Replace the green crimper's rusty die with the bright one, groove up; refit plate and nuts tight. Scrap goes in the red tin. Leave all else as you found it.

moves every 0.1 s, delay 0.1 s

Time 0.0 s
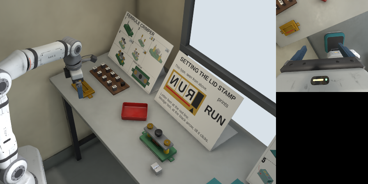C544 R429764523500600500536500407110e380684447

hold
B504500500
B514500500
B525500500
B532500500
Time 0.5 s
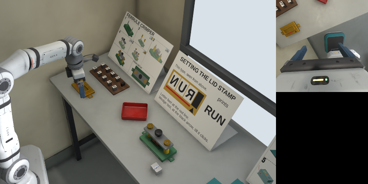C544 R434764525500600500536500407110e385684449

B531500500
B522500500
B511500500
hold
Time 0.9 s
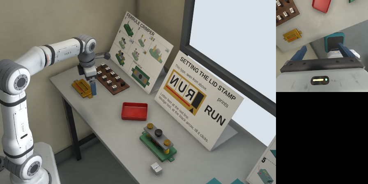C544 R443764529500600500536500407110e394684453

hold
hold
hold
hold
R513500496500513500460
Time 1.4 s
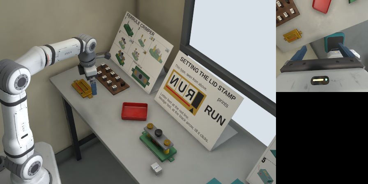C544 R443764529500600500536500407110e394684453

R528500492500528500460
R542501488500541500460
R549502486500549500460
R552503484500553500460
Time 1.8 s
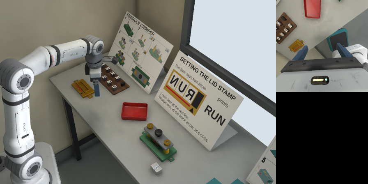C544 R456764525500600500492500400091e400685456

R553503484500553500460
R553503484499553499466
R553504484499554499500
R553506484500554499500
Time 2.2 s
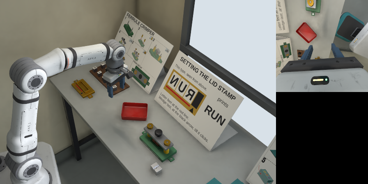C544 R478766518499600500424499435055e411689460

R552507484500553499500
R552508484500553499500
R552510485500554499500
R551513485500554500500
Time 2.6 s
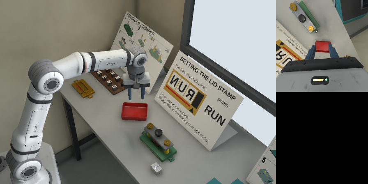C544 R497768512499600500400499499044e422693462

R548517486499552500500
R538522489499546499500
R526524492500537499500
R513521496500521499500
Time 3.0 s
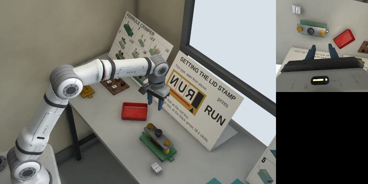C544 R517775506499600500426499567044e436701464

R504516499500508499500
R499511501
R499506500
R500503500
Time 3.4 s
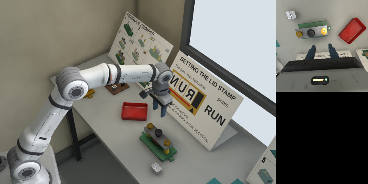C544 R520783505500600500441500580044e440703465

hold
hold
hold
hold
R488503496500499500500
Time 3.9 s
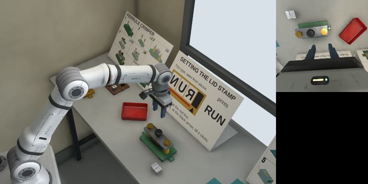C544 R520783505500600500440500580044e440703465

R477507492
R475514492500499500500
R481521494
R490522497
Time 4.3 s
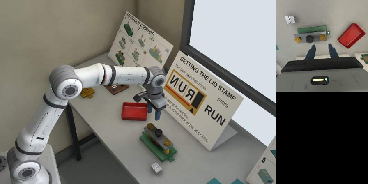C544 R512788503500600500439500579044e434699463

R496516499
R499511500
R500508500
hold
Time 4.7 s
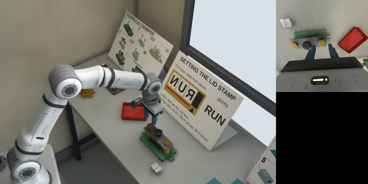C544 R511794502500600500439500579044e435700463

hold
hold
hold
hold
R500508500
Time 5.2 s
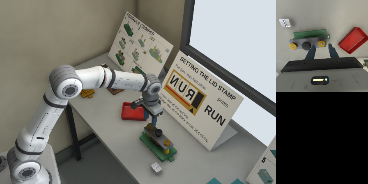C544 R511795502500600500439500579044e435700463

R501516499
R501519499
R500516499
R499512500
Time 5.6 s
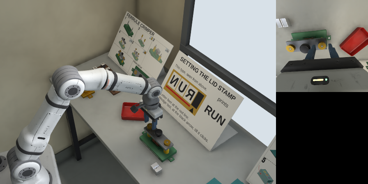C544 R511802502500600500439500579044e437702464

R500509500
R500504500
hold
hold
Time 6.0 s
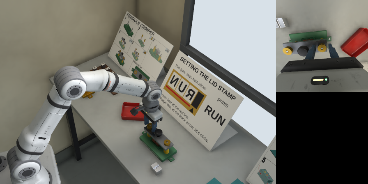C544 R511804502500600500439500579044e438702465

R500500500500500500475
hold
hold
hold
hold
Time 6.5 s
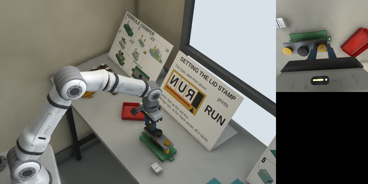C544 R511804502500600500439500579030e438702465

hold
hold
hold
R500499500500476500500
R500499500500453500500
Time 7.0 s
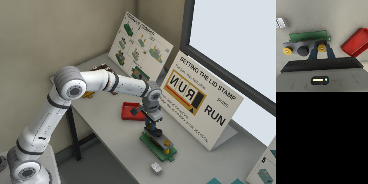C544 R511804502500600500437500577029e438702465

R500499500500443500500
R499499500500443500500
R499499500500442500500
R499499500500442500500
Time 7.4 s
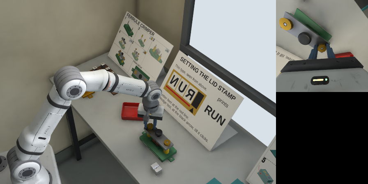C544 R511804502500600500400500506029e438702465

R499499500500442500500
R499499500500443500500
R499499500500443500500
R499499500500442500500
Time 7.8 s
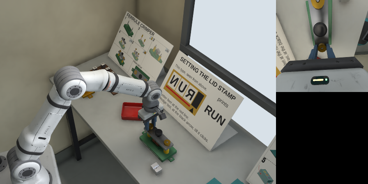C544 R511804502500600500429500430029e438702465

R499499500500442500500
R499499500500442500500
R499499500500442500500
R499499500500442500500
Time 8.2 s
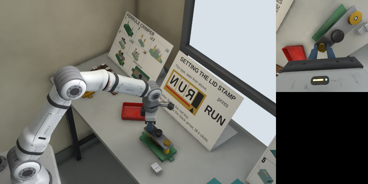C544 R511804502500600500516500401029e438702465

R499499500500442500500
R499499500500443500500
R499499500500443500500
R499499500500442500500
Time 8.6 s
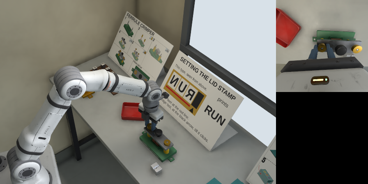C544 R511804502500600500584500446029e438702465

R499499500500442500500
R499499500500442500500
R499499500500442500500
R499499500500442500500
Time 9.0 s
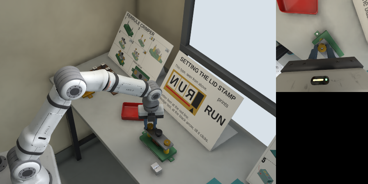C544 R511804502500600500598500518029e438702465

R499499500500443500500
R499499500500443500500
R500499500500442500500
R500499500500442500500
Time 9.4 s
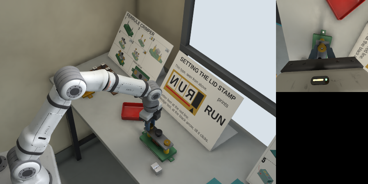C544 R511804502500600500543500590029e438702465

R500499500500442500500
R500499500500446500500
R500499500500466500500
R500499500500487500500
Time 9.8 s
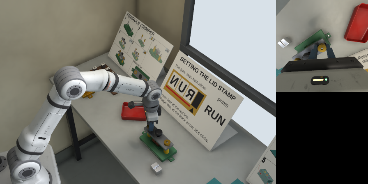C544 R511804502500600500476500597029e438702465

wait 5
R500498500
hold
hold
R500498500500525500510
R500498500500550500507
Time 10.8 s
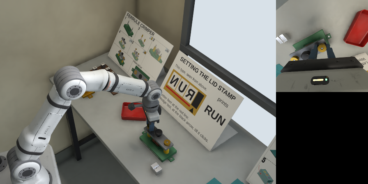C544 R511804502500600500472500596029e438702465

R500498500500561500500
R500499500500561500500
R500500500500561500500
R500500500500562500500
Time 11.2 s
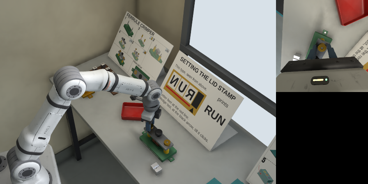C544 R511804502500600500549500587036e438702465

R499500500500562500500
R499500500500561500500
R500500500500561500500
R500500500500562500500
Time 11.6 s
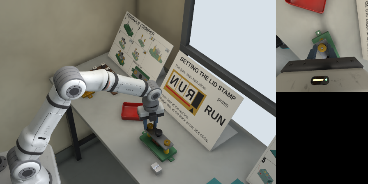C544 R511804502500600500600500505036e438702465

R500500500500562500500
R500500500500561500500
R500500500500561500500
R500500500500562500500
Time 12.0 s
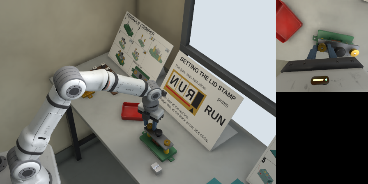C544 R511804502500600500574500432036e438702465

R499499500500562500500
R499499499500561500500
R500500499500561500500
R501500500501561500500
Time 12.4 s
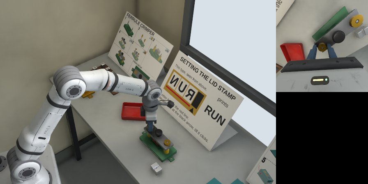C544 R511804502500600500493500400036e438702465

R500500500501562500500
R500499500500562500500
R500499500500561500500
R500500500500561499500
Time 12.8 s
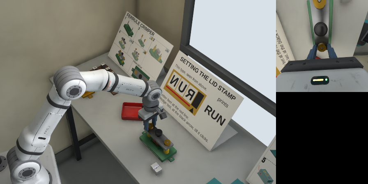C544 R511804502500600500417500444036e438702465

R499500500500562499500
R499500500500553500486
R500500500500511500500
R500500500500466500500
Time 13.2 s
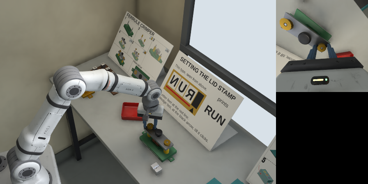C544 R511804502500600500403500526035e438702465

R500499500500443500500
R500499500500439500500
R500499500500438500500
R500499500500438500500
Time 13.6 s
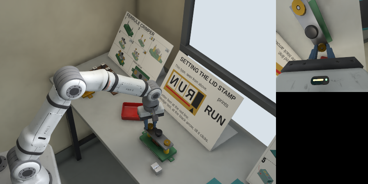C544 R511804502500600500408500462028e438702465

R500499500500438500500
R500499500499439500500
R500499500499439500500
R500499500500438500500
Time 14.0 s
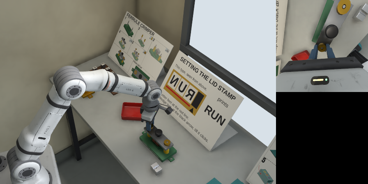C544 R511804502500600500484500401028e438702465

R500499500500438500500
R500499500500439500500
R500499500500439500500
R500499500499438500500
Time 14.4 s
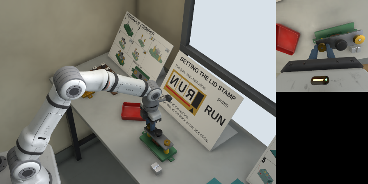C544 R511804502500600501558500419028e438702465

R500499500499438500500
R500499500500439500500
R500499500500439500500
R500499500500438500500
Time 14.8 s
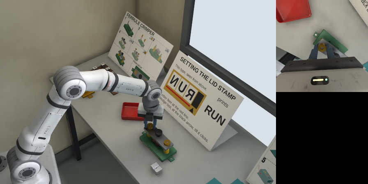C544 R511804502500600500600500506028e438702465

R500499500500438500500
R500499500500439500500
R500499500500439500500
R500499500500438500500
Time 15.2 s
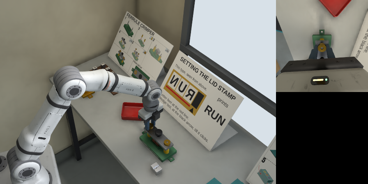C544 R511804502500600500566500575028e438702465

R500499500500438500500
R500499500500443500500
R500499500500463500500
hold
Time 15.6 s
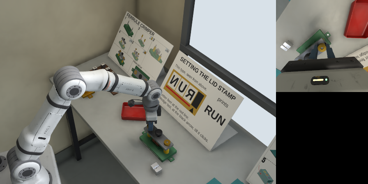C544 R511804502500600500477500597028e438702465

hold
hold
R500499500500525500510
R500499500500550500508
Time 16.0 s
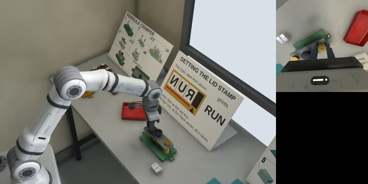C544 R511803502500600500475500597028e438702465

R499499500500561500500
R499500500500561500500
R500500500500561500500
R500500500500562500500
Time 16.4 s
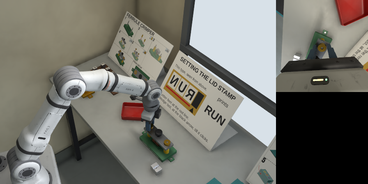C544 R511803502500600500549500587036e438702465

R500500500500562500500
R500500500500561500500
R500500500500561500500
R500500500500561500500
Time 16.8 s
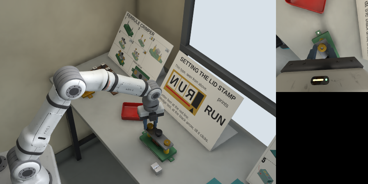C544 R511803502500600500599500516036e438702465

R499500500500562500500
R500500500500562500500
R500499500500561500500
R500499500500561500500
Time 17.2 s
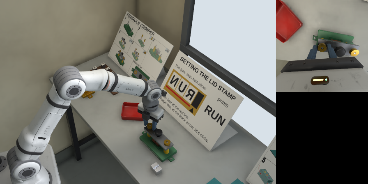C544 R511803502500600500573500432036e438702465

R500500500500562500500
R500500499500562500500
R500500499500561500500
R500499500500561499500
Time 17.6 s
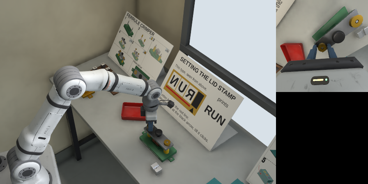C544 R511804502500600500492500400036e438702465

R500500500500561499500
R500500500501562500500
R500500500501562500500
R500499500500561500500
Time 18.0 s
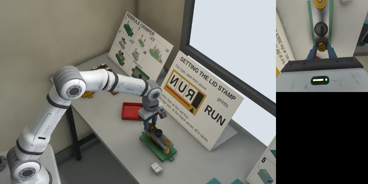C544 R511803502500600500411500454036e438702465

R499500500500561500500
R500500500500553500486
R500500500500512500500
R500499500500467500500
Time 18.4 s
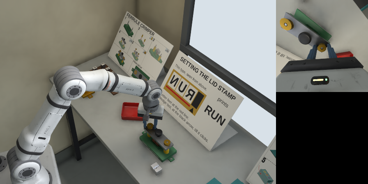C544 R511803502500600500403500525036e438702465

R500499500500443500500
R500499500500438500500
R500499500500438500500
R500499500500438500504
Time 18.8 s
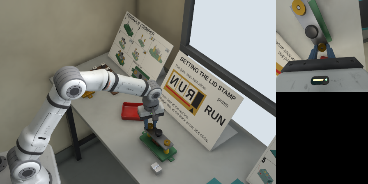C544 R511803502500600500408500462029e438702465

R500499500500439500500
R500499500500439500500
R500499500500438500500
R500499500500438500500
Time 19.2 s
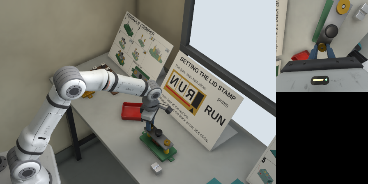C544 R511803502500600500484500401029e438702465

R500499500500439500500
R500499500500439500500
R500499500500438500500
R500499500500438500500
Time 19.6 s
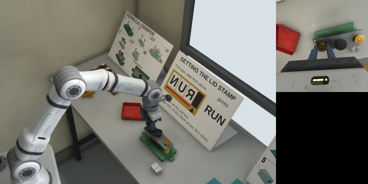C544 R511803502500600500567500426029e438702465

R500499500500439500500
R500499500500439500500
R500499500499438500500
R500499500499438500500
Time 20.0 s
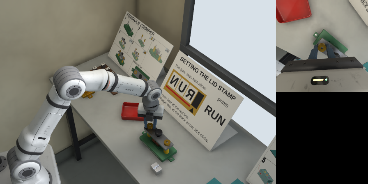C544 R511803502500600501600500495029e438702465

R500499500500438500500
R500499500500439500500
R499499500500439500500
R499499500500438500500
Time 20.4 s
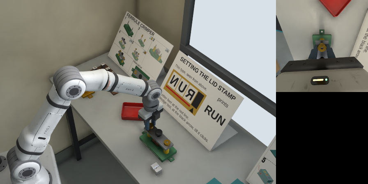C544 R511803502500600500557500582029e438702465

R499499500500438500500
R499499500500443501500
R499499500499464500500
R499499500500486500500
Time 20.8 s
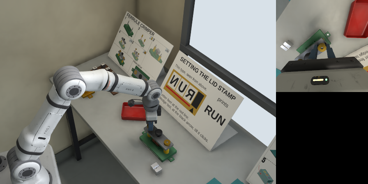C544 R511803502500600500477500597029e438702465

hold
hold
R499499500500525500510
R499499500500550500507
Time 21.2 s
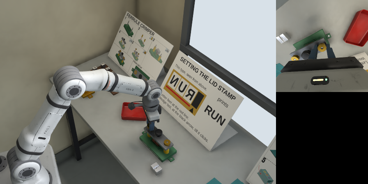C544 R511803502500600500472500596029e438702465

R499499500500561500500
R500499500500562500500
R500500500500562500500
R500501500500562500500
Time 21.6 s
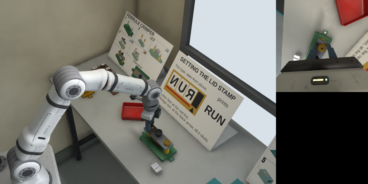C544 R511803502500600500549500587036e438702465

R500500500500562500500
R500500500500561500500
R500500500500561500500
R500500500500561500500
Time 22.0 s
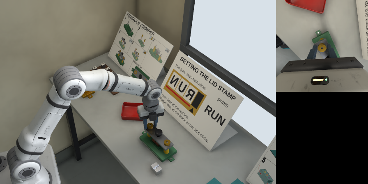C544 R511803502500600500599500516036e438702465

R500499500500562500500
R500499500500562500500
R500500500500561500500
R500500500500561500500
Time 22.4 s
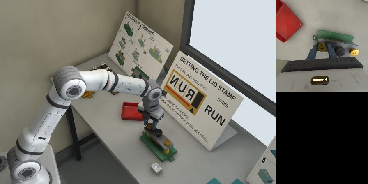C544 R511803502500600500573500432036e438702465

R500500500500562499500
R500499499500562499500
R499499500500561500500
R500500500500561500500
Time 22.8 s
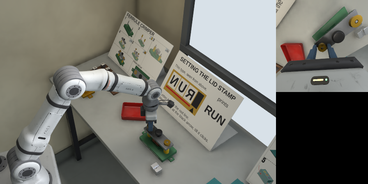C544 R511803502500600500492500400036e438702465

R500500500500561500500
R500500500500561500500
R500500499500562499500
R500500500500562499500
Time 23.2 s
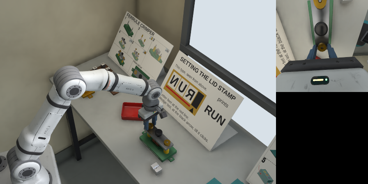C544 R511803502500600500412499453036e438702465

R499499500501561500500
R500499500501553500486
R500500500500512500500
R500500500500466500500
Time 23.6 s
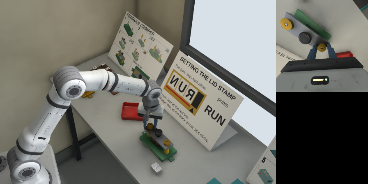C544 R511803502500600500404500529033e438702465

R500500500500443500500
R500500500500439500500
R500500500500438500500
R500500500500438500500
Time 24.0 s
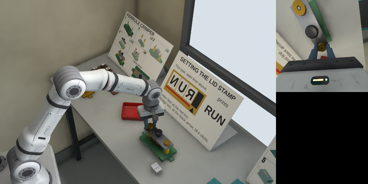C544 R511803502500600500408500462029e438702465

R500500500500439500500
R500500500500439500500
R500500500500438500500
R500500500500438500500
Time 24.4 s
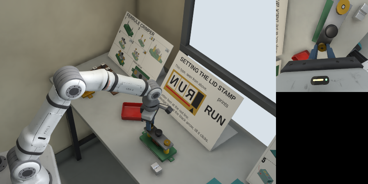C544 R511803502500600500484500401029e438702465

R500500500500439500500
R500500500500439500500
R500500500500438500500
R500500500500438500500
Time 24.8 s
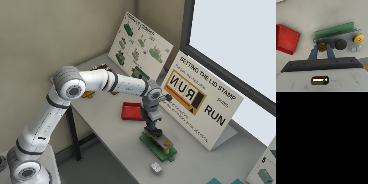C544 R511803502500600500567500426029e438702465

R500500500500438500500
R500500500500439500500
R500500500500439500500
R500500500500438500500
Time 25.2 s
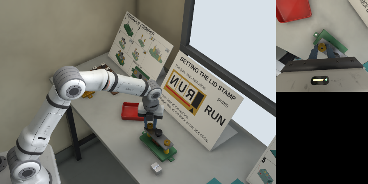C544 R511803502500600500600500495029e438702465

R500500500500438500500
R500500500500439500500
R500500500500439500500
R500500500500438500500
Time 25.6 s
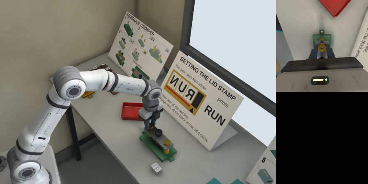C544 R511803502500600500557500582029e438702465

R500500500500438500500
R500500500500443500500
R500500500500464500500
R500500500500486500500
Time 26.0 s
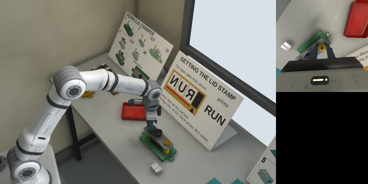C544 R511803502500600500484500599029e438702465

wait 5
R500501500
hold
hold
R500501500500525500510
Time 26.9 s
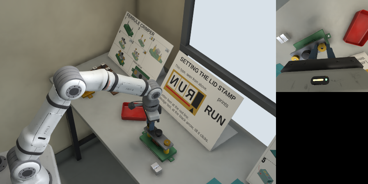C544 R511803502500600500472500596029e438702465

R500501500500550500507
R500501500500561500500
R500501500500562500500
R500500500500562500500
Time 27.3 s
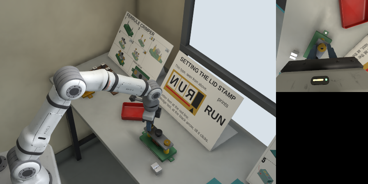C544 R511803502500600501549500587036e438702465

R500499500500561500500
R500499500499561500500
R499499500499562500500
R499500500500562500500
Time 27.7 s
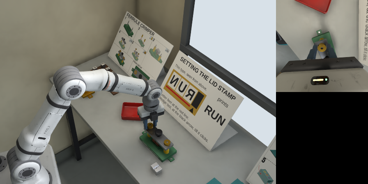C544 R511803502500600500596500527036e438702465

R500500500500561500500
R500500500500561500500
R500500500500561500500
R500500500500562499500
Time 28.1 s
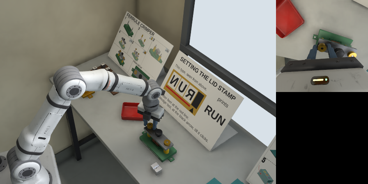C544 R511803502500600500581500441036e438702465

R500500500500562499500
R500500500500561500500
R500499499500561500500
R500499499500562500500
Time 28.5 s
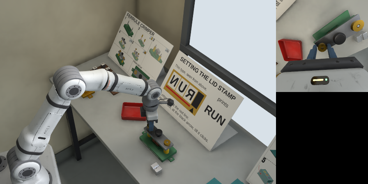C544 R511803502500600500504500400036e438702465

R500500500500562500500
R500500500501561500500
R500500500500561499500
R499499500500561499500
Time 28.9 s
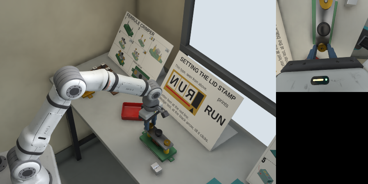C544 R511803502500600500424500435036e438702465

R500500501500562500500
R500500500500562500500
R500500500500553500483
R499499500500511500500
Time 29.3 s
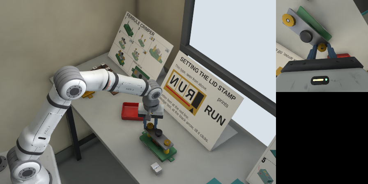C544 R511803502500600499402500518036e438702465

R500499500500466500500
R500500500500443500500
R500500500500439500500
R500500500500439500500
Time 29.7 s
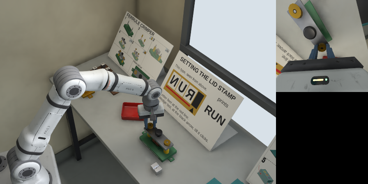C544 R511803502500600500404500472027e438702465

R500500500500438500500
R500500500500438500500
R500500500500438500500
R500500500500439501500
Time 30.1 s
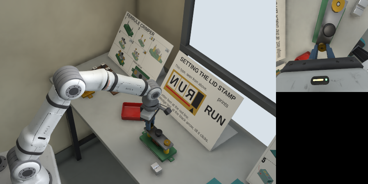C544 R511803502501600500473500404027e437702465

R500500500500439501500
R500500500500438500500
R500500500500438500500
R500500500500439500500
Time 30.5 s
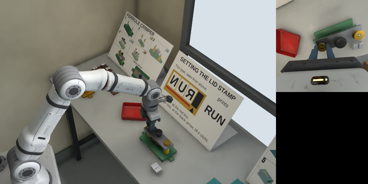C544 R511803502500600500549500413027e437702465

R500500500500439500500
R500500500499438500500
R500500500499438500500
R500500500500438500500
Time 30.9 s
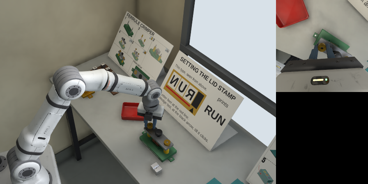C544 R511803502500600500600500495027e438702465

R500500500500439500500
R500499500499439500500
R499499500499438500500
R499499500500438500500
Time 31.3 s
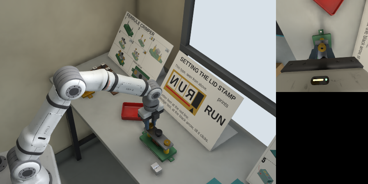C544 R511803502500600500574500567027e438702465

R499498500500438500500
R499498500500439500500
R500498500500443500500
R500499500500464500500
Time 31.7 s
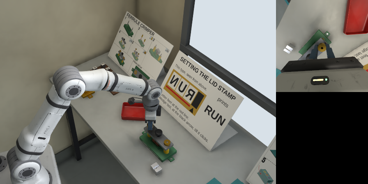C544 R511802502500600500494500600027e437702465

R500499500500486500500
hold
hold
R500496500
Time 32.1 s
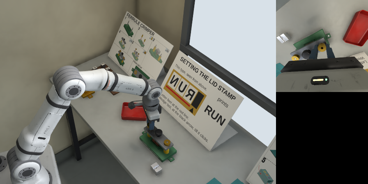C544 R511802502500600500472500596027e437702465

R500491500
R499486500
R498483500500503500500
R489484502500521500500
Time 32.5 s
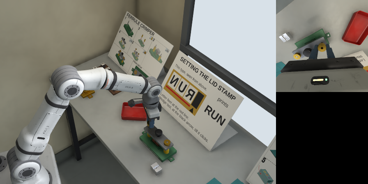C544 R511798502500600500472500596027e436701464

R478486504500541500500
R470492506500551500500
R468498506500553500500
R468504506500554501500
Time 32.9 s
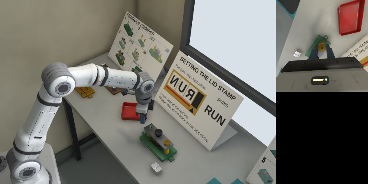C544 R501794504500600500530500595027e429696463

R468508506500555501500
R469512506500555500500
R471515506500554500500
R474519505500554500500
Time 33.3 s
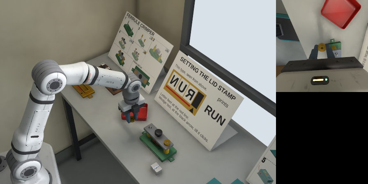C544 R488798507500600500589499545027e422693462

R477523504500555500500
R481526503500555500500
R485529503500554500500
R490531502501553500500
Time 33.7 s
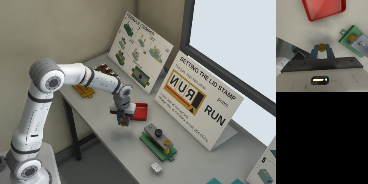C544 R479810509500600500591499458027e421693465

R494531501501549500500
R498525500500531500500
R499520500500512500500
R500513500
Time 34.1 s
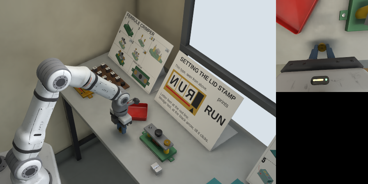C544 R477820509500600500562500422027e424696468

R500508499
hold
R500501500
hold
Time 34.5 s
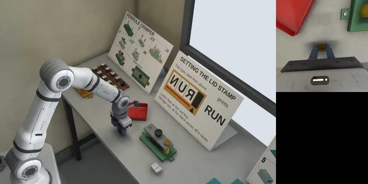C544 R477823509500600500562500421027e427697470

hold
R500500500500500500517
hold
hold
hold
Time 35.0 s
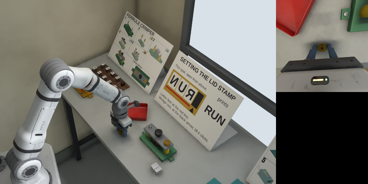C544 R477823509500600500562500421044e427697470

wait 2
R499496500
R499489500
R501480499500509500500
R503472498500526500500
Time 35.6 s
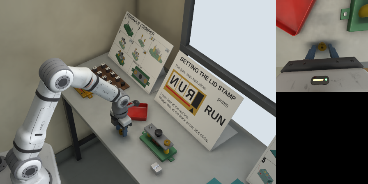C544 R477822509500600500562500421044e425697469

R507466496500541500500
R511463494500549500500
R517463491500552500500
R522466488500553500500
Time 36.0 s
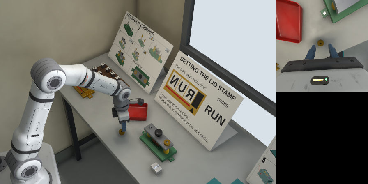C544 R481806507500600500505500400044e420692463

R527471485500554500500
R530475483500554500500
R532479482500553500500
R534483480500553500500
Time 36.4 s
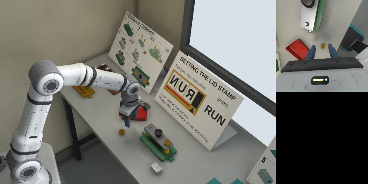C544 R490795501500600500440500420044e421692460

R535487480500553500500
R536489480500553499500
R537492479500553499500
R537494478500553500500
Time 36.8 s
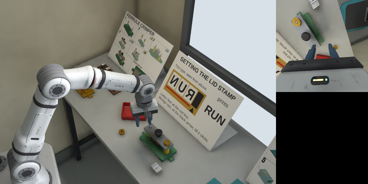C544 R505789493500600500401500485044e427694457

R537498479500553500500
R537501479499553499500
R534505480499550499500
R529510483500546499500
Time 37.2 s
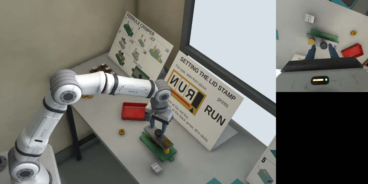C544 R521787484500600500419500559044e438699456

R520513489500533500500
R509514495500516500500
R502512499
R499509500
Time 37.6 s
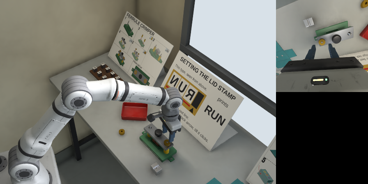C544 R530793478499600500456500590044e446705455

hold
R500502500
R499500500
hold
hold
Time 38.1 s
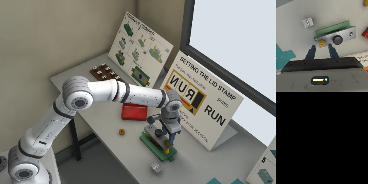C544 R529795478500600500456500590044e446705455

hold
R500508500
R499516501
R499519501
R499516500
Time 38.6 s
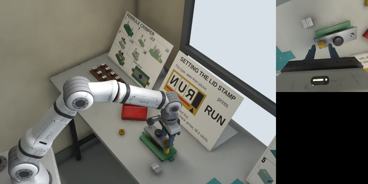C544 R529798479500600500456500590044e447706455

R500512500
R500509500
hold
hold
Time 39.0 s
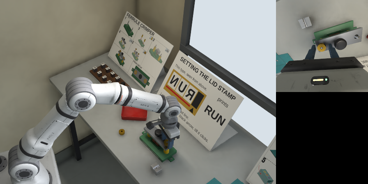C544 R529804479500600500456500590044e448707456

R500500500500500500475
R500500500
hold
hold
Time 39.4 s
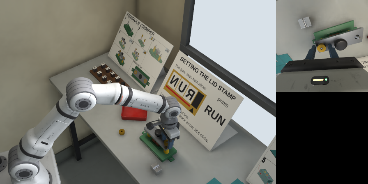C544 R529804479500600500456500590038e448707456

hold
hold
hold
hold
R499499501500476500500
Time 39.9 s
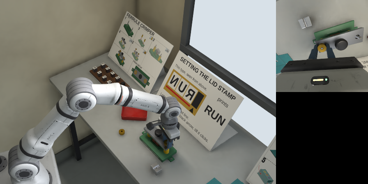C544 R529804478500600500456500590028e449707456

R499499501500453500500
R499499501500443500500
R499499501500442500500
R499499501500441500500
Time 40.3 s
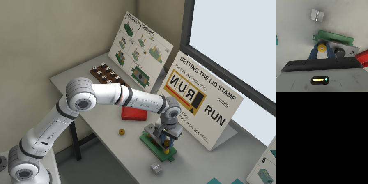C544 R529804478500600500411500546028e448707456

R499499501500441500500
R499499501500442500500
R499499501500442500500
R499499501500441501500
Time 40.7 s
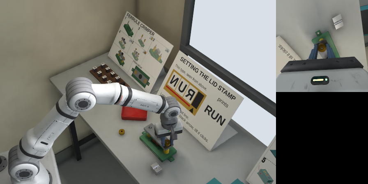C544 R529804478500600500407500464028e448707456

R499499501500441501500
R499499501500442501500
R499499501500442500500
R499499501500442500500
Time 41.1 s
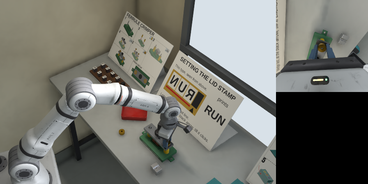C544 R529804478500600500465500406028e448707456

R499499501500441501500
R499499501500441501500
R499499501500442500500
R499499501500442500500
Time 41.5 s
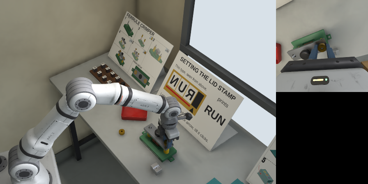C544 R529804478500600500556500417028e448707456

R499499501500441500500
R499499501500441500500
R499499501500442500500
R499499501500442500500
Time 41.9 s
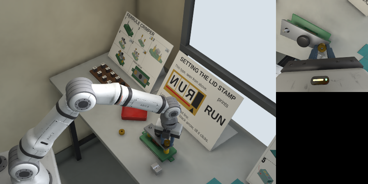C544 R529804478500600500599500487028e448707456

R499499501500442500500
R499499501500442500500
R499499501500441500500
R499499501500441500500
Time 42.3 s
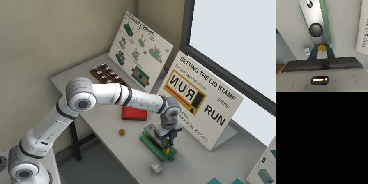C544 R529804478500600500576500566028e448707456

R499499501500442500500
R499499501500442500500
R499499501499445500500
R499499501499465500500
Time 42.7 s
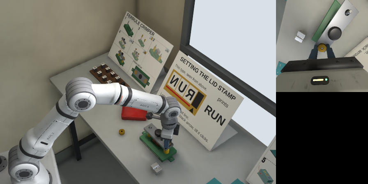C544 R529804478500600500503500600028e448707456

R499499501500486500500
hold
hold
R499499501500525500510
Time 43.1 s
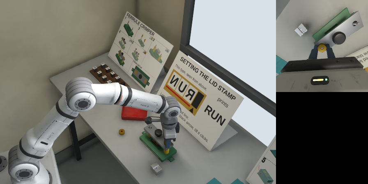C544 R529804478500600500491500600028e448707456

R499499501500550500508
R499499501500561500500
R499499500500562500500
R500500500500562500500
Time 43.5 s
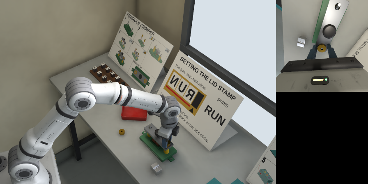C544 R529804479500600500565500576036e448707456

R500500500500561500500
R500500500500561500500
R500500500500561500500
R500500500500562500500
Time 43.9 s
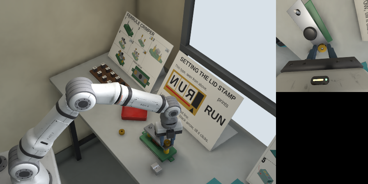C544 R529804479500600500600500508036e448707456

R500500500500562500500
R500500500500561500500
R500500499500561500500
R500499500500562500500
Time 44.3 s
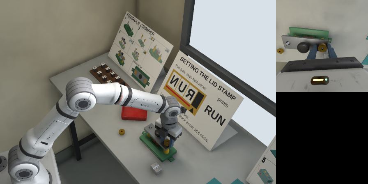C544 R529804479500600500568500427036e448707456

R499499500500562499500
R499500500500561499500
R500500500500561500500
R501500500500561500500
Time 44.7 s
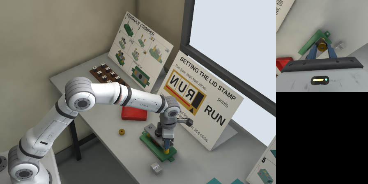C544 R529804479500600500485500401036e448707456

R500500500500562500500
R499499500500562500500
R500499500500561500500
R500500500500561499500
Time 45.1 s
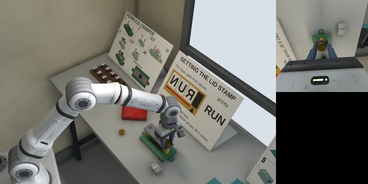C544 R529804479500600500413500451036e448707456

R500500500500562499500
R500500500500562500500
R500500500500553500486
R500500499500511500500
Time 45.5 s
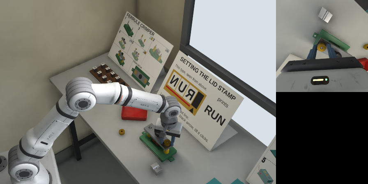C544 R529804479500600500407500537036e448707456

R499499500500466500500
R500499500500443500500
R500500500500439500500
R500500500501439500500
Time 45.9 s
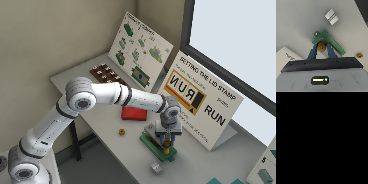C544 R529804479500600500402500480030e448707456

R499500500500439501500
R500500500500438500500
R500500500500438500500
R500500500500439500504
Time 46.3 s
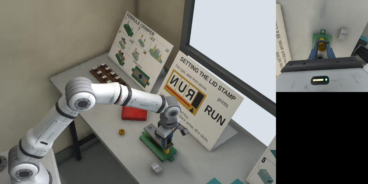C544 R529804479500600500445500416029e448707456

R500500500500439501500
R500500501500438501500
R500500501500438500500
R500500501500438500500
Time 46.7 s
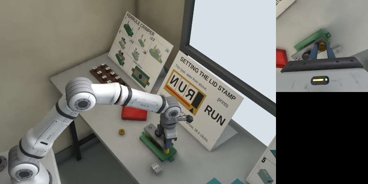C544 R529804478500600500531500405029e448707456

R500500501500439500500
R500500502500439500500
R500500502500438500500
R500500502500438500500
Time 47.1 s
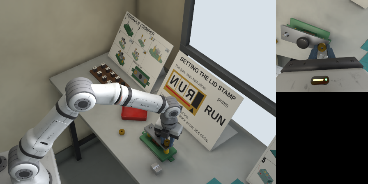C544 R529804478500600500594500465029e448707456

R499500502500438500500
R499500502500439500500
R499500502500439501500
R498500502500438501500
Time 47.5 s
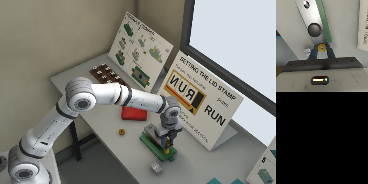C544 R530804478500600500586500552029e448707456

R498500502500438501500
R498500502500438501500
R498500502500442501500
R498500501500463501500
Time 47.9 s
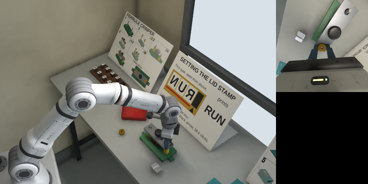C544 R530804478500600500513500599029e448707456

hold
hold
hold
R500500500500500500500
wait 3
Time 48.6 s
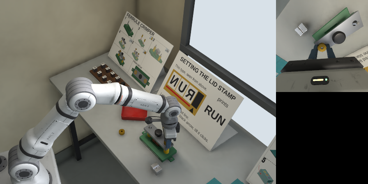C544 R530804478500600500490500600029e448707456

R499500500500526500510
R498500501500551500507
R498500501500561500500
R499499500500561500500
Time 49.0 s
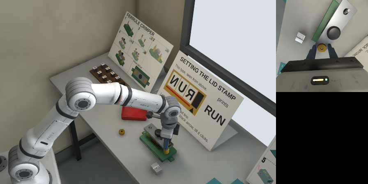C544 R529804479500600500547500588039e448707456

R500499500500561500500
R500499500500561500500
R500500500500562500500
R500500500500562500500
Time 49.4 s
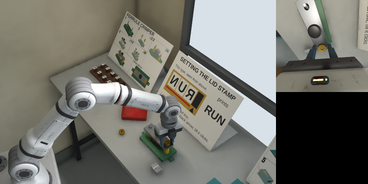C544 R529804479500600500595500530039e448707456

R500500500500561500500
R500500500500561500500
R500500500500561500500
R500500500500562500500
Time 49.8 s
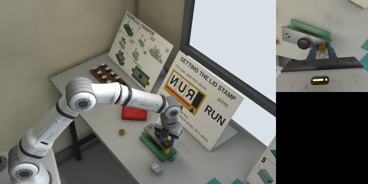C544 R529804479500600500576500435036e448707456

R500500500500562500500
R500500500500561500500
R500499500500561499500
R500499500500562499500
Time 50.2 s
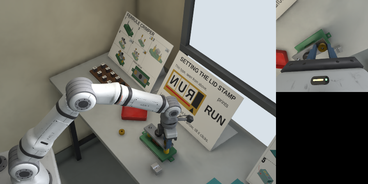C544 R529804479500600500507500400036e448707456

R499500500500562500500
R500500500500561500500
R500500500500561500500
R500499500500561500500
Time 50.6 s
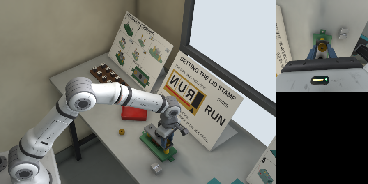C544 R529804479500600500426500432036e448707456

R500500499500562500500
R500500499500562499500
R499500500500561499500
R499499501500553500486
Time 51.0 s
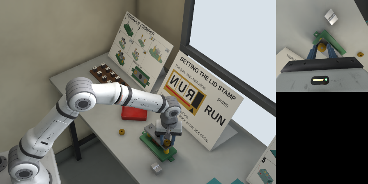C544 R529804479500600500404500527036e448707456

R500500500500512500500
R500500500500466500500
R500499500500443500500
R499499500500439500500
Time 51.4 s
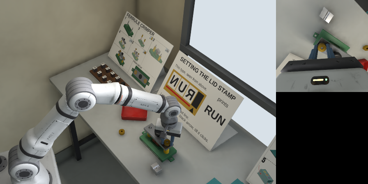C544 R530804479500600500401500513028e448707456

R499499500500438500500
R500499500500438501500
R500499500500439501500
R500499500500439500500
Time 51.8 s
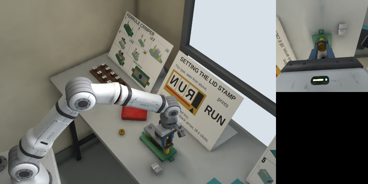C544 R529804479500600500428500431027e448707456

R500499500500438500500
R500499501500438500500
R501499501500439500500
R501499501500439500500
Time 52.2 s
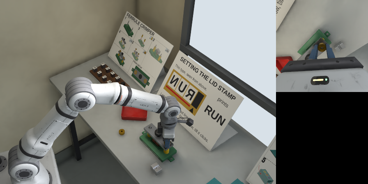C544 R529804478500600500509500400027e448707456

R501499501500438500500
R500499502500438500500
R500499502500438500500
R500499502500439500500
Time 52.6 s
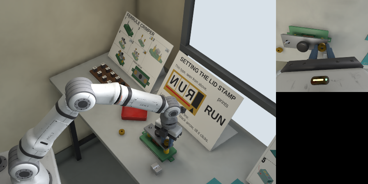C544 R529804478500600500584500445027e448707456

R500499502500439501500
R500499502500438501500
R499499502500438500500
R499499502500438500500
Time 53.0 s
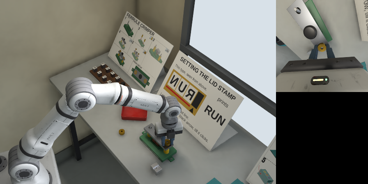C544 R530804478500600500591500542027e448707456

R499499502500438501500
R499499502500439501500
R498499502500439501500
R498499502500442501500
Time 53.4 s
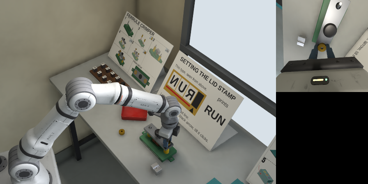C544 R530804478500600500535500594027e448707456

R498499501500463501500
R498499501500486501500
hold
hold
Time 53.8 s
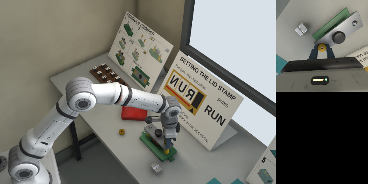C544 R530803478500600500490500600027e448707456

R499499500500500500500
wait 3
R499499501500526500510
R498499501500551500509
R498499501500561500500
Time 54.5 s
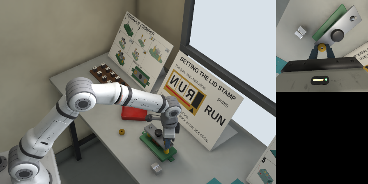C544 R530803478500600500514500599029e448707456

R499500500500562500500
R500500500500562500500
R500500500500562500500
R500500500500561500500
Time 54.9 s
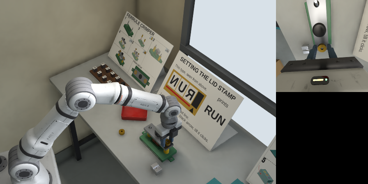C544 R529803479500600500587500550036e448707456

R500500500500561500500
R500500500500562500500
R500499500500562500500
R500499500500561500500
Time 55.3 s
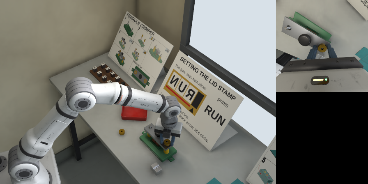C544 R529803479500600500588500453036e448707456

R500500500500561500500
R500500500500561500500
R500500500500562500500
R500500500500562500500
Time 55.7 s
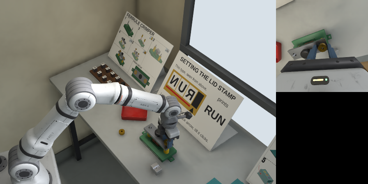C544 R529803479500600500529500404036e448707456

R499500500500561500500
R499500500500561500500
R500499500500562500500
R500499500500562500500
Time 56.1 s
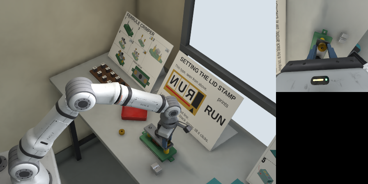C544 R529803479500600500434500425036e448707456

R500500499500561500500
R500500499500561499500
R500500500500561499500
R500499501500561500500
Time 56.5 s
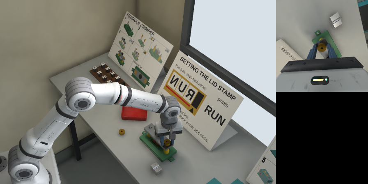C544 R529803479500600500400500504036e448707456

R500499500500553500486
R500500500500512500500
R499500500500467500500
R500500500500443500500
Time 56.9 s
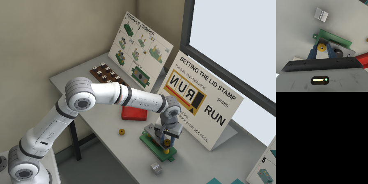C544 R529803479500600500406500534030e448707456

R499500500500438500500
R499500500500438501500
R499500500500439501500
R500500500500439500500
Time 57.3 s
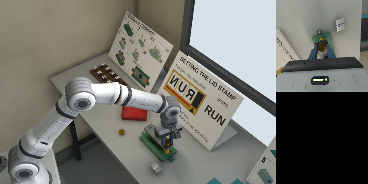C544 R529803479500600500414500449029e448707456

R500500501500438500500
R500500501500438500500
R500500501500438500500
R500500501500439500500
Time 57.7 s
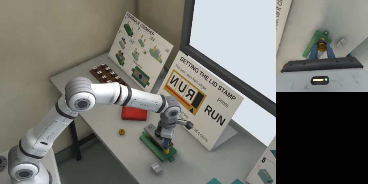C544 R529803478500600500487500401029e448707456

R500500501500439500500
R500500501500438500500
R500500501500438500500
R500500501500439500500
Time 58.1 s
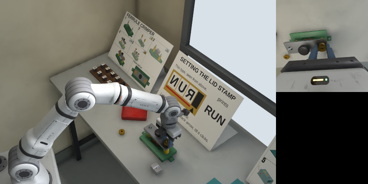C544 R529803478500600500570500428029e448707455

R500500502500439500500
R500500502500438500500
R500500502500438500500
R499500502500438500500
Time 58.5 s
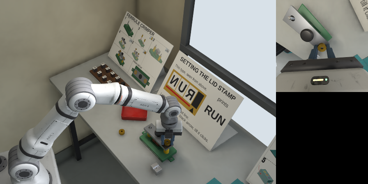C544 R529803478500600500600500510029e448707456

R499500502500438500500
R499500501500439500500
R499500501500439500500
R500500500500438500500
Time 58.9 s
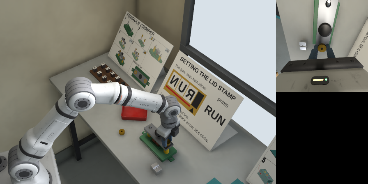C544 R529803479500600500555500584028e448707456

R500499501500442500500
R500499501500463500500
hold
hold
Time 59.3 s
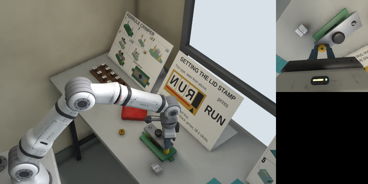C544 R529803478500600500491500600027e448707456

hold
R500500500500500500500
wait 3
R500500501500525500510
R500500501500551500509
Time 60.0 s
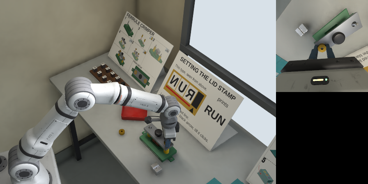C544 R529803478500600500494500600027e448707456

R501500501500561500500
R500499500500561500500
R500499500500562500500
R500500500500562500500
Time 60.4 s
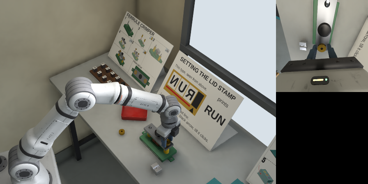C544 R529803479500600500573500568036e448707456

R500500500500561500500
R500500500500561500500
R499499500500562500500
R500500500500562500500
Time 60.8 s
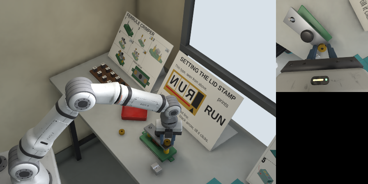C544 R529803479500600500599500485036e448707456

R500500500500561500500
R500500500500561500500
R500500500500562500500
R500500500500562500500
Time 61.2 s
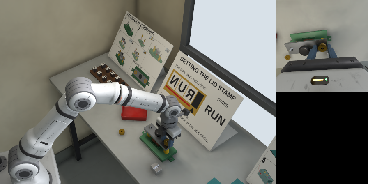C544 R529803479500600500550500413036e448707456

R500500500500561500500
R500499500500561499500
R500499500500561499500
R499500500500562500500
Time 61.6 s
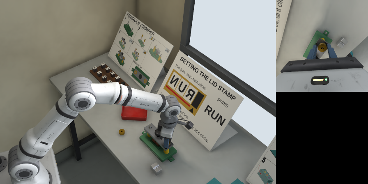C544 R530803479500600500463500407036e448707456

R499500499500562500500
R500500499500561500500
R500499500500561500500
R500500500500561500500
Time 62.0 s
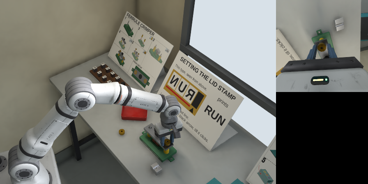C544 R529803479500600500404500471036e448707456

R500500500500562499500
R500500500500554499483
R500499500500512500500
R500500500500466500500
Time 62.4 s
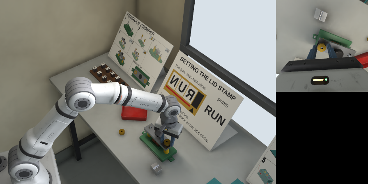C544 R529803479500600500409500542034e448707456

R500500500500443500500
R499500500500438500500
R499500500500438500500
R500500500500438500500
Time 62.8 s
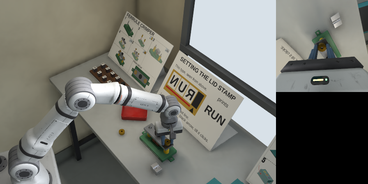C544 R529803479500600500405500469028e448707456

R500500500500438501500
R500500501500439500500
R500500501500439500500
R500500501500438500500
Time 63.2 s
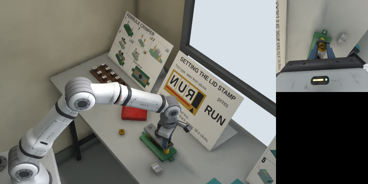C544 R529803479500600500465500406028e448707456

R500500501500438500500
R500500501500439500500
R500500501500439500500
R500500501500438500500
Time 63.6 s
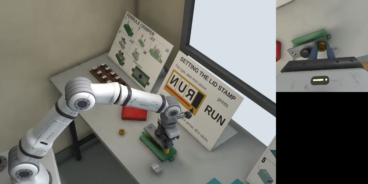C544 R529803478500600500551500414028e448707455

R500500502500438500500
R500500502500438500500
R500500502500438500500
R500500502500439500500
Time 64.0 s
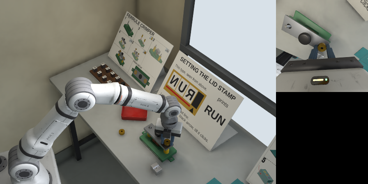C544 R529803478500600500599500487028e448707455

R499499502500439500500
R499499500500438500500
R500499500500438500500
R500498500500439500500
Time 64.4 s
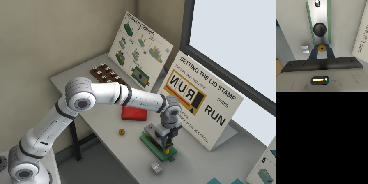C544 R529803479500600500563500577027e448707456

R500498501500439500500
R500498501500442500500
R500498501500463500500
R500498501500486500500
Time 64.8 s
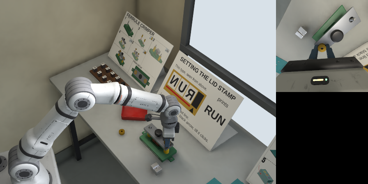C544 R529803478500600500496500600027e448707456

hold
hold
R500500500500500500500
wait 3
R500499501500526500510
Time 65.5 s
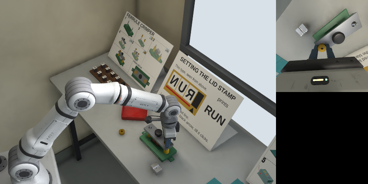C544 R529803478500600500490500600027e448707456

R500498501500551500509
R500499501500561500500
R500500500500561500500
R500501500500561500500
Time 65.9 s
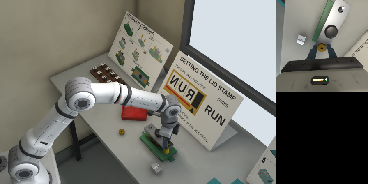C544 R529802479500600500556500583036e448707456

R500501500500562500500
R500501500500562500500
R500500500500561500500
R500500500500561500500
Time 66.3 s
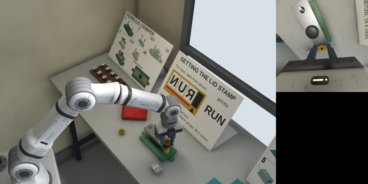C544 R529803479500600500598500518036e448707456

R499499500500553500483
R499500499500512500500
R500500500500467500500
R499500501500443500500
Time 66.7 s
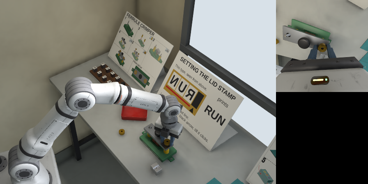C544 R530803479500600500591500459030e448707455

R499500501500438500500
R499499500500438500500
R500499500500438500500
R500499500500438500500
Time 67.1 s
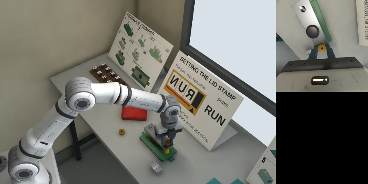C544 R529803479500600500591500542029e448707456

R500498500500438500500
R500498500500439500500
R500498500500443500500
R500499501500463500500
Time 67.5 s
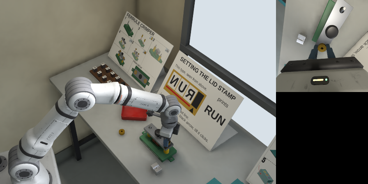C544 R529802479500600500523500597029e448707456

hold
hold
hold
R500496500
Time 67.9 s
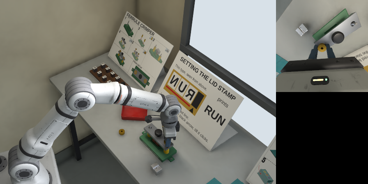C544 R529802479500600500491500600029e448707456

R500491500
R500485500
R501483499500504500500
R508484491500523500500
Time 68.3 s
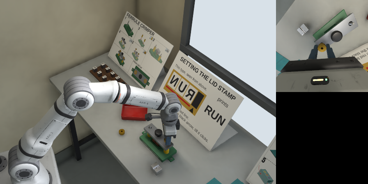C544 R529798479500600500492500600029e447706455

R515487481500544500500
R520495475500556500500
R521503473500558500500
R521510473500559500500
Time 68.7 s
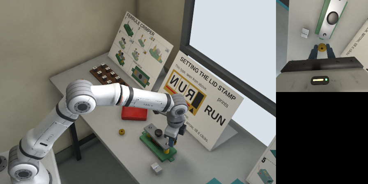C544 R536794471500600500553500585029e449707452

R520515474500559500500
R518520477499559500500
R515524481499559500500
R512528485500559499500
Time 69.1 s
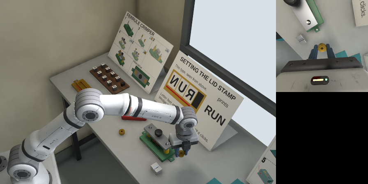C544 R544801460499600500599501515029e456713448

R509531488500558499500
R506533492500558500500
R503532496500554500500
R501527498500534500500
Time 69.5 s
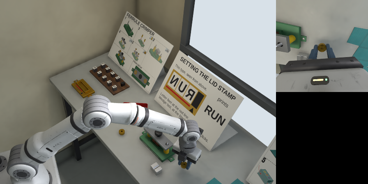C544 R548815456500600500576501435029e462719446

R500520499
R500513500500502500500
R499509500
hold
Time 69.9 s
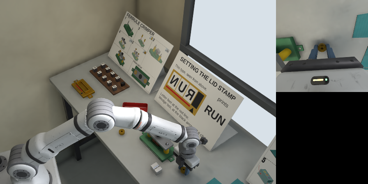C544 R548823456500600500562501421029e465723446

hold
R500501500500500500515
hold
hold
hold
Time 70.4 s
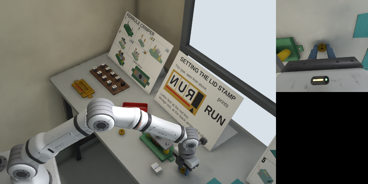C544 R548823456500600500561500421035e465723446

hold
hold
R500499500
R500493500
R499485500500500500506
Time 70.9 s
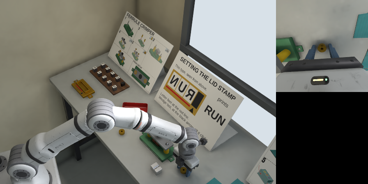C544 R548823456500600500562500421044e465723446

R498475501
R497467504
R493460510
R488457516
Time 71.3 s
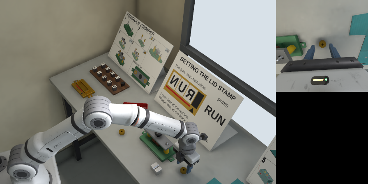C544 R547814456500600500562500421050e462719446

R482459522
R477464528
R473472533
R471479536
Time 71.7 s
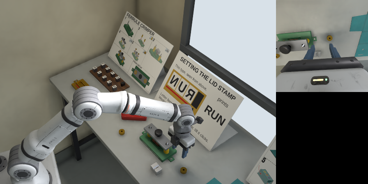C544 R540797465500600500562500421050e453710450

R470486538
R469491539
R470500538
R474509533
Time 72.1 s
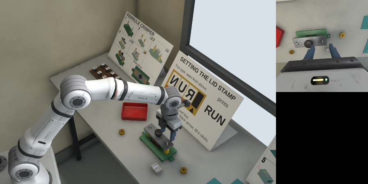C544 R527791481500600500562500421050e443703456

R484519520
R494524507
R499523500
R500518500
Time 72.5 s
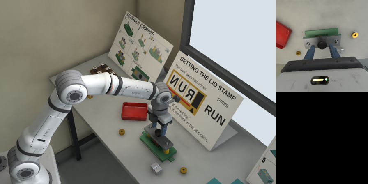C544 R520799490500600500562500421050e441703460

R500512500
R500508500
hold
hold
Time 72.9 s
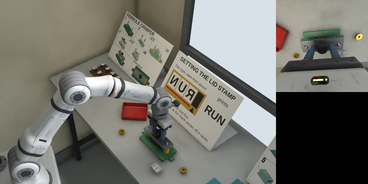C544 R520804490500600500562500421050e443704460

R500499499500500500470
hold
hold
hold
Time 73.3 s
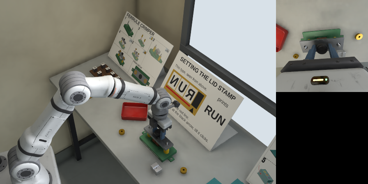C544 R520803490500600500562500421036e443704460

hold
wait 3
R500494500
R500488500
R500480501
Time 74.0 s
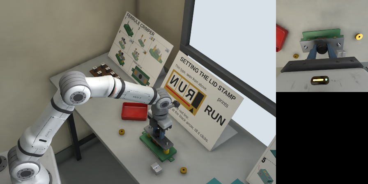C544 R520803490499600500562500421035e442704460

R500476500
R500476500
R498480499
R488483496
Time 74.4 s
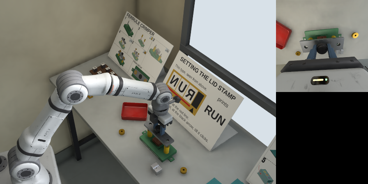C544 R520795490500600500562500421035e440702459

R475487492
R461497487
R455509485
R457523486
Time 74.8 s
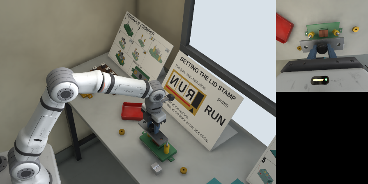C544 R511792487500600500562500421035e432696456

R466533488
R478538492
R488537495
R494529498
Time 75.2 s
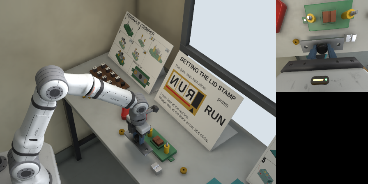C544 R496808482500600500562500421035e428694455

R498519499
R499510500
R500506500
hold
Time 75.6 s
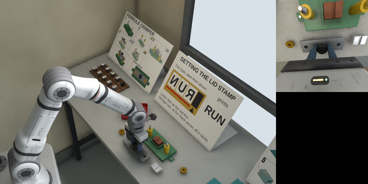C544 R495816482500600500562500421035e431696456

R500499500
hold
hold
R500497500
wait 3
R499500500500500500515
hold
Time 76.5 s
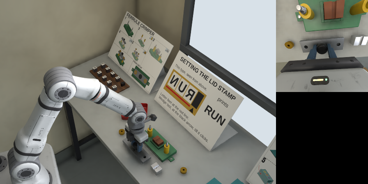C544 R496817482500600500562500421035e432696457

hold
hold
hold
R500493499
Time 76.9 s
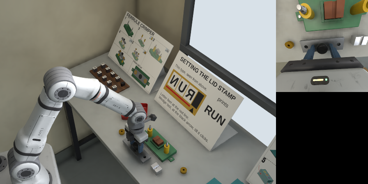C544 R495817482500600500562500421050e432696457

R500482500500500500504
R506471502
R515464505
R529468509
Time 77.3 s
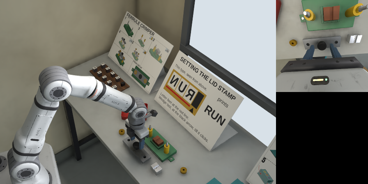C544 R497808483500600500562500421054e428694455

R541476513
R548490516
R548502516
R533516512
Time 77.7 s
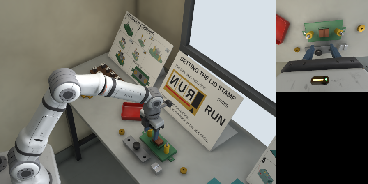C544 R514800488500600500562500421054e435698457

R514527505
R502530501
R499527500
R500521500
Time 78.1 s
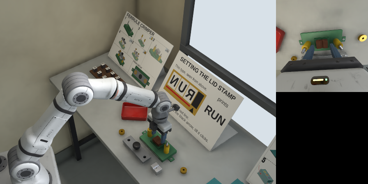C544 R520810490499600500562500421054e445706461

R500514500
R499507500
R499502500
hold
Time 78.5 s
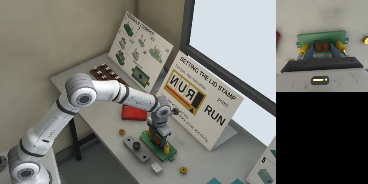C544 R520816490500600500562500421054e447708462

R500500500500500500476
hold
hold
hold
hold
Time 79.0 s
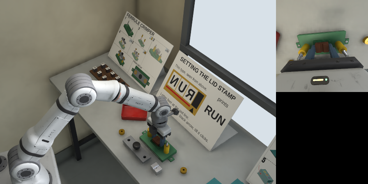C544 R520816490500600500562500421044e447708462

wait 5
R499499499
hold
hold
R500493500
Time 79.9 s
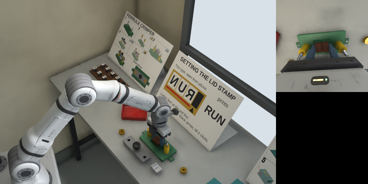C544 R520816490500600500562500421044e447708462

R500487500
R500479500
R499474501
R496464506
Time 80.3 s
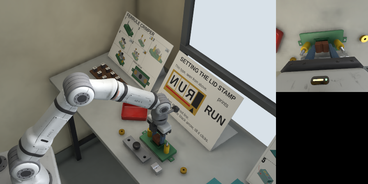C544 R520810490500600500562500421044e446706461

R491458514
R484461526
R478468536
R474477542
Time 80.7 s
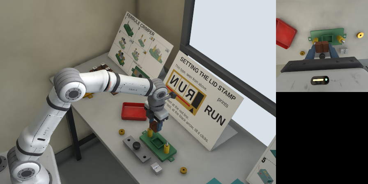C544 R515794498500600500562500421044e438701462

R472486545
R471494546
R471500547
R471507546
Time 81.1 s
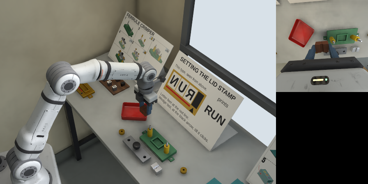C544 R504790517500600500562500421044e432699468

R472514545
R474523541
R478530534
R486532522
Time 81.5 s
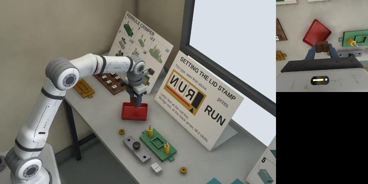C544 R491799537500600500562500421044e430703479

R492529511
R497520503
R499511501
R500504500
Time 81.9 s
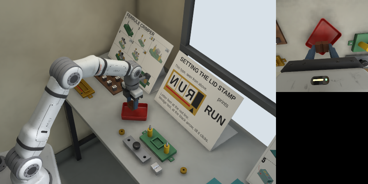C544 R489808540500600500562500421044e431706483

hold
hold
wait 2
R503509501
R506518503
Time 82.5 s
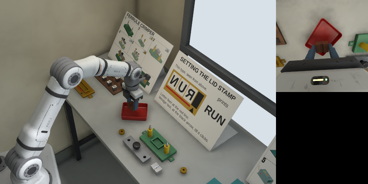C544 R489809540500600500562500421044e431706483

R506522503
R504518502
R501513500
R501508500
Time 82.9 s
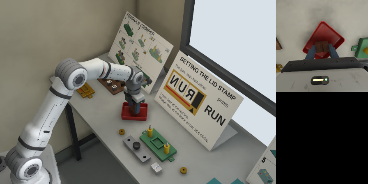C544 R492818541499600500562500421044e435711486

R500503500
hold
hold
R499500500500500500510
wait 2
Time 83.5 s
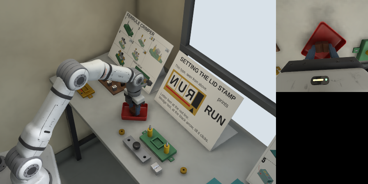C544 R492820541500600500562500421044e436711487

R500500500
hold
hold
R500496500
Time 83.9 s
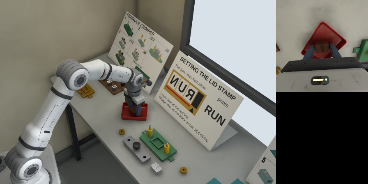C544 R492820542500600500562500421054e436712487

R500490500
R500483500
R500479500
R502474494500500500503
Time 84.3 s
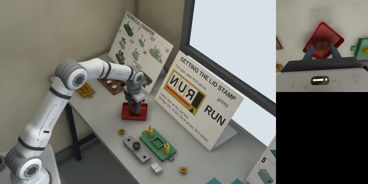C544 R492815542500600500562500421054e435710486

R505468482
R510468467
R515473452
R518481443
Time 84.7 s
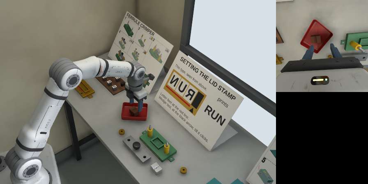C544 R496801529500600500562500421057e431702476

R519487439
R519492439
R519495438499501500500
R519498438
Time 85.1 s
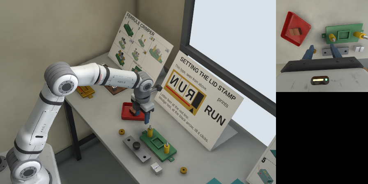C544 R503798506500600501561501421057e431698466

R519502438
R519505438
R519508439
R518513441
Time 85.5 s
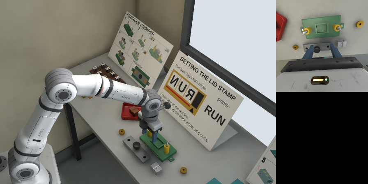C544 R511799480500600500561501421057e433696455

R517520444
R514524455500501499500
R509526471
R504521486
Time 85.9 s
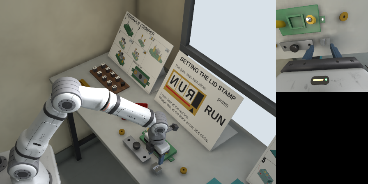C544 R517807459500600501560501420057e439699447

R501515495499500500500
R500508499
R500504501
hold
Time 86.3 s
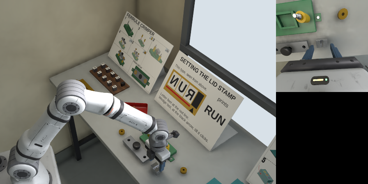C544 R518813456500600500560500420057e442701446

hold
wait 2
R500506500
R500513500500501500500
R500516500
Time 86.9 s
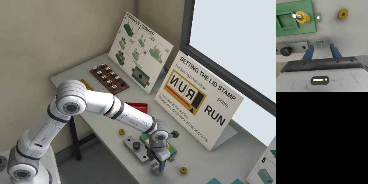C544 R518814457500600500560500420057e443701446

R500513501
R500510500
R500507500
R500504500
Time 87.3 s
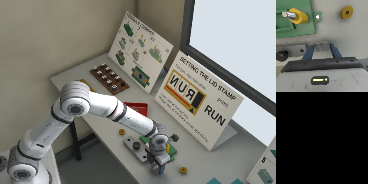C544 R518820457500600500559500420057e446704447

hold
hold
R500499500500500500473
hold
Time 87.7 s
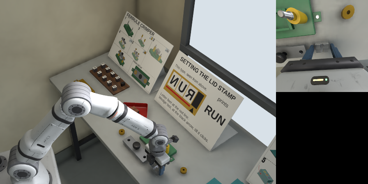C544 R518821457500600500559500420057e446704447

hold
hold
hold
hold
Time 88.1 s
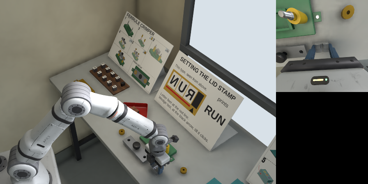C544 R518821457500600500559500420044e446704447

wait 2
R500494500
R500487500
R500474500
R500464502
R501461511
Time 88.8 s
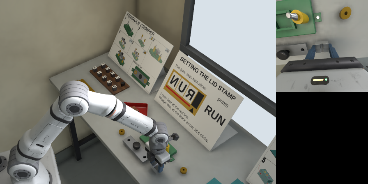C544 R518814457500600500559500420044e442701446

R502465523500499500500
R503474535
R503483543500499500500
R503491546500499500500
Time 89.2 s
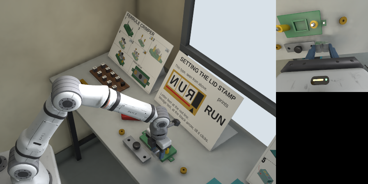C544 R518801466500600500560500420044e438699449

R503496546
R503503542500499500500
R502509536
R501516521501499500500
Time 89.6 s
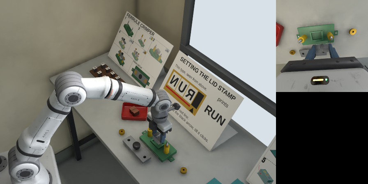C544 R520800487500600499561499421044e442703459

R500519507
R500519500
R500517499
R499512500
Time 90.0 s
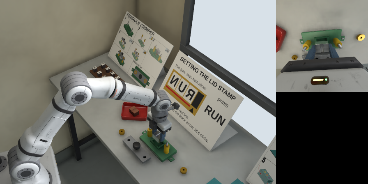C544 R520808490500600500562500421044e444705461

R500507500
R499502500
hold
hold
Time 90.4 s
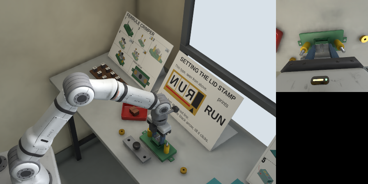C544 R520812490500600500562500421044e445706461

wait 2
R500500500
R500501500
R500502500
R500502500
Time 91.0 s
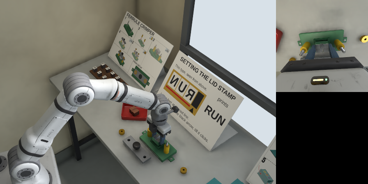C544 R520812490500600500562500421044e446706461

R500503500
R500504500
R500504500
R499504500
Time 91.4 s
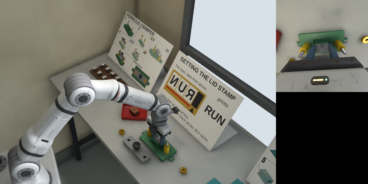C544 R520814490500600500562500421044e446707462

R499504499
R499503499
hold
hold
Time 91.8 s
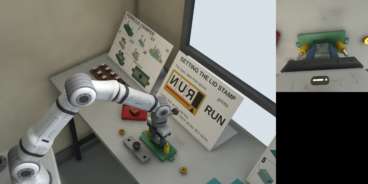C544 R520816490500600500562500421044e447708462

R500499500
hold
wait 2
R500500500500500500510
hold
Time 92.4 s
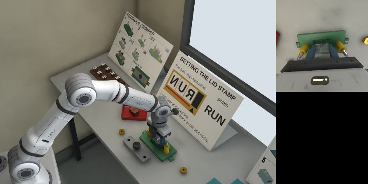C544 R520816490500600500562500421044e447708462

hold
hold
R499499500
R499493500
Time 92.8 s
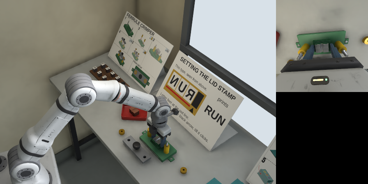C544 R520816490500600500562500421054e447708462

R500486500
R500476499
R498470499500500500496
R483472494
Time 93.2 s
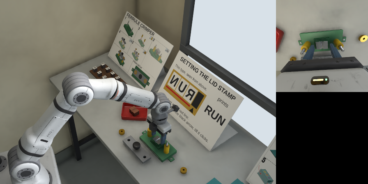C544 R520809490500600500562500421054e445706461

R466480489
R455489485
R453497484
R460506487
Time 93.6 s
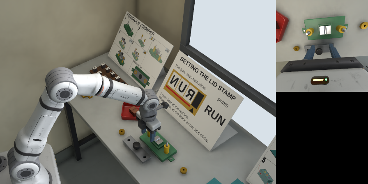C544 R506801485501600500562500421050e433697457

R471510491
R485511495
R495510498
hold
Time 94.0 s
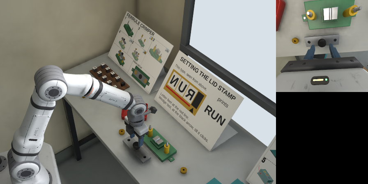C544 R495805482500600500562500421050e425693454

R500502500
hold
hold
hold
R500509500
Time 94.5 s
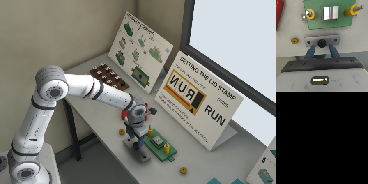C544 R495806482500600500562500421050e426693454

R500518500
R501521500
R501518500
R500514500
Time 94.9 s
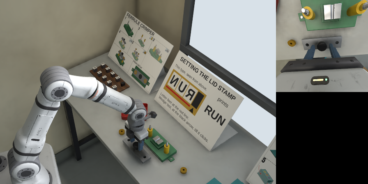C544 R496813482500600500562500421050e429695456

R500510500
R499505500
hold
hold
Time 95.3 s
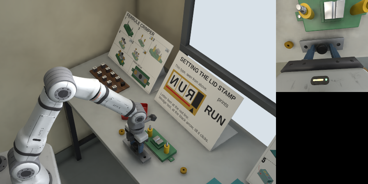C544 R495817482500600500562500421050e432696457

R500499500500500500470
hold
hold
R500500500
hold
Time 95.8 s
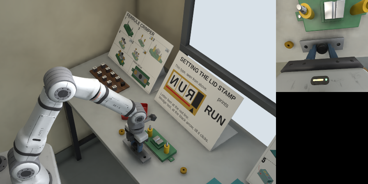C544 R495817482500600500562500421036e432696457

hold
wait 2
R500494500
R500488500
R501477501
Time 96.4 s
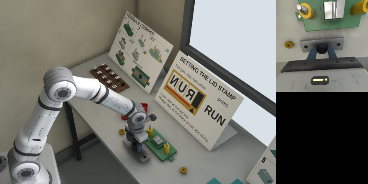C544 R495817482500600500562500421035e431696457

R503469501
R510460503
R516457505
R525459508
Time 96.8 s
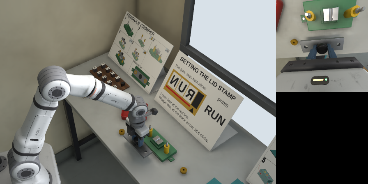C544 R497805483500600500562500421035e427693455

R532467510
R538477512
R539486513
R532495511
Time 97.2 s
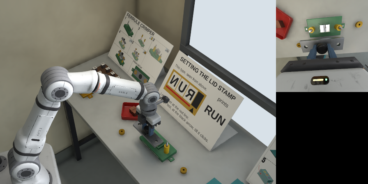C544 R512791487500600500562500421035e434698457

R523502508
R511506504
R503506501
R499505500
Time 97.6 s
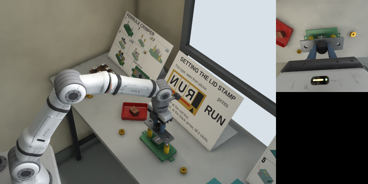C544 R520793490500600500562500421035e440702459

R499502500
R499500500
hold
hold
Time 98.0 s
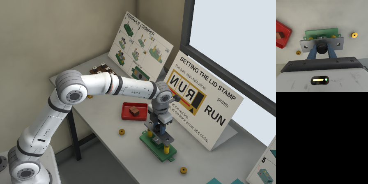C544 R520795490500600500562500421035e440702459

R500497500
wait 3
R499498499
R499499499
R499500499
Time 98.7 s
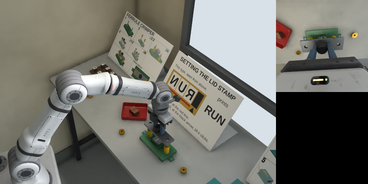C544 R520795490500600500562500421035e440702459

R499500500
R499501500
R499502500
R499503499
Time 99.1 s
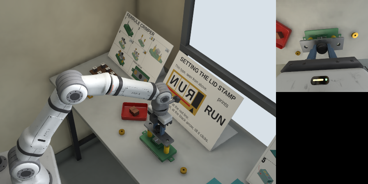C544 R520796490500600500562500421035e440702459

R499503499
R499503499
R500503500
R500503500
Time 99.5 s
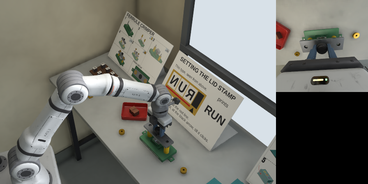C544 R520799490500600500562500421035e441703459

R499503500
R499503500
R499503500
R500503500
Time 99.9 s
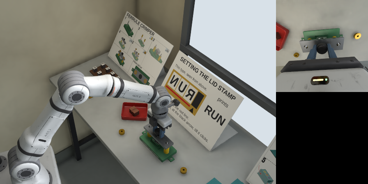C544 R520801490500600500562500421035e442703460

R500503500
R499502500
R499500499
hold
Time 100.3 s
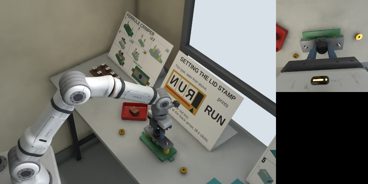C544 R520803490500600500562500421035e443704460

hold
R500497500500500500500
hold
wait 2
R500500500500500500515
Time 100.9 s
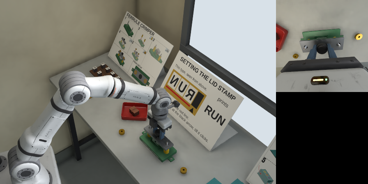C544 R520803490500600500562500421035e443704460

hold
hold
hold
R499499500
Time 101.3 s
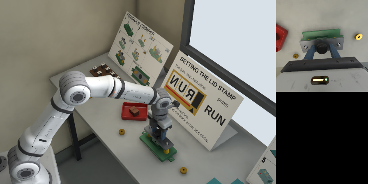C544 R520803490500600500562500421050e443704460

R499493500
R499484499500500500494
R502471496
R506461492
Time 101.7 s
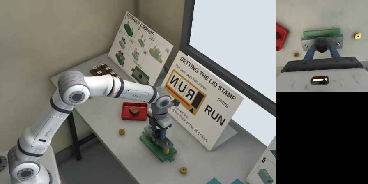C544 R520799490500600500562500421050e441702459

R514460483
R522466473
R530479464
R533492460
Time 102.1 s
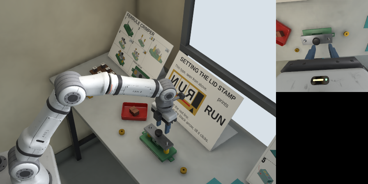C544 R525785483500600500562500422044e440701456

R532506460
R531518462
R527529466
R523537471
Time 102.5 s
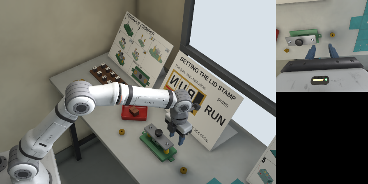C544 R539786467500600501562501422044e450707450

R517544478
R512548485
R507544491
R503536496
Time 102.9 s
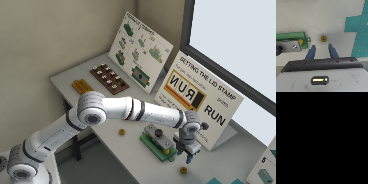C544 R547804457500600500562500421044e459716446

R501524498
R500515499
R500507500
hold
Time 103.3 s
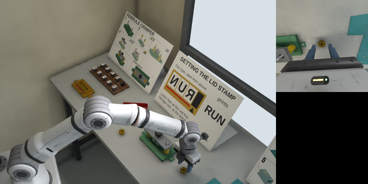C544 R548815455500600500562500421044e463720446

hold
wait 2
R499506500
R499512500
R499515500
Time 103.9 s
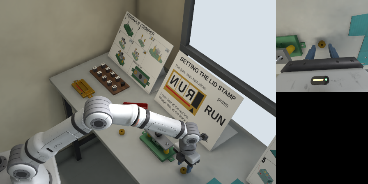C544 R548817455500600500562500421044e463721446

R499513500
R500510500
R500507500
hold
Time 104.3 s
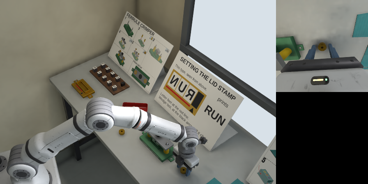C544 R548822456500600500562500421044e465723446

hold
R500500500500500500475
hold
hold
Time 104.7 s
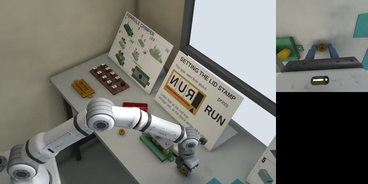C544 R547823456500600500562500421044e465723446

R500499500
hold
hold
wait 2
R500494500
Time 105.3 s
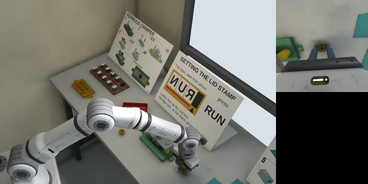C544 R548823456500600500562500421029e465723446

R500487500500497500500
R499479501500481500500
R498473502500464500500
R497470504500454500500
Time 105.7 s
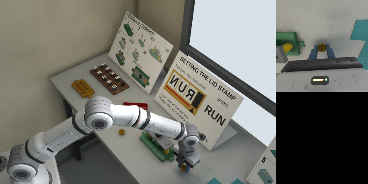C544 R547817456500600500575500434029e464721446

R495469506500450500500
R492470510500448500500
R490472513499448500500
R488475515499448500500
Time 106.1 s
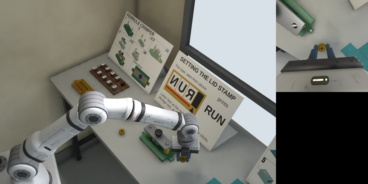C544 R545805459500600500600500502029e459716447

R486478517500448501500
R483482520500448501500
R482486522500449500500
R481490524500449500500
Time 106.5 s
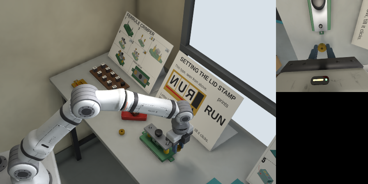C544 R539796467500600500571500570029e453710450

R481494524500449501500
R482500522500451501500
R485506518501457500500
R491509511501474500500
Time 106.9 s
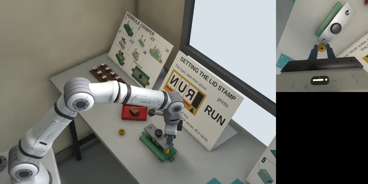C544 R530795477500600500500500600029e446705455

R496510504
R499509501
R500506500500500500500
hold
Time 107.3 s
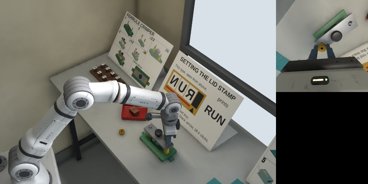C544 R529799479500600500492500600029e447706455

hold
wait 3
R500500499
R500502499
R500503500
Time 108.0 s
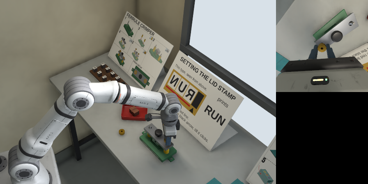C544 R529799478500600500492500600029e447706455

R500503500
R500503500
R500504500
R500505500
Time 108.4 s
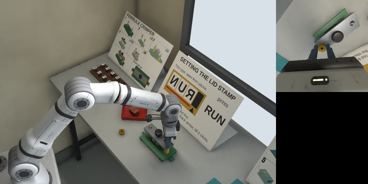C544 R530801478500600500492500600029e447706455

R500505500
R500505500
hold
hold
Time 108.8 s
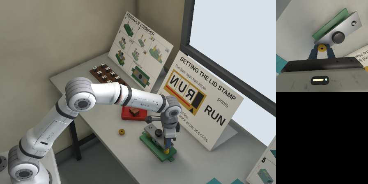C544 R529803478500600500492500600029e448707456

R500500500500523500500
R500501500500547500500
R500501500500557500500
R500501500500557500500
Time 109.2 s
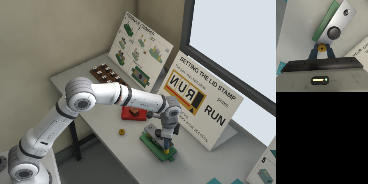C544 R529803478500600500544500590029e448707456

R500501500500557500500
R500501500500558500500
R500501500500558500500
R500501500500558500500
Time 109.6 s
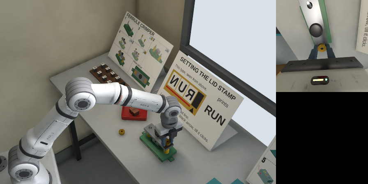C544 R529803478500600500596500527029e448707456

R500501500500558500500
R500501500499558500500
R500501500499558500500
R500501500500557500500
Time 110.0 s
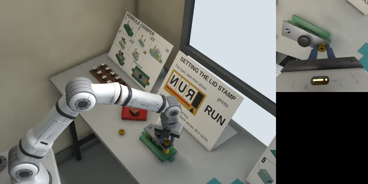C544 R529803478500600500589500455029e448707456

R500501500500557499500
R500501500500558499500
R500501500500558500500
R500501500500558500500
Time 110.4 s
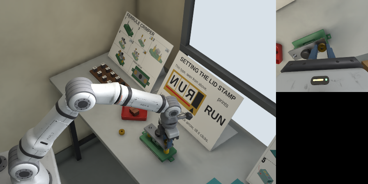C544 R529803478500600500516500401029e448707456

R500501500500558500500
R500501500500558500500
R500501500500558500500
R500501500500557500500
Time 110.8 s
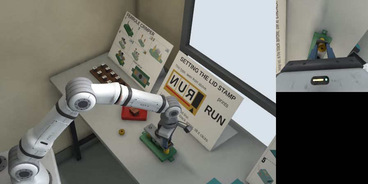C544 R529803478500600500436500423029e448707456

R500501500500557500500
R500501500500558500500
R500501500500558500500
R500501500500558500500
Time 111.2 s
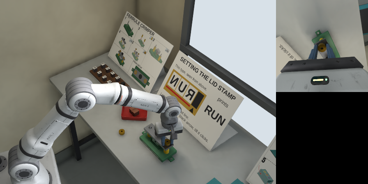C544 R529803478500600500400500496029e448707455

R500501500500558500500
R500501500500558500500
R500500500500558500500
R500500500500554500500
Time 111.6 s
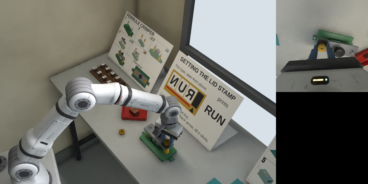C544 R529803478500600501424500565029e448707455

R500500500500534500500
R500500500500513500500
hold
hold
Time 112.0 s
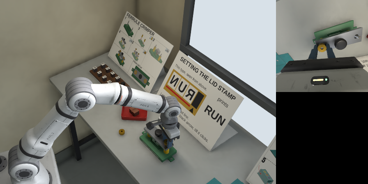C544 R529803478500600500456500590029e448707455

R500500500500475500510
R500500500500450500507
R500500500500439500500
R500500500500438500500
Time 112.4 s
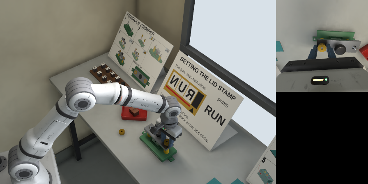C544 R529803478500600500421500561037e448707455

R500499500500438500500
R500499500500439500500
R500500500500439500500
R500500500500438500500
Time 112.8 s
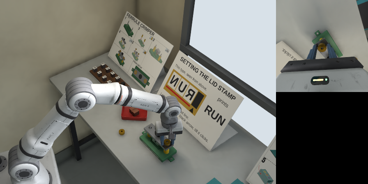C544 R530803478500600500403500476036e448707456

R500500500500438500500
R500500500500439500500
R500500499500439500500
R499500499500439500500
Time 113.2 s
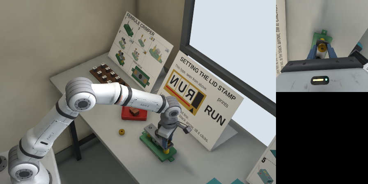C544 R530803479500600500459500409036e448707456

R499499500499438500500
R500499500499438500500
R500500500500439500500
R500500500500439501500
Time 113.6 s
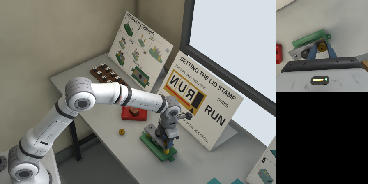C544 R530803478500600500546500411036e448707456

R500500500500439500500
R500500500500438500500
R500500499500438500500
R500499500500439500500
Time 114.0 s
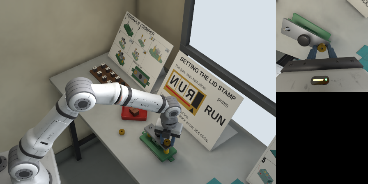C544 R530803478500600500598500481036e448707455

R500500500500439500500
R500500500500438500500
R500500500500438500500
R500500500500447500486
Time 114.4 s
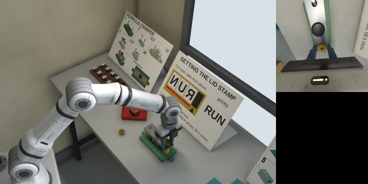C544 R530803478500600500576500565036e448707455

R499500500500489500500
R500500500500534500500
R500499500500557500500
R500499500500561499500
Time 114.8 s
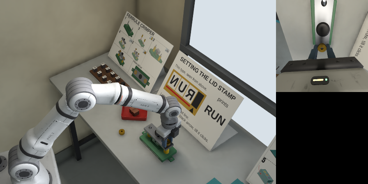C544 R530804478500600500584500554029e448707456

R500499500500562499500
R500499500500562500500
R500499500500562500504
R500499500500561500500
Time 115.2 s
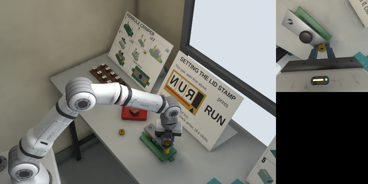C544 R529804478500600500594500467029e448707456

R500499500500561500500
R500499500500562500500
R500499500500562500500
R500499500500561500500
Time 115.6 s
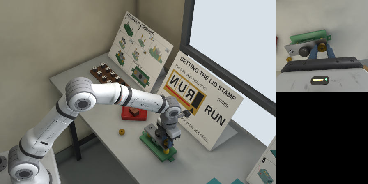C544 R529804478500600500543500410029e448707456

R500499500500561500500
R500499500500562500500
R500499500500562500500
R500499500500561500500
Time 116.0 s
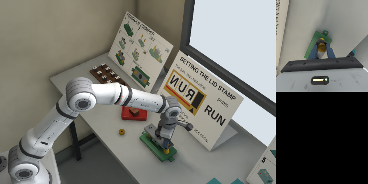C544 R529804478500600500457500410029e448707456

R500499500500561500500
R500499500500562499500
R500499500500562500500
R500499499500561500500
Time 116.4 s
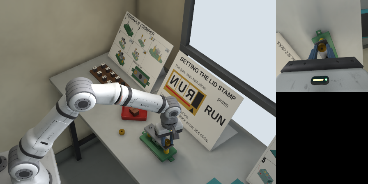C544 R529804479500600500402500478029e448707456

R500499499500561500500
R500499499500562500500
R500499499499562500500
R500499500499557500500
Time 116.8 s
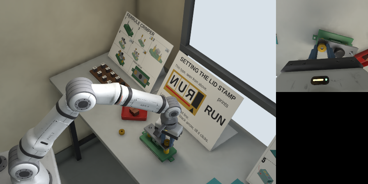C544 R530804478500600501422499563029e448707455

R500499500500536499500
R500499500500514499500
hold
hold
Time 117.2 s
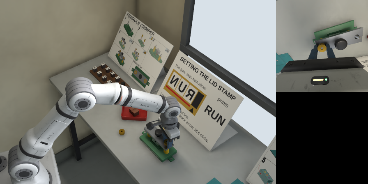C544 R530804478500600500456500590029e448707456

R500499500500475500510
R500499500500450500507
R500499500499439500500
R500500500499439500500
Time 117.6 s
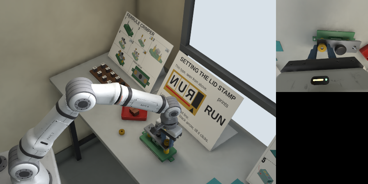C544 R530804478500600500414500551036e448707456

R500501500500439500500
R500500499500438501500
R499499499500438501500
R499500500500439500500
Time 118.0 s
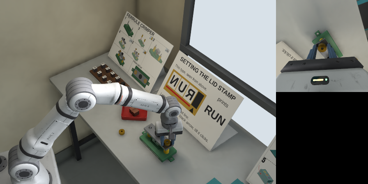C544 R530804478500600500406500465036e448707456

R500500500500439500500
R500500500500439500500
R500500500500438501500
R500500500500438501500
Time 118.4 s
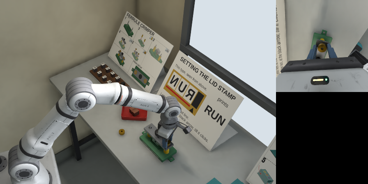C544 R530804478500600500469500405036e448707456

R500499500500439500500
R500500500500439500500
R499499500500438500500
R500500500500438500500
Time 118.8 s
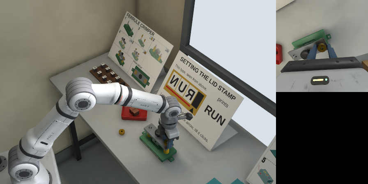C544 R530804478500600500546500411036e448707456

R500500500500439500500
R500500500500439500500
R500500500500439500500
R500499500500438500500
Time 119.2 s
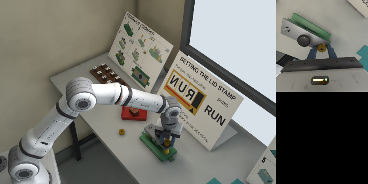C544 R530804478500600500600500491036e448707456

R499499500500438500500
R500500500500439500500
R500500500500439500500
R500500500500447500486
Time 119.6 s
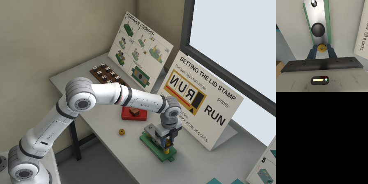C544 R530804478500600500576500565036e448707456

R500500500500488500500
R500500500500533500500
R500500499500557500500
R500499500500562499500
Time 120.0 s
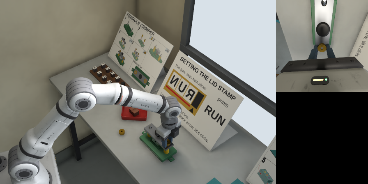C544 R530804478500600500577500563029e448707456

R500499500500562499500
R500499500500561500500
R500500500500561500500
R500500500500562500500
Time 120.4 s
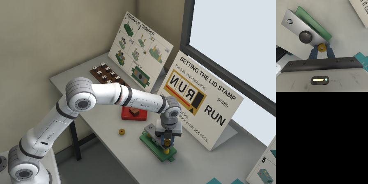C544 R529804478500600500598500479028e448707456

R500500500500562500500
R500500500500561500500
R501500500500561500500
R501500500500562499500
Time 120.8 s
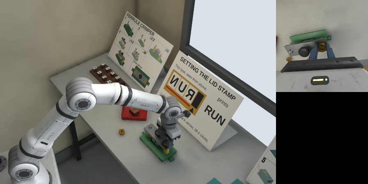C544 R529804478500600500544500410028e448707456

R501500500500562499500
R501500500500561500500
R501500500500561500500
R501500500500562500500
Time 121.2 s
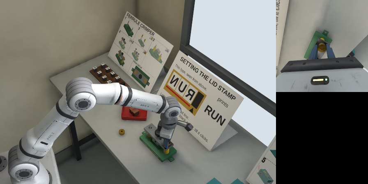C544 R529804478500600500457500410028e448707456

R501500499500562500500
R501500499500562499500
R500500499499561500500
R500500499499561500500
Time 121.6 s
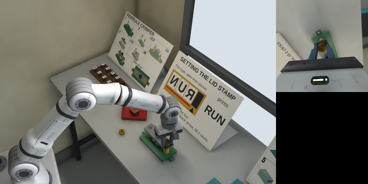C544 R529804479500600500402500478028e448707456

R500500499500562500500
R500500499500562499500
R500500499500561499500
R500500499500557500500
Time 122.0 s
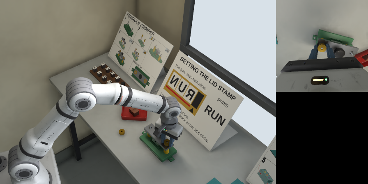C544 R530804479500600501422500563028e448707456

R500500499499537500500
hold
R500499500500502500500
hold
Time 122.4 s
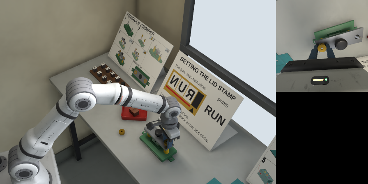C544 R530804478500600500456500590028e448707456

hold
R500499500500475500510
R500499500500450500508
R500500500500439500500
R500500499500439500500
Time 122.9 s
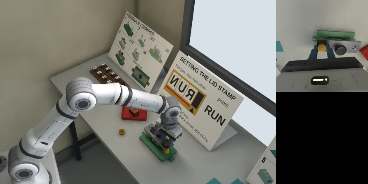C544 R530804478500600500414500551036e448707456

R500500500500439500500
R500499500500438500500
R499499500500438500500
R499500500500439500500
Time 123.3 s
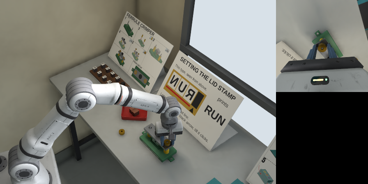C544 R530804478500600500403500475036e448707456

R500500500500439500500
R500500500500438500500
R500500500499438501500
R500500500499439500500
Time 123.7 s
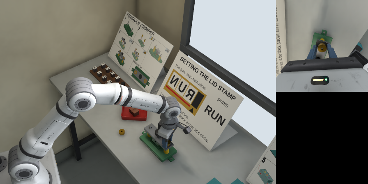C544 R530804478500600500470500405036e448707456

R500500500500439500500
R499499499500439500500
R500499499500438501500
R500500500500438501500
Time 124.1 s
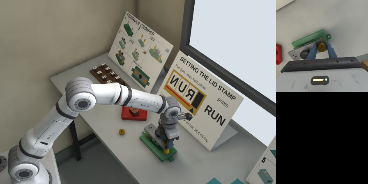C544 R530804478500600500556500417036e448707456

R500500500500439500500
R500500500500439500500
R500500500500438500500
R500500500500438500500
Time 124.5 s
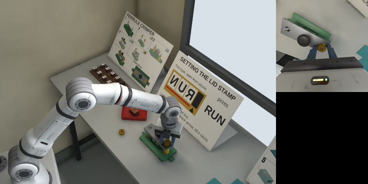C544 R530804478500600500600500492036e449707456

R499499500500439500500
R499499500500439500500
R500500500500439500500
R500500500500447500486
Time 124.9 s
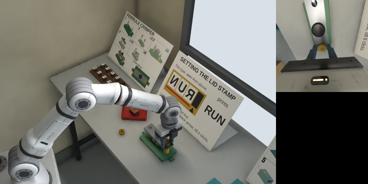C544 R530804478500600500569500573036e448707456

R500500500500488500500
R500500500500533500500
R500500500500557500500
R500500500500561500500
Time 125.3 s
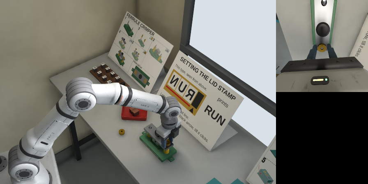C544 R530804478500600500584500554036e448707456

R500500500500561500500
R500500500500562500500
R500500500500562500500
R500500500500561499500
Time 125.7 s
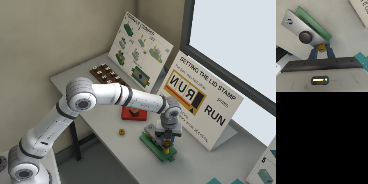C544 R529804478500600500595500467028e448707456

R500500500500561499500
R500500500500562500500
R500500500500562500500
R500500500500561500500
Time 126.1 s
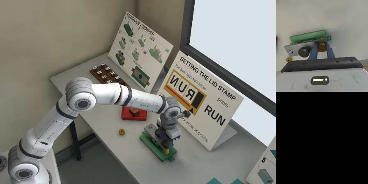C544 R529804478500600500533500406028e448707456

R500500500500561500500
R500500500500562500500
R500500500500562500500
R500500500500562500500
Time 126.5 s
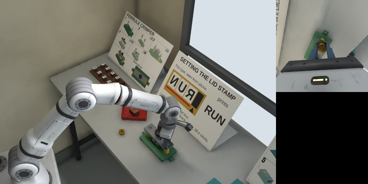C544 R529804478500600500457500410028e448707456

R500500500500561500500
R500500500500561500500
R500500500500562500500
R500500500500562500500
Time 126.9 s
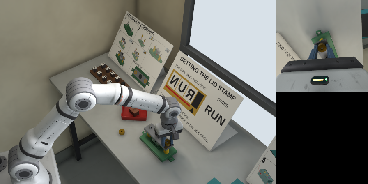C544 R529804479500600500403500478028e448707456

R500500499500561500500
R500500499500561500500
R500500499500562500500
R500500500500558500500
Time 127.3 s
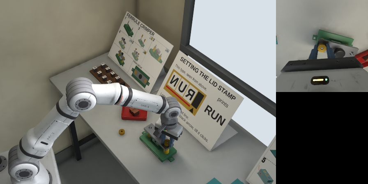C544 R530804478500600500422499562028e449707456

R500500500500537500500
hold
hold
hold
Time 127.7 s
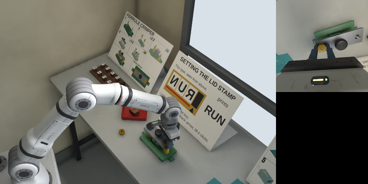C544 R530804478500600500456499590028e449707456

R500500500500475500510
R500500500500450500508
R500500500500439500500
R500500500500439500500
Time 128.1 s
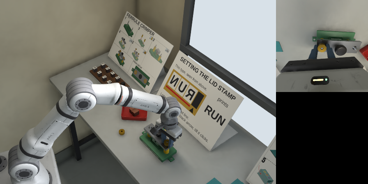C544 R530804478500600500421500561033e449707456

R500499500500439500500
R500499500500438500500
R500499500500438500500
R500500500500439500500
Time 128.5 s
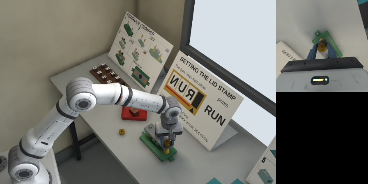C544 R530804479500600500403500475036e449707456

R499500499500439500500
R499500499500438500500
R500500500500438500500
R500500500500439501500
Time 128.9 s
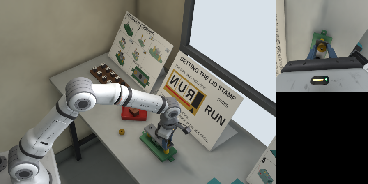C544 R529804478500600500470500405036e448707456

R500500500500439501500
R500499500500439500500
R500499500500438500500
R500500500500438500500
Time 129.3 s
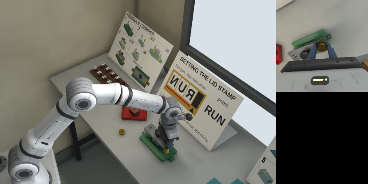C544 R530804478500600500546500411036e449707456

R500500500500439500500
R500500500500439500500
R500500500500438500500
R500500500500438500500
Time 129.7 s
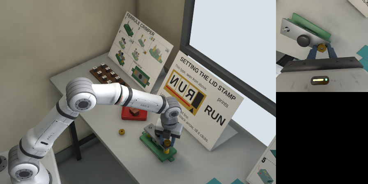C544 R530804478500600500598500481036e449707456

R500500500500439500500
R499499500500439500500
R500500500500439500500
R500500500500439500500
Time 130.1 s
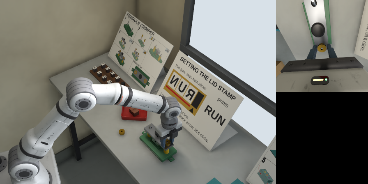C544 R530804478500600500569500573036e449707456

R500500500500438500500
R500499500500442500479
R500499500500464500500
R500500500500486500500
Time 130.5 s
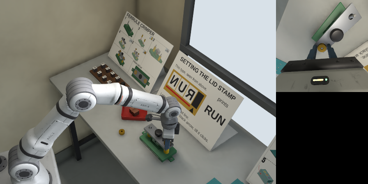C544 R530804478500600500503500600031e449707456

hold
hold
hold
R499500500500518500500
R499500500500535500500
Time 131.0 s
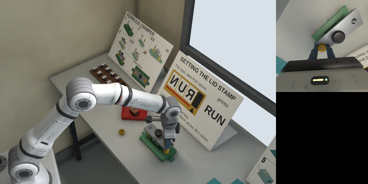C544 R530804478500600500500500600028e448707456

R499500500500542500500
R500500500500542500500
R500500500500542500500
R500500500500542499500
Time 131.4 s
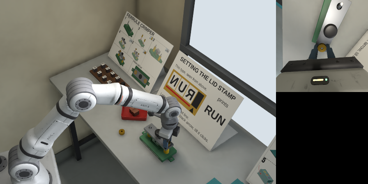C544 R530804478500600500550500587028e449707456

R500500500500542499500
R500500500500542500500
R500500500500542500500
R500500500500542500500
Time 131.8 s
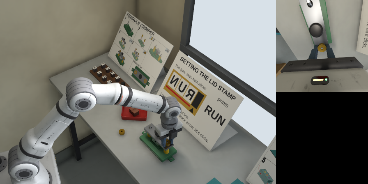C544 R530804478500600500594500534028e449707456

R500500500500542499500
R500500500500542499500
R500500500500542500500
R500500500500542500500
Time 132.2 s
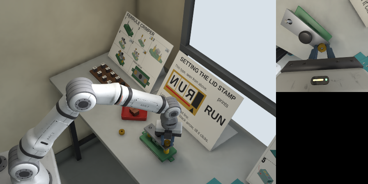C544 R529804478500600500598500481028e448707456

R500500500500542499500
R501500500500542499500
R501499500500542500500
R501499500500542500500
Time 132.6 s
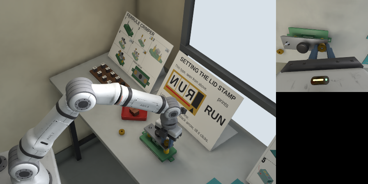C544 R529804478500600500569500428028e448707456

R501499500500542500500
R501499500500542499500
R501499500500542499500
R501499500500542499500
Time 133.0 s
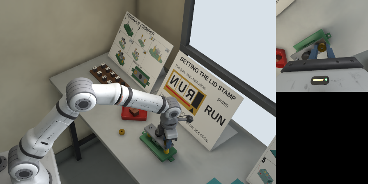C544 R529804478500600500507500400028e448707456

R501499500500542500500
R501499500500542500500
R501499499500542500500
R501499499500542500500
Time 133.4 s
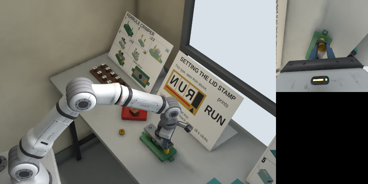C544 R529804479500600500455500411028e449707456

R501499499499542500500
R501499499499542499500
R501499499500542499500
R500499499500542499500
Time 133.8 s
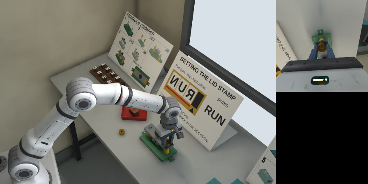C544 R529804479500600500408500460028e449707456

R500499499500542500500
R500499499500542500500
R500499499500542500500
R500499499500542500500
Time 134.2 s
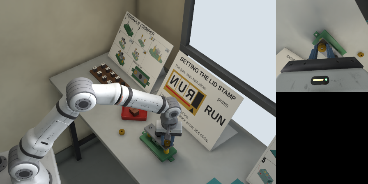C544 R529804479500600500401500513028e449707456

R500499499500542500500
R500499499500542500500
R500499499500542500500
R500499499500539500500
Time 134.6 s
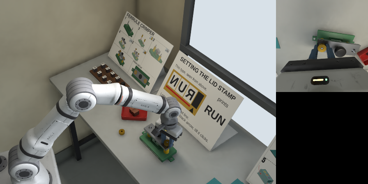C544 R530805479500600500432500573028e449707456

R500499499500525500500
hold
hold
hold
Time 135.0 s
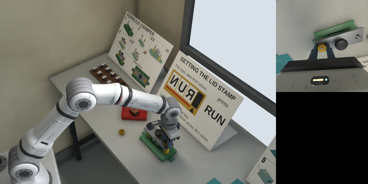C544 R530805479500600500457500590028e449707456

R500499500500475500510
R500499500500450500508
R500499499500439500500
R500499499500438500500
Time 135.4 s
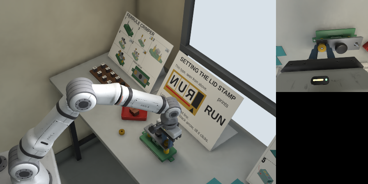C544 R530804479500600500421500562032e449707456

R499500500500438500500
R499500501500438500500
R500500500500439500500
R500499500500439500500
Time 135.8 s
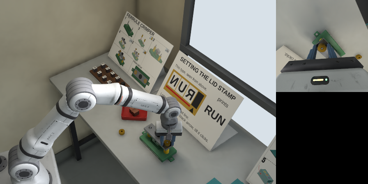C544 R530804478500600500403500476036e448707456

R500500500500439500500
R500500500500438500500
R500500500500438500500
R500499500500439500500
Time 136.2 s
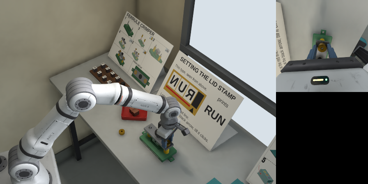C544 R530804478500600500448500414036e448707456

R499499500499439500500
R500500500499443500479
R500500500500463500500
hold
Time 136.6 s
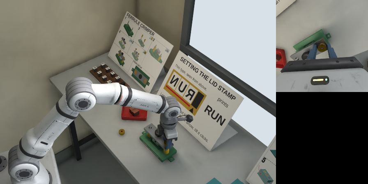C544 R530804479500600500533500405036e448707456

R499500499500498500500
hold
hold
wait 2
R500500499500516500500
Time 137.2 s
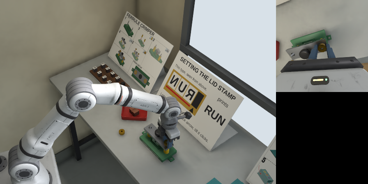C544 R530804479500600500544500410029e448707456

R500500499500532500500
R500500499500539500500
R499500500500539500500
R499500500500540500500
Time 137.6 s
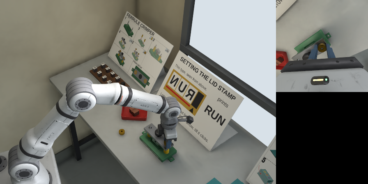C544 R530804478500600500510500400029e448707456

R500500500500490500500
hold
hold
hold
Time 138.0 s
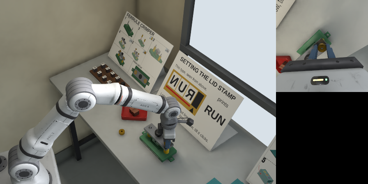C544 R530804478500600500504500400029e448707456

hold
R500500500500507500500
R500500500500513500500
R500500500500515500500
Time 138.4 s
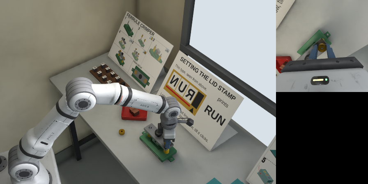C544 R530804478500600500498500400029e448707456

R500500500500515500500
R500500500500510500500
hold
hold
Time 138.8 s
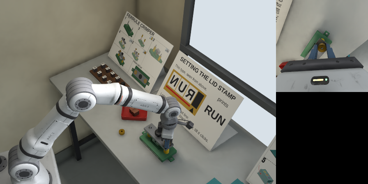C544 R530804478500600500482500402029e448707456

R500500500500505500500
R500500500500508500500
R500500500500509500500
R500500500500509500500
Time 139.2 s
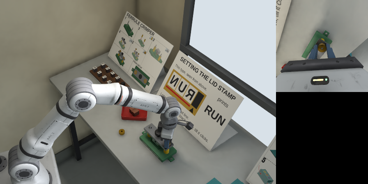C544 R530804478500600500475500403029e448707456

hold
hold
hold
R500500500500506500500
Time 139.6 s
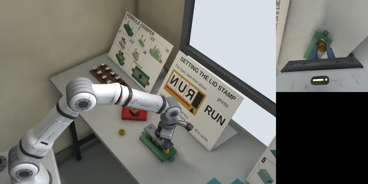C544 R530804478500600500469500405028e448707456

R500500500500512500500
R500500500500514500500
R500500500500513500500
hold
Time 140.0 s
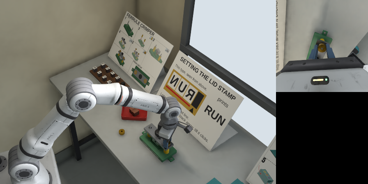C544 R530804478500600500453500412027e449707456

R500500500500503500500
hold
hold
R500500500500508500500
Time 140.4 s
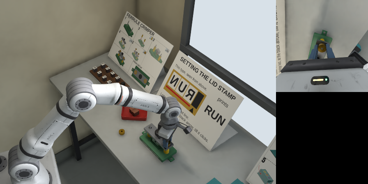C544 R530804478500600500451500413027e449707456

R500500500500513500500
R500500500500511500500
hold
hold
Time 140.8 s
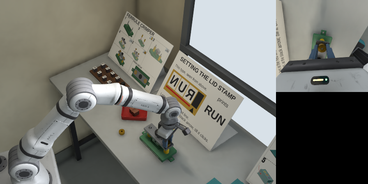C544 R530804478500600500442500419027e449707456

R500500500500501500515
hold
hold
R499499500
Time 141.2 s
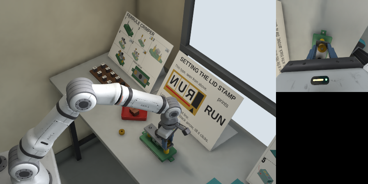C544 R530804478500600500441500419042e449707456

R499498500
R500494500
R500488500
R500482500
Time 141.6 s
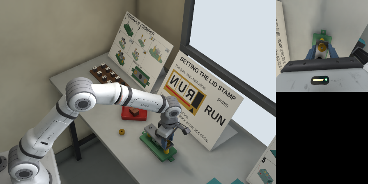C544 R530803478500600500441500419042e448707456

R498478502500499500503
R487478508500491500500
R473480516500481500500
R461487522500475500500
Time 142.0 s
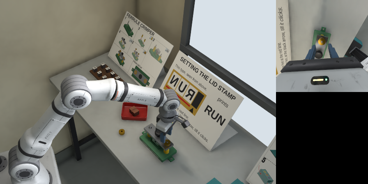C544 R526794481500600500448500414045e444704455

R456494525500473500500
R454500526500473500500
R453502526500473500500
R454506526500473501500
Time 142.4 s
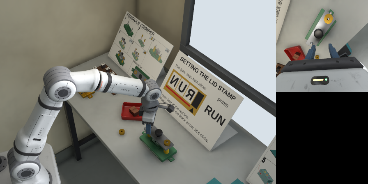C544 R508792491501600500485500401045e431696457

R455511526500472501500
R456516525500472501500
R458521524500473500500
R463528521501473500500
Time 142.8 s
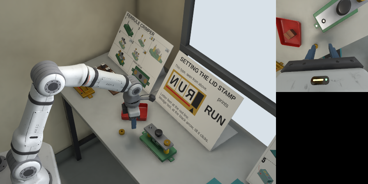C544 R489798502500600500526500403045e422692460

R469534517501474501500
R480534511500478501500
R490529506500483500500
R496521502500491500500
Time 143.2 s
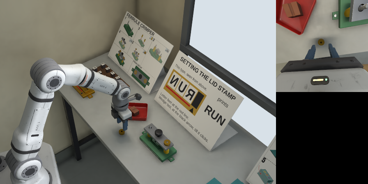C544 R478811509500600500557500418045e420693465

R499512500
R500505499
hold
R500500500
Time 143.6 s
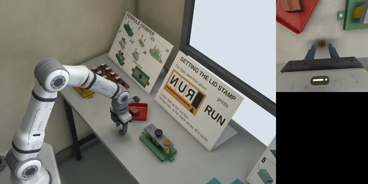C544 R477816509500600500561500421045e423695467

hold
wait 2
R500506500
R500512500
R500515501
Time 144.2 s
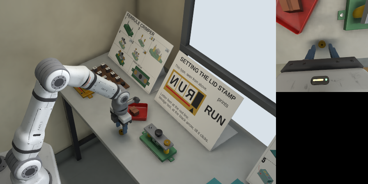C544 R477818509500600500561500421045e423695468

R500513501
R500510500
R500507500
hold
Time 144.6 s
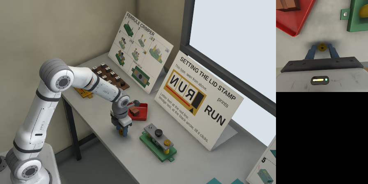C544 R477823509500600500561500421045e426697470

R500501500
R500500500500499500474
hold
hold
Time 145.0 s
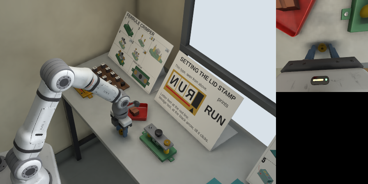C544 R477824509500600500562500421045e427698470

hold
hold
hold
hold
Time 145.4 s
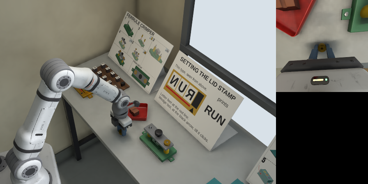C544 R477824509500600500562500421027e427698470

hold
R500494500
R500487500500497500500
R501478499500480500500
R504471499500462500500
R507467498500450500500
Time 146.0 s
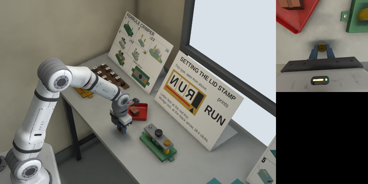C544 R477819509500600500571500429027e424696468

R511467498500446501500
R516469497500444501500
R521472496500444500500
R524476495500444500500
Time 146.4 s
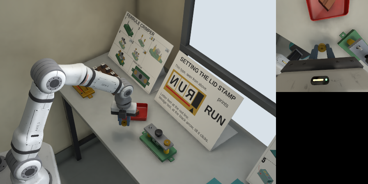C544 R482805508499600500600501498027e421693464

R527479495500444500500
R531484494500444500500
R533488493500444499500
R534492493500444499500
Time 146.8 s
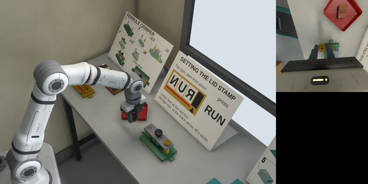C544 R493796506499600500570501572027e424694462

R533496493500444500500
R531502494500447500500
R526507495500454500500
R515510497500472499500
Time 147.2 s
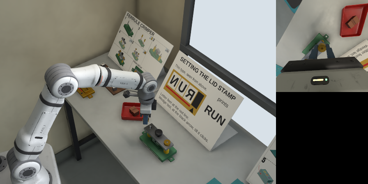C544 R508795503499600500488500599027e435700464

R505511498
R500508499
R500505500500500500500
R500503500
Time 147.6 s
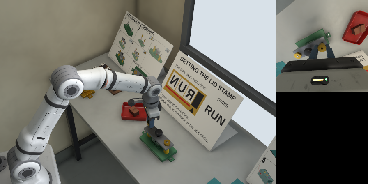C544 R511799502500600500472500596027e436701464

hold
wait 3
R499500500
R499502500
R499503500
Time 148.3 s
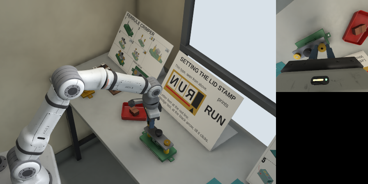C544 R511799502500600500472500596027e437701464

R500503500
R500503500
R500504500
R500505500
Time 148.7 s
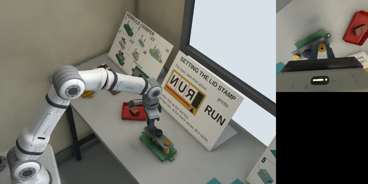C544 R511801502500600500472500596027e437701464

R500505500
R500504500
hold
hold
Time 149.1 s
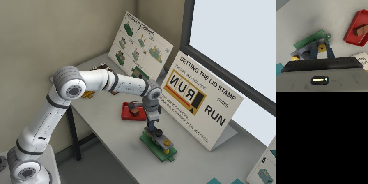C544 R511803502500600500472500596027e438702465

R500501500500523500500
R500501500500547500500
R500501500500557500500
R500501500500558500500
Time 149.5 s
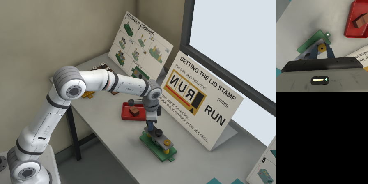C544 R511803502500600500504500600027e438702465

R500501500500558500500
R500501500500558500500
R500501500500558499500
R500501500500558499500
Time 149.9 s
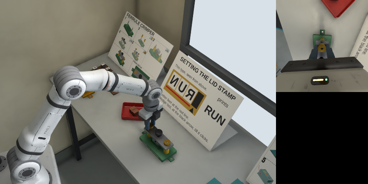C544 R511803502500600500583500555027e438702465

R500501500500558500500
R500501500500559500500
R499501500500559500500
R499501500500558500500
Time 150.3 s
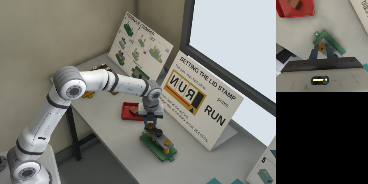C544 R511803502500600500597500474027e438702465

R499501500500558500500
R499501500500558500500
R499501500500558500500
R499501500500558500500
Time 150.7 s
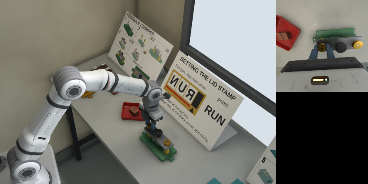C544 R511803502500600500545500411027e438702465

R499501500500558500500
R499501500500558500500
R499501500500558500500
R499501500500559500500
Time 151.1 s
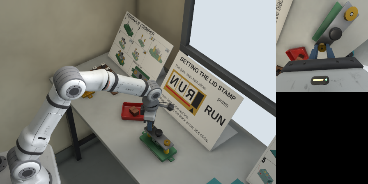C544 R511803502500600500473500404027e438702465

R499501500500559500500
R499501500500558500500
R499501500500558500500
R499501500500558500500
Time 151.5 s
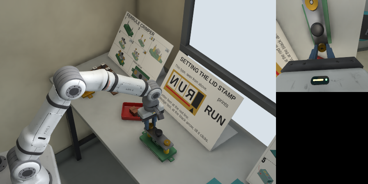C544 R511803502500600500410500457027e438702465

R499501500500558500500
R499501500500558500500
R499501500500558500500
R500500500500554500500
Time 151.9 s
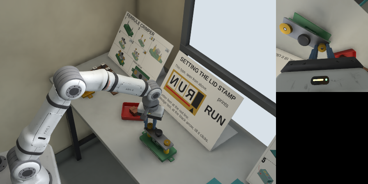C544 R511803502500600500408500538027e438702465

R500500500500535500500
hold
R500500500500502500500
hold
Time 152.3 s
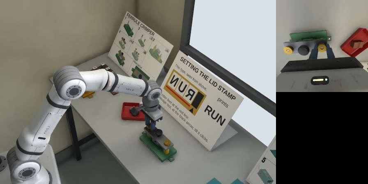C544 R511803502500600500439500579027e438702465

R500500500500496500510
R500500500500475500509
R500500500500453500500
R500500500500441500500
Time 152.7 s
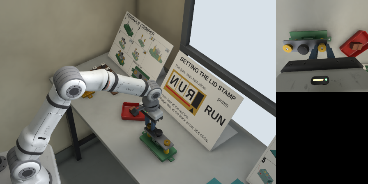C544 R511803502500600500422500562032e438702465

R500500500500439500500
R500500500500438500500
R500500500500438500500
R499500500500439500500
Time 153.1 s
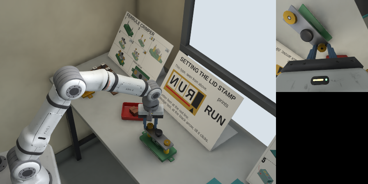C544 R511803502500600500401500489036e438702465

R499499500500439500500
R500499500500438500500
R500500500499438500500
R500500500499439500500
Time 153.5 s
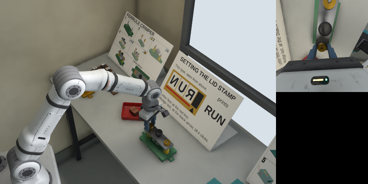C544 R511803502501600500457501410036e438702465

R500500500500439501500
R500500499500439501500
R500500500500439500500
R500499500500438500500
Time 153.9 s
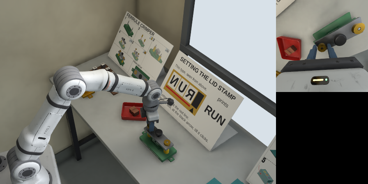C544 R511803502500600500533500406036e438702465

R500499500500438500500
R500500500500439500500
R499500500500439500500
R499500500500438500500
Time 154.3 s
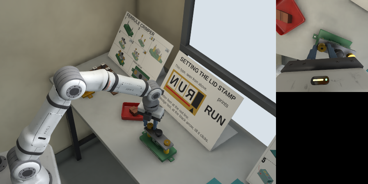C544 R511803502500600500594500467036e438702465

R500500500500438500500
R500500500500439500500
R500500500500439500500
R500500500500438500500
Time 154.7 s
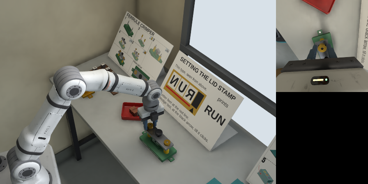C544 R511803502500600500584500554036e438702465

R500499500500447500486
R500499500500489500500
R500500500500534500500
R500500500500557500500
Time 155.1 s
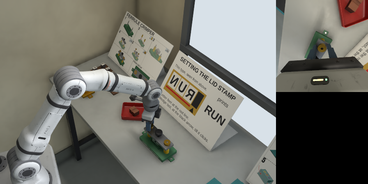C544 R511803502500600500539500592036e438702465

R500500500500561500500
R500500500500561499500
R500500500500561499500
R500500499500561500500
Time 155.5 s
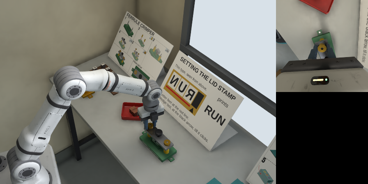C544 R511803502500600500598500520030e438702465

R499500499500562500500
R499500499500562500500
R499500499500561500504
R499500500500561500500
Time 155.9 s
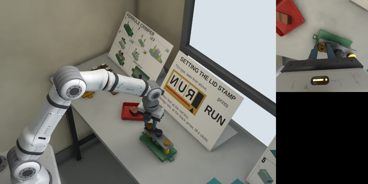C544 R511804502500600500583500445029e438702465

R499500500500562500500
R499500500500562500500
R499500500500561500500
R499500500500561500500
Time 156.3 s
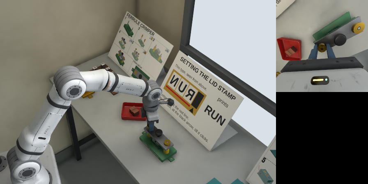C544 R511804502500600500509500400029e438702465

R499500500500562500500
R499500500500562499500
R499500500500561499500
R499500500500561500500
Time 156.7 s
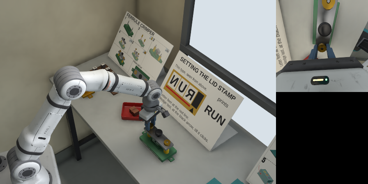C544 R511804502500600500427500431029e438702465

R499500500500562500500
R499500500500562500500
R499500500500561500500
R500500500500561500500
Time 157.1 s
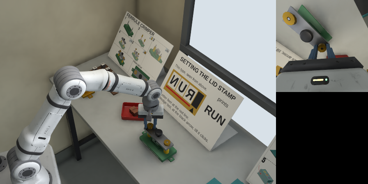C544 R511804502500600500401500514029e438702465

R500500500500558499500
R500500500500537499500
R500500500500514500500
hold
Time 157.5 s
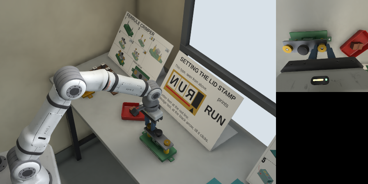C544 R511804502500600500439500579029e438702465

hold
R500500500500475500510
R500500500500450500507
R500500500500439500500
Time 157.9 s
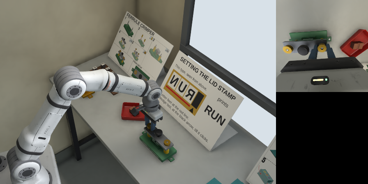C544 R511804502500600500429500571032e438702465

R500499500500439500500
R500499500500439500500
R500500500500438500500
R500500500500438500500
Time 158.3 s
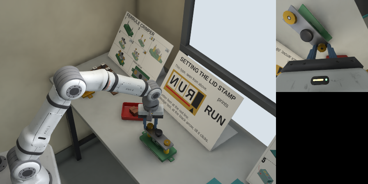C544 R511804502500600500401500490036e438702465

R499500500500439501500
R499500500500439501500
R500500500500438500500
R500499500500438500500
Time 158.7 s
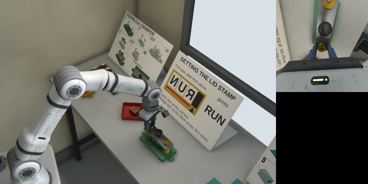C544 R511804502500600500446500416036e438702465

R500499500500439500500
R500500500500439500500
R500500500500438500500
R500500500500438500500
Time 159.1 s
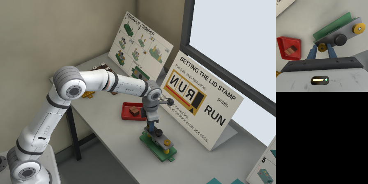C544 R511804502500600500533500406036e438702465

R500500500500439500500
R500500499500439500500
R500499500499439500500
R500499500499438500500
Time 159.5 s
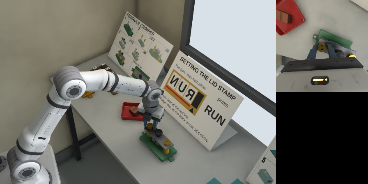C544 R511804502500600501594500467036e438702465

R499500500500438500500
R500500500500439500500
R500500500500439500500
R500500500500438500500
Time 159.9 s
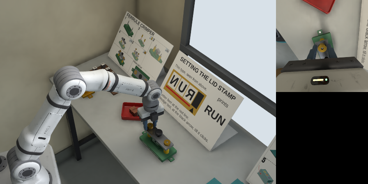C544 R511804502500600500584500554036e438702465

R500500499500447500486
R500499500500489500500
R500500500500534500500
R500500500500557500500
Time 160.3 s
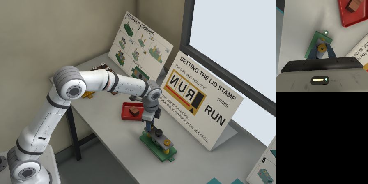C544 R511804502500600500539500592029e438702465

R500500500500561500500
R500500500500561500500
R500500500500562500500
R500500500500562500500
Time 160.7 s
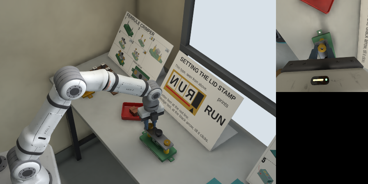C544 R511804502500600500595500532027e438702465

R499500500500562499500
R499500500500562499500
R499500500500561500500
R499500500500561500500
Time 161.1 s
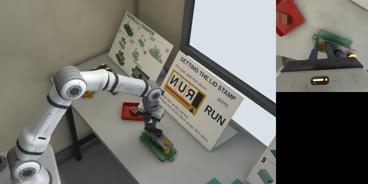C544 R511804502500600500583500445027e438702465

R499500500500561500500
R499500500500562500500
R499500500500562500500
R499500500500562500500
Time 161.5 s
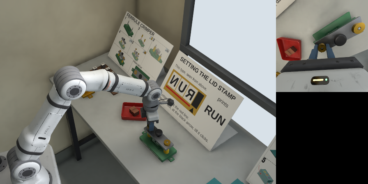C544 R511804502500600500498500400027e438702465

R499500500500561500500
R499500500500561500500
R499500500500562500500
R499500500500562499500
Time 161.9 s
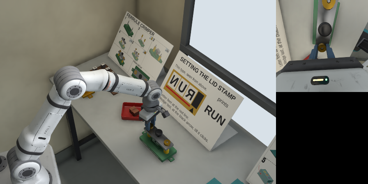C544 R511804502500600500428500431027e438702465

R499500500500561499500
R499500500500561500500
R499500500500562500500
R499500500500562500500
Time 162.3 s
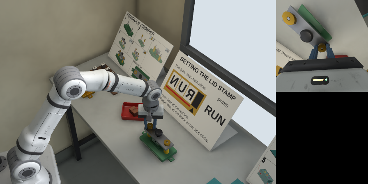C544 R511804502500600500401500514027e438702465

R500500500500557500500
R500500500500536500500
R500500500500514500500
hold
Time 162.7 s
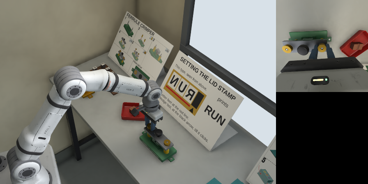C544 R511804502500600500437500578027e438702465

hold
R500500500500475500510
R500500500500450500509
R500500500500439500500
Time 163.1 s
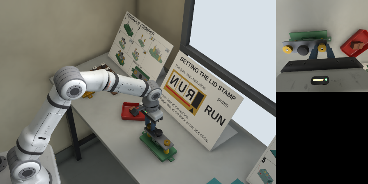C544 R511804502500600500429500571031e438702465

R500500500500439500500
R500499500500439500500
R500499500500438500500
R499500500500438500500
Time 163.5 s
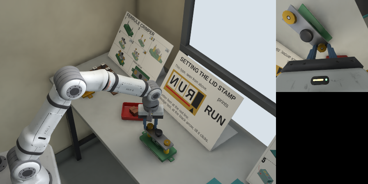C544 R511804502500600500401500489036e438702465

R499500500500439500500
R500500500500439501500
R500500500500439501500
R500500500500438500500
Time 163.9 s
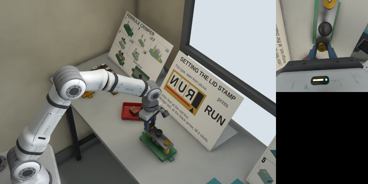C544 R511804502500600500456500410036e438702465

R500499500500438500500
R500499500500439500500
R500500500500439500500
R500500499500438500500
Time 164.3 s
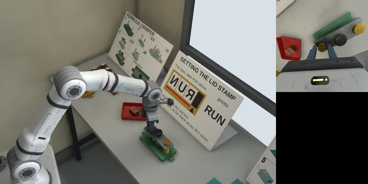C544 R511804502500600500533500406036e438702465

R500500499500438500500
R500500500500439500500
R499500501500439500500
R499500500500439500500
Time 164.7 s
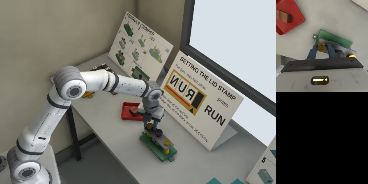C544 R511804502500600501598500478036e438702465

R500500500500438500500
R500499500500438500500
R500499500500439500500
R500500500500439500500
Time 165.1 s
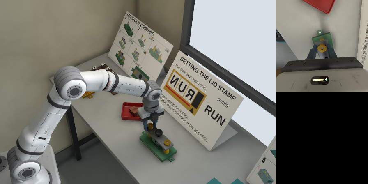C544 R511804502499600500578500563036e438702465

R500500500500447500486
R500500500500488499500
R500499500500533499500
R500500500500557500500
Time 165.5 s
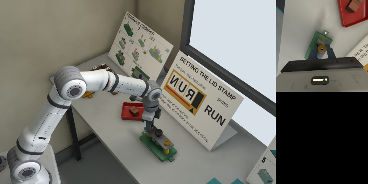C544 R511804502500600500538500592030e438702465

R500500500500562500500
R500500499500562500500
R500500499500562500500
R500500499500562500500
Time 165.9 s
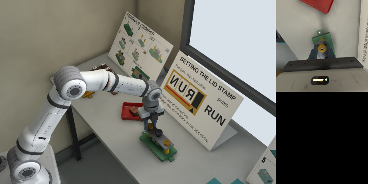C544 R511804502500600500598500521029e438702465

R500500499500561500500
R499500499500561499500
R499500499500562499500
R499500499500562500500
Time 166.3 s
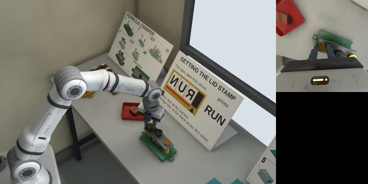C544 R511804502500600500577500436029e438702465

R499500499500561500500
R499500500500561500500
R499500500500562500500
R499500500500562500500
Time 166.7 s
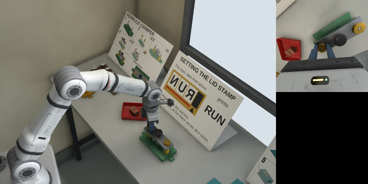C544 R511804502501600500509500400029e438702465

R499500500500561500500
R499500500500561500500
R499500500500562500500
R499500500500562500500
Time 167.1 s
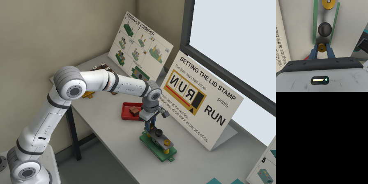C544 R511804502500600500420500439029e438702465

R499500500500561500500
R499500500500561500500
R499500501500562499500
R500500501500562499500
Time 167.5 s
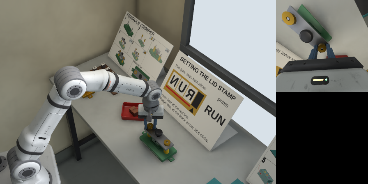C544 R511804502500600500401500513029e438702465

R500500500500557499500
R500500500500536500500
R500500500500514500500
hold
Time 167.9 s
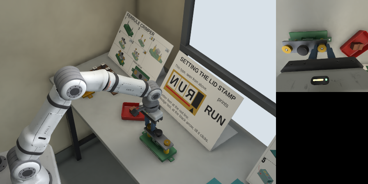C544 R511804502500600500437500578029e438702465

hold
R500500500500475500510
R500500500500450500507
R500500500500439500500
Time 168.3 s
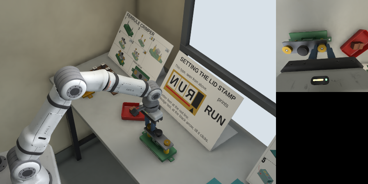C544 R511804502500600500429500571029e438702465

R500499500500439500500
R500499500500439500500
R500500500500438500500
R500500500500438500500
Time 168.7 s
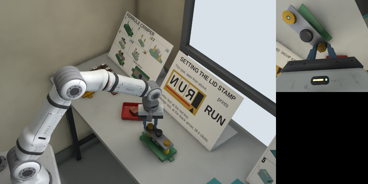C544 R511804502500600500401500489036e438702465

R500500500500439500500
R499500500500439501500
R499500500500439501500
R500499500500438500500
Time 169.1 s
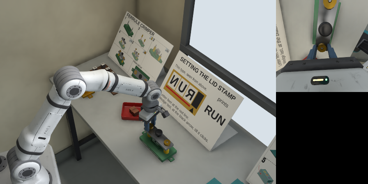C544 R511804502500600500447500415036e438702465

R500499500500438500500
R500500500500439500500
R500500500500439500500
R500500499500438500500
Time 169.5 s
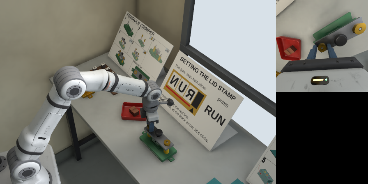C544 R511804502500600500533500406036e438702465

R500500500500438500500
R500500500500439500500
R500500500499439500500
R499499500499439500500
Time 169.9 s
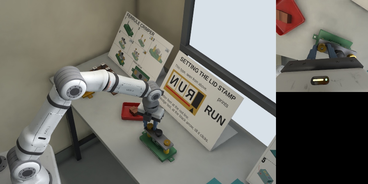C544 R511804502500600501598500478036e438702465

R500499500500438500500
R500500500500438500500
R500500500500439500500
R500500500500439500500
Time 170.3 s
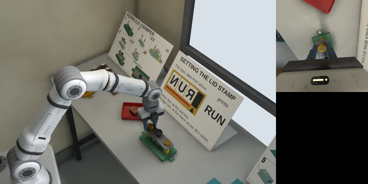C544 R511804502500600500578500563036e438702465

R500499500500439500500
R500500499500438500500
R500500500500442500479
R500500500500464500500
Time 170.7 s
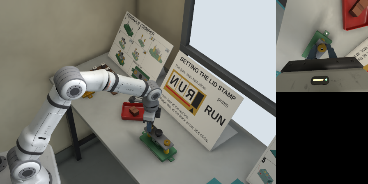C544 R511804502500600500499500600036e438702465

R500499500500486500500
hold
hold
hold
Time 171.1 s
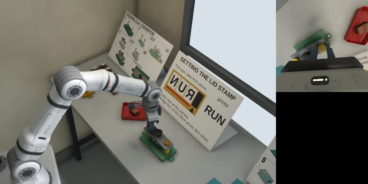C544 R511804502500600500477500597028e438702465

R499500500500518500500
R499500500500535500500
R499500500500542500500
R499500500500542500500
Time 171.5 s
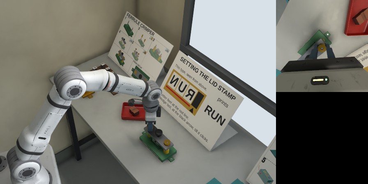C544 R511804502500600500510500600028e438702465

R499499500500542500500
R499499500500542500500
R499499500500542500500
R499499500500542500500
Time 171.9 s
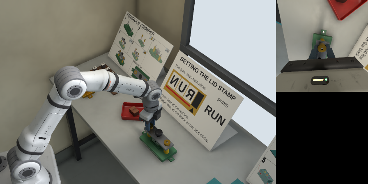C544 R511804502500600500565500576028e438702465

R499499500500542500500
R499499500500542500500
R499499500500542499500
R499499500500542499500
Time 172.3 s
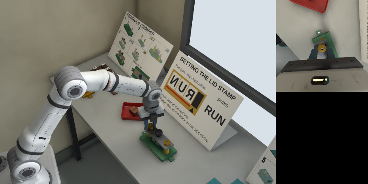C544 R511804502500600500599500517028e438702465

R499499500500542500500
R499499500500542500500
R499499500500542500500
R499499500500542500500
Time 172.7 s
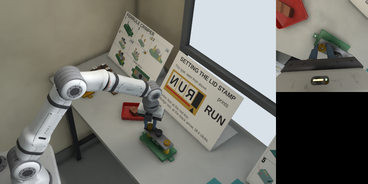C544 R511804502500600500590500457028e438702465

R499499500500543500500
R499499500500543500500
R499499500500542500500
R499499500500542499500
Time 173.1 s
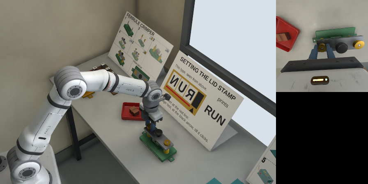C544 R511804502500600500555500416028e438702465

R499499500500542499500
R499499500500542500500
R499499500500542500500
R499499500500542500500
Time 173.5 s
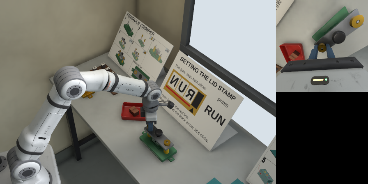C544 R511805502501600500488500401028e438702465

R499499500500542500500
R499499500501542500500
R499499500501542500500
R499499500500542500500
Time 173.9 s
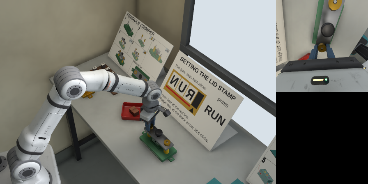C544 R511805502500600500439500421028e438702465

R499499500500542500500
R499499500500542500500
R499499500500542500500
R499499500500542500500
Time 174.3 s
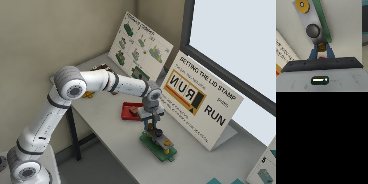C544 R511805502500600500404500471028e438702465

R499499500500542500500
R499499500500540500500
R500499500500495500500
hold
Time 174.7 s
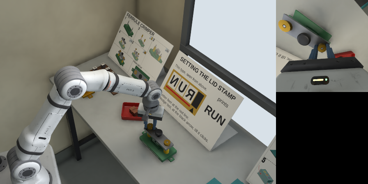C544 R511805502500600499401500513027e438702465

hold
hold
hold
R499500500500505500500
R499500500500512500500
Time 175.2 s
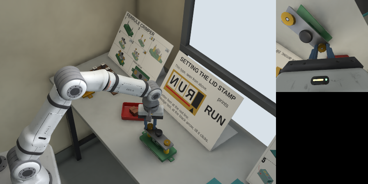C544 R511805502500600499400500504027e438702465

R499500500500516500500
R499500500500516500500
R500500500500511500500
hold
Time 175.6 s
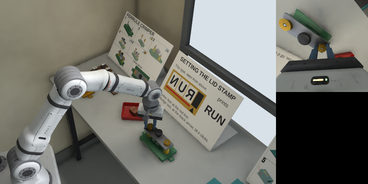C544 R511805502500600499402500521027e438702465

hold
R499500500500503500515
hold
hold
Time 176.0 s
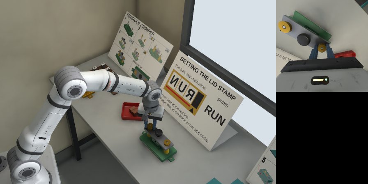C544 R511805502500600499403500524027e438702465

hold
hold
hold
hold
hold
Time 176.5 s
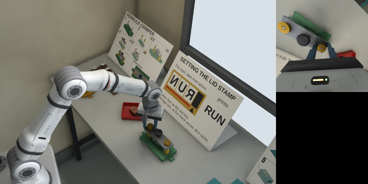C544 R511805502500600499403500526042e438702465

R500498500
R500493500
R500488500
R500482500
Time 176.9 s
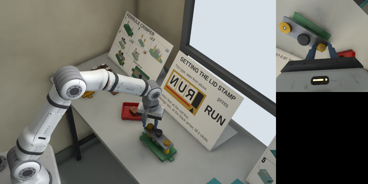C544 R511803502500600499403500526042e438702465

R500477499500496500540
R499469496500478500540
R497464492500457500540
R494463484500446500540
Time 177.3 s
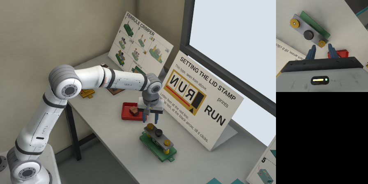C544 R511792501500600500400500505047e434699463

R490467476500444501540
R487473469500443501539
R486478465500443500500
R484484463499443500500
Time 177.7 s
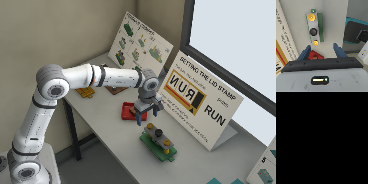C544 R506779490500600500429500430083e426693456

R484489463499444500500
R486493467499451501500
R489496473500462501500
R493499485500478500500
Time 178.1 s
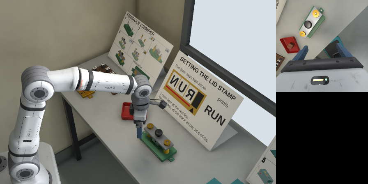C544 R500775476501600500496500400100e416688449

hold
R500500500499499500500
hold
hold
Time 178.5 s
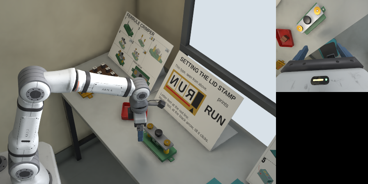C544 R499775473501600500509500400100e414687447

hold
hold
hold
hold
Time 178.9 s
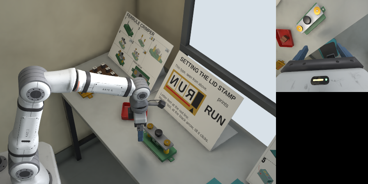C544 R499775473501600500508500400100e414688447

hold
hold
hold
hold
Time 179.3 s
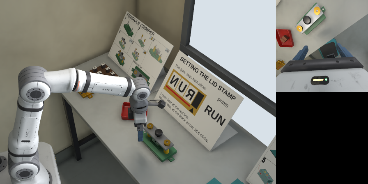C544 R499775473501600500508500400100e414688447

done
